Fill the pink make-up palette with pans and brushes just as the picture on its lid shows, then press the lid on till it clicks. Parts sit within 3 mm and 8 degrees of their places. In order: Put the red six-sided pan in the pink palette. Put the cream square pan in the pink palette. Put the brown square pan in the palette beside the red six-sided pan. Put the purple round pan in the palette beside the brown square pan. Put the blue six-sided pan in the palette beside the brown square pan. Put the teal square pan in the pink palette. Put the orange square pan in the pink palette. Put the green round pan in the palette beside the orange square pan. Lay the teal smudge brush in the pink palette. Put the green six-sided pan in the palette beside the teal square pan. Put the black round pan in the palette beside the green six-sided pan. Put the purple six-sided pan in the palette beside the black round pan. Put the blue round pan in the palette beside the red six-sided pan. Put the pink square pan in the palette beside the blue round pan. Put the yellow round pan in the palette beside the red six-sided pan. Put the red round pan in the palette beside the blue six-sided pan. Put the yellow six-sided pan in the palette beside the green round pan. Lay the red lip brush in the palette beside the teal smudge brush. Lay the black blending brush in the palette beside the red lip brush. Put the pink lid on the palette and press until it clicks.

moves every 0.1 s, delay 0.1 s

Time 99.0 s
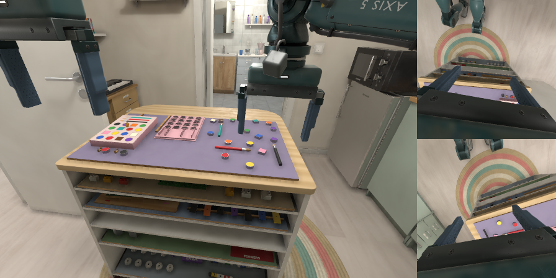C528 R533541336499600500403499525110e581500280 L452521314500600500403500525110e399484265 E515529

hold
R500498500 L500498500
R500491500e500491500 L500491500e500492500
R500483500e500483500 L500483500e500483500
R500477500e500479500 L500477500e501478500
R500476500e499479500 L500476500e501478500
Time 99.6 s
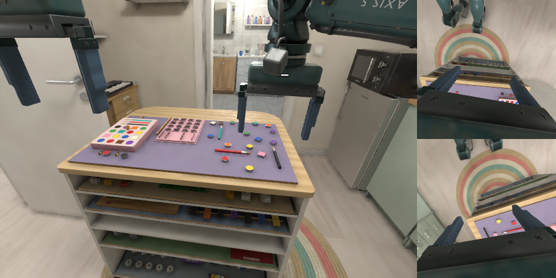C528 R533540336499600500403499525110e581500280 L452520314500600500403500525110e400484265 E515529

R500477500e499478500 L500477500e501478500
R500478500e500479500 L500479500e500479500
R500480500e500480500 L500480500e500480500
R500481500e500480500 L500480500e500480500
R500481500e500480500 L500481500e500480500
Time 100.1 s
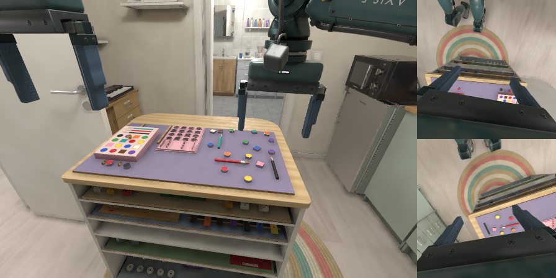C528 R533539336499600500403499525110e581501280 L452519314500600500403500525110e400485265 E515529

R500483500e501480500 L500484500e499481500
R500491500e502487501 L500491500e498487500
Re502496501
hold
L500500500
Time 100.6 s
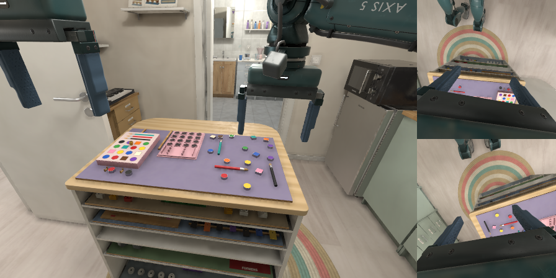C528 R533541336499600500403499525110e581500280 L452521314500600500403500525110e399484265 E515529

hold
hold
B501500503
R500500500 B505500509
B511501518
B517502528
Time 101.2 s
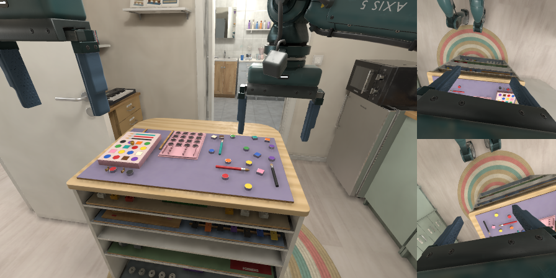C528 R533541336499600500403499525110e581500280 L452521314500600500403500525110e399484265 E515529

B521503536
B526503544
B530504551
B534505559
B537506565
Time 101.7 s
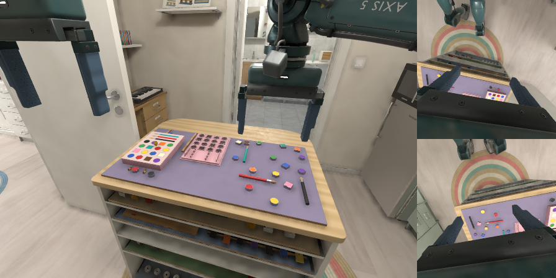C528 R533541336499600500403499525110e581500280 L452521314500600500403500525110e399484265 E515529

B540506570
B542506573
B544507576
B546507579
B546507580
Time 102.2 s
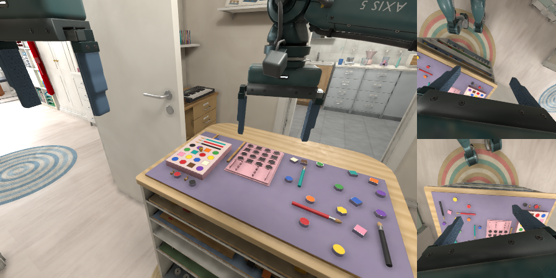C528 R533541336499600500403499525110e581500280 L452521314500600500403500525110e399484265 E515529

B546507580
B545508578
B543507576
B542507573
B539506568
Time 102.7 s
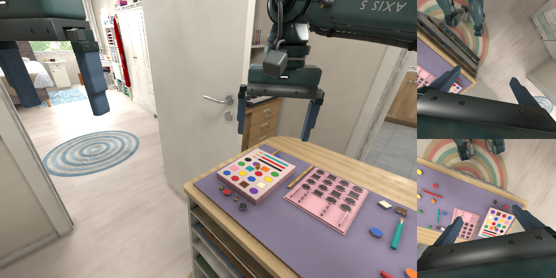C528 R533541336499600500403499525110e581500280 L452521314500600500403501525110e399484264 E515529

B536505562
B533504557
B528504549
B524503541
B520502534
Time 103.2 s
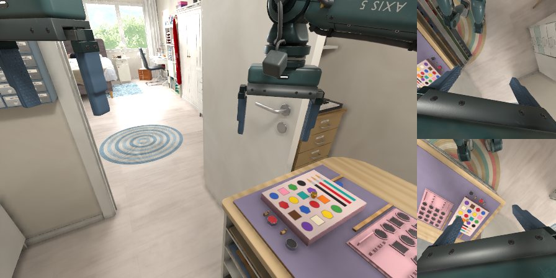C528 R533541336499600500403499525110e580500282 L452521314500600499403501525110e399484264 E515529

B514501525
B509501517
B504501507
hold
hold
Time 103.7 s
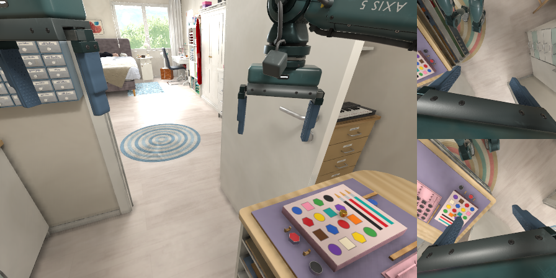C528 R533541336499600500403499525110e581500280 L452521314500600500403501525110e399484265 E515529

hold
hold
hold
E495502
E476508
E445518
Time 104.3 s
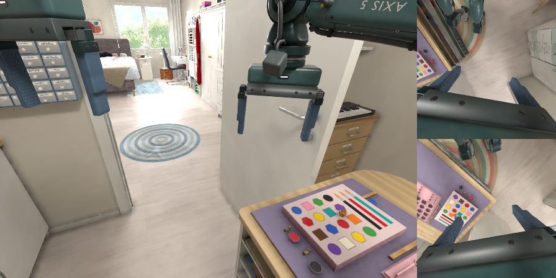C528 R533541336499600500403499525110e581500281 L452521314500600500403500524110e399484264 E515529

E412528
E384537
E369543
E367543
E381539
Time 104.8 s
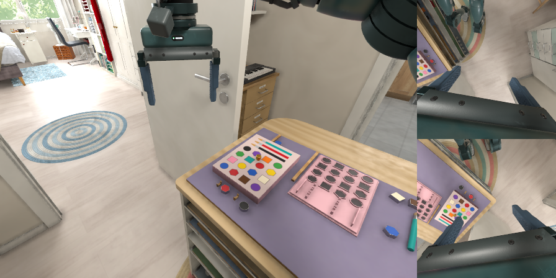C537 R481538340499600500402499478110e549497312 L418518284501600500403500478110e394481215 E488537

E407530
E443519
hold
hold
hold
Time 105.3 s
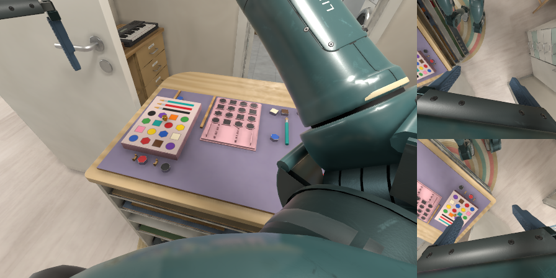C546 R433535320499600500423499436110e506494327 L403515242501600500423500436110e413478170 E461546

hold
hold
hold
R505522506500502500460
R512543513500504500460
R520547521500506500460
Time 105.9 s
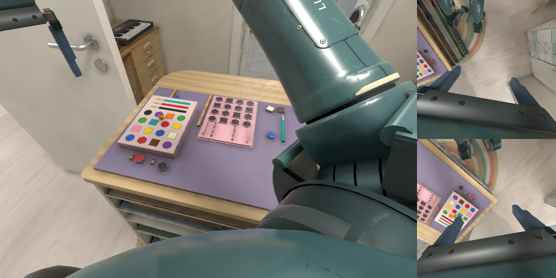C546 R434542321500600500422500437106e507495329 L403515241501600500424501435110e414478169 E460546

R525540526500506500460
R528537528500506499460e528513519
R527537528500506499460e527512516
R521535522500506500460
R515534515500505500500
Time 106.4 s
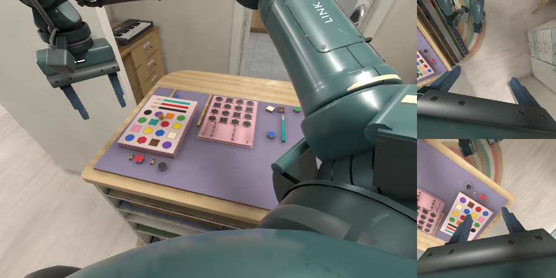C546 R448565336500600500415500448056e522506342 L403515241501600500424501435110e414478169 E460546

R508533507
R502531502
R499529500
R500529500
R500529500
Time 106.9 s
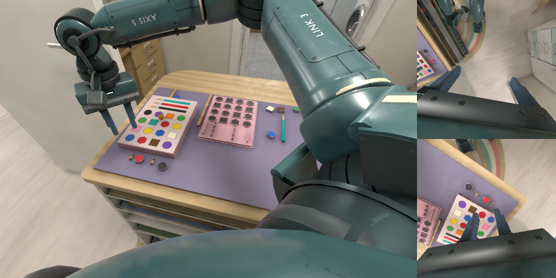C546 R450581338500600500414500449034e523512344 L403515241501600500424500435110e414478169 E460546

R500527500
R500524500e496507501
R500522500
R500520500
R500519500
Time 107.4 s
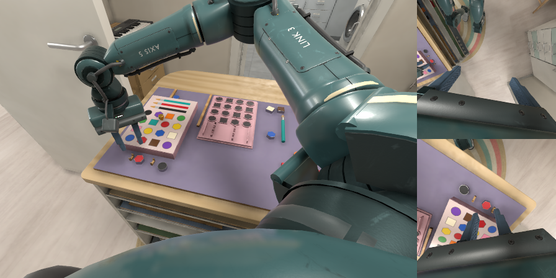C546 R450596338500600500414500449034e521519346 L403515241501600500424500435110e414478169 E460546

R500516500
R500513500
R500511500
R500510500
R500508500
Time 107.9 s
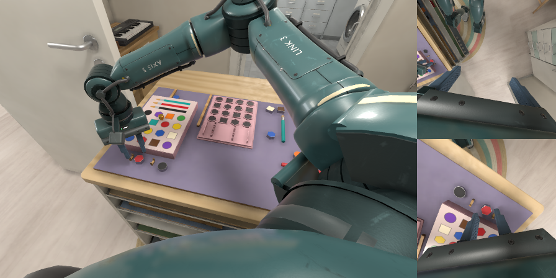C546 R450604338500600500414500450034e519523346 L403515241501600500424500435110e414478169 E460546

R500505500
hold
hold
hold
R501506500500499500500
R502512500500498500500
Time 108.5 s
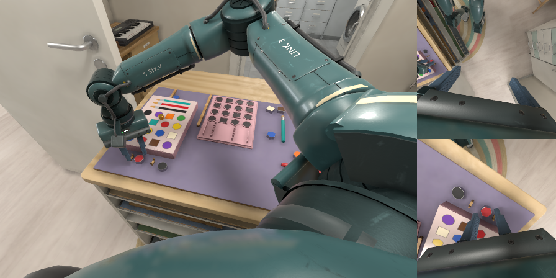C546 R450605338500600500414500449034e519524346 L403515241501600500424500435110e414478169 E460546

R502513500
R500511500
R500508500
R500506500
hold
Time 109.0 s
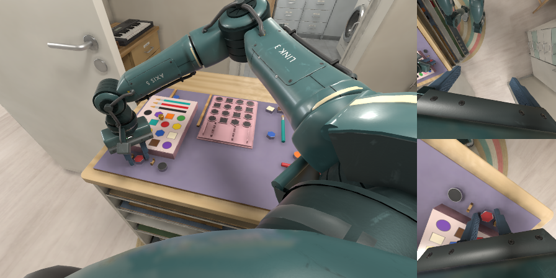C546 R450611338500600500415500448034e519527347 L403515241501600500424500435110e414478169 E460546

R500501500
hold
hold
R500500500500500500466
hold
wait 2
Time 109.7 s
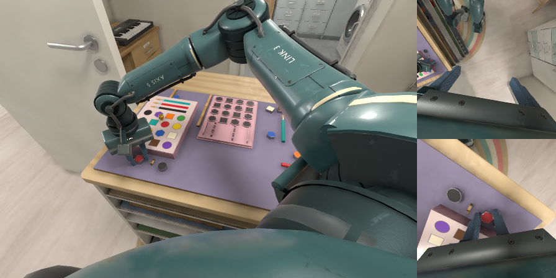C546 R450612338500600500415500448026e518527347 L403515241501600500424500435110e414478169 E460546

hold
hold
R500495500
R500487500
R500481500
R500478500
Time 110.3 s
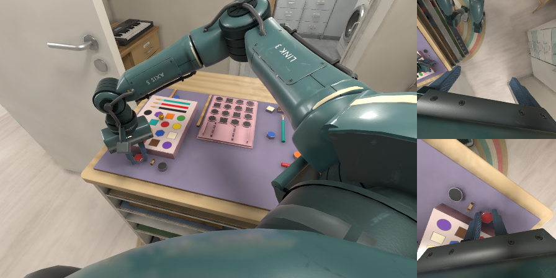C546 R450608338500600500415500448025e519525346 L403515241501600500424500435110e414478169 E460546

R504480504500502500500
R510484510500505500500e513488501
R520490517500507500500
R531495526500508500500
R537499532500509499500
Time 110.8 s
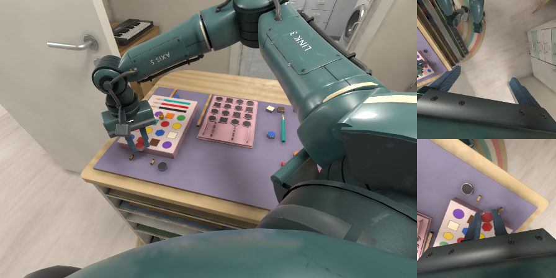C546 R455599342500600500411500454025e526520347 L403515241501600500424501435110e414478169 E460546

R538500533500509499500
R537501533500509500500
R538501533500510500500e535500500
R538500533501510500500
R536499532501510500500
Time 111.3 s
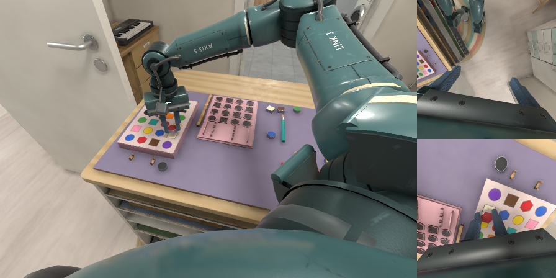C546 R478600362500600500404500472025e549521349 L403515241501600500424500435110e414478169 E460546

R537500532500510499500
R538500532500510499500
R538500533500511500500
R537500532500511500500e520502495
R537500532500510499500
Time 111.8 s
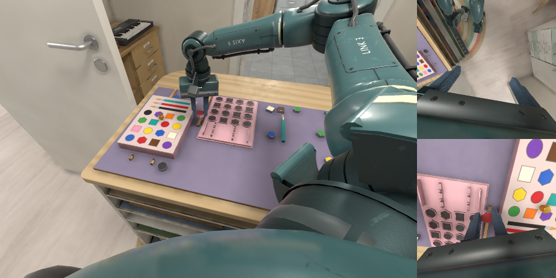C546 R497599379500600500401500490025e561524347 L403515241501600500424501435110e414478169 E460546

R537499533501509499500
R537500532501509500500e514510497
R537500532500510500500e510510498
R538500533500510500500
R536500532501509500500
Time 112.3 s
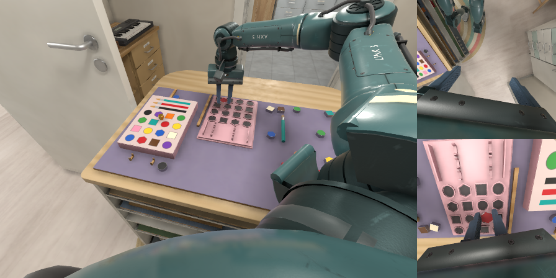C546 R517599396500600499400500509025e569528346 L403515241501600500424500435110e414478169 E460546

R533503528501508499500
R524507521500508499500
R513510512500506500500
R505511505
R501510501
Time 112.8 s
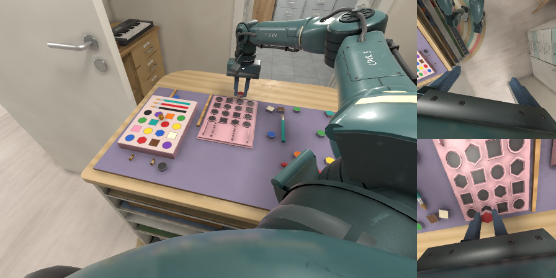C546 R532602410500600499403500524025e568531346 L403515241501600500424500435110e414478169 E460546

R499508500
R499505500
hold
R500501500
hold
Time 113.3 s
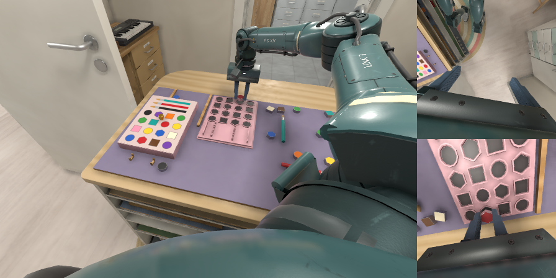C546 R532606410500600500403500524025e567532347 L403515241501600500424500435110e414478169 E460546

hold
hold
R500504500
R500508499
R500509499
R500507500
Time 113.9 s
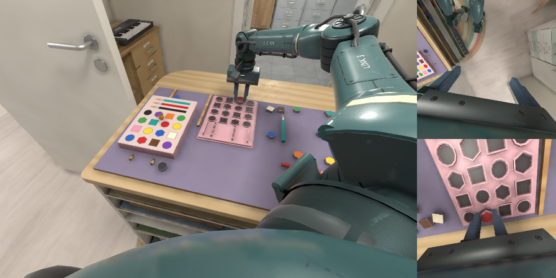C546 R532609410500600500403500524025e567533347 L403515241501600500424500435110e414478169 E460546

R500504500
hold
hold
R500502500500500500510
R500502500500500500508
hold
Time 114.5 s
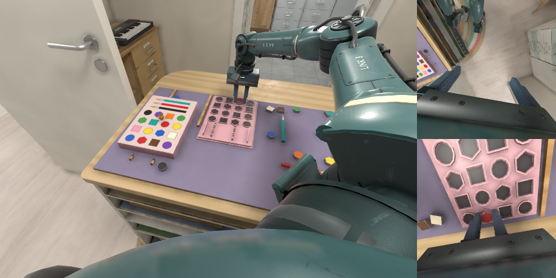C546 R532610410500600500403500524030e567534347 L403515241501600500424500435110e414478169 E460546

hold
R500495500
R500487500
R504484498500503500500
R512488495500508500500
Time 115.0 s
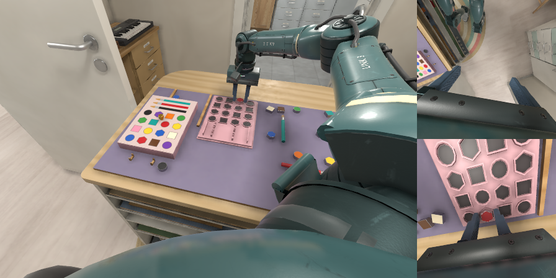C546 R532607410500600500403500524033e567533347 L403515241501600500424500435110e414478169 E460546

R524493491500512500500
R535497486500514500500
R542499483500515500500
R543500483500515500500
R537502485500514500500
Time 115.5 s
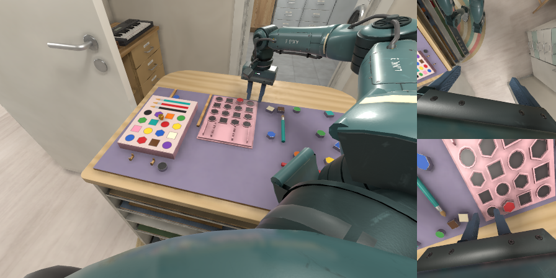C546 R550604403500600500412500547033e586533337 L403515241501600500424500435110e414478169 E460546

R527505489500513500500
R516507493500510500500
R507509497
R501508500
R500506500
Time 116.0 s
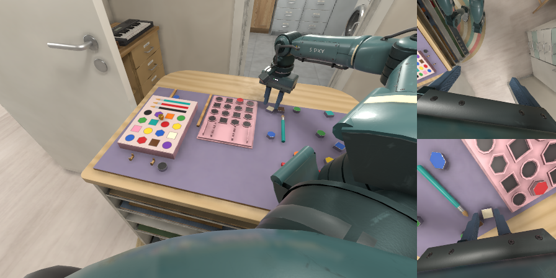C546 R560606399500600501421500562033e592535333 L403515241501600500424500435110e414478169 E460546

R500504500
hold
hold
hold
R499504500500500500503
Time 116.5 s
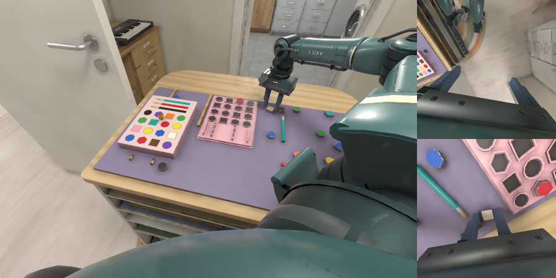C546 R560608399500600500421500562033e592535333 L403515241501600500424500435110e414478169 E460546

R499509500500501500500
R499509500
R500507500
hold
hold
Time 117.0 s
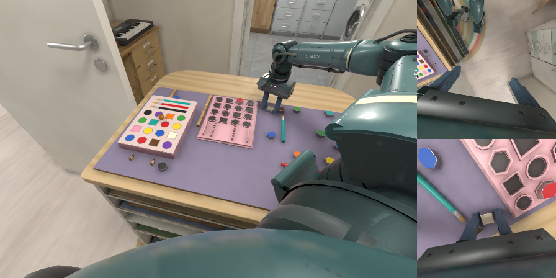C546 R560612399500600500422500562036e591536334 L403515241501600500424500435110e414478169 E460546

hold
R500500500500500500464
hold
hold
hold
hold
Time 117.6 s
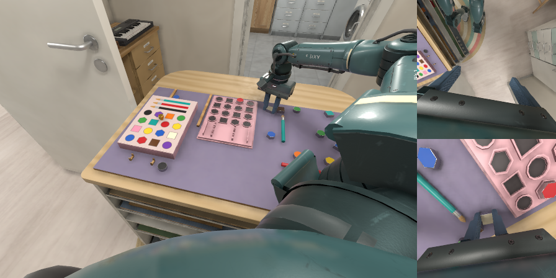C546 R560612399500600500422500562025e591536334 L403515241501600500424500435110e414478169 E460546

hold
R500495500
R500487500
R495481501500498500500
R486478501500495500500
R474481503500492500500
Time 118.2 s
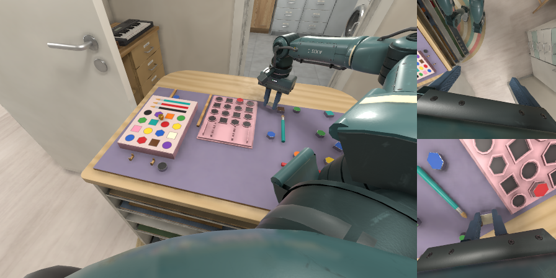C546 R558606399500600500420500560025e591535333 L403515241501600500424500435110e414478169 E460546

R462487504499491500500
R455494505499491500500
R453499505500490500500
R453500505501489500500
R454500504500490500500e467494516
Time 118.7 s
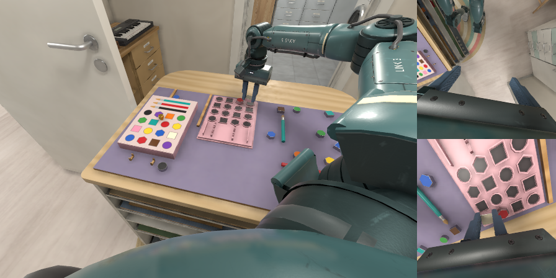C546 R536601401500600500411500545025e580532341 L403515241501600500424500435110e414478169 E460546

R453500504500490500500e465495515
R454499505500490500500e464498513
R460502504500491501500e468500510
R470505503500492501500e474500507
R482507502501494500500e484502504
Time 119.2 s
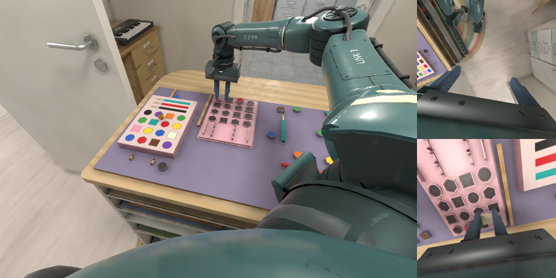C546 R511602403500600499404500526025e559530349 L403515241501600500424500435110e414478169 E460546

R493509501
R499509500
R500507500
R500505500
R500503500
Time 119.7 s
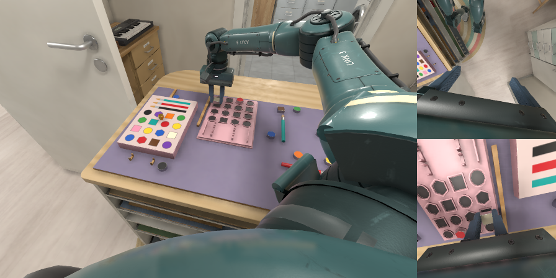C546 R509606404500600500403500524025e557532349 L403515241501600500424500435110e414478169 E460546

R500502500
hold
hold
hold
R501503500500499500500
R501507500
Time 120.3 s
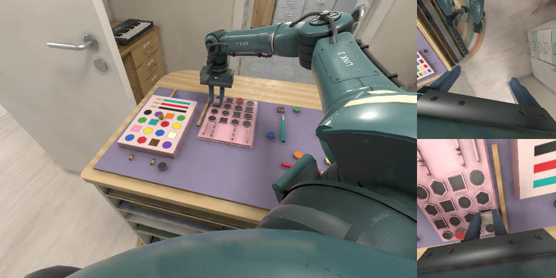C546 R509607404500600500403500524025e557533349 L403515241501600500424500435110e414478169 E460546

R501508500
R500507500
hold
hold
hold
R500502500499500500510
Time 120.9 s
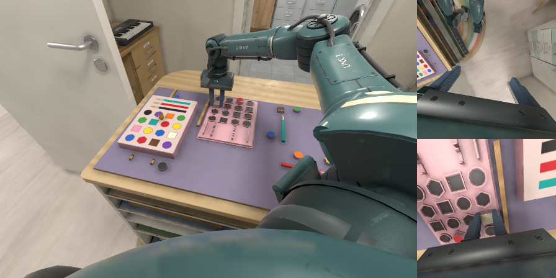C546 R509609404500600500403500523025e556534350 L403515241501600500424500435110e414478169 E460546

R500502500500500500508
hold
R500500500500500500500
R500495500
R500487500
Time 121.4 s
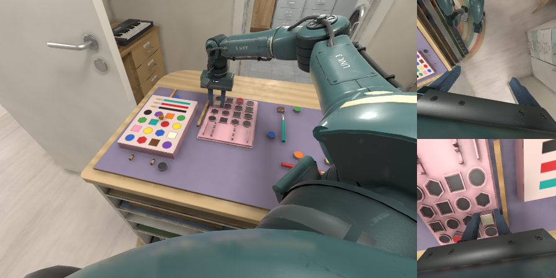C546 R509610404500600500403500523033e556534350 L403515241501600500424500435110e414478169 E460546

R505483499
R514484499
R526489499500499500500
R538495498500498500500
R546500497
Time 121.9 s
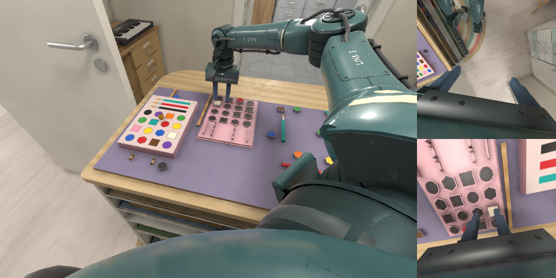C546 R515602403500600500403500523033e563531348 L403515241501600500424500435110e414478169 E460546

R548500497499499500500
R548500497499498500500
R547500497
R547500497500499500500
R547500497500499500500
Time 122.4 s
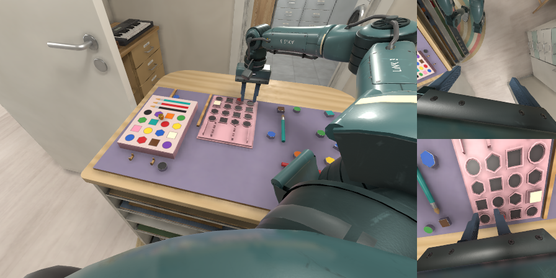C546 R541602402500600500402500520033e581533340 L403515241501600500424500435110e414478169 E460546

R546500497500498500500
R547500497
R541503497500499499500
R531507498500499499500
R519510499
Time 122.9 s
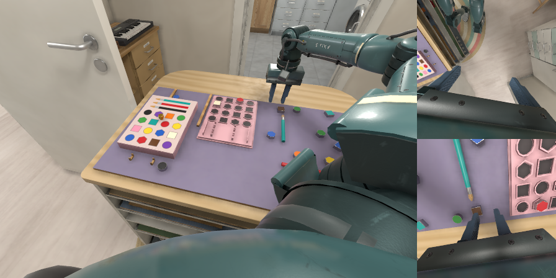C546 R568603400500600500401500517033e594536331 L403515241501600500424500435110e414478169 E460546

R507511500
R501509500
R499506500
hold
R500501500
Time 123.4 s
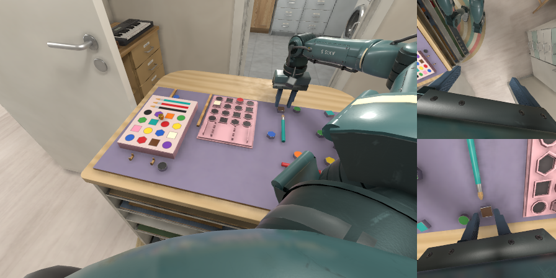C546 R571608400500600500401500517033e595537331 L403515241501600500424500435110e414478169 E460546

hold
R500500500
hold
R500502500500500500505
R501507500
R501509500
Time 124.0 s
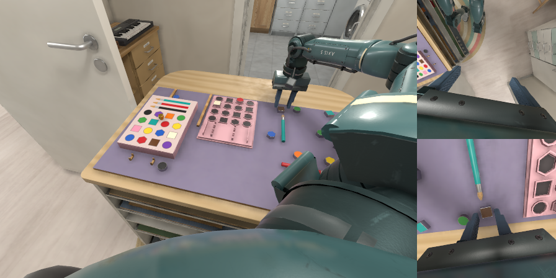C546 R571608400500600500401500517038e594537331 L403515241501600500424500435110e414478169 E460546

R500508500
R500505500
hold
hold
hold
R500500500500500500462
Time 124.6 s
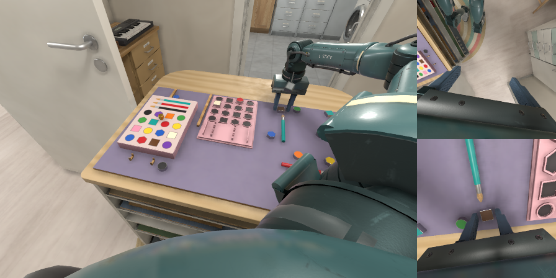C546 R571612400500600500401500517038e594537331 L403515241501600500424500435110e414478169 E460546

hold
hold
hold
hold
hold
R500495500
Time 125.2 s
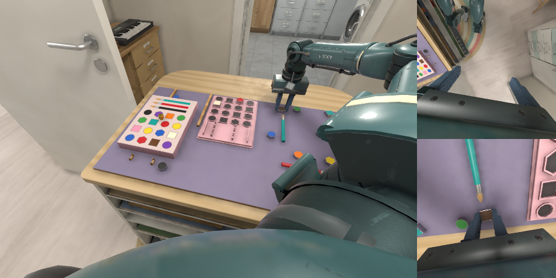C546 R571612400500600500401500517025e594537331 L403515241501600500424500435110e414478169 E460546

R500487500
R495481501500501500500
R486478504
R475481507500501500500
R464488511500502500500e480490516 Le499500500
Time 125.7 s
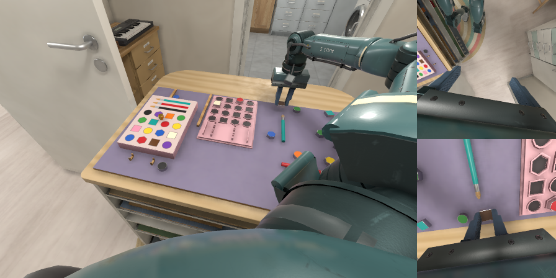C546 R567603401500600500402500518025e592536333 L403515241501600500424500435110e414478169 E460546

R457494512
R455497513500501500500
R454501513500502500500
R455501513
R455500512500502500500
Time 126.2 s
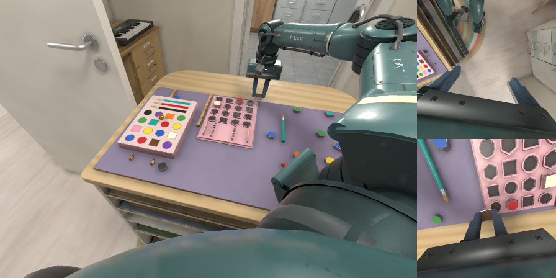C546 R546601407500600500402501521025e579532342 L403515241500600500424500435110e413478169 E460546

R456500512
R460501511501501501500
R470504508501501501500
R483507505
R493509502
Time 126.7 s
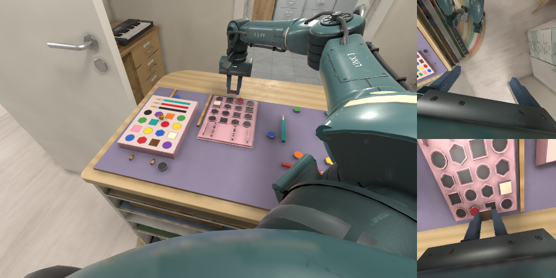C546 R523602413500600500403500523025e558534349 L403515241501600500424500435110e414478169 E460546

R499509501
R501508500500501500500
R500505500
R500503500
hold
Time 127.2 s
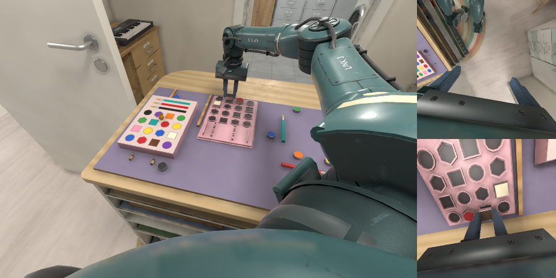C546 R522606414500600500403500524025e557535349 L403515241501600500424500435110e413478169 E460546

hold
hold
R501504500500499500500
R501507500500498500500
R500508500
R499507500
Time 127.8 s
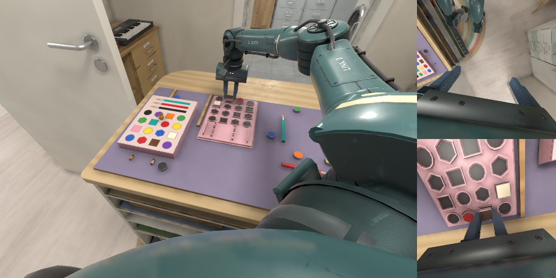C546 R523608414500600500403500523025e557536349 L403515241501600500424500435110e413478169 E460546

hold
hold
hold
R500503500500500500510
R500503500500500500508
hold
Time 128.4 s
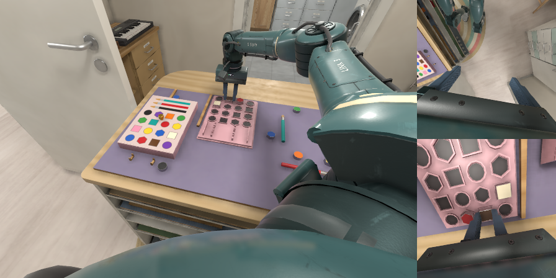C546 R523610414500600500403500523030e557537350 L403515241501600500424500435110e413478169 E460546

R500500500
R500495500e500494500 Le500500500
R500487500
R505482498500502500500
R515484494500506500500
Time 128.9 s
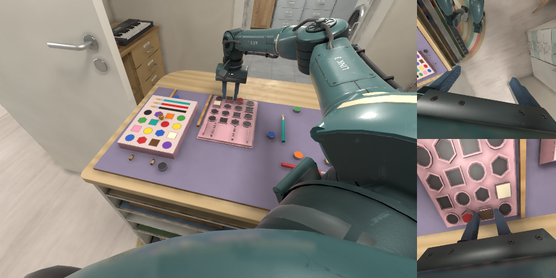C546 R523606413500600500403500523033e558534349 L403515241501600500424500435110e414478169 E460546

R527490489500508500500
R539496484500509500500
R547499481500510500500
R548500480500510500500
R549500479499510500500
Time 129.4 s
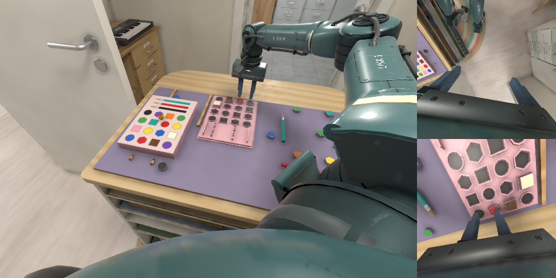C546 R542602406500600501408500539033e581533341 L403515241501600500424500435110e413478169 E460546

R549500479499511500500
R548500480500511500500
R548500480500511500500
R548500480499511500500
R548500480499511500500
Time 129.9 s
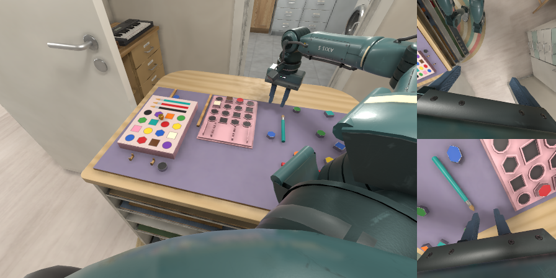C546 R566602395500600501417500555033e597537328 L403515241501600500424500435110e413478169 E460546

R548501480500511499500e522514470
R548501480500512499500e520514470
R548500480500511500500e517513471
R548500479499511500500e514511473
R548500480500511500500e512509474
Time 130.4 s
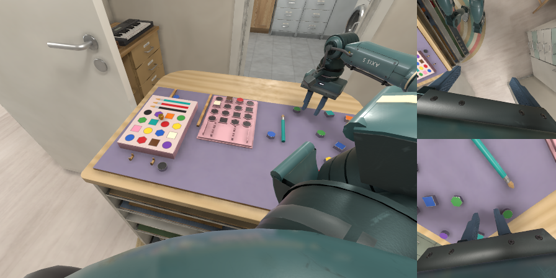C546 R596602383500600500432500573033e611545308 L403515241501600500424501435110e414478169 E460546

R548500480500510500500e510506476
R548500480500510500500e508506479
R548500480500510499500e507503481
R543503482500509499500e505503485
R531507487500509500500e502504490
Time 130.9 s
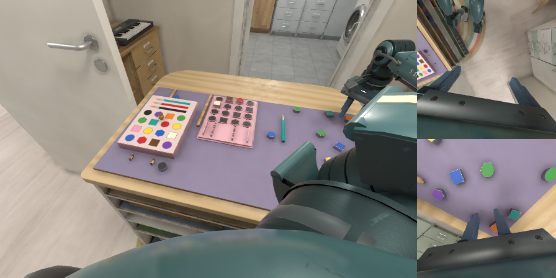C546 R622602372500600500448500585033e615548297 L403515241501600500424500435110e413478169 E460546

R518510493500507500500
R508511497
R501509499
R500506500
hold
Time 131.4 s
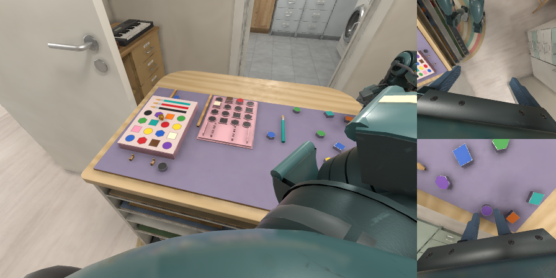C546 R629608369500600500455500589033e616549295 L403515241501600500424500435110e413478169 E460546

hold
R499500501
hold
hold
R499505500500500500506
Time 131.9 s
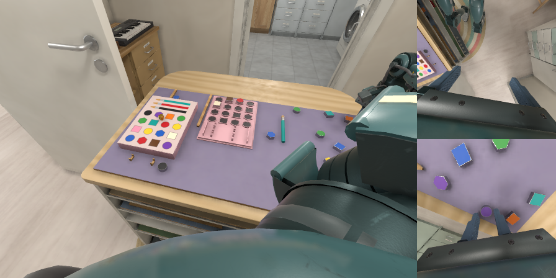C546 R629608369500600500455500589033e615549296 L403515241501600500424500435110e413478169 E460546

R498509500
R499508500
R500506500
R500504500
hold
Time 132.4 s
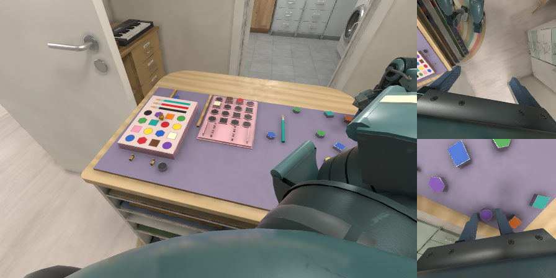C546 R629612369500600500455500589039e615550296 L403515241501600500424500435110e413478169 E460546

hold
R500499500500500500461
hold
R500500500
hold
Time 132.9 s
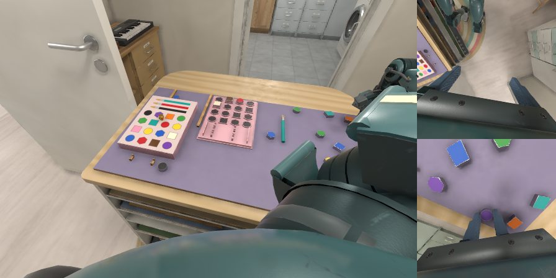C546 R629612369500600500455500589026e615550296 L403515241501600500424500435110e413478169 E460546

R500499500
R500492500
R498484500
R490479503e500499501
R480479508
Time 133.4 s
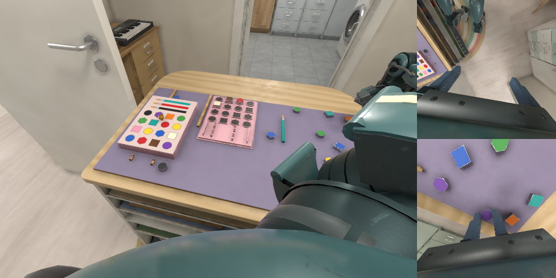C546 R628607369500600500455500589025e616549296 L403515241501600500424500435110e413478169 E460546

R468486514
R457493518
R452497519e493498521
R452499519
R452500520
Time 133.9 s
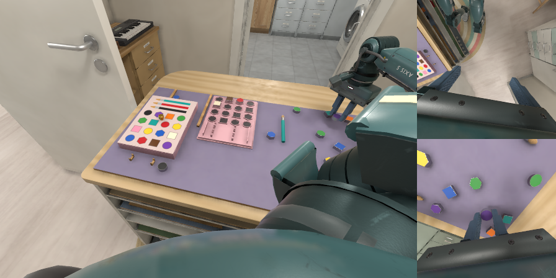C546 R607601378500600500455500589025e614547302 L403515241501600500424500435110e413478169 E460546

R452500520
R452500519
R452500519
R453500519
R452500520
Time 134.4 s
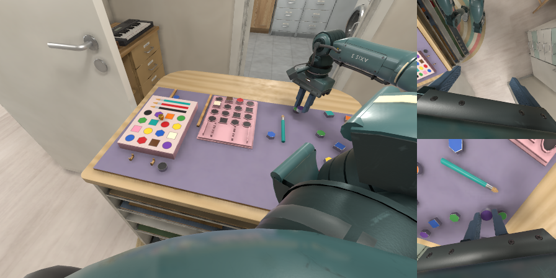C546 R577601390500600500455500589025e604540320 L403515241500600500424500435110e413478169 E460546

R453500519
R453500519
R452500520
R451500520e464488528
R451500520e460488527
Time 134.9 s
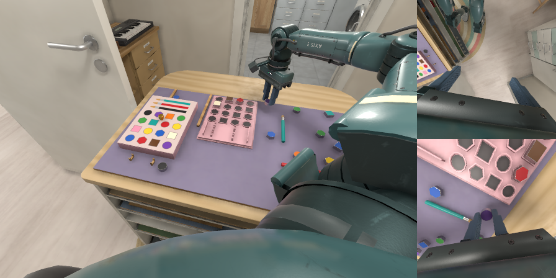C546 R551602400500600499455501589025e587534337 L403515241500600500424500435110e413478169 E460546

R452499520501500500500
R453499519
R452500519
R452500520
R454500519
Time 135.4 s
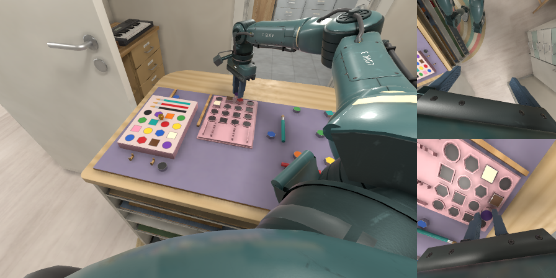C546 R527601410500600499455501589025e567531347 L403515241500600500424500435110e414478169 E460546

R464503514
R475505510
R488508505
R496509501
R501508500
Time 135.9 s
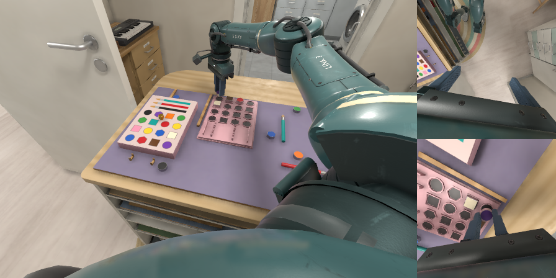C546 R512604416500600500455500589025e546535351 L403515241501600500424500435110e414478169 E460546

R501506501
R500504500
R500503500
R501501500
hold
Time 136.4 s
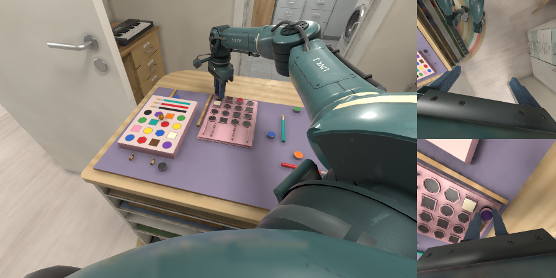C546 R512607416500600500455500589025e545537351 L403515241501600500424500435110e414478169 E460546

hold
hold
R500503500
R500506500
R500507500
R500505500
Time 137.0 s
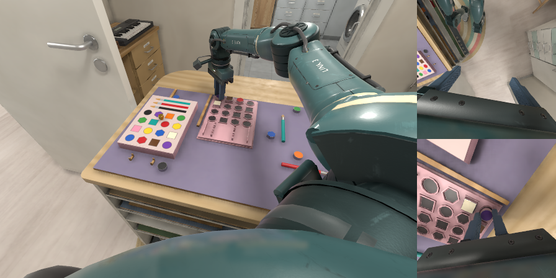C546 R512608416500600500455500589025e545537351 L403515241501600500424500435110e414478169 E460546

hold
R500502500
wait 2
R500502500500500500510
R500502500500500500508
hold
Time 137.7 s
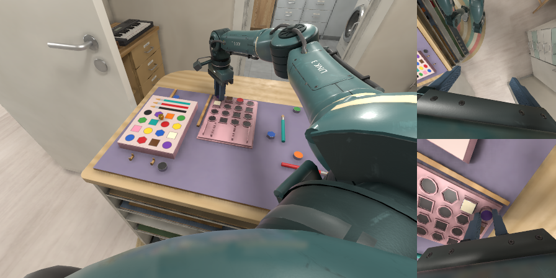C546 R512609416500600500455500589030e545538351 L403515241501600500424500435110e414478169 E460546

hold
R500495500
R500487500
R504483497500498500500
R510485489500494500500
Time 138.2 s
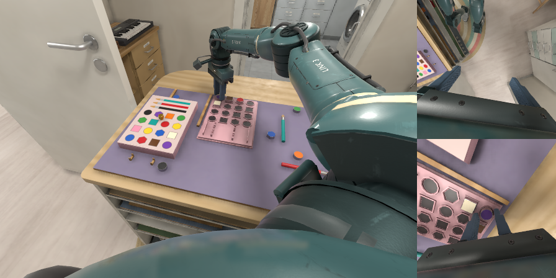C546 R512607416500600500455500589033e546537351 L403515241501600500424500435110e414478169 E460546

R518491479500490500500
R526496469500488500500e552488489
R530499463499488500500e554492484
R531501461499488500500e552497480
R532501461499487500500
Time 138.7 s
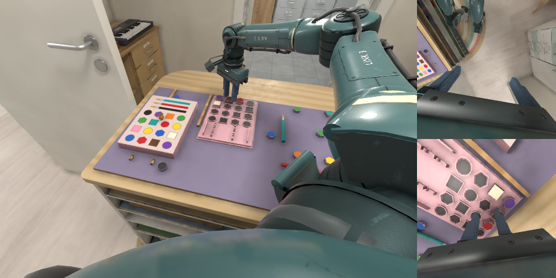C546 R523602403500600500439500580033e569531346 L403515241501600500424500435110e413478169 E460546

R532500460499487500500
R532500461499487500500
R532500461499487500500
R532500461499487500500
R531500461499487500500
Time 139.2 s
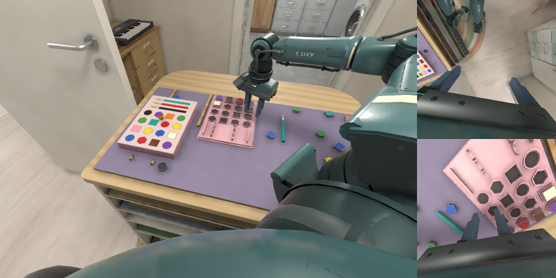C546 R541603381500600500422500562033e595535330 L403515241501600500424501435110e413478169 E460546

R528503466499488500500
R520508475499489499500e518513474
R513511485499492499500e510510484
R505510494
R501509499500499500500
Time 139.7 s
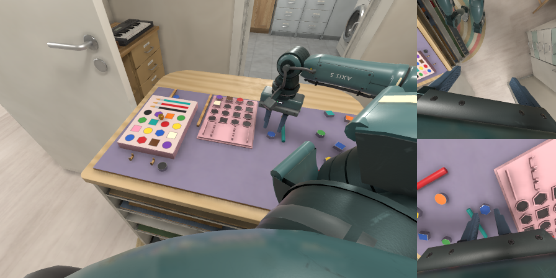C546 R554605366500600500410500544033e608543314 L403515241501600500424500435110e413478169 E460546

R500506500
R500503500
hold
hold
R500505500
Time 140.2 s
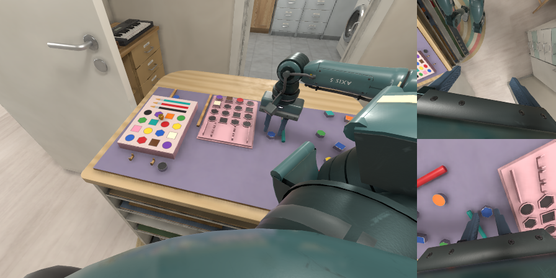C546 R554608365500600500410500544033e608543314 L403515241501600500424500435110e413478169 E460546

R500510500
R500509501
R500506501500499500500
R500504500
R500501500500500500500
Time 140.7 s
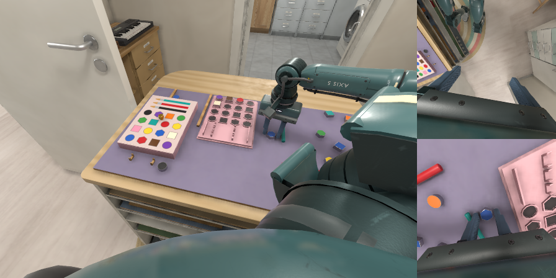C546 R554612365500600500410500543033e607542315 L403515241501600500424500435110e413478169 E460546

R500500500
hold
R500500500500500500467
hold
hold
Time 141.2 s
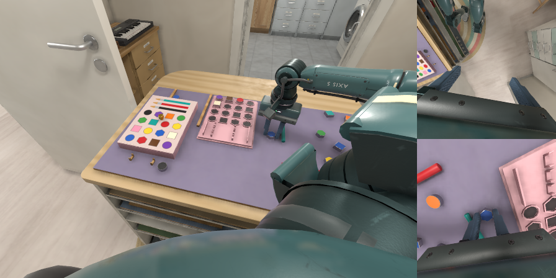C546 R554612365500600500410500543025e607542315 L403515241501600500424500435110e413478169 E460546

hold
R500499500
R500491500
R498483501
R493479506500498500500
R487479514500497500500
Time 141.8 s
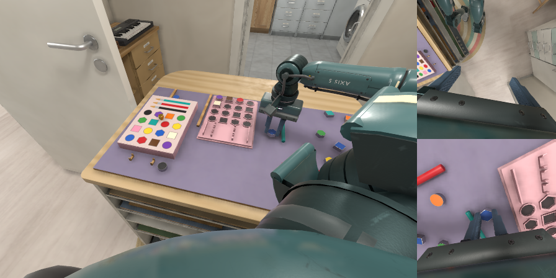C546 R554608366500600500410500543025e608542315 L403515241501600500424500435110e413478169 E460546

R479484525500496500500
R472491532500496500500
R469497535500495500500
R469500535500495500500
R469500534501495500500e463485529
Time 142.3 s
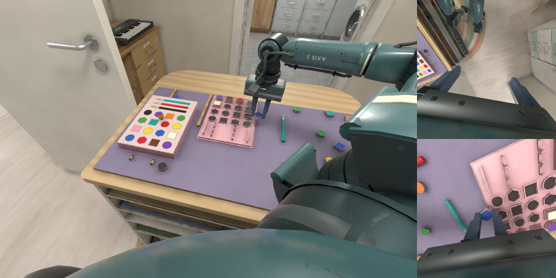C546 R542601379500600500407500536025e596536329 L403515241501600500424500435110e414478169 E460546

R468500535501495500500e459485528
R469499536501496500500
R470501534501496500500
R476503527501496501500
R484506518500496500500
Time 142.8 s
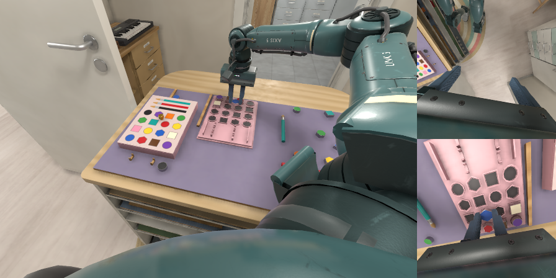C546 R523601400500600500404500527025e569530346 L403515241500600500424500435110e414478169 E460546

R492508509
R498509503
R501508500
R501506500
R500504500
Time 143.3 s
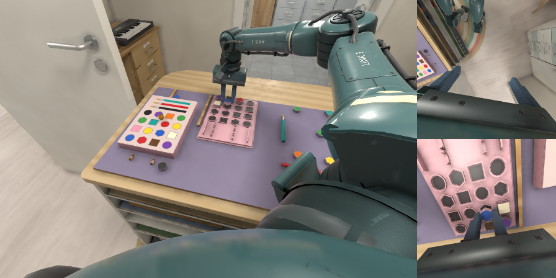C546 R520605403500600500403500524025e565532347 L403515241501600500424500435110e413478169 E460546

R500502500
hold
hold
hold
R500504500
R500507500500499500500
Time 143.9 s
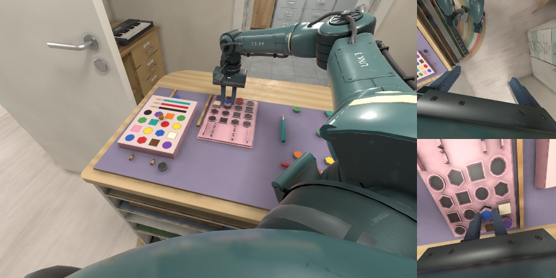C546 R520607403500600500403500524025e565532347 L403515241501600500424500435110e413478169 E460546

R500508500
R500506500
R500504500
hold
hold
R500502500500500500510
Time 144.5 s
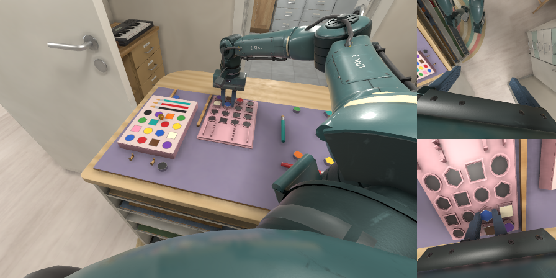C546 R520609404500600500403500524025e564533348 L403515241501600500424500435110e413478169 E460546

R500502500500500500508
hold
hold
R500495500
R500487500
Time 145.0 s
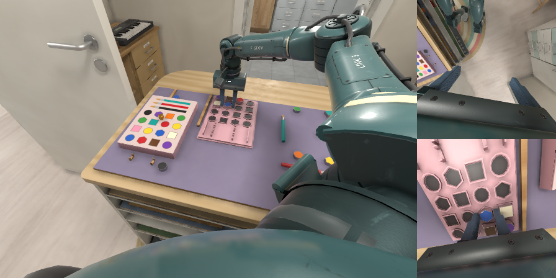C546 R520609403500600500403500523033e565533347 L403515241501600500424500435110e414478169 E460546

R505483499500503500500
R514484498500509500500
R526489497500514500500
R539495496500516500500
R547499495500516500500
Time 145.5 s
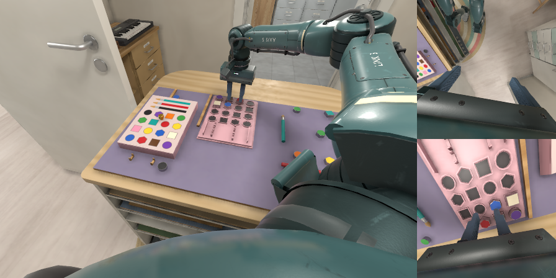C546 R531602402500600500409500541033e575531344 L403515241501600500424500435110e414478169 E460546

R549500495500516500500
R549500495500517500500
R548500495500518500500
R548500495500518500500
R547500495500518500500
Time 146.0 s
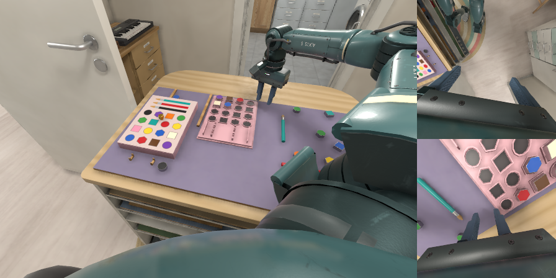C546 R555602400500600500425500566033e588534336 L403515241501600500424500435110e413478169 E460546

R548500495500518499500
R548500495500518499500
R548500495500519500500
R548500496500518500500
R548500495500517500500
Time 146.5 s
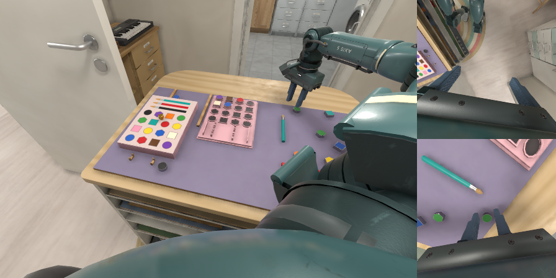C546 R582602397500600500453500588033e599537326 L403515241501600500424500435110e413478169 E460546

R547500495500517500500
R548500495500517499500e506506491
R548500495500516499500e504506494
R541502496500515500500e502504496
R531507497500515500500
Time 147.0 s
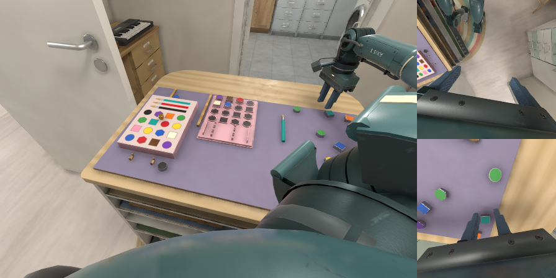C546 R608602394500600500483500599033e604540320 L403515241501600500424500435110e414478169 E460546

R518510498500511499500
R507510500
R502508500
R500506500
hold
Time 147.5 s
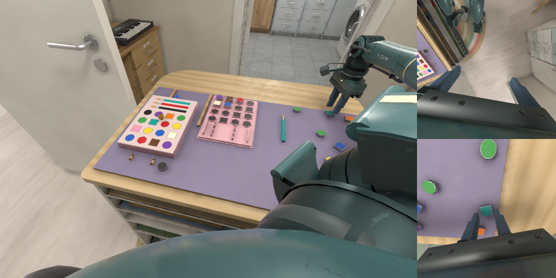C546 R615607394500600500496500600033e603540321 L403515241501600500424500435110e414478169 E460546

hold
hold
R499506500500500500505
R499511500
R500510500
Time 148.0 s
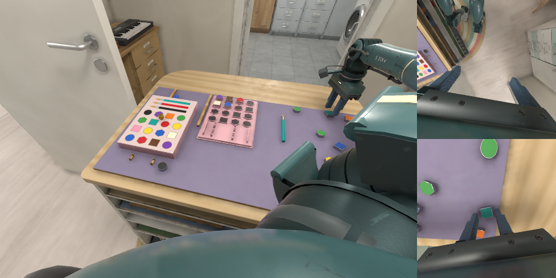C546 R615609394500600500495500600038e603540321 L403515241501600500424500435110e414478169 E460546

R500507500
R500504500
hold
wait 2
R500500500500500500462
hold
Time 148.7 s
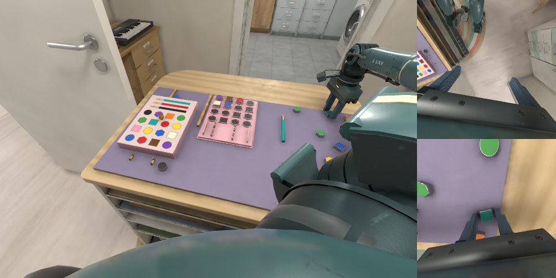C546 R615612394500600500495500600038e603540322 L403515241501600500424500435110e414478169 E460546

hold
hold
hold
hold
R500495500
R500487500
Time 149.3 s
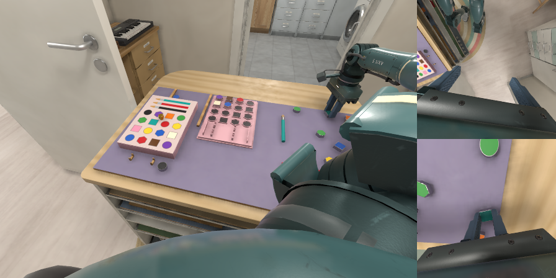C546 R615612393500600500495500600025e603540322 L403515241501600500424500435110e414478169 E460546

R494481500500501500500
R485478500500502500500
R473482499500503500500
R460488498500504500500
R452494498500504500500
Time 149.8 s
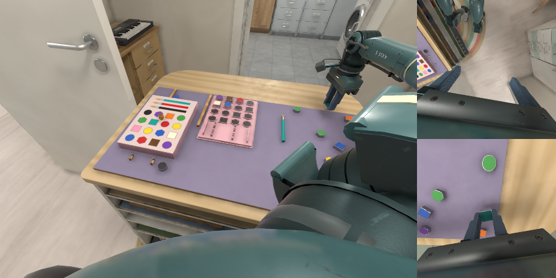C546 R608603394500600500498500600025e605540319 L403515241501600500424500435110e413478169 E460546

R450498498500504500500
R449500499500505501500
R449501499500505501500
R450501498500504501500
R451500498500504500500
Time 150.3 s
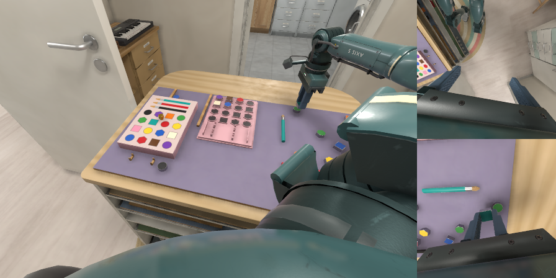C546 R581601393500600500507500600025e603539321 L403515241501600500424500435110e413478169 E460546

R450500498500505500500
R450500499500505500500
R450500499500505501500
R450500498500504501500e479492518
R451500498500504500500e475489519
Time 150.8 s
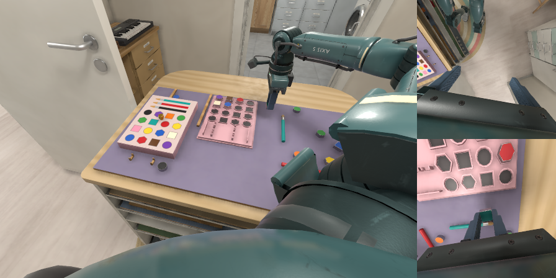C546 R553601392500600500516500599025e595536330 L403515241501600500424500435110e414478169 E460546

R450500499500504500500
R457501499500504500500
R469504499500504501500
R482507500
R493509500500501500500
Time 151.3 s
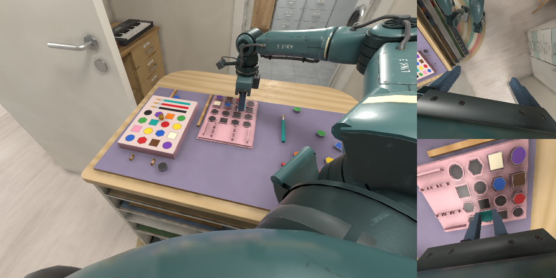C546 R529603391500600500524500597025e581532340 L403515241501600500424500435110e414478169 E460546

R499509500
R500508500
R500505500
R500503500
hold
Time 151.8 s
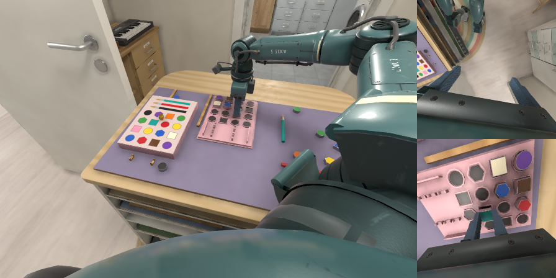C546 R527607391500600500524500597025e580533341 L403515241501600500424500435110e413478169 E460546

hold
hold
R500503500
R500507500
R500508500
R500507500
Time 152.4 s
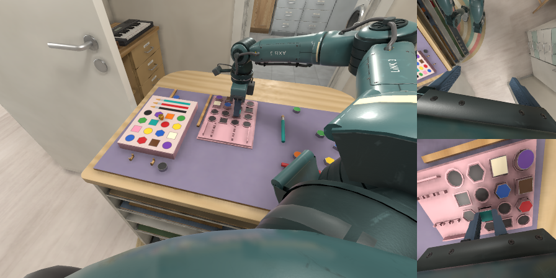C546 R527609391500600500524500597025e579533341 L403515241501600500424500435110e413478169 E460546

R500504500
hold
hold
R500503500500500500510
R500503500500500500508
hold
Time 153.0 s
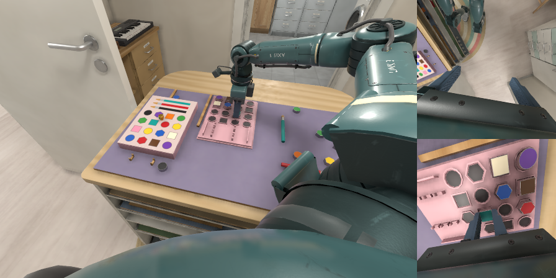C546 R527610391500600500524500597029e579534342 L403515241501600500424500435110e413478169 E460546

hold
R500496501
R500488501
R505483500
R515484499500501500500
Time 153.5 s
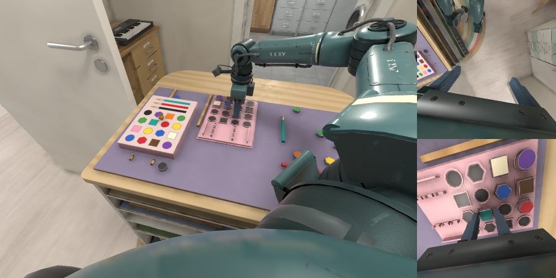C546 R527608391500600500524500597033e580533341 L403515241501600500424500435110e413478169 E460546

R528490498500503500500
R542496498500503500500
R550499498500503500500
R552500497500503500500
R551500497500503500500
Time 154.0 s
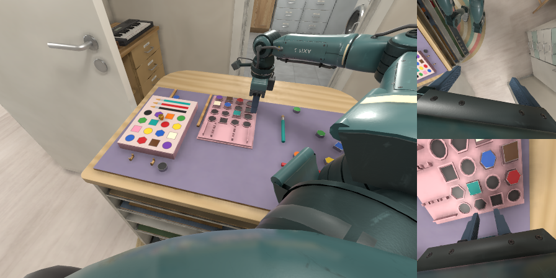C546 R548603390500600500529500596033e595536330 L403515241501600500424500435110e413478169 E460546

R552500498500503500500
R552500498500503500500
R552500497500504499500e515510480
R552500497499504499500e513511482
R551500498500503500500
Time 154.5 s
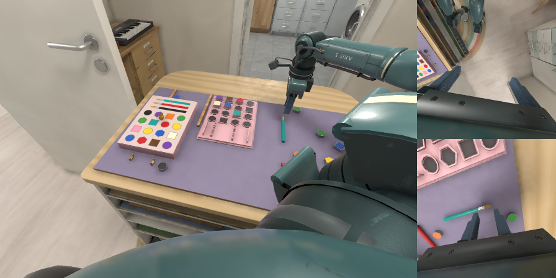C546 R577603388500600500535500594033e605541318 L403515241501600500424501435110e413478169 E460546

R551500498500503500500
R551500498500504499500
R551500497500503499500
R551500497500503500500
R552500498500503500500e501503498
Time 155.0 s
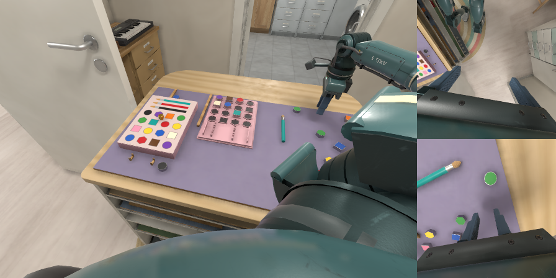C546 R602603387500600500540500592033e609542313 L403515241501600500424500435110e414478169 E460546

R551500498500503499500e499501502
R545502498500503499500e497500505
R533507499500503500500
R519510500
R508510500
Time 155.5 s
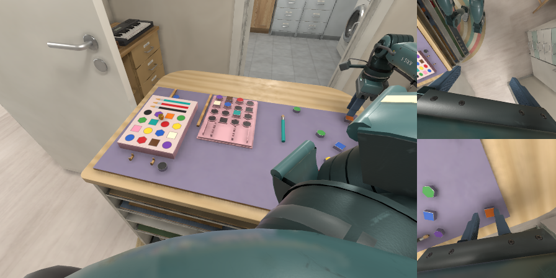C546 R628604386499600499546501589033e608543314 L403515241501600500424500435110e414478169 E460546

R502508500
R500505501
R500503501
hold
hold
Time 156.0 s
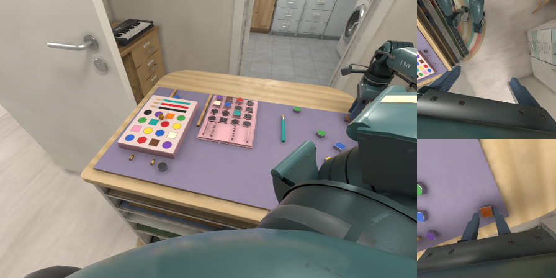C546 R630608386499600500546501589033e607542316 L403515241501600500424500435110e414478169 E460546

hold
R500505500500499499505
R500510500500498499500
R500509500
R500506500
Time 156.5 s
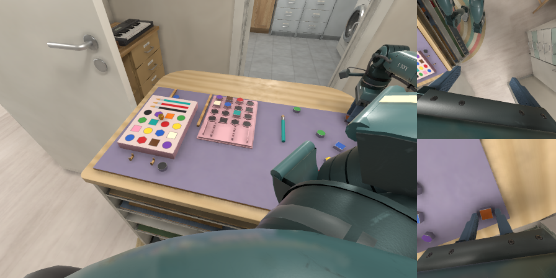C546 R630611386500600499544500590038e607542316 L403515241501600500424500435110e413478169 E460546

R500503500
R500501500
hold
hold
R500500500500500500462
hold
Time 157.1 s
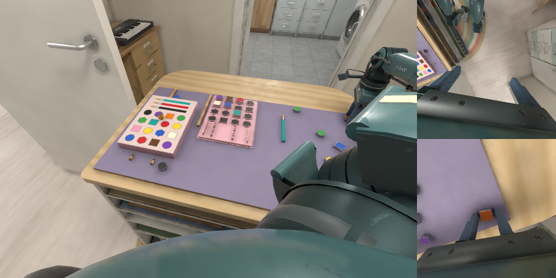C546 R630612386500600500544500590037e606542317 L403515241501600500424500435110e414478169 E460546

hold
hold
hold
hold
R500496500
R500487500
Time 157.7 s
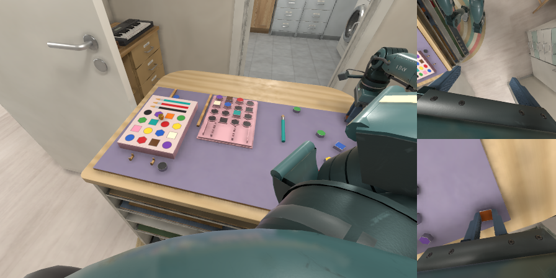C546 R630611386500600500544500590025e606542316 L403515241501600500424500435110e413478169 E460546

R494481500
R484479499500499501500
R471482499500498501500
R458487499500497500500e506503489
R450493499500497500500e503506494
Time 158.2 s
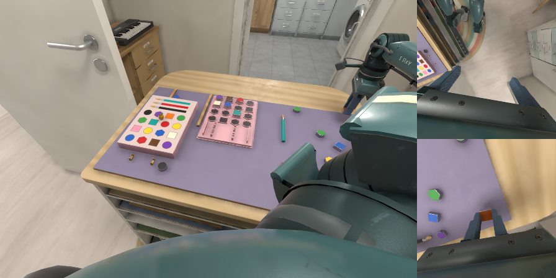C546 R618601386500600500542500591025e610543311 L403514241501600500424500435110e414478169 E460546

R447498499500498500500
R447500499500498501500
R447501498499497501500
R447500498499497501500
R447500499500497500500
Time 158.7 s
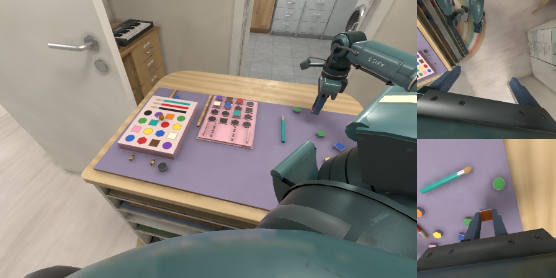C546 R592601385500600500538500593025e609543312 L403515241501600500424500435110e413478169 E460546

R448501499500497500500
R447501499500497501500
R448500499500497501500
R449500499500497500500
R448500498500497500500
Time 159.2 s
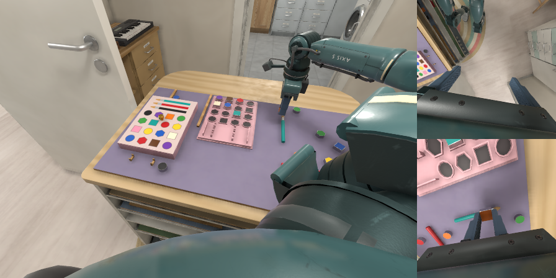C546 R563602384500600500532500595025e604539321 L403515241501600500424500435110e413478169 E460546

R448500498
R448499499500498501500
R448499499500497501500
R447500499500497500500
R449500499500497500500e467489522
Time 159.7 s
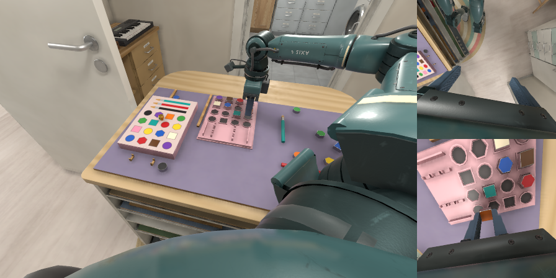C546 R533601383500600500528500596025e591535334 L403515241500600500424500435110e413478169 E460546

R455502499e468489519
R467504500501498500500
R480507500
R492509500500499501500
R499509500
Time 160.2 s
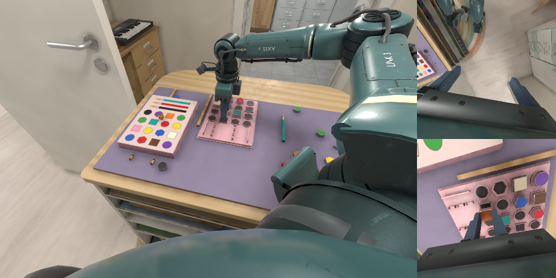C546 R515604383500600500524500597025e575531343 L403514241501600500424500435110e414478169 E460546

R500507500
R500505500
R500503500
hold
hold
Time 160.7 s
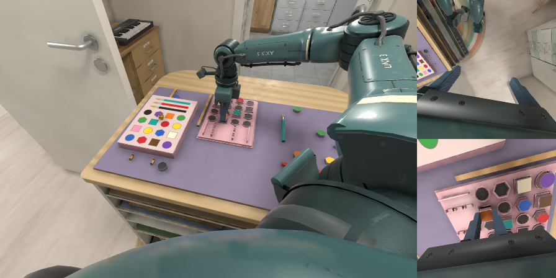C546 R515606383500600500524500597025e575531343 L403515241501600500424500435110e414478169 E460546

hold
R500504500
R500507500
R500508500
R500506500
R500505500
hold
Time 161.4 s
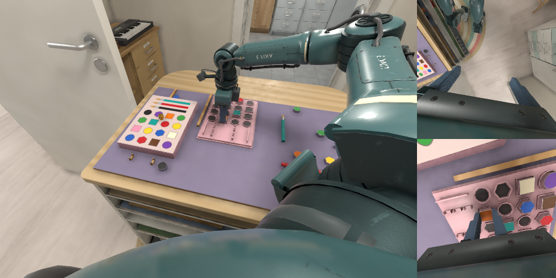C546 R515609383500600500524500597025e574532344 L403515241501600500424500435110e413478169 E460546

hold
R500502500500500500510
R500502500500500500508
hold
hold
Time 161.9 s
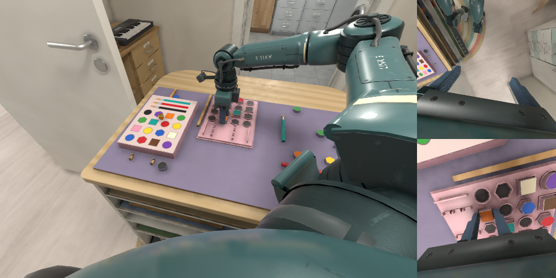C546 R515609383500600500524500597033e574532344 L403515241501600500424500435110e414478169 E460546

R500495500
R500487501
R505483502
R514486503
R526491505
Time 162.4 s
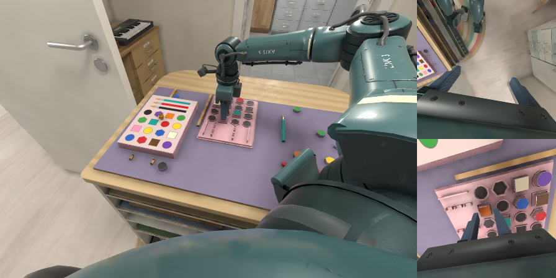C546 R518604384500600500524500597033e577531342 L403515241501600500424500435110e414478169 E460546

R537496509
R545499511
R548500511
R547500511
R547500511
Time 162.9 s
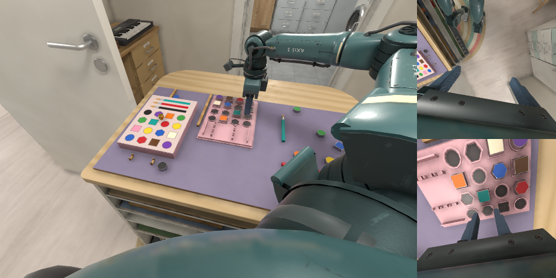C546 R539602389500600500524500597033e588534336 L403515241501600500424500435110e414478169 E460546

R547500511
R547500511
R546500510
R546500510
R547500511
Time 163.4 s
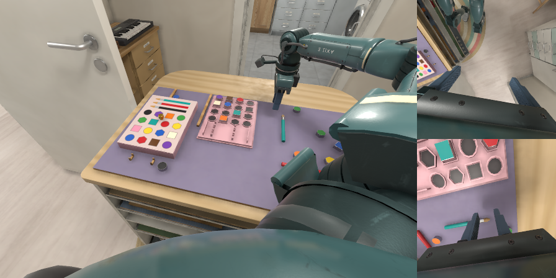C546 R567602395500600500524500597033e598537328 L403515241501600500424501435110e414478169 E460546

R546500511
R541503510
R530507507
R517510505
R507511502
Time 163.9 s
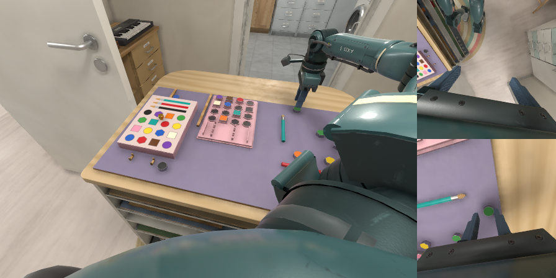C546 R586605400500600500524500597033e598537327 L403515241501600500424500435110e414478169 E460546

R501509500
R500505500
R500503500
R500501500
hold
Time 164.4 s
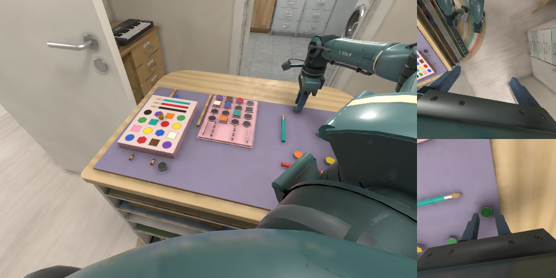C546 R587608400500600500524500597033e598537328 L403515241501600500424500435110e414478169 E460546

hold
R500505500500500500506
R500509500
R500509500
R500507500
hold
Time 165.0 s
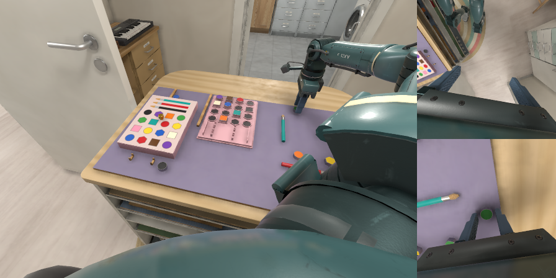C546 R587611400500600500524500597039e597538328 L403515241501600500424500435110e414478169 E460546

hold
hold
R500500500500500500461
hold
hold
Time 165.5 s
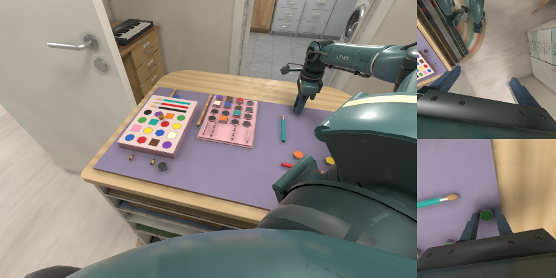C546 R587612400500600500524500597032e597538328 L403515241501600500424500435110e414478169 E460546

hold
hold
hold
R500495501
R500487501
R494481499500499500500
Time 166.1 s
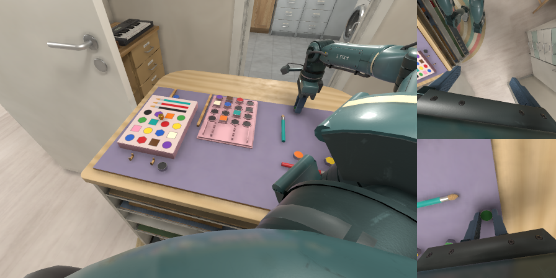C546 R587611400500600500524500597025e597538328 L403515241501600500424500435110e414478169 E460546

R484478497500497500500
R471481495500495500500
R457488492500495500500
R449494491500495500500
R446498491499494500500
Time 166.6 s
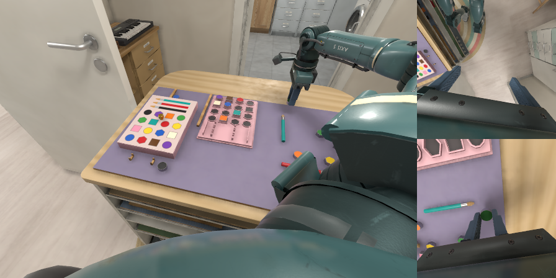C546 R574601398500600501518499598025e598537327 L403515241501600500424500435110e414478169 E460546

R447500491499494500500
R447501490500494501500
R446500491500494501500
R446500491500494500500e477494517
R446500491500494500500e474492517
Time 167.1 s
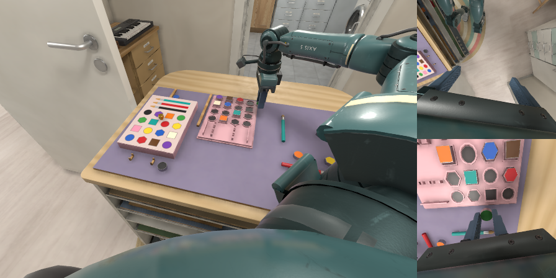C546 R542601392500600500505500600025e587535336 L403515241500600500424500435110e413478169 E460546

R447500491500494501500
R448500491500494501500
R447500490500494500500
R454502492500495500500
R466504494500495501500
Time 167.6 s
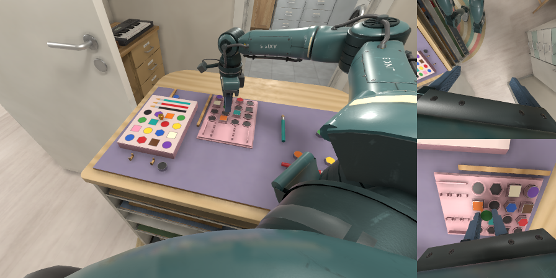C546 R512601387501600500494500600025e571533345 L403514241501600500424500435110e414478169 E460546

R479507497500496501500
R492509499
R499509500
R501507500
R501506500
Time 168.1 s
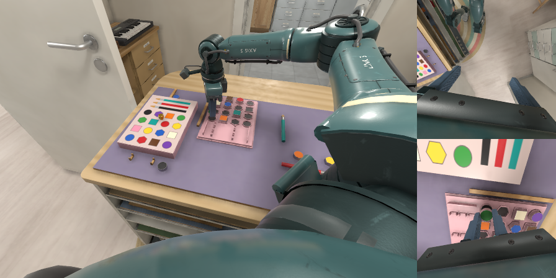C546 R505605386500600500490500599025e567534347 L403514241501600500424500435110e414478169 E460546

hold
R500501500
hold
hold
R500504500
R499507500
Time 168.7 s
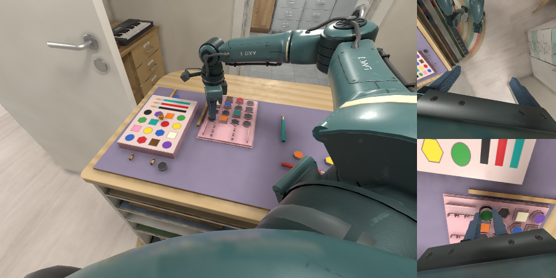C546 R505606386500600500490500599025e566534347 L403515241501600500424500435110e414478169 E460546

R499508500
R500506500
R500504500
hold
hold
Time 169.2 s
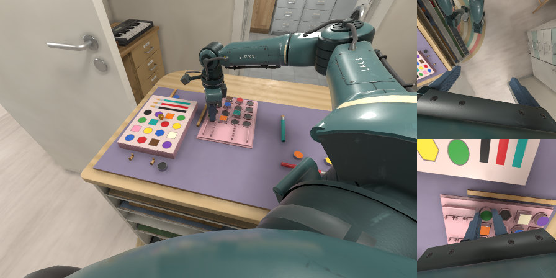C546 R505609386500600500490500599025e566535347 L403515241501600500424500435110e413478169 E460546

hold
R500501500500500500510
R500501500500500500509
R500501500
hold
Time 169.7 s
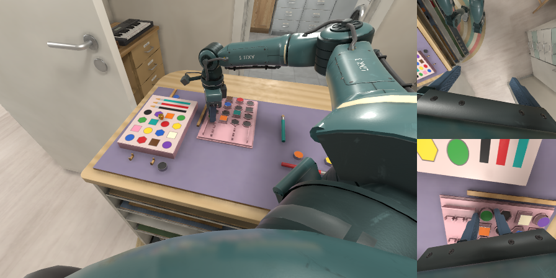C546 R505609385500600500490500599034e566535347 L403515241501600500424500435110e414478169 E460546

R500495500
R500487500
R505483499500495500500
R513485498500487500500
R526490496500482500500
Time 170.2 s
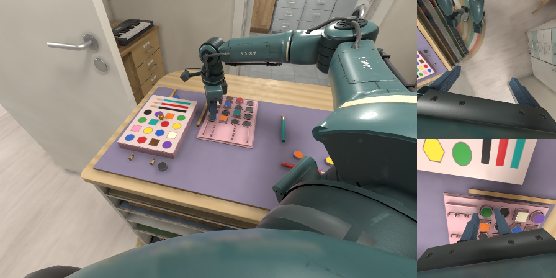C546 R505605385500600500487500599034e567534347 L403515241501600500424500435110e414478169 E460546

R538496494499479500500
R546499493499477500500
R548500492500476500500
R547500492500476500500
R547500492499475500500
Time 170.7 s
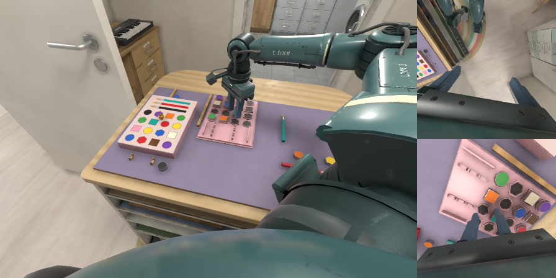C546 R529602382500600501445499583034e589536335 L403514241501600500424500435110e413478169 E460546

R548500492499475500500
R548500492500475500500
R548500492500476499500
R546500492499477499500e521508471
R541503493499478500500
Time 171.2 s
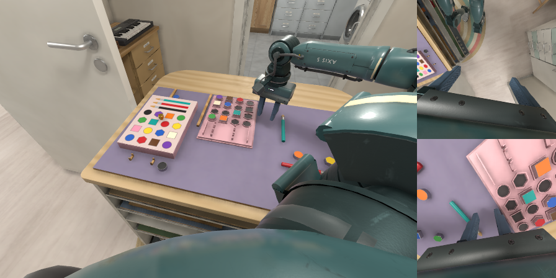C546 R555602377500600500413500549034e605539319 L403514241501600500424501435110e414478169 E460546

R531508495500479500500
R519510497500484499500
R507510499
R501509500500498500500
R500506500
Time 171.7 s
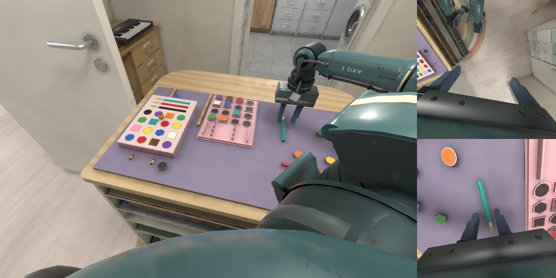C546 R567606375500600500403500525034e608540314 L403514241501600500424500435110e414478169 E460546

R500503500
hold
hold
hold
R499506500500500500490
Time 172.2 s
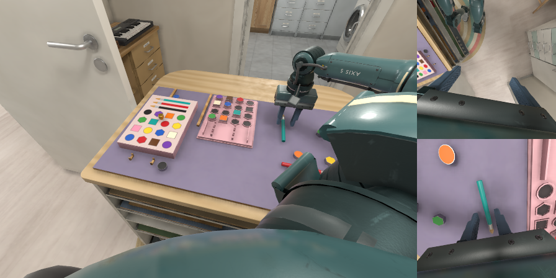C546 R567607375500600500403500524034e608540314 L403514241501600500424500435110e414478169 E460546

R499512500
R500511500
R500508500
R500504500
R500502500
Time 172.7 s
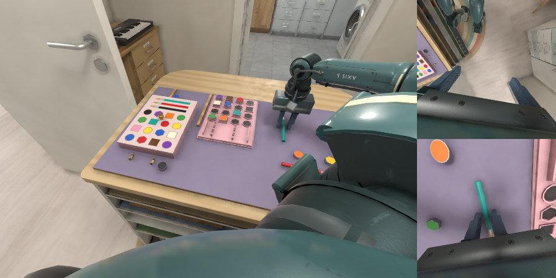C546 R567612375500600500403500524024e608539315 L403514241501600500424500435110e414478169 E460546

hold
hold
R500500500500500500476
hold
hold
hold
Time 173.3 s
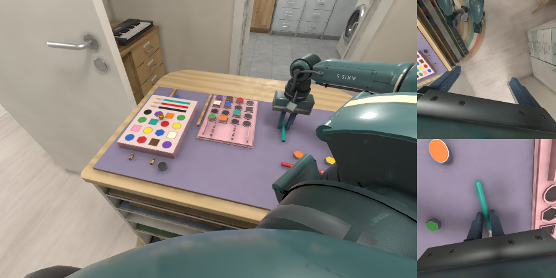C546 R567612375500600500403500524013e608539315 L403514241501600500424500435110e414478169 E460546

R500498500
R500491500
R498483500500502500500
R491479498500513500500
R481478495500525500500
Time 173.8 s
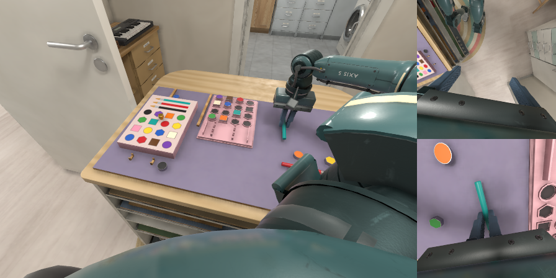C546 R567609375500600500403500525011e608539315 L403514241501600500424500435110e414478169 E460546

R467481492500531500500
R456486489500534500500
R452492488500536500500
R452498488500537500500
R453500488500538500500
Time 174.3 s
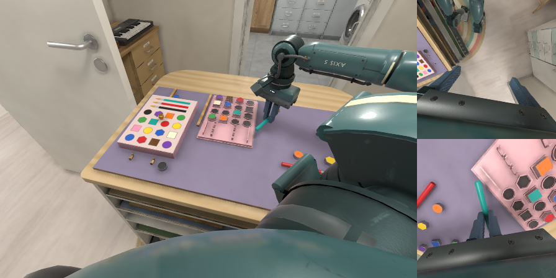C546 R545599370500600500438500579011e601537324 L403514241501600500424500435110e414478169 E460546

R453500488500538500500
R452500488500537500500e473492525 Le500499500
R454501489501535500500e471490524
R464502492501533501500
R476506493500529501500
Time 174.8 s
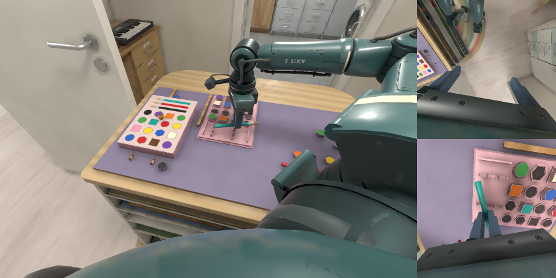C546 R522600364501600500496500600011e589534335 L403515241501600500424500435110e414478169 E460546

R488509497500518501500
R496510499
R500508500500501500500
R501506500
R501504500
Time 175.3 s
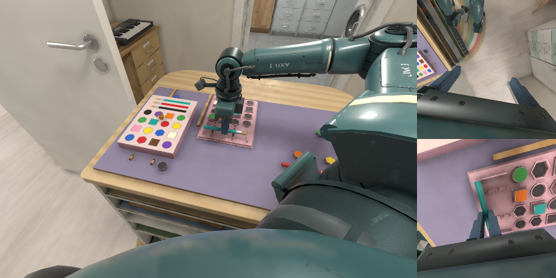C546 R515604362500600500524500597011e584535339 L403514241501600500424500435110e414478169 E460546

R500502500
hold
hold
R500503501
R500505501
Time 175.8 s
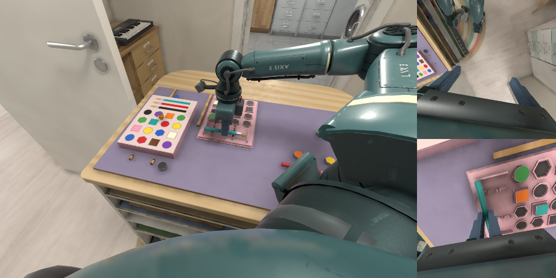C546 R515605362500600500524500597011e584535339 L403514241501600500424500435110e414478169 E460546

R500506500
R500506500
R500505500
R500504500
hold
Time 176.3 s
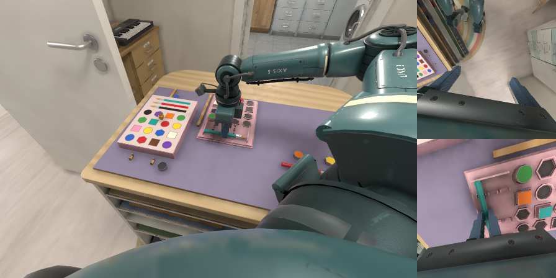C546 R515609362500600500524500597011e583535339 L403514241501600500424500435110e414478169 E460546

R500501500
hold
hold
R500500500500500500510
R500500500500500500504
hold
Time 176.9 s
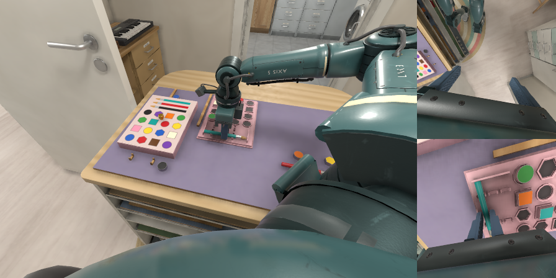C546 R515609362500600500524500597020e583535339 L403514241501600500424500435110e414478169 E460546

hold
R500495500
R500487500
R505484500
R516487500500499500500
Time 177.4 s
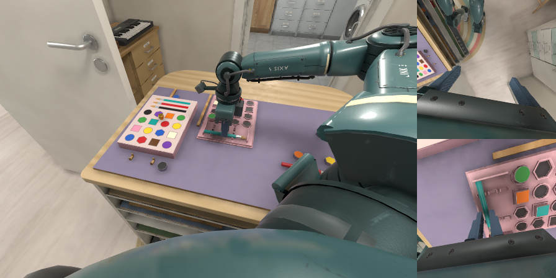C546 R515605362500600500524500597015e584535339 L403514241501600500424500435110e414478169 E460546

R529492502500498500500
R543496503500498500500
R551499503500498500500
R553500502500498500500
R553500502499497499500
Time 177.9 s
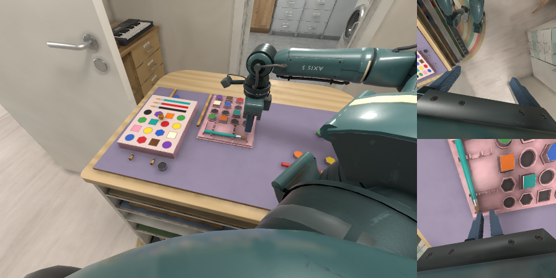C546 R536602363499600500521500598015e598537327 L403514241501600500424500435110e414478169 E460546

R554500503
R553501503500498500500e521510466
R553500503500498500500e519510466
R552500503500497500500e514507471
R553500503e511506474
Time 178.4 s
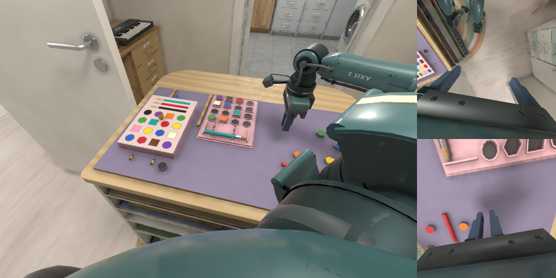C546 R565603365499600500516500599015e611542308 L403515241501600500424500435110e414478169 E460546

R553500503500498499500
R553500503500498499500
R546503502500498500500
R535507502500498500500
R520510502500498499500e501503496
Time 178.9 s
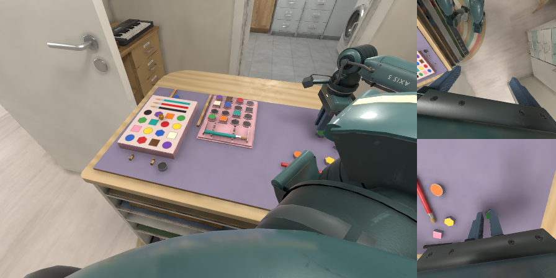C546 R594604367499600500512500599015e616543295 L403515241501600500424501435110e413478169 E460546

R508511501
R502509500
R500505500
R499503500
hold
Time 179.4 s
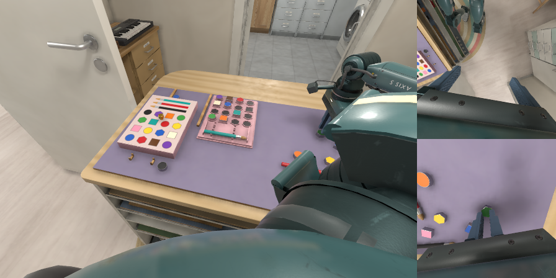C546 R596608367500600500511500599015e616544296 L403514241501600500424500435110e414478169 E460546

hold
hold
R500504501500500500523
R500509501500499500500
R500509501
R500507500
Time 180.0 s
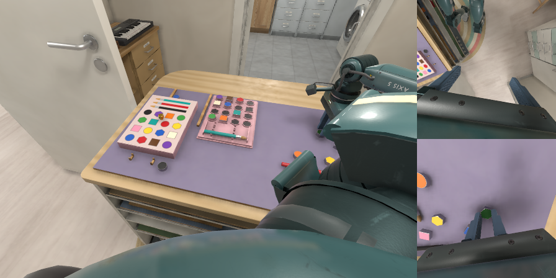C546 R596610367500600500510500599032e616544296 L403514241501600500424500435110e414478169 E460546

hold
hold
hold
R500500500500500500462
hold
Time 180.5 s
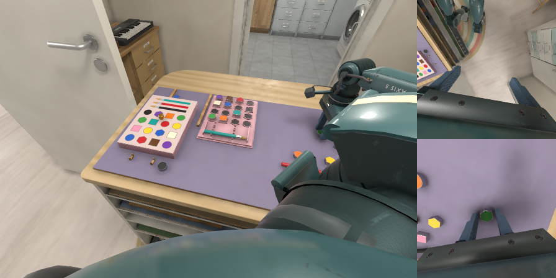C546 R596612367500600500510500599037e616544296 L403514241501600500424500435110e414478169 E460546

hold
hold
hold
hold
R500496500
R500487500
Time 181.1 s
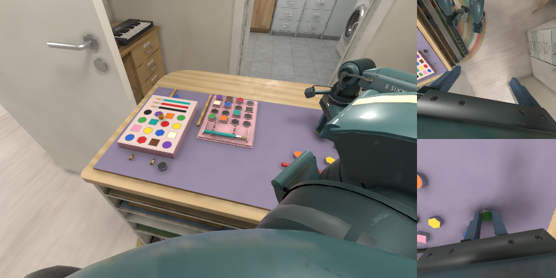C546 R596611367500600500510500599025e616544296 L403514241501600500424500435110e414478169 E460546

R496481502500499500500
R487479505500496500500e498500506
R475481509500494500500e496500512
R464487513500493500500e492496523
R457494515500493500500e489495528
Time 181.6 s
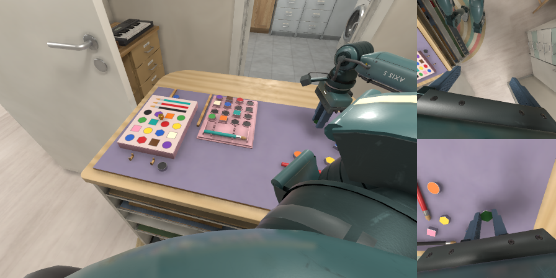C546 R588602370500600500504500600025e615543299 L403514241501600500424500435110e414478169 E460546

R455498516500493500500e486495531
R455500517500492501500e484493532
R455501517500492501500e481493532
R455500516500492500500
R456499516501493500500
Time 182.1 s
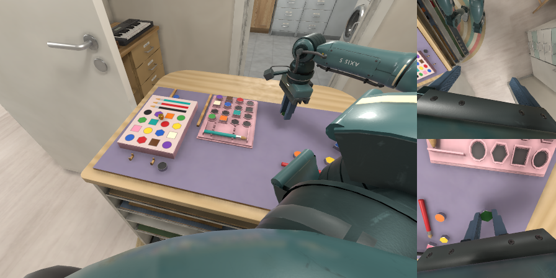C546 R561601380500600500487500599025e604539320 L403515241500600500424500435110e414478169 E460546

R456500516500493500500
R456500516500493500500
R461502514500493500500
R471504510500493501500
R483507506501495501500
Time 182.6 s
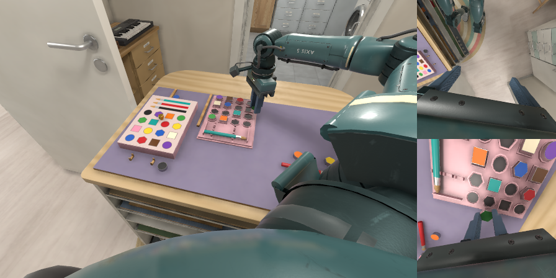C546 R541601387501600499475501597025e592536333 L403515241501600500424500435110e414478169 E460546

R494509502
R499509500
R500508500
R501505500
R501503500
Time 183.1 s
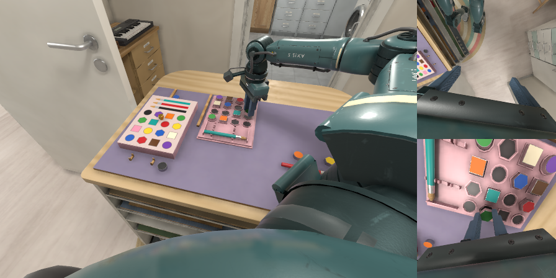C546 R538606388500600500472500596025e589536335 L403515241501600500424500435110e414478169 E460546

hold
hold
hold
R500504500
R500507500
R500508500
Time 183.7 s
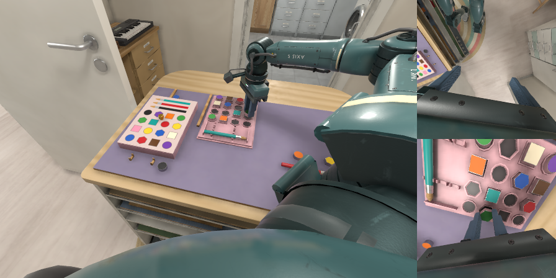C546 R538608388500600500472500596025e588536336 L403515241501600500424500435110e414478169 E460546

R500507500
hold
hold
hold
R500502500500499500510
R500502500500499500508
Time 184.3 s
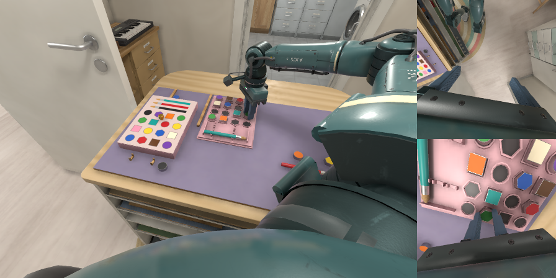C546 R538609388500600500472500596025e588536336 L403515241501600500424500435110e414478169 E460546

R500502500500500500500
hold
R500496500
R500487500
R495481497
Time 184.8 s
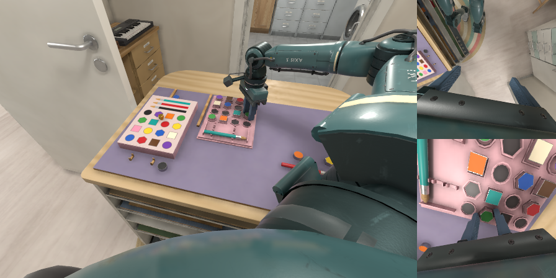C546 R538609388500600500472500596033e588536336 L403515241501600500424500435110e414478169 E460546

R488481491500499500500
R479486484500498500500
R468494475500498500500
R462499470499497500500e488495508 Le501500500
R460500469499497500500
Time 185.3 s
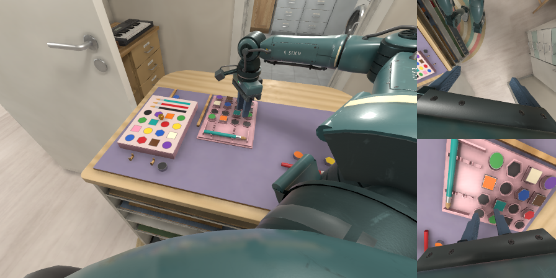C546 R528601381500600501470499595033e587535336 L403515241501600500424500435110e414478169 E460546

R460500469500498500500
R461501468500497500500
R460500468
R460500469500497500500
R461500469500497500500e469495513
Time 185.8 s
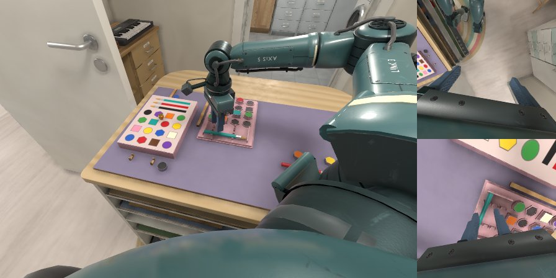C546 R506601363500600500465500594033e577533343 L403514241501600500424500435110e414478169 E460546

R461500469500497501500e466495512
R461500469499497501500e463496511
R461500469499498500500e461497510
R460500469500498500500e458497508 Le499502500
R460500469500497501500e458498505
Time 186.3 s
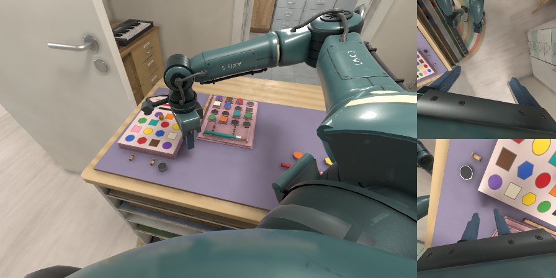C546 R482602344501600500460500591033e552532350 L403515241500600500424500435110e413479169 E460546

R466500473500497501500e462498502
R475502480e470500500
R485506488500499500500
R494509495
R499512499
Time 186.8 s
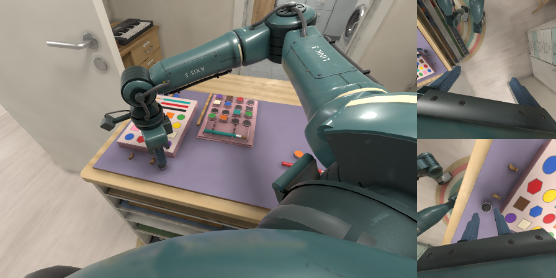C546 R468601333500600500456500590033e539530350 L403514241501600500424501435110e414478169 E460546

R501512501
R500509501
R500506500
R500503500
hold
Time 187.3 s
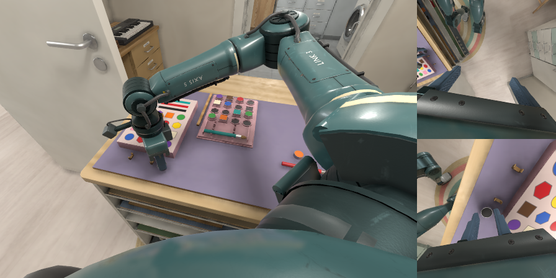C546 R468607333500600500456500590033e538532351 L403514241501600500424500435110e414478169 E460546

hold
R501505500500500500505
R501509501
R500509501
R500507500
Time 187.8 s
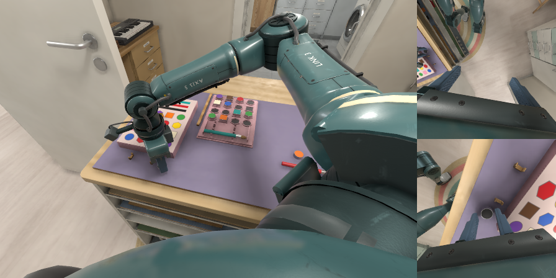C546 R468609333500600500456500590038e537534351 L403514241501600500424500435110e414478169 E460546

hold
hold
hold
R499500500500500500462
hold
R500500500
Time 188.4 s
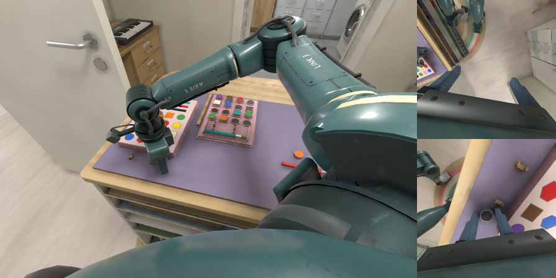C546 R468611333500600500456500590037e537534351 L403514241501600500424500435110e414478169 E460546

hold
hold
hold
R500495500
R500487500
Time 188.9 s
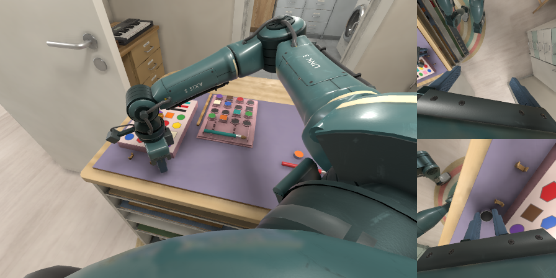C546 R468611333500600500456500590025e537534351 L403514241501600500424500435110e414478169 E460546

R500480500
R500478500
R504480503500499500500
R513485508500497500500
R524490516500495500500
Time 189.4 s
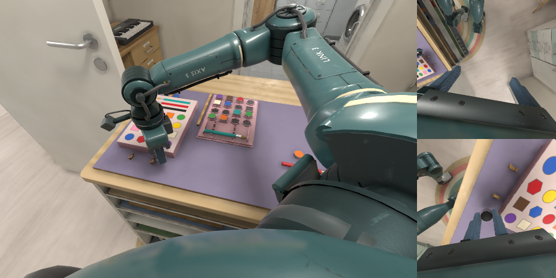C546 R470600334500600500455500589025e540530351 L403514241501600500424500435110e414478169 E460546

R535496524499494500500e539496497
R542499528499494500500
R544500529500494500500
R544501530500494499500
R544500529500494499500
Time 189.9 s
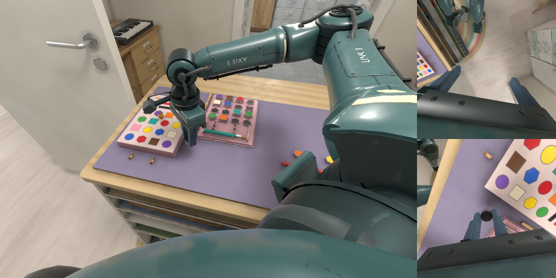C546 R493599350500600500444500583025e566530347 L403514241501600500424501435110e414478169 E460546

R544500530500494499500
R544500529500494500500e534504484
R544500529500494500500e531501483
R544500530501494500500
R544500530500494499500
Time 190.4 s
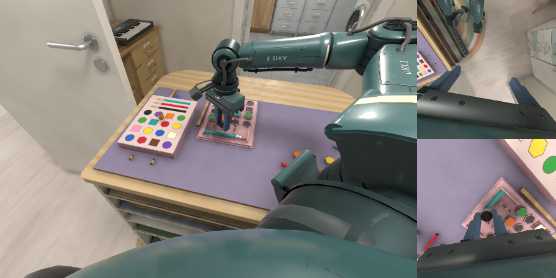C546 R517599366500600500435500576025e586534338 L403515241501600500424500435110e413478169 E460546

R544500529500494499500
R538503525500494500500
R528508519500495500500
R517512511501496500500
R507512504
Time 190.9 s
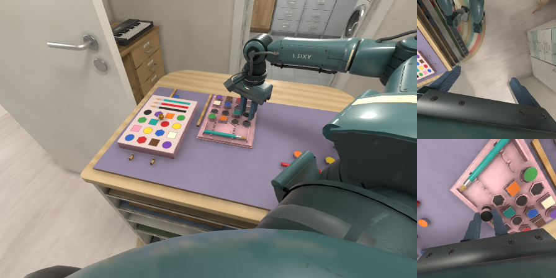C546 R535603378500600500428500569025e593536332 L403514241501600500424500435110e414478169 E460546

R501509501
R499507500
R499505500
R500503500
hold
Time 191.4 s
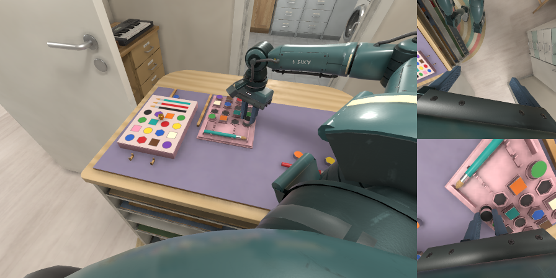C546 R535606378500600500428500569025e593536332 L403514241501600500424500435110e414478169 E460546

R500501500
hold
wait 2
R499503500
R499507499
R500508499
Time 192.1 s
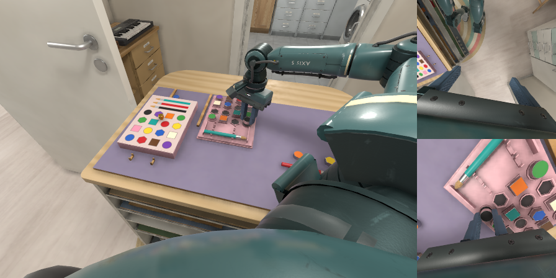C546 R535607378500600500428499569025e593536332 L403514241501600500424500435110e414478169 E460546

R500506500
R500503500
R500502500
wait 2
R500502500500500500510
R500502500500500500509
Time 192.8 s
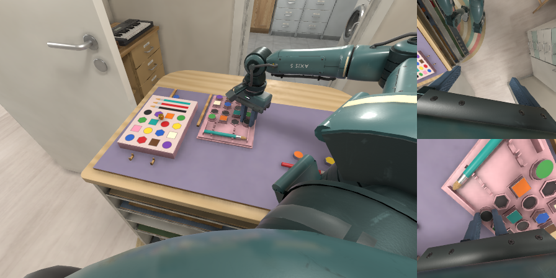C546 R535609378500600501428499569026e592537333 L403515241501600500424500435110e414478169 E460546

R500501500
hold
R500496500
R500488500
R504483498
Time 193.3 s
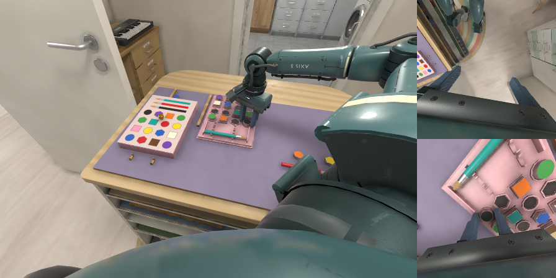C546 R535608378500600500428499569034e593536332 L403514241501600500424500435110e414478169 E460546

R513484495499501500500
R526489490499502500500
R539495484500502500500
R546499482500502500500
R548500481500502499500e527511461
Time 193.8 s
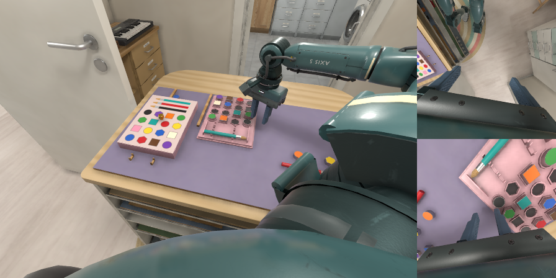C546 R549602372499600500429499571034e605538319 L403514241501600500424500435110e414478169 E460546

R548500481500502499500
R547501480499503500500
R547500480499503500500
R547500481500502500500e515508458
R548500481500502500500e512507459
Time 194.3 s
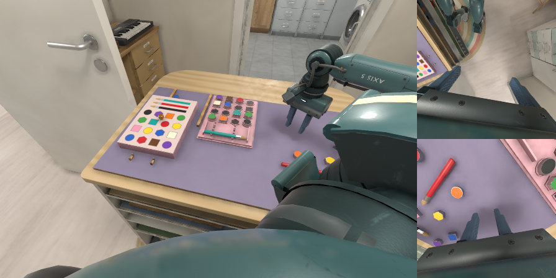C546 R576602361500600500433500574034e616544296 L403514241501600500424500435110e414478169 E460546

R547500481500502500500e508504464
R548500480500503499500e506503464
R548500481e504501467
R548500481500502500500e502501471
R547500481499502500500e501501473
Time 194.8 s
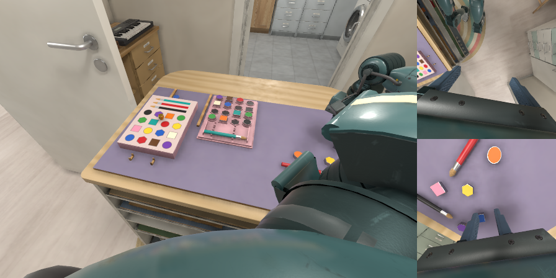C546 R599602352500600501436500577034e619545280 L403515241501600500424500435110e414478169 E460546

R541503483499502500500e500500480
R531508487500502499500e500499486
R518511493500502499500e500501492
R507510497e499504498
R502508500
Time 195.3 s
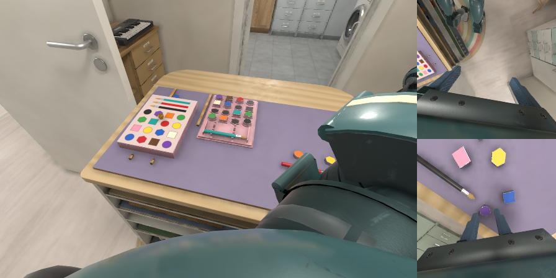C546 R619604344500600500439500579034e619545270 L403514241501600500424501435110e414478169 E460546

R500506501
R499503500
R499501500
hold
hold
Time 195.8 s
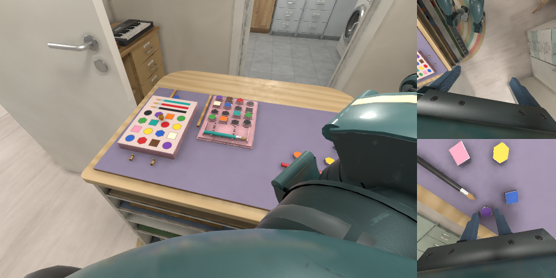C546 R619608344500600500439500579034e619547270 L403515241501600500424500435110e413478169 E460546

R500504499500500500504
R499509499500501500500
R499509499
R500506500
R500503500
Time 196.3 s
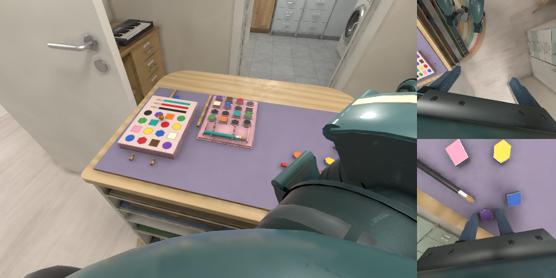C546 R619612343500600500440500580038e619547270 L403515241501600500424500435110e413478169 E460546

R500501500
hold
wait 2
R500500500500500500462
hold
hold
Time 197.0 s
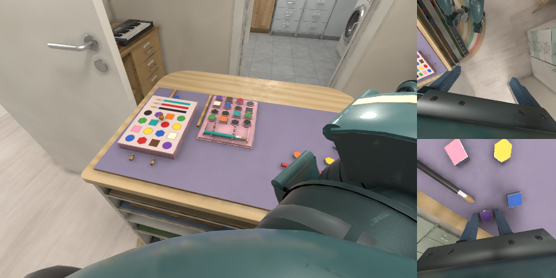C546 R619612343500600500440500580031e619548270 L403515241501600500424500435110e413478169 E460546

hold
R500498500
R500491500
R498484501
R491479504500497500500e501496502
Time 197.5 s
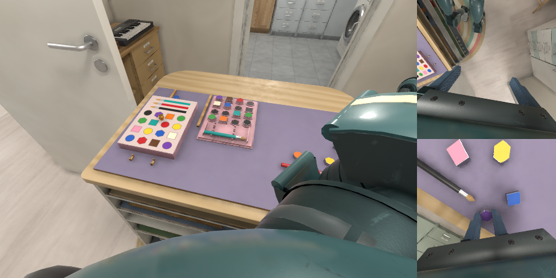C546 R619608344500600500440500580025e619546269 L403515241501600500424500435110e413478169 E460546

R481479508500494500500e501497506
R467485513500492500500e501497515
R457491517500492500500e500498523
R453496519500491500500e499500528
R453500519500491501500e498498530
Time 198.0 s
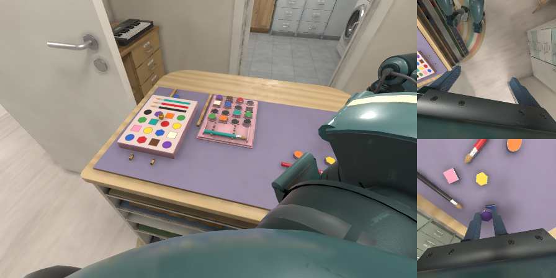C546 R603600350501600500430500572025e620544276 L403514241501600500424500435110e414478169 E460546

R452501518500491501500e496498533
R452500518500491500500e494499535
R453500519500490500500e491496539
R453500519500490500500e488494541
R453500519500490501500e485495541
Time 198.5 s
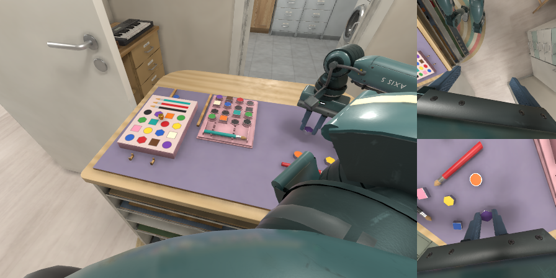C546 R576601360501600500418501557025e616543295 L403514241501600500424500435110e414478169 E460546

R453500519500490501500e482494541
R452500519500491500500e479493541
R452500519501491500500
R453500519501491500500
R453500518500491501500
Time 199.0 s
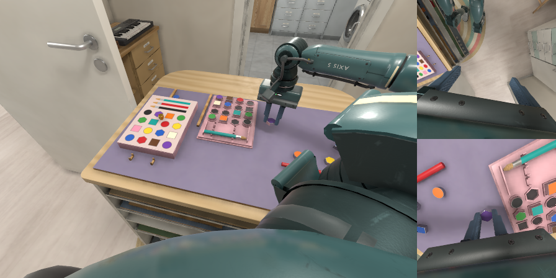C546 R550601371501600500409501542025e606539318 L403515241500600500424500435110e414478169 E460546

R453500518500491501500
R454500518500491500500
R465503514500492500500
R476505509501493501500
R488508505
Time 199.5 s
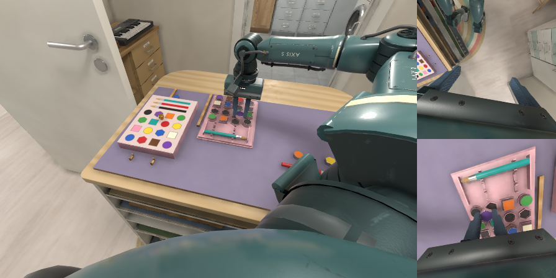C546 R526602380500600500403500525025e586535337 L403515241501600500424500435110e414478169 E460546

R497510502500499500500
R500508500
R501506500
R501504500
R500502500
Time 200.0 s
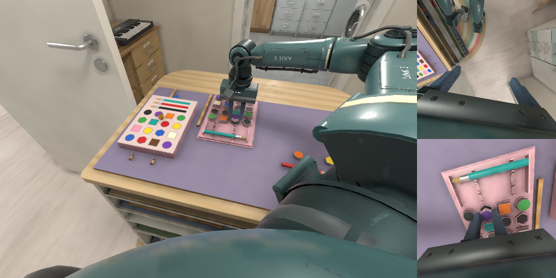C546 R525606380500600500403500524025e585536338 L403515241501600500424500435110e414478169 E460546

hold
hold
R500504499
R500507499
R499507499
R500506500
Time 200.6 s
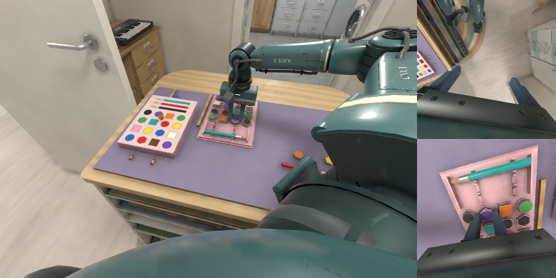C546 R525608380500600500403500524025e584536338 L403515241501600500424500435110e414478169 E460546

R500505500500499500500
hold
hold
hold
R500502500500500500510
R500502500500500500508
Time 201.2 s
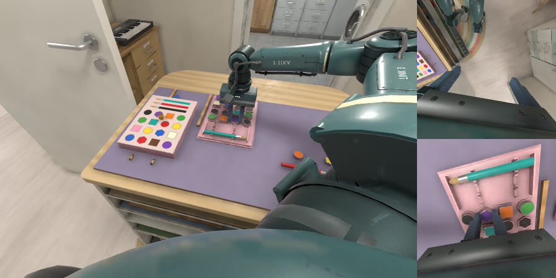C546 R525609380500600500403500523025e584536339 L403515241501600500424500435110e414478169 E460546

hold
hold
R500494500
R500484500
R499470501
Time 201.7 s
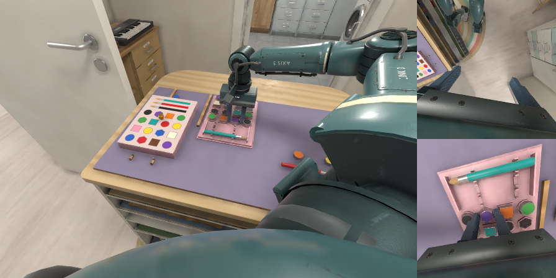C546 R525609380500600500403500523033e584536338 L403515241501600500424500435110e414478169 E460546

R499459500e502490497
R500459500
R500466500
R500480500
R500492500
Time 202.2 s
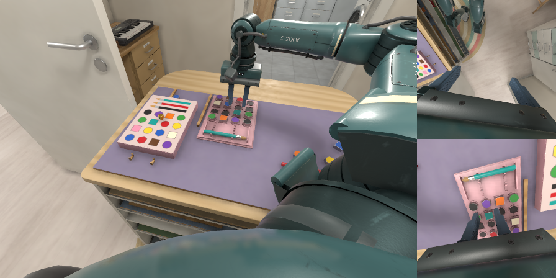C546 R525588380500600500403500523033e586532337 L403514241501600500424500435110e414478169 E460546

hold
R500500500
hold
B501501499
B504504495
B508509489
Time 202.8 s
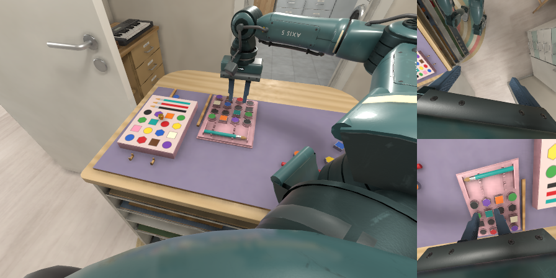C546 R525587380500600500403500523033e586532337 L403514241500600500424500435110e413478169 E460546

B514515484
B518519479
B522523474
B526527470
B529529467
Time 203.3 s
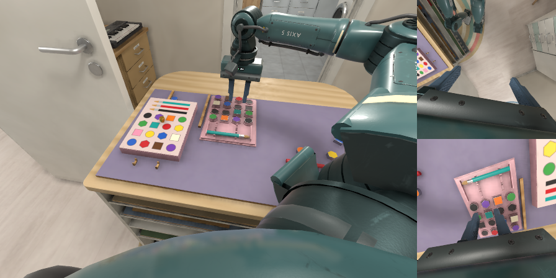C546 R525587380500600500403500523033e586532338 L403514241500600500424500435110e416478168 E460546

B531531464
B532533462
B534535460
B534535460
B535535460
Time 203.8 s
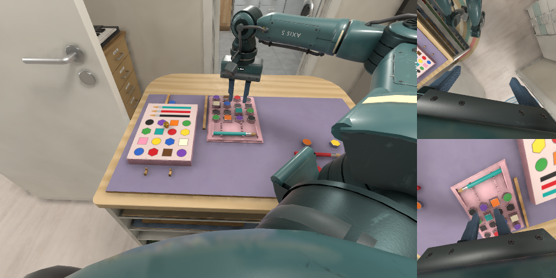C546 R525587380500600500403500523033e587532338 L403514241501600500424500435110e417478168 E460546

B534534461
B532532463
B530531465
B527528469
B524525472
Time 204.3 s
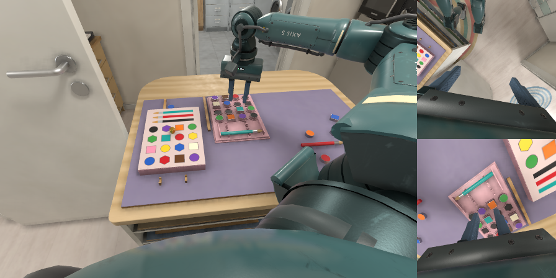C546 R525587380500600500403500523033e586532337 L403514241501600500424500435110e414478169 E460546

B520520477
B515516481
B511512486
B507507492
hold
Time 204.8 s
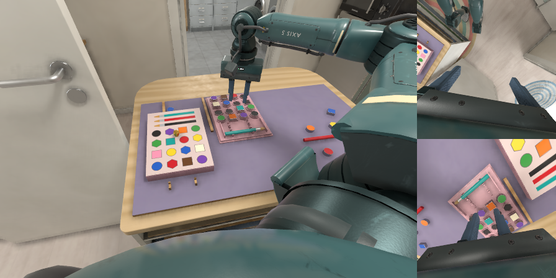C546 R525587380500600500403500523033e586532337 L403514241501600500424501435110e414478169 E460546

hold
hold
hold
hold
hold
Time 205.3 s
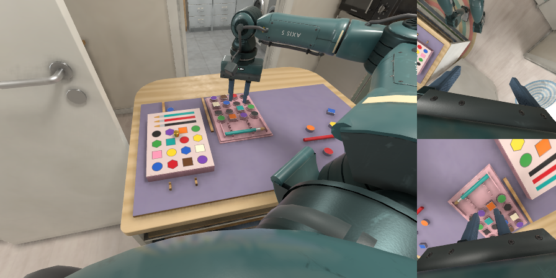C546 R525587380500600500403500523033e586532337 L403514241501600500424500435110e414478169 E460546

R499501500500501500500
R491503502500506500500
R481506506500511500500
R469508510500515500500
R459508512500516500500
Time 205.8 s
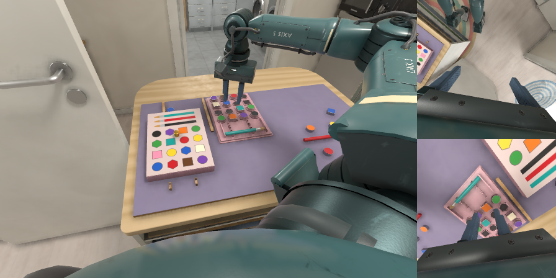C546 R517590383500600500407500538033e579531341 L403514241501600500424500435110e414478169 E460546

R454508513501517500500
R454508513501517500500
R455508513500517500500
R455508513501518501500
R454507513501518501500e452500507
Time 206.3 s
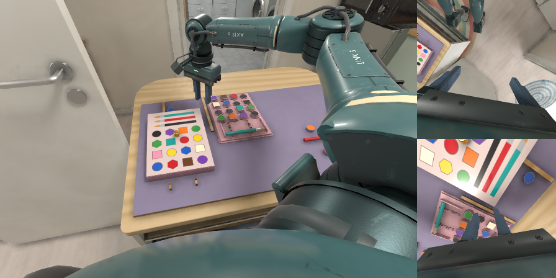C546 R494594389500600499423501563033e559531349 L403514241500600500424500435110e414478169 E460546

R456507513501517500500
R454505514501517500500
R456504513501516500500
R466505510501515500500
R478506506501513501500
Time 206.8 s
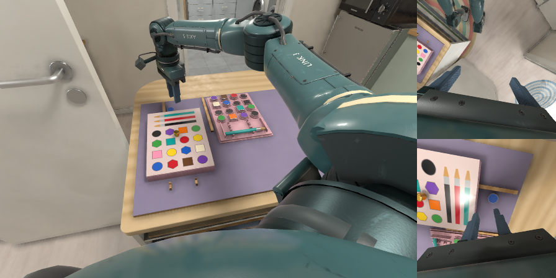C546 R470597396500600500447500585033e530533350 L403514241501600500424500435110e414478169 E460546

R488509504500508501500
R497512502
R500513500
R501510500
R500507500
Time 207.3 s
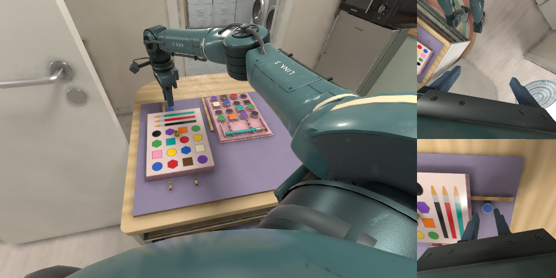C546 R465602397500600499456500590033e520537348 L403514241501600500424500435110e414478169 E460546

R500504501
hold
R500500500
hold
R500500500
R500501500500500500506
R499506501
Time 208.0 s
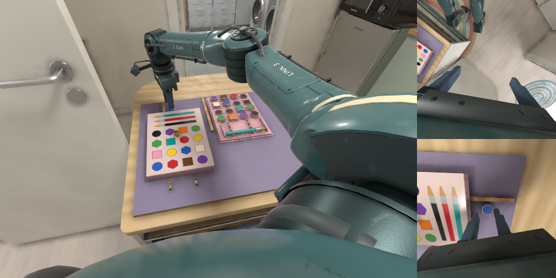C546 R465604397500600500456500590037e520538348 L403514241501600500424500435110e414478169 E460546

R499512501
R499514501
R500512501
R500508500
R500506500
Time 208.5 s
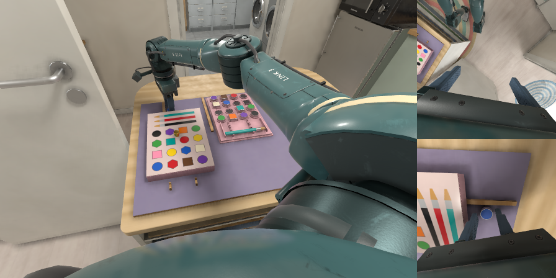C546 R465610398500600500456500590039e518542347 L403514241501600500424500435110e414478169 E460546

hold
R500501500
hold
hold
R500500500500500500461
hold
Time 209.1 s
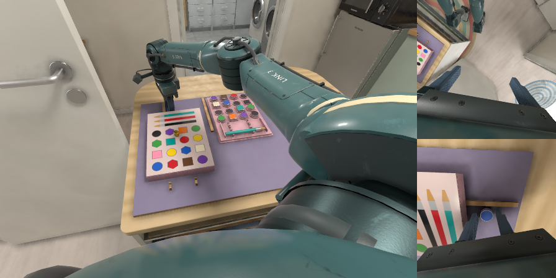C546 R465611398500600500456500590034e518542347 L403514241501600500424500435110e414478169 E460546

hold
hold
R500498500
R500491500
R502483500
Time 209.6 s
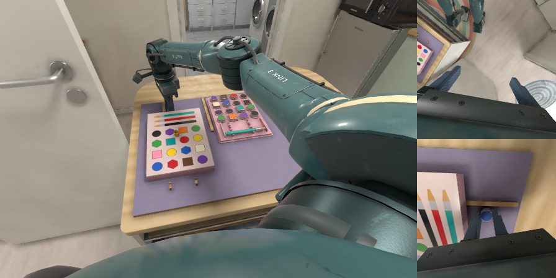C546 R465609398500600500456500590025e518541347 L403514241501600500424500435110e414478169 E460546

R509479503
R519479507
R533485510
R543491513
R547496514
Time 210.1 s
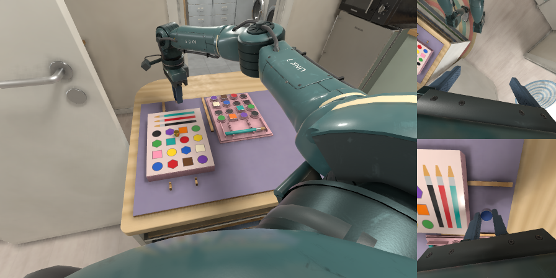C546 R479600402500600500455500590025e532536350 L403514241501600500424500435110e414478169 E460546

R548498515
R548500515
R547501514
R547500514
R547500515
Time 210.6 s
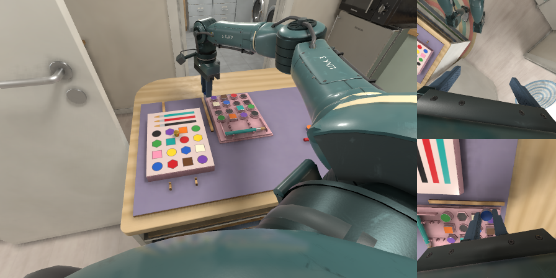C546 R502600409499600500455500590025e546536351 L403514241501600500424501435110e414478169 E460546

R548500515500500499500e519499497
R547500514e517498497
R547500515e514500497
R545501514
R537503511
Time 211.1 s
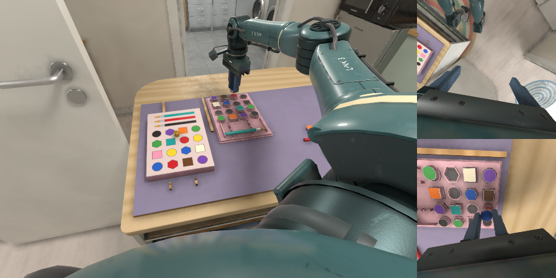C546 R528600418500600500455500589025e557536349 L403514241501600500424500435110e414478169 E460546

R525505508
R511508504
R502510501
R500509500
R500506500
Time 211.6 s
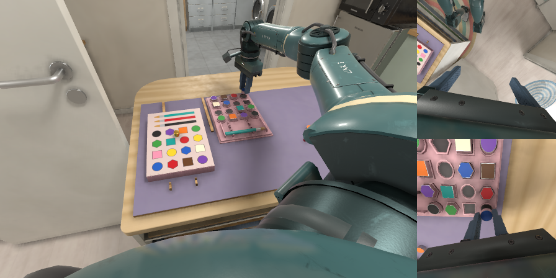C546 R538605420500600500455500590025e558539349 L403514241501600500424500435110e414478169 E460546

R499503500
R499502500
hold
hold
hold
R500504499
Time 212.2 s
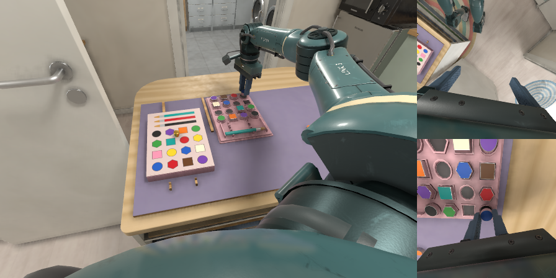C546 R538606420500600500455500590025e558539349 L403514241501600500424500435110e414478169 E460546

R500508499
R500509499
R499507500
R500505500
hold
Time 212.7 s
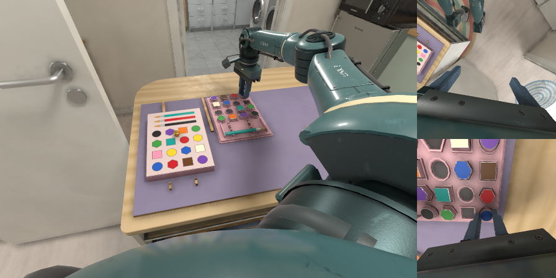C546 R537609420500600500456500590025e557541349 L403514241501600500424501435110e414478169 E460546

hold
R500503500500500500510
R500503500500500500509
hold
hold
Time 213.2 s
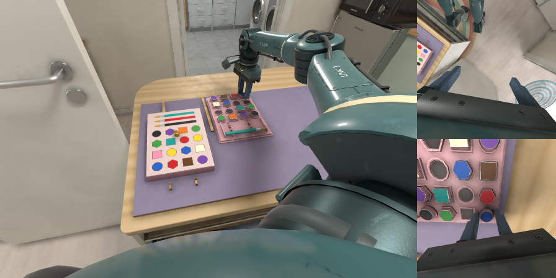C546 R537609420500600500456500590035e557541349 L403514241501600500424500435110e414478169 E460546

R500499500
R500491500
R502483499
R509482495500503500500
R518486489500506500500
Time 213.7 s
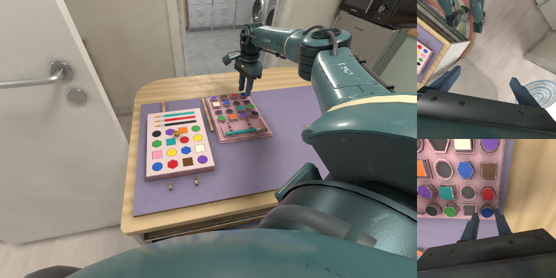C546 R539604419500600500457500590034e561538348 L403514241501600500424500435110e414478169 E460546

R530493481500508500500
R540499475500508501500
R545500473499509501500
R545500473499509500500
R543500473500509500500
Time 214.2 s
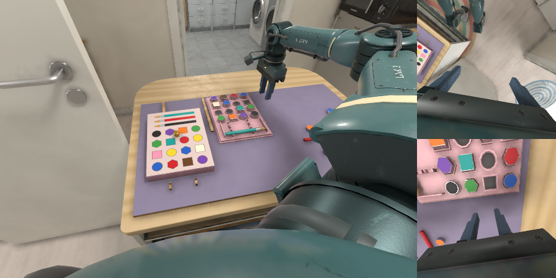C546 R558602408500600500471500596034e582536340 L403514241501600500424500435110e413478169 E460546

R544500472500510500500
R544500473499510500500
R545501473499509500500
R545500473500509500500
R545500473500510500500e524506467
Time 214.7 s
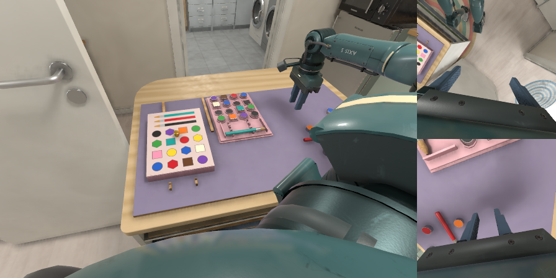C546 R585602391500600501490499600034e605538319 L403514241501600500424500435110e414478169 E460546

R544500473499510500500e520507467
R544500472499510500500e518508467
R544500473500509500500
R545501473500509500500
R544500473500509500500
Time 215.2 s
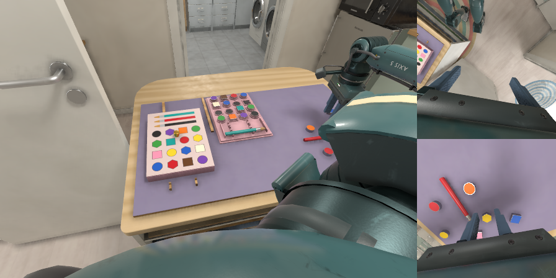C546 R607602378500600500507500600034e613541305 L403514241501600500424500435110e414478169 E460546

R543501474499508500500e508503474
R533505479499507500500
R523509486500507499500
R512510493500504499500
R504510498
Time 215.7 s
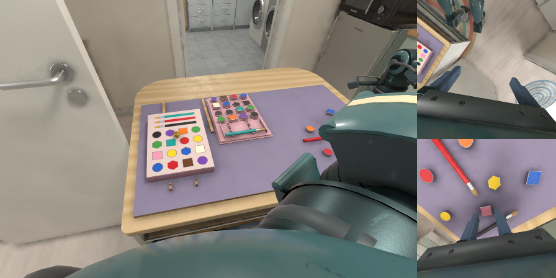C546 R625606366500600500521500598034e617542293 L403515241501600500424500435110e413478169 E460546

R500508500
R499504501
hold
R500500500
hold
R500500500
R500501500500501500503
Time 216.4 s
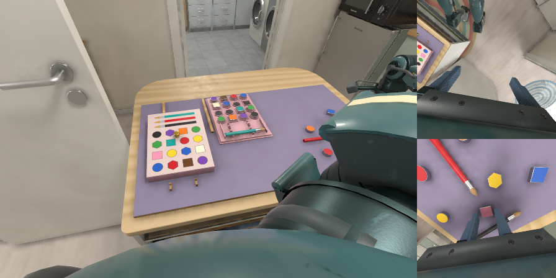C546 R625608366500600500521500598034e617543293 L403515241501600500424500435110e413478169 E460546

R500505500
R499509500
R499508500
R500506500
R500503500
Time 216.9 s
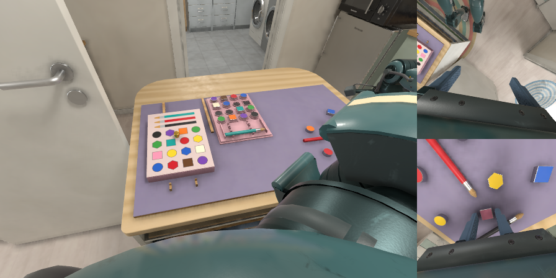C546 R625612366500600500522500598037e617543293 L403515241501600500424500435110e413478169 E460546

hold
hold
hold
R500500500500500500463
hold
hold
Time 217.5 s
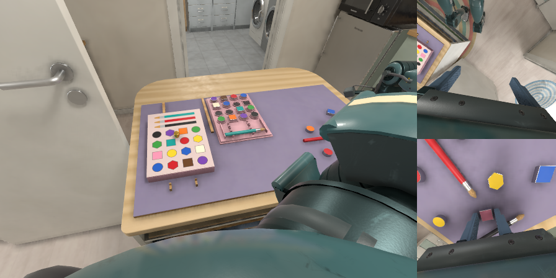C546 R625612366500600500522500598030e617543293 L403515241501600500424500435110e413478169 E460546

hold
hold
hold
R500496500
R500488500e501500498
R495481502500503500500e501499500
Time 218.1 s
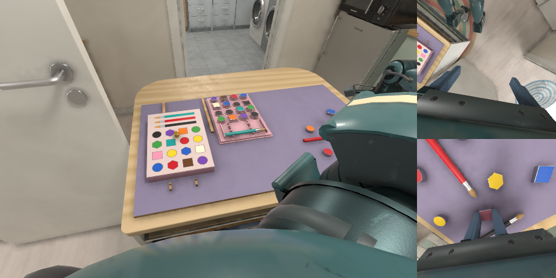C546 R625611366500600500522500598025e617543293 L403515241501600500424500435110e413478169 E460546

R486478507500509500500e499499503
R473481514500513500500
R460489521500515500500
R453495524500516500500
R451498525500517500500e489500529
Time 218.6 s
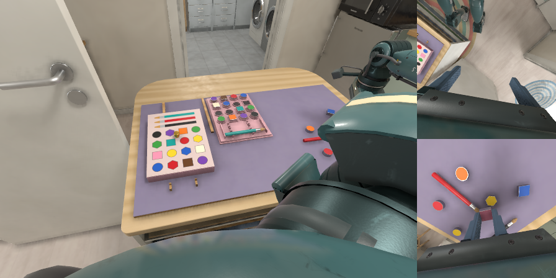C546 R611602373500600500542500591025e616541298 L403515241501600500424500435110e413478169 E460546

R452500525500517500500
R452500525501518500500
R451500525500518500500
R451500525500518500500
R451500525501518500500
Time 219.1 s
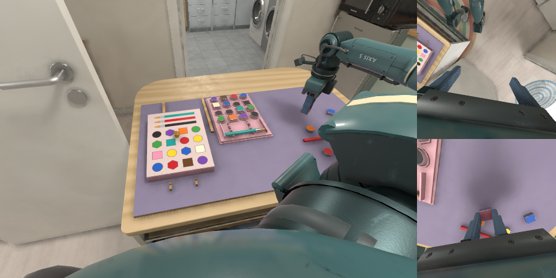C546 R581601389500600500572500570025e605538319 L403515241501600500424500435110e413478169 E460546

R451500525501519500500
R452500525501518500500
R452500525500517500500
R452500525500517500500
R451499525501517500500
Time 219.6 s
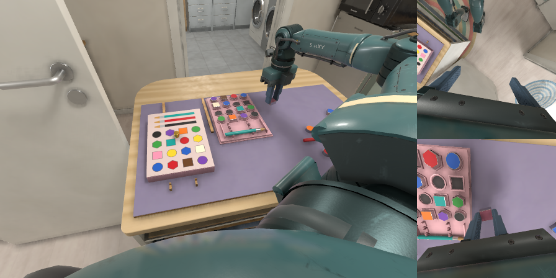C546 R557601401500600499590500544025e592536333 L403515241500600500424500435110e413478169 E460546

R458501521501515500500
R469504516501514500500
R481507510501511500500
R492509504
R499509501500501500500
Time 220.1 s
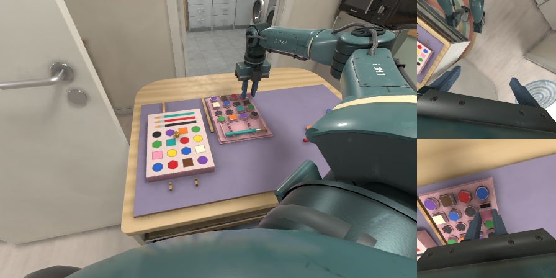C546 R539604410500600500598500521025e574537344 L403515241501600500424500435110e413478169 E460546

R501508500
R501505500
R500503500
hold
hold
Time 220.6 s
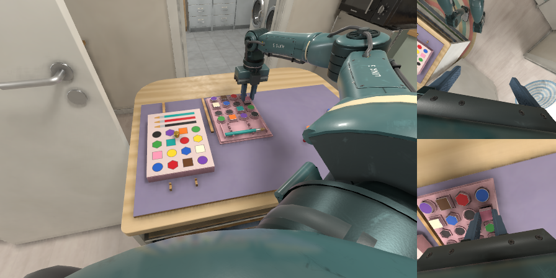C546 R539607410500600500598500521025e573538344 L403515241501600500424500435110e413478169 E460546

hold
R501503500
R501506500
R500508500
R499507500
R500504500
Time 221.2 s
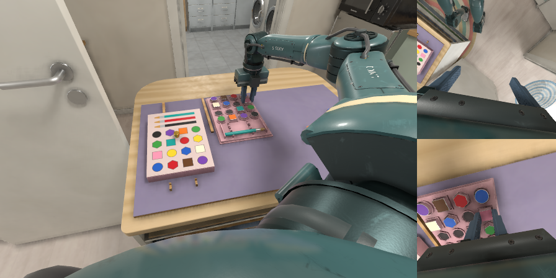C546 R540609410500600500598500520025e573539345 L403515241501600500424500435110e413478169 E460546

hold
hold
R500503500500500500510
R500503500500500500508
hold
hold
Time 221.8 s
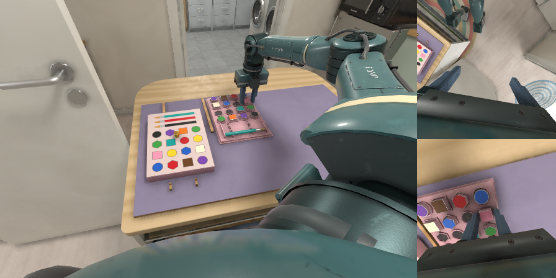C546 R540610410500600500598500521033e572539345 L403515241501600500424500435110e413478169 E460546

R500495500
R500487500
R504483496
R511484490
R522489481
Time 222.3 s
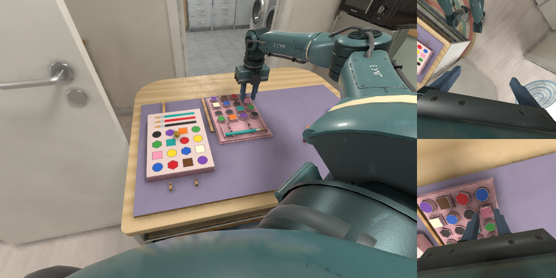C546 R540605409500600500598500521033e575538344 L403515241501600500424500435110e414478169 E460546

R532496472
R538499466
R539500465
R539500465
R540500465e534506462
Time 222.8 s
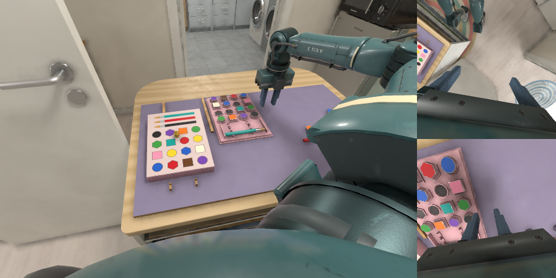C546 R557603394500600501598500521033e595537330 L403515241501600500424500435110e413478169 E460546

R539500464e531510460 Le501503501
R539500464e527509459
R539501465e524507457
R540501465499500500500e520506457
R539500465e517504456
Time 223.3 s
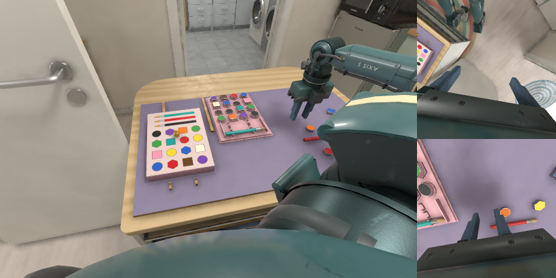C546 R582602372500600501598500521033e614541302 L403514241501600500424500435110e414478169 E460546

R539500465e514503455
R540500464e511502455
R540500464e508500455
R540500465e505499457
R539500465e502499459
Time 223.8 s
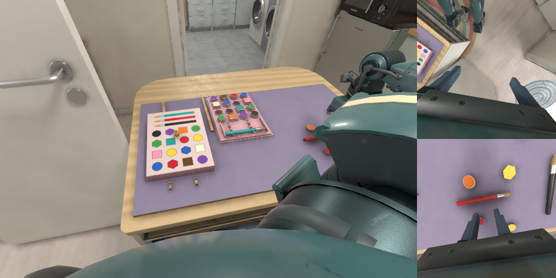C546 R601602355500600501598500520033e619541282 L403514241501600500424500435110e414478169 E460546

R534502469e499502466
R526507477
R515512487
R506511495
R501508499
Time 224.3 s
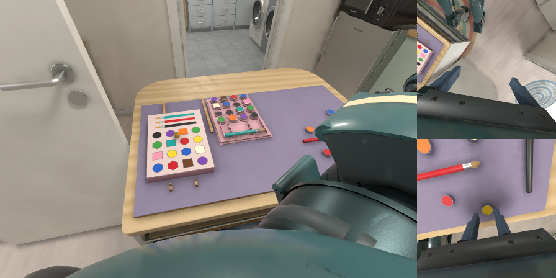C546 R617606340500600500598500521033e619544266 L403516241501600500424500435110e413478169 E460546

R500505500
R500503501
hold
hold
hold
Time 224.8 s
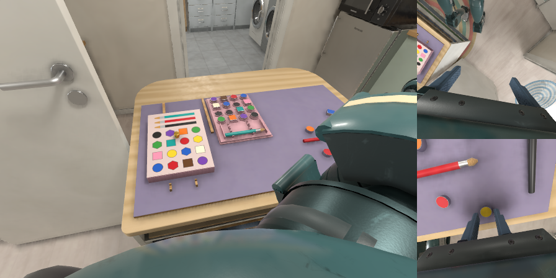C546 R618609340500600500598500520033e619544266 L403516241501600500424500435110e413478169 E460546

R499505501500500500506
R499509502
R500509501
R500507500
hold
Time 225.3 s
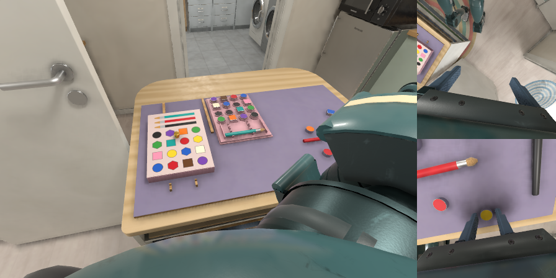C546 R617612341500600500598500520039e619545267 L403516241501600500424500435110e413478169 E460546

R500501500
hold
hold
R500500500500500500461
hold
hold
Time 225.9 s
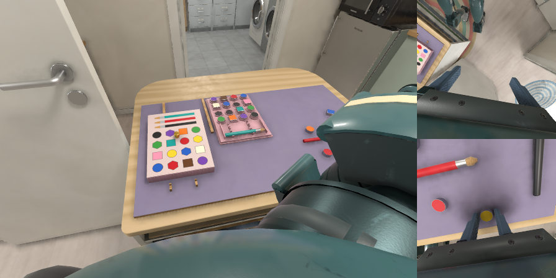C546 R617613341500600500598500520030e619545267 L403516241501600500424500435110e413478169 E460546

hold
R500498500
R500491500
R499483501
R492479506e501496504
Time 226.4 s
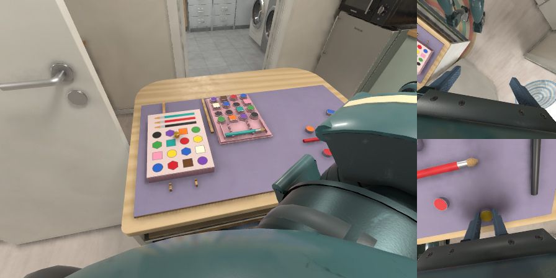C546 R617609341500600500598499520025e619543267 L403516241501600500424500435110e413478169 E460546

R483479513e501498512
R473485521e501498522
R464492528e500499533
R460498530e498500539
R460500531e496501539
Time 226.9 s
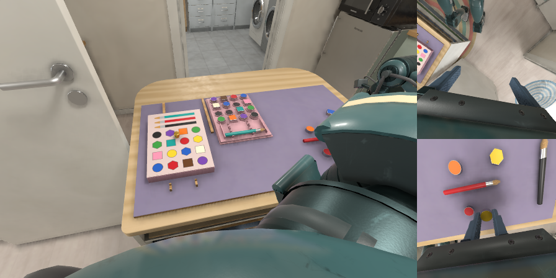C546 R601602353501600500598499520025e619542281 L403516241501600500424500435110e413478169 E460546

R461500531
R461500530
R460500530
R459500531e485498542
R461500530
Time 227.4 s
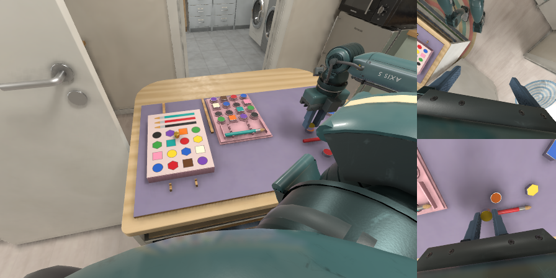C546 R581602368500600500598500520025e615541299 L403516241501600500424500435110e413478169 E460546

R461499531
R460500530
R460500530
R460500531
R461500531
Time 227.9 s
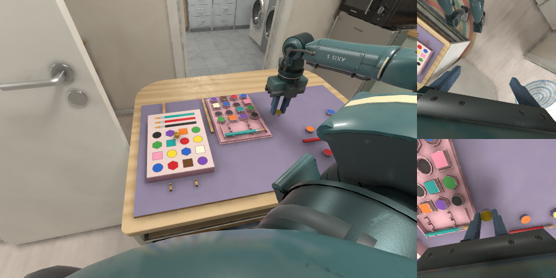C546 R557602387500600500598500520025e599537326 L403516241501600500424500435110e413478169 E460546

R460500530
R460500530
R459500531501500500500e457495528
R462500530e456495525
R469502523
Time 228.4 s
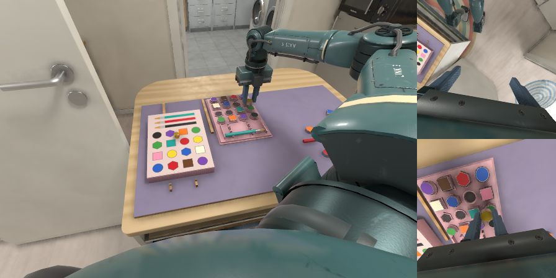C546 R537603402500600500598500520025e581536340 L403516241500600500424500435110e413478169 E460546

R480505515
R490508508
R497510503
R501509500
R501506500
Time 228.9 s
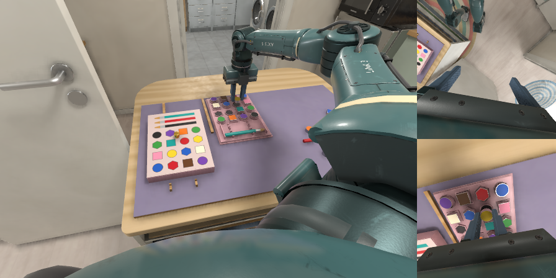C546 R529606408500600500598500520025e569536346 L403516241501600500424500435110e413478169 E460546

R500504500
R500502500
hold
hold
R500504500
R500508500
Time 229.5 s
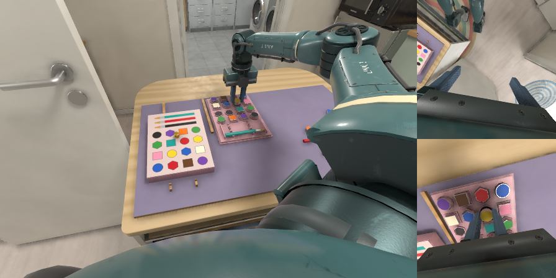C546 R529608408500600500598500520025e569537346 L403516241501600500424500435110e413478169 E460546

R499508500
R499506500
R500504500
hold
hold
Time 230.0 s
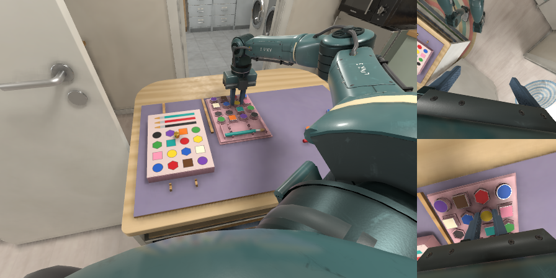C546 R529610408500600500598500520025e568538347 L403516241501600500424501435110e413478169 E460546

R500504500500500500510
R500504500500500500509
hold
hold
R499500500
R499493500
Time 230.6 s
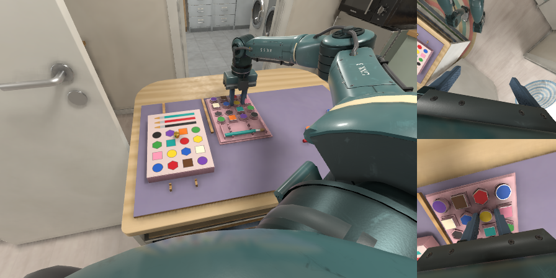C546 R530611408500600500598500520034e568538347 L403516241501600500424501435110e413478169 E460546

R500485499
R507482493
R515485486
R525491477
R533497469
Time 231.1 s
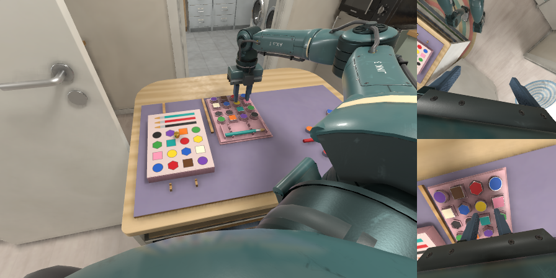C546 R534604404500600501598500520034e574536344 L403516241501600500424500435110e413478169 E460546

R537500465
R537500465
R537500465499500500500
R537500465
R537500465
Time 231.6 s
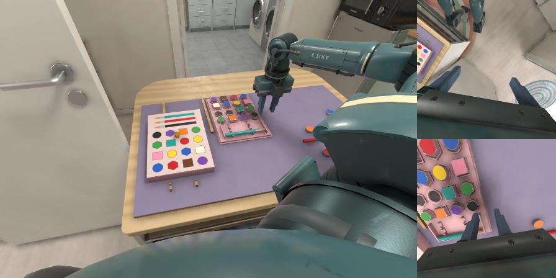C546 R556603382500600501598500520034e601537324 L403516241501600500424500435110e413478169 E460546

R537500466e528509459
R536501466e526511457
R536501465e523509455
R537500465e519505455
R537500465e516505453
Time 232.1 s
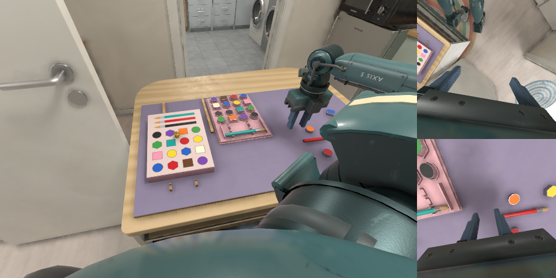C546 R577603363500600501598500520034e615542299 L403516241501600500424500435110e413478169 E460546

R537500466e512503454
R536501467e509501454
R528505473e505501464
R519509482
R509511492
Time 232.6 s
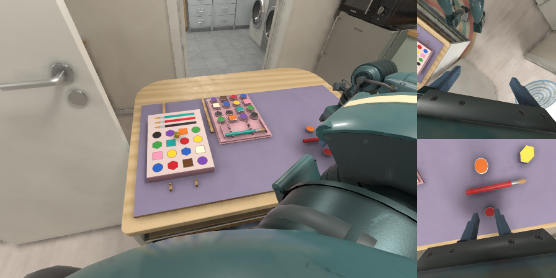C546 R593605348500600501598500520034e619543278 L403516241501600500424501435110e413478169 E460546

R503510497
R501507500
R500504500
hold
R500501500
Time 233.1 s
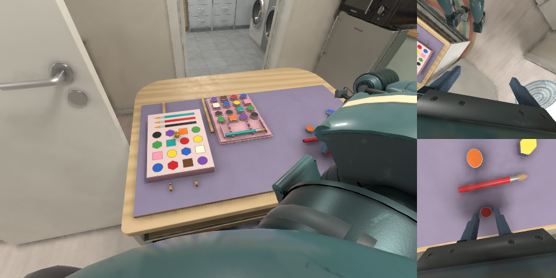C546 R594609347500600500598500520034e620543277 L403516241501600500424500435110e413478169 E460546

hold
hold
R500504501500500500505
R500509501
R500509500
R500506499
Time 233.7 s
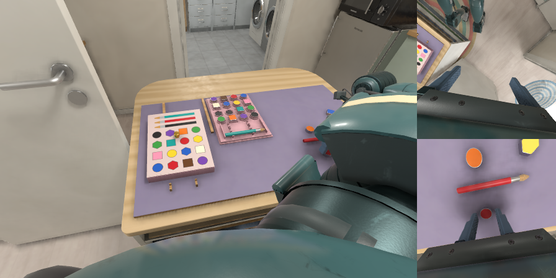C546 R594611347500600500598500520039e620543278 L403516241501600500424500435110e413478169 E460546

R500503500
hold
hold
hold
R500500500500500500461
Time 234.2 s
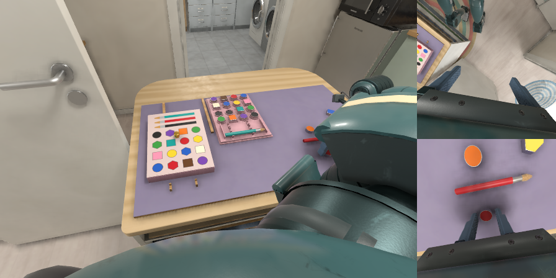C546 R594612347500600500598500520039e619543278 L403516241501600500424500435110e413478169 E460546

hold
hold
hold
hold
hold
R500495500
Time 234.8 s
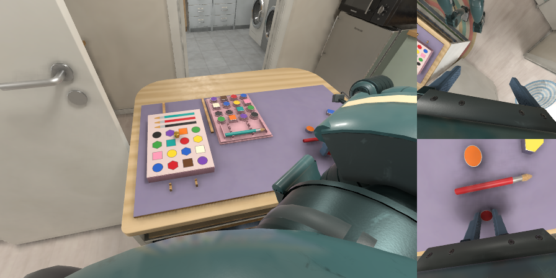C546 R594612347500600500598500520025e619543278 L403516241501600500424500435110e413478169 E460546

R500487500e500500498
R495481503e500501501
R487479508e499500511
R477482515e498498522
R466488522e495499535
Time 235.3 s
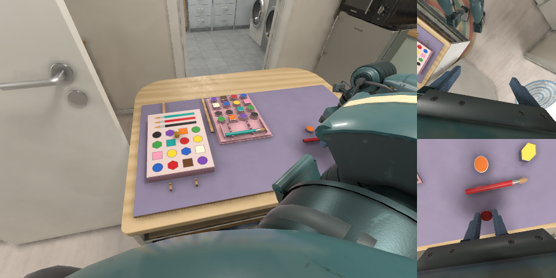C546 R589603351500600500598500520025e619543283 L403516241501600500424500435110e413478169 E460546

R460494527
R459498528
R458500528
R459501527
R459500528
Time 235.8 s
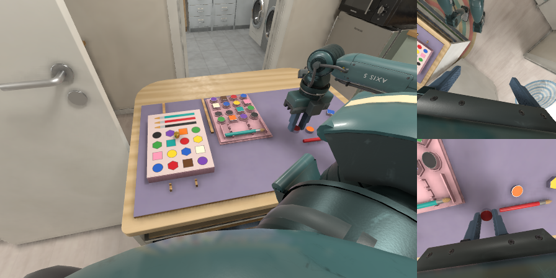C546 R566602366500600500598500520025e612540307 L403516241501600500424500435110e413478169 E460546

R459500528
R458500528
R458500528
R458500528
R459500527
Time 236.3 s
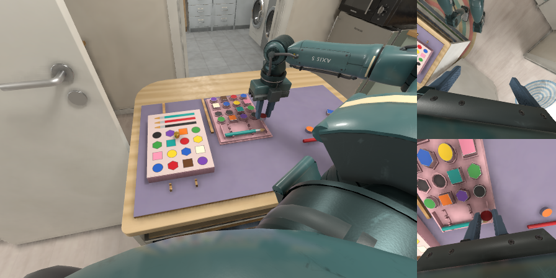C546 R543602381500600500598500520025e595537330 L403516241500600500424500435110e413478169 E460546

R460499527e463493530 Le501500500
R459499527
R464500524
R473505518
R484508511
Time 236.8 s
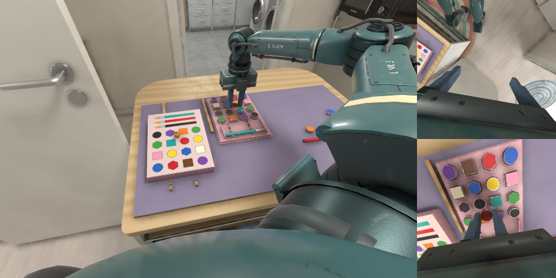C546 R524602393500600499598500520025e578534342 L403516241501600500424500435110e414478169 E460546

R494509504
R500509500
R501507500
R500505500
R500503500
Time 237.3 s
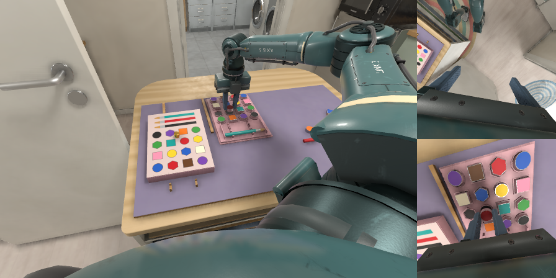C546 R521607395500600500598500520025e573536344 L403516241501600500424500435110e413478169 E460546

R500502500
hold
hold
hold
R500503500
R500506500
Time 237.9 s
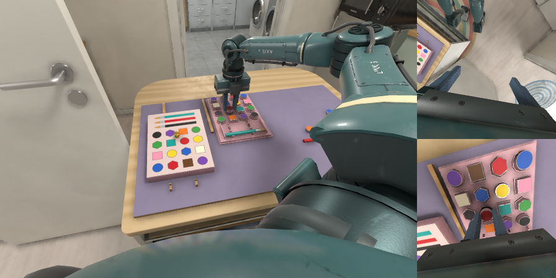C546 R521607395500600500598500520025e573536345 L403516241501600500424500435110e413478169 E460546

R500507500
R500506500
R500504500
hold
hold
R500502500500500500510
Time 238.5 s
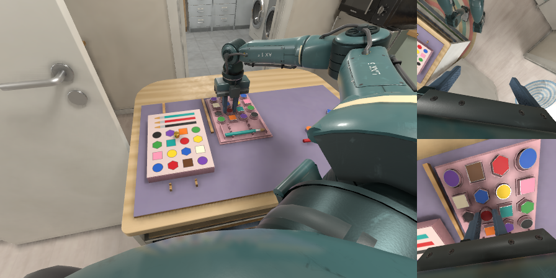C546 R521610396500600500598500520025e572537345 L403516241501600500424501435110e413478169 E460546

R500502500500500500509
hold
hold
R500498500
R500491500
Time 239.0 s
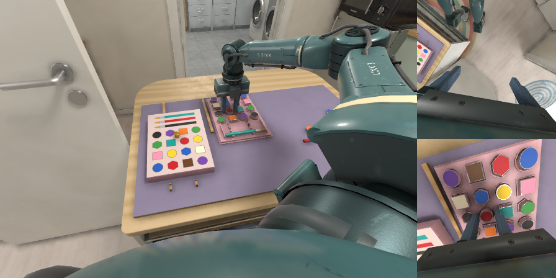C546 R521610396500600500598500520034e572537345 L403516241501600500424500435110e413478169 E460546

R502484500
R510483498
R521486496500499500500
R535493493
R547498490500499500500
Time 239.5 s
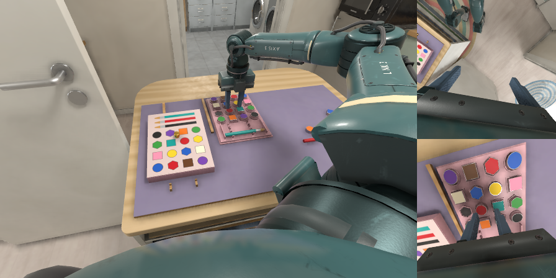C546 R528603394500600500598500521034e581535340 L403516241501600500424500435110e414478169 E460546

R552500490500498500500
R552500490
R552500489500498500500
R551501489
R551501489499499500500
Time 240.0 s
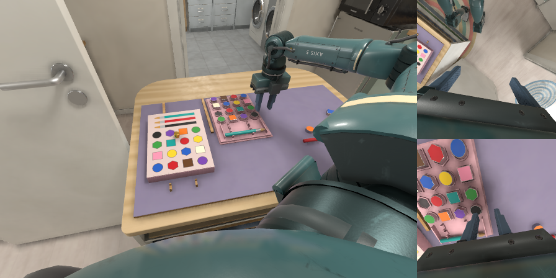C546 R553603389500600501597500524034e597537329 L403516241501600500424500435110e413478169 E460546

R551500490499498500500
R552500490e519505472
R552500490500499499500e517507474
R552500489500498499500e515505475
R552500489e512505478
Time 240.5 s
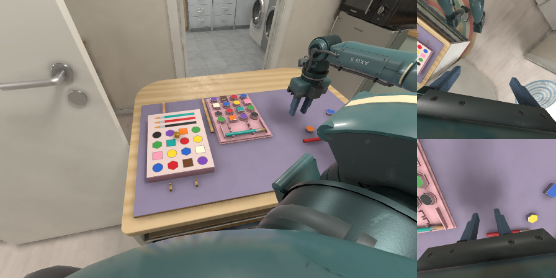C546 R585603383500600500596500527034e610540311 L403516241501600500424501435110e413478169 E460546

R551500490500499500500
R549501490500499500500
R540505492500499500500
R526509495500499500500
R513510498500499499500
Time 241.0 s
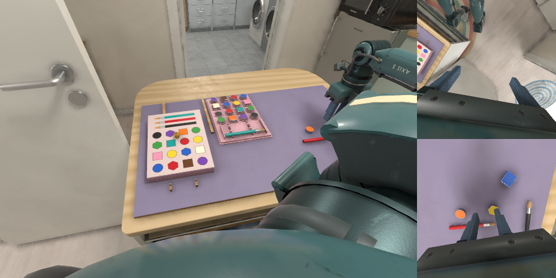C546 R610605378499600500596500529034e614541303 L403516241501600500424500435110e413478169 E460546

R504509499
R500507500
R499505500
hold
hold
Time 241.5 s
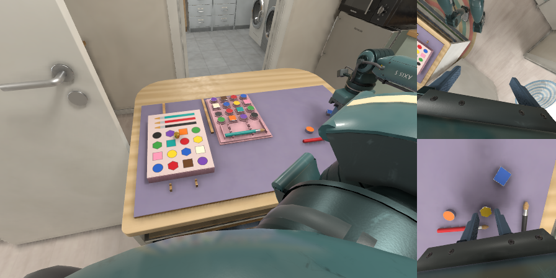C546 R612609377500600500595500530034e614541303 L403516241501600500424500435110e413478169 E460546

hold
R500505500500500500504
R499510500
R499510500
R500507500
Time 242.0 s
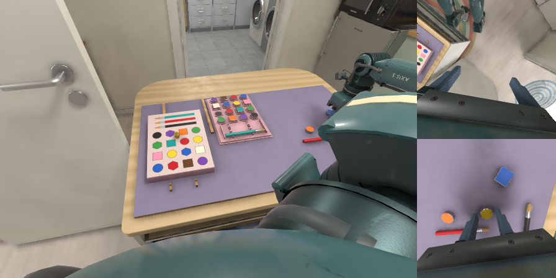C546 R612612377500600500595500530038e613541304 L403516241501600500424500435110e413478169 E460546

hold
R500501500
Re500504500
hold
hold
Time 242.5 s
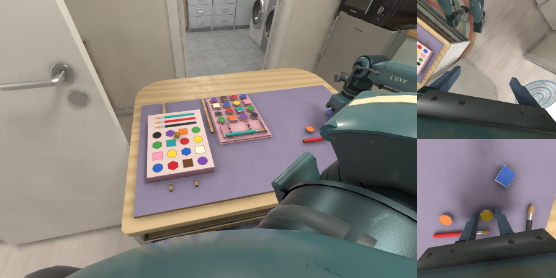C546 R611613377500600500595500530038e613542304 L403516241501600500424500435110e413478169 E460546

R500500500500499500462
hold
hold
hold
R500498500
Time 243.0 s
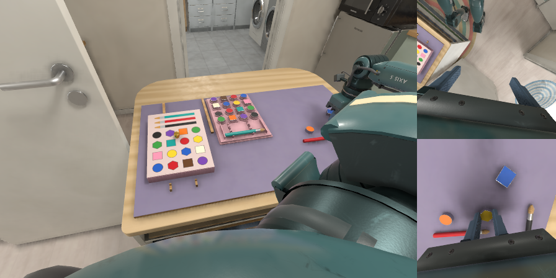C546 R611613377500600500595500531025e613542304 L403516241501600500424500435110e413478169 E460546

R500491500
R499484500
R490480501500501500500
R479479503
R465484506500501500500
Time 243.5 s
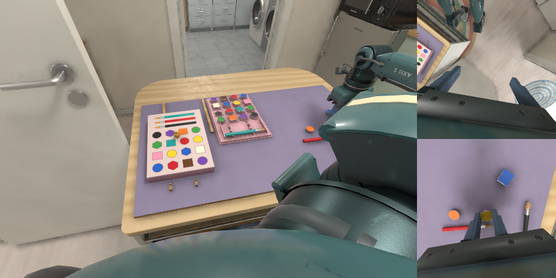C546 R607604378500600501595500530025e613541304 L403516241501600500424500435110e413478169 E460546

R454491508
R449496508499502500500e491500518
R449499508
R448500509500501501500
R449501508500501500500
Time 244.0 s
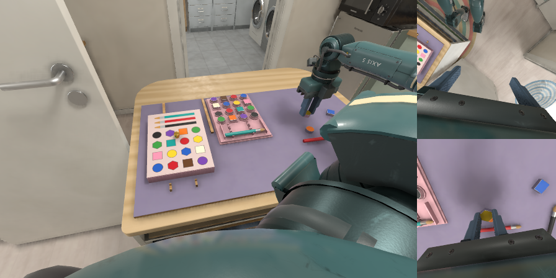C546 R583602382500600500596500528025e610540311 L403516241501600500424500435110e413478169 E460546

R449500508500502500500
R449500508
R450500508501501501500
R449500509501502500500
R449500509500502500500
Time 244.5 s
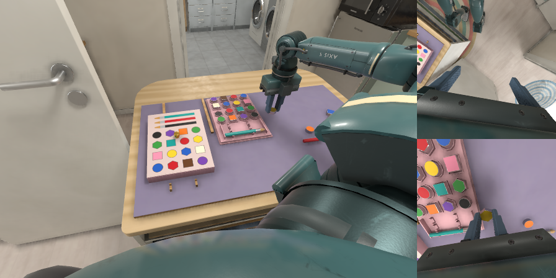C546 R554602386500600500597500525025e600537325 L403516241500600500424500435110e413478169 E460546

R450500508
R449500508500501501500
R449500509e465494524 Le500500501
R449500509501502500500
R452499508
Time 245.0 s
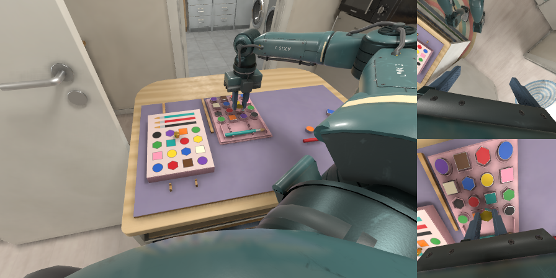C546 R523602392500600500598500522025e578534342 L403516241501600500424500435110e414478169 E460546

R462503506500501500500
R473506504500501500500
R487509502
R496509501
R501508500
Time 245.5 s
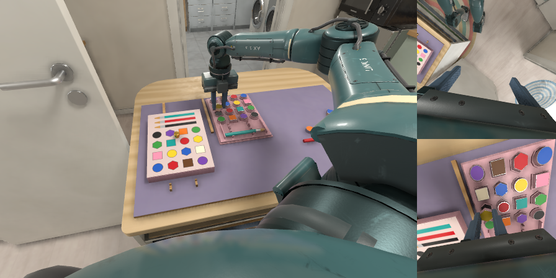C546 R511605393500600500598500520025e567535347 L403516241501600500424500435110e414478169 E460546

R501506500
R500504500
R500502500
hold
hold
R500504500
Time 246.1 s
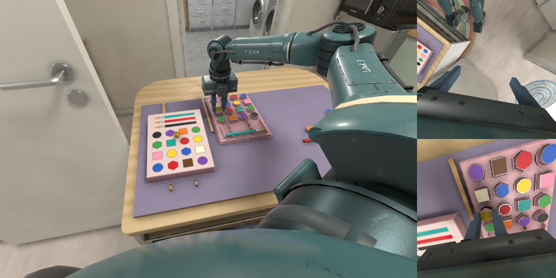C546 R511607393500600500598500520025e567536347 L403516241501600500424500435110e413478169 E460546

R500508500500501500500
R500509500
R500507500
R500504500
hold
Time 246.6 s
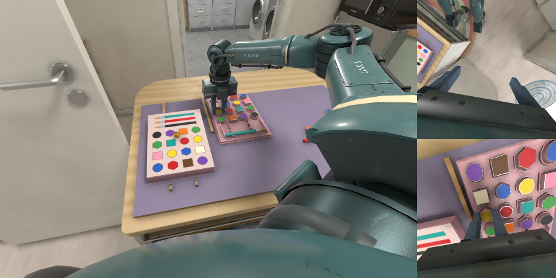C546 R511610394500600500598500519025e566537347 L403516241501600500424501435110e413478169 E460546

hold
R500503500500500500510
R500503500500500500508
hold
hold
R499500499
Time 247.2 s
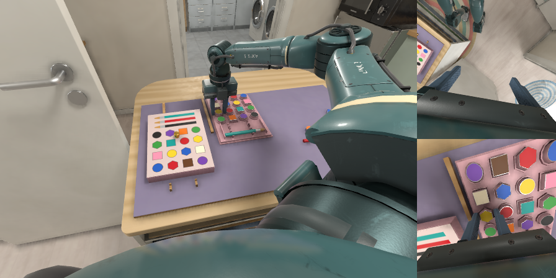C546 R511611394500600500598500519033e566537347 L403516241501600500424500435110e413478169 E460546

R499493499
R501484499500499500500
R510481497500492500500
R520485493500484500500
R533492489500480501500
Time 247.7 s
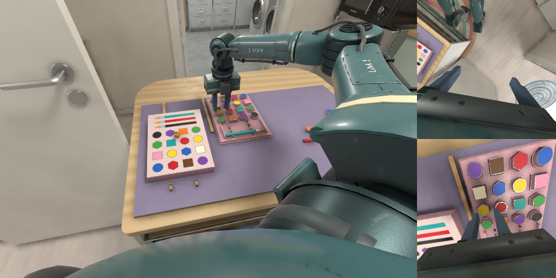C546 R514604392500600500596500528033e569536346 L403516241501600500424501435110e414478169 E460546

R545498484499479500500
R550500482499478500500
R550500482499477500500
R550500482500476500500
R548500482500476500500
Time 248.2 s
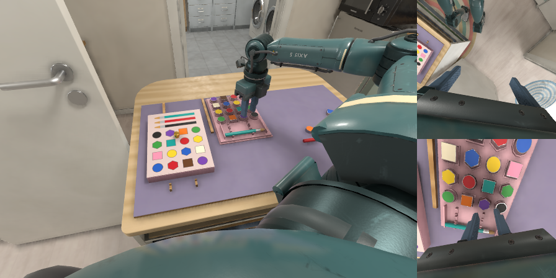C546 R539603383500600500576500565033e590536334 L403516241501600500424500435110e413478169 E460546

R549500483499476500500
R550501483499475500500
R549501482499475500500e525507464
R549500482500476500500e523510462
R548500483500476500500
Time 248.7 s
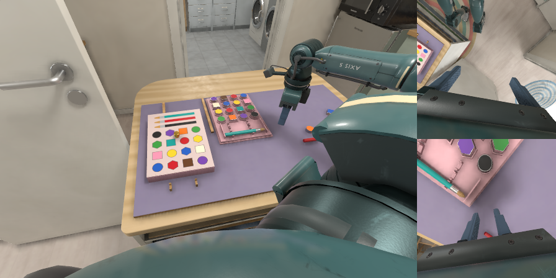C546 R569603373499600500535500594033e610540310 L403515241501600500424500435110e414478169 E460546

R549500483499476500500
R549500482499477499500
R547501483500478499500e511502468
R537505487500480500500e507504476
R526509491500482500500e504503484
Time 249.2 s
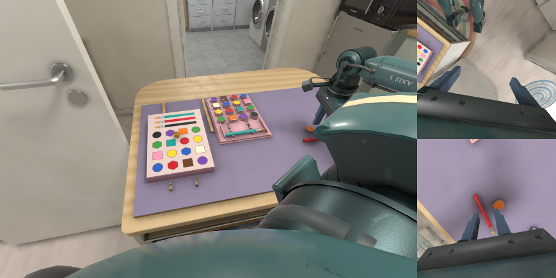C546 R594604364500600500493500600033e617541293 L403515241501600500424501435110e413478169 E460546

R513510496500489500500
R505510499
R500507500
R499504500
R499502500
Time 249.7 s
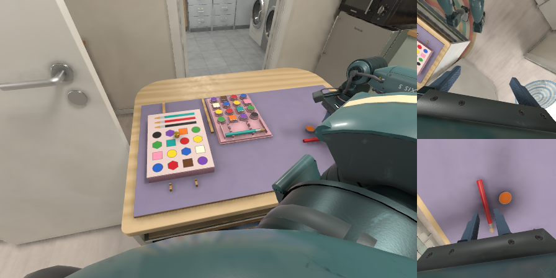C546 R597608362500600500483500599033e618542291 L403516241501600500424500435110e413478169 E460546

hold
hold
R500506500500500500491
R500512501
R500512501
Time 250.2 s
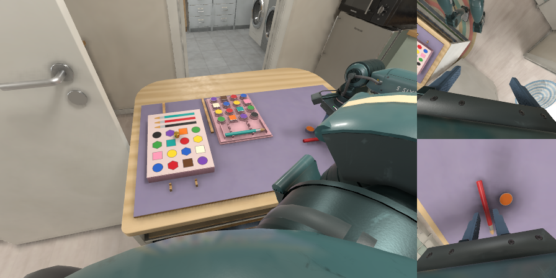C546 R597611363500600500483500599024e617542292 L403516241501600500424500435110e413478169 E460546

R500508500
R500504500
hold
R500500500
hold
R500500500500500500476
hold
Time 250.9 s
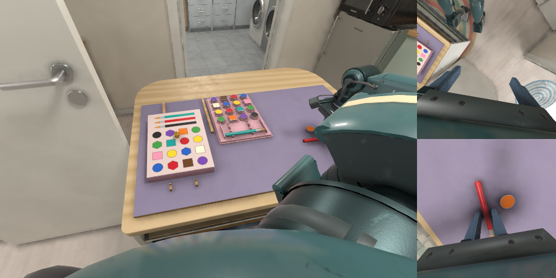C546 R597614363500600500483500599024e617542293 L403516241501600500424500435110e413478169 E460546

hold
hold
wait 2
R500499500
R500492500
R498483500e501500496
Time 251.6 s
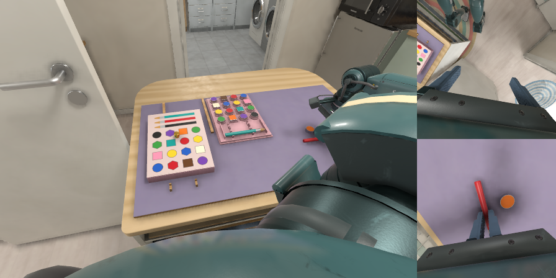C546 R597613363500600500483500599011e617541292 L403516241501600500424500435110e413478169 E460546

R490479501e500500500
R480479503500499500500e498501507
R466481505
R454484507
R450492507
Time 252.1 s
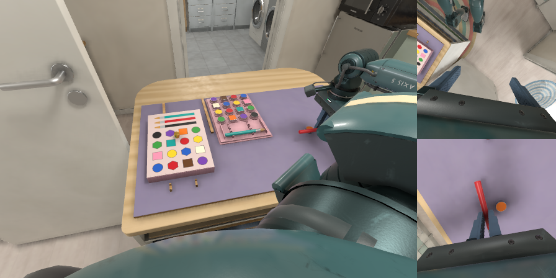C546 R586602364500600501482499598011e616541298 L403516241501600500424500435110e413478169 E460546

R449497507500499500500
R450500507
R450501507
R450500507500499500500
R450500507
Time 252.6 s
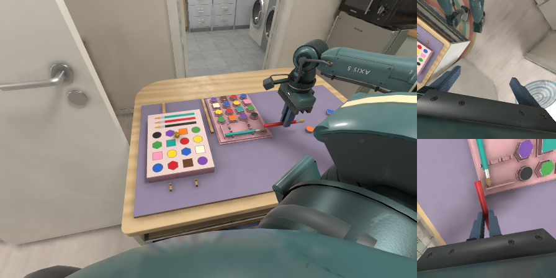C546 R560601368500600500482500598011e609539312 L403516241501600500424500435110e413478169 E460546

R450500508
R453500507
R462503505500499501500
R474506504
R487508502
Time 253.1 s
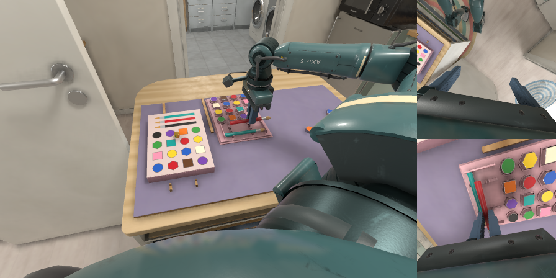C546 R533602372500600500480500598011e594537331 L403516241501600500424500435110e414478169 E460546

R497509501
R500509500
R500507500
R500504500
hold
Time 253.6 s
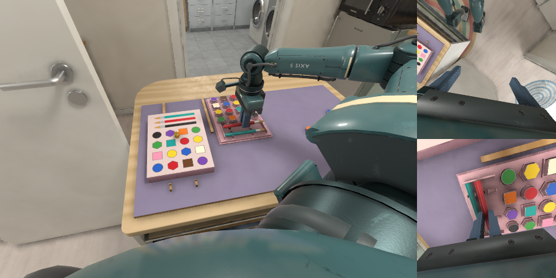C546 R531606372500600500480500598011e593537332 L403516241501600500424500435110e413478169 E460546

hold
hold
R500503500
R500505501
R500506501
R500506500
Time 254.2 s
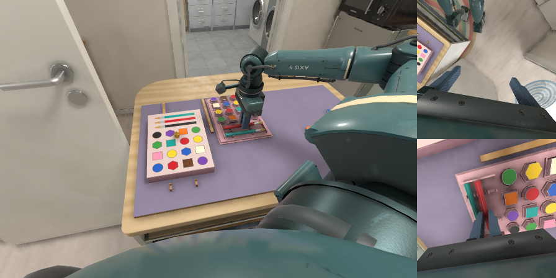C546 R531608372500600500480500598011e593537332 L403516241501600500424500435110e413478169 E460546

R500506500
R501505500
hold
R500501500
hold
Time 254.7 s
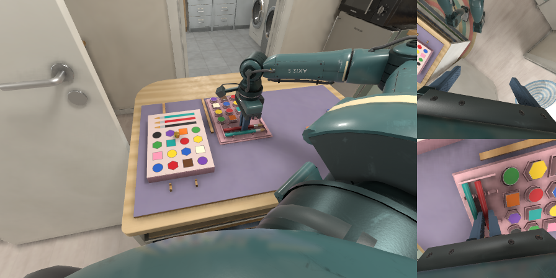C546 R531610372500600500480500598011e592538332 L403516241501600500424500435110e413478169 E460546

hold
R500500500500500500510
R500500500500500500504
hold
hold
R500495500
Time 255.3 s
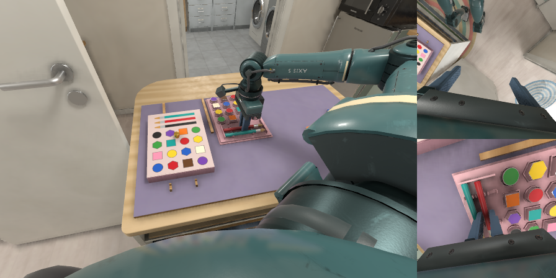C546 R531610372500600500480500598015e592538333 L403516241501600500424500435110e413478169 E460546

R500487500
R506483500500504500500
R515486499500511500500
R529492499500516499500
R544497498500518499500
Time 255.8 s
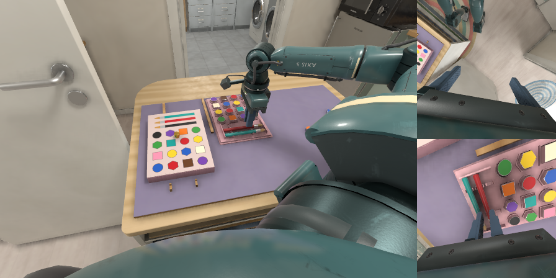C546 R538604372500600500494500600015e598537328 L403516241501600500424500435110e413478169 E460546

R552499498500519500500e527504467
R554500498500520500500e525507466 Le501501501
R554500497500521500500
R553500497500521500500
R555500497500522499500
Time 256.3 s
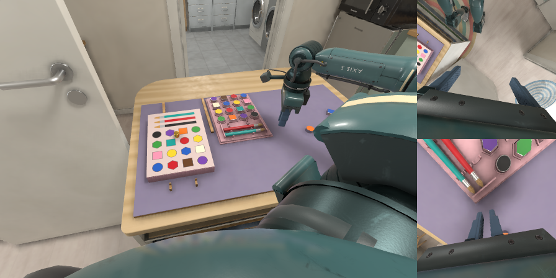C546 R568603370499600500533500594015e611539310 L403515241501600500424500435110e414478169 E460546

R554500498500522499500e512506473
R554500498500522500500
R554501498500522500500
R554500497500521499500
R554499498500522499500
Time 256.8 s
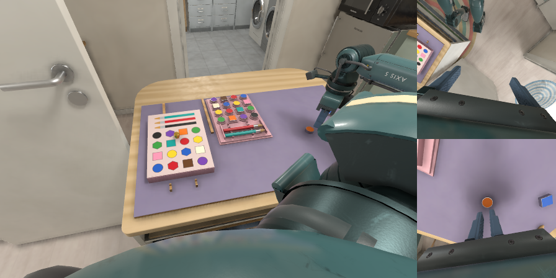C546 R595604369500600500566500575015e615541299 L403516241501600500424500435110e413478169 E460546

R554500498500521500500e503503489
R553500498500520500500e502503492
R554500497500520499500e501501498
R554500498500520499500e499501500
R547502498501519499500e499501505
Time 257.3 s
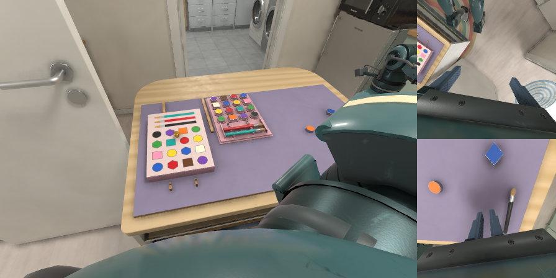C546 R625603368499600500590501543015e617541294 L403515241501600500424500435110e414478169 E460546

R534507499500517499500e498501507
R521510500500513499500
R508510500
R502509500
R500506500
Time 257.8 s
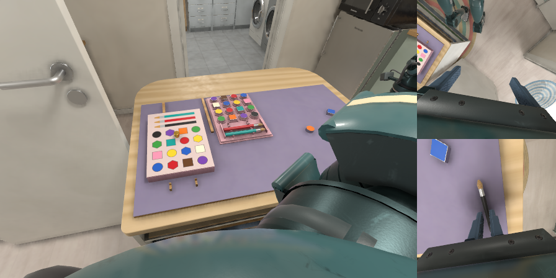C546 R638607367500600500598500522015e616542297 L403515241501600500424500435110e414478169 E460546

R499503500
hold
hold
hold
R500506501500500500509
R500512501
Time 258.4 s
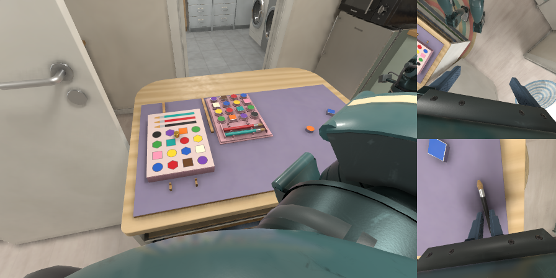C546 R638609367500600500597500522015e616542297 L403515241501600500424500435110e414478169 E460546

R499512501
R500508501
R500504500
hold
hold
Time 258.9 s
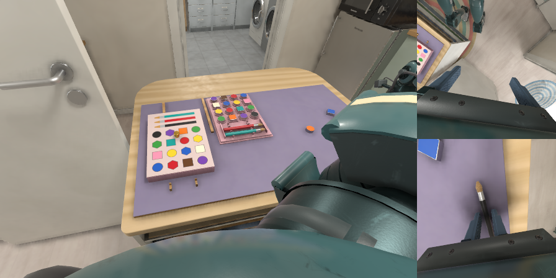C546 R638613368500600500597500522024e616543298 L403515241501600500424500435110e414478169 E460546

hold
R500500500500500500476
hold
hold
hold
hold
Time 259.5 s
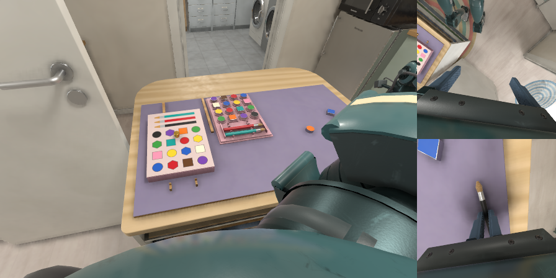C546 R638613368500600500597500522011e616543298 L403515241501600500424500435110e414478169 E460546

hold
R500495500
R500487500
R500481500
R500479500e501499498
R494480500500504500500
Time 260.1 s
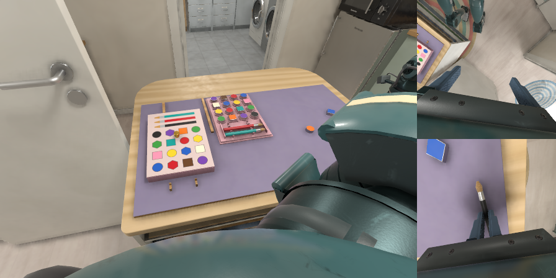C546 R638608368500600500597500523011e616542297 L403515241501600500424500435110e414478169 E460546

R484483501500511500500
R470489503500516500500
R456495505500519500500
R448500505500520500500
R445501505500521500500e499501503
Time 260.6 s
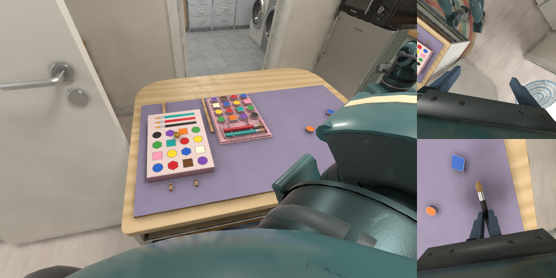C546 R625601369500600500600500501011e617541295 L403516241501600500424500435110e414478169 E460546

R446500505500521501500e497504509
R445500505500522501500e496502512
R445500505500523500500e495498515
R446501505500523500500e493499519
R446500505500523501500
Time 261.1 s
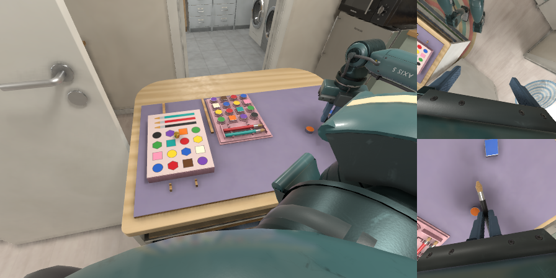C546 R595601372501600500592499460011e615541300 L403516241501600500424500435110e414478169 E460546

R445500505500523501500
R445500505500524500500
R446500506500523500500
R445500505500523500500
R446500505500522500500
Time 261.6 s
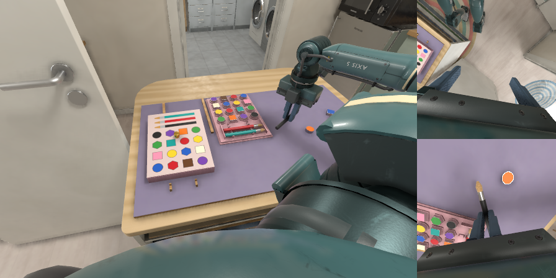C546 R565601375500600500567500425011e608539314 L403516241501600500424500435110e414478169 E460546

R445500505501521500500
R446500505501521500500
R453501505500520501500
R465504504500519501500
R480507502500514500500
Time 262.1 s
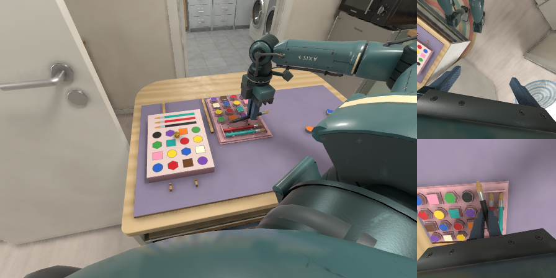C546 R536601377500600500532500405011e594537332 L403516241501600500424500435110e414478169 E460546

R492509501
R499509500
R500508500
R500505500
R500503500
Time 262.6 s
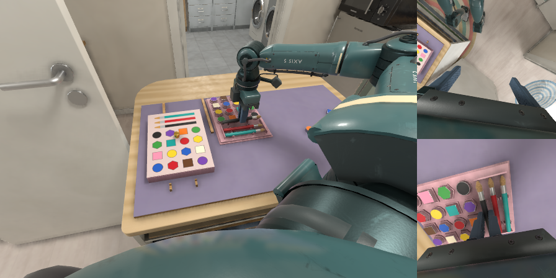C546 R530606378500600500520500402011e589537335 L403516241501600500424500435110e414478169 E460546

hold
hold
hold
R500503500
R501505499500501500500
R501506499
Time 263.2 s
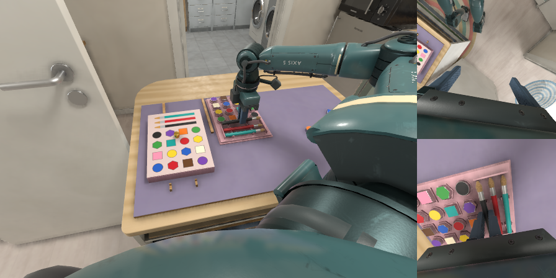C546 R530607378500600500520500402011e589537335 L403516241501600500424500435110e414478169 E460546

R500506500
R500506501
R500505500
R500503500
hold
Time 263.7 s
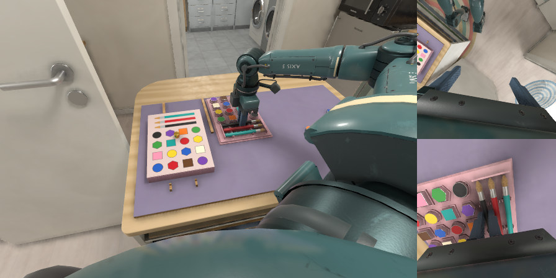C546 R530610378500600500520500402011e589538335 L403516241501600500424501435110e414478169 E460546

hold
R500503500500500499510
R500503500500500499504
R500497500
R500486500
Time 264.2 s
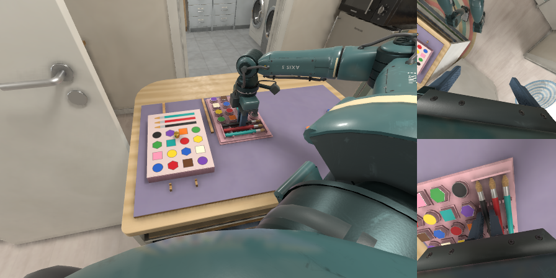C546 R530610377500600500520500402015e589538335 L403516241501600500424500435110e414478169 E460546

R500479500
R500479500
R495477498500497500500e500493500 Le500500500
R486476495500492500500
R473478490501488500500
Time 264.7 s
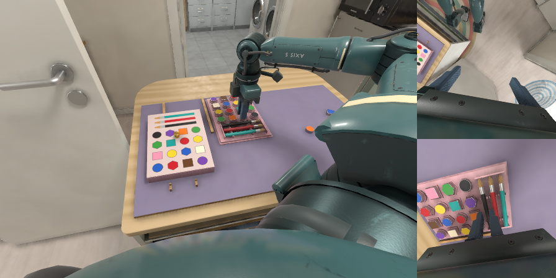C546 R528599377500600500523500403015e590536335 L403516241501600500424500435110e413478169 E460546

R460485485501485500500
R453491483500484500500
R451496481500484500500
R451500481501484500500
R451500482501484500500e462494516
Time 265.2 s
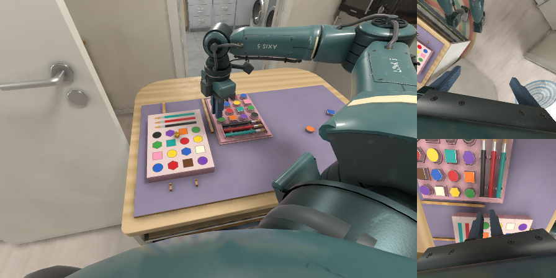C546 R505593368500600501550501413015e578533342 L403516241501600500424500435110e414478169 E460546

R451500482501484501500e460492514
R451500482501484501500
R458503484500485500500
R469508488500486500500
R482510493500490500500
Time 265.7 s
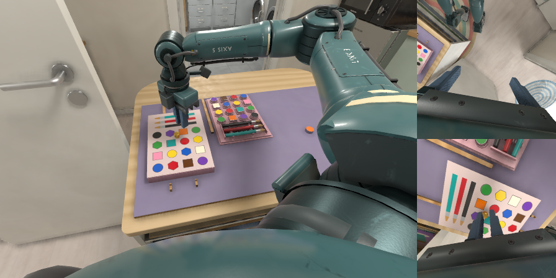C546 R479595358500600503575502434015e553531350 L403516241501600500424500435110e414478169 E460546

R493510497500495500500
R499508500
R500506501
R500504501
hold
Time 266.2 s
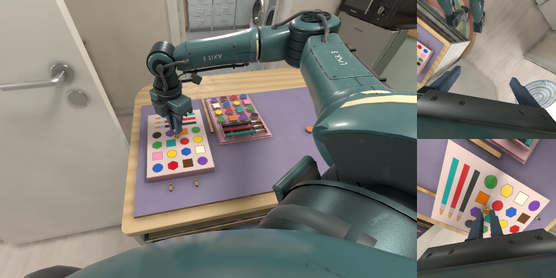C546 R477599358500600503578502438015e551532350 L403516241501600500424500435110e414478169 E460546

hold
hold
R500503500500500501519
R500507500
R500511500
R499513500
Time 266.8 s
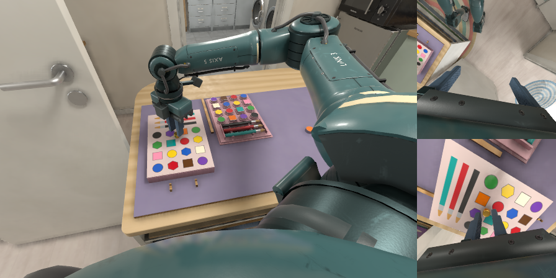C546 R477601358499600503578503438028e551533350 L403516241501600500424500435110e413478169 E460546

R500512500
R500509500
R500505500
R500502500
hold
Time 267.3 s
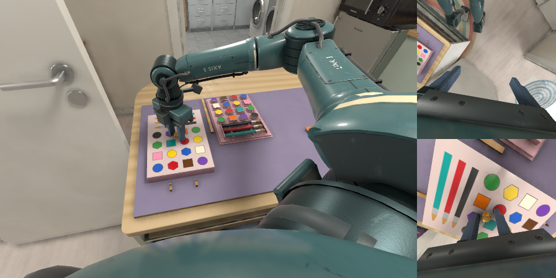C546 R477606358499600503578503438034e550536350 L403516241501600500424500435110e414478169 E460546

hold
R500500500500500500466
hold
hold
hold
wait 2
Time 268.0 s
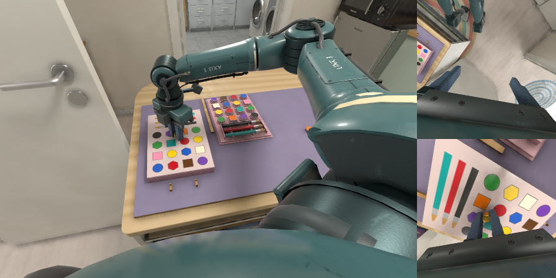C546 R477606358499600503578503438017e550536350 L403516241501600500424500435110e414478169 E460546

R500498500
R500491500
R500482501500498500500
R504478503500487500500
R509478506500475500500
R515481510500468500500e516491497
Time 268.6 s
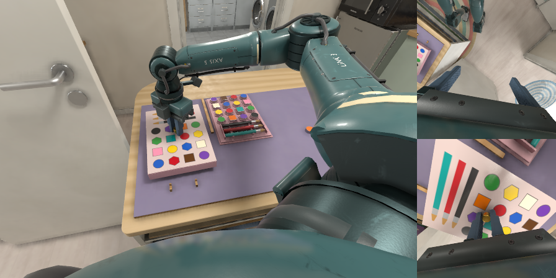C546 R478600358499600503583503445017e552533350 L403516241501600500424500435110e414478169 E460546

R520486514500466500500
R523493515500464500500
R524498516500463500500
R523500515500462500500
R522499515500461500500
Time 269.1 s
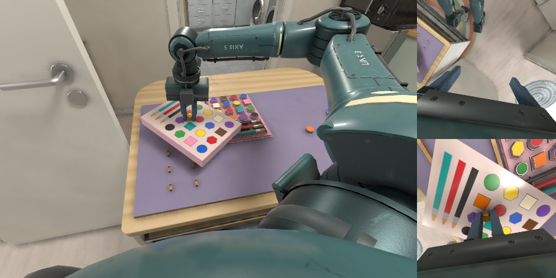C546 R490594366497600502599503515017e565532347 L403516241501600500424500435110e414478169 E460546

R523499515500460500500
R523500515501460500500
R523500515501459500500e515499494
R523499515501459499500e512499495
R523499516501459499500e511500495
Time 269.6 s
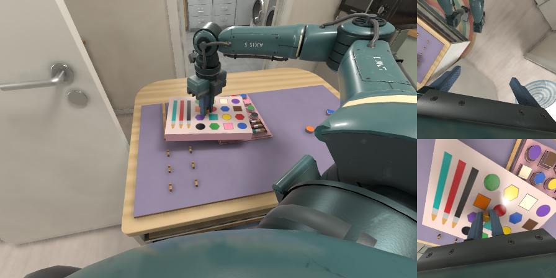C546 R501594374496600500566503575017e572533345 L403516241501600500424500435110e414478169 E460546

R523500515500460499500e511502495
R523499515500460500500e510500495
R523499515500460500500
R523499515501461499500
R523499515501462499500
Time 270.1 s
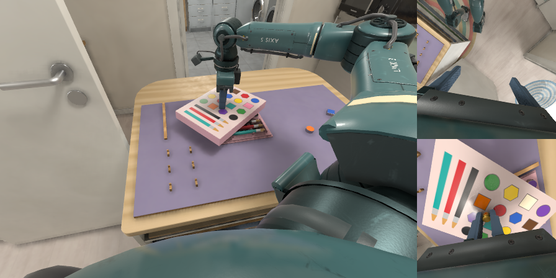C546 R514593382497600499495501600017e578533342 L403515241501600500424500435110e414478169 E460546

R523499516501464499500
R522500515501465499500
R518505512500466499500
R513509508500470499500
R506510504501482500500
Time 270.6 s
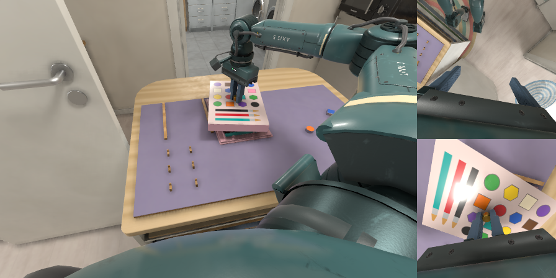C546 R526594390499600499433500574017e581534340 L403515241501600500424500435110e414478169 E460546

R501509501501494500500
R500507499
R500504500
R500501500
hold
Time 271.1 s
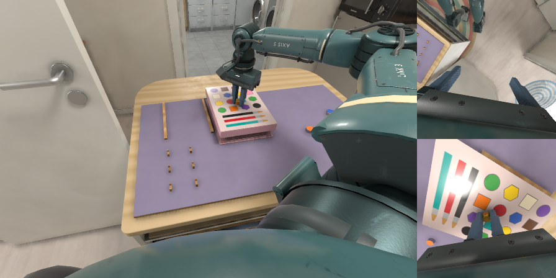C546 R528599391500600500422500562017e581535340 L403515241501600500424500435110e414478169 E460546

hold
R499503499499499501500
R499506499
R500508499
R500508500
R500507500
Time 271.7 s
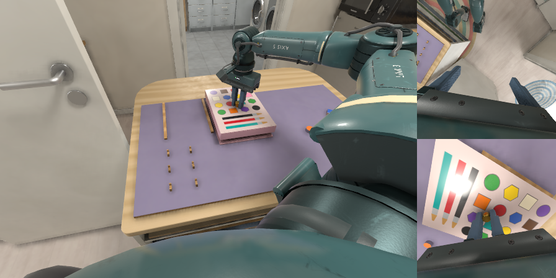C546 R527601391499600499421500562017e581536340 L403515241501600500424500435110e414478169 E460546

R500505500
R500504500
R500504500
R500503500
R500502500
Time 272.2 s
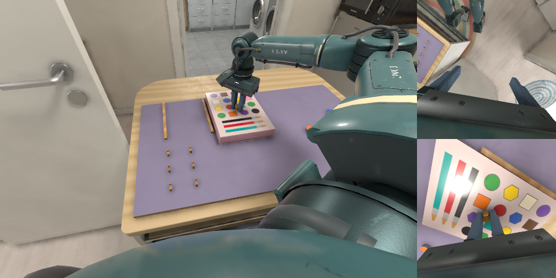C546 R527605391499600499421500562017e581537341 L403515241501600500424500435110e414478169 E460546

hold
hold
R500505500500500500500
R500509499
R500514499
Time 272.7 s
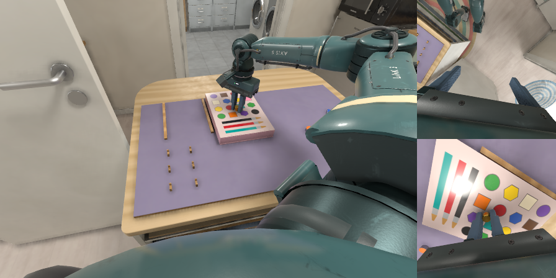C546 R527605392499600500421499562017e581537341 L403516241501600500424501435110e414478169 E460546

R500518499
R500521499
R500523499
R500523499
R500524499
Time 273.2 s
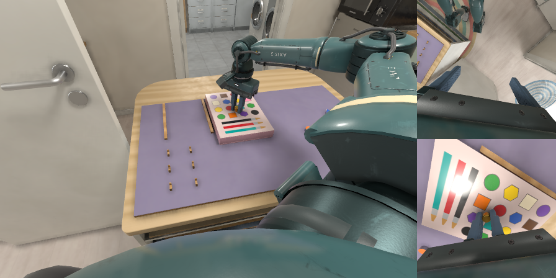C546 R527606392499600501421498562017e581537342 L403516241501600501424501435110e413478170 E460546

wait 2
R500516499
R500509499e500499501
R499504500e500497500
R499500500e500498500
R499498500e500499500
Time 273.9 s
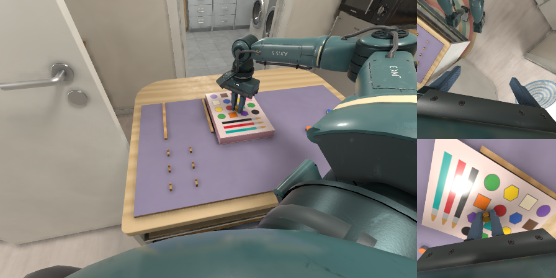C546 R527606391499600500421499562017e581537341 L403516241501600500424501435110e414478169 E460546

R499497500e499499501
Re499498501
hold
hold
hold
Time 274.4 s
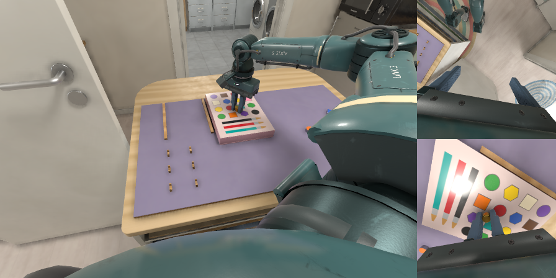C546 R527606391499600500421499562017e581537340 L403516241501600500424500435110e414478169 E460546

R499499500500499500528
R500500500
R500500499
R501501499
R501497500
R500491500
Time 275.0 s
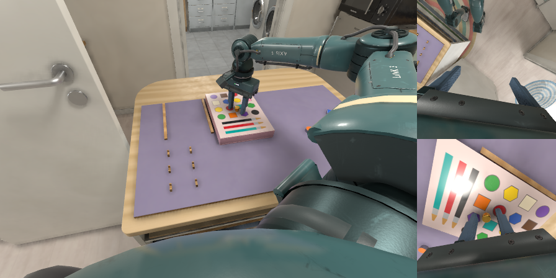C546 R527606391499600500421499561044e581537341 L403516241501600500424500435110e414478169 E460546

R500481500
R500473499
R501466495
R501461490
R502462483
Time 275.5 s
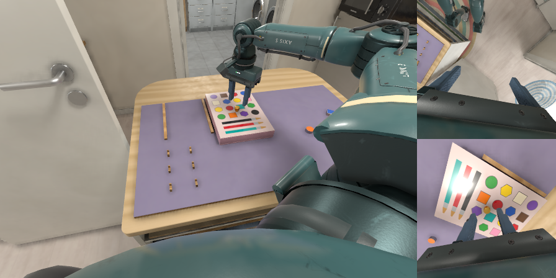C546 R527592390499600500421499561045e584534339 L403516241501600500424500435110e414478169 E460546

R503465476
R504469473
R503473474
R502479479
R502485485499501500500
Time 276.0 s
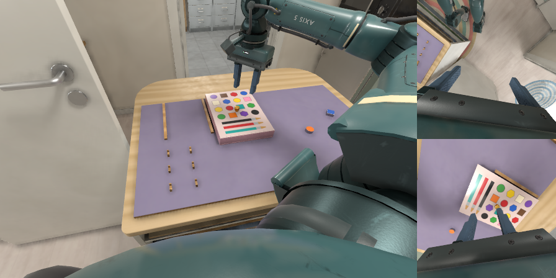C546 R529575378499600501421499561045e589533335 L403516241501600500424500435110e414478169 E460546

R501492493
R500498498
hold
hold
hold
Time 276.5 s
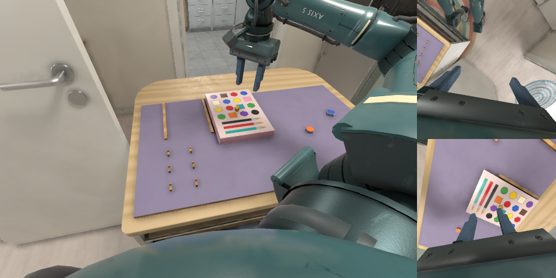C546 R529571374499600500421499562045e591532334 L403516241501600500424500435110e414478169 E460546

hold
hold
hold
hold
hold
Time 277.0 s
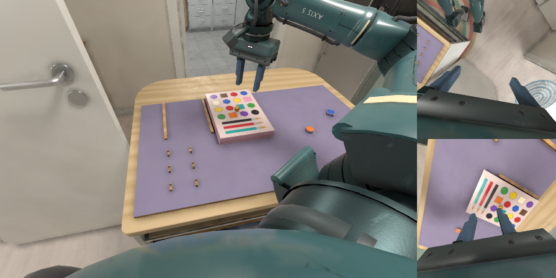C546 R529571374499600500421499562045e591532334 L403516241501600500424500435110e414478169 E460546

done
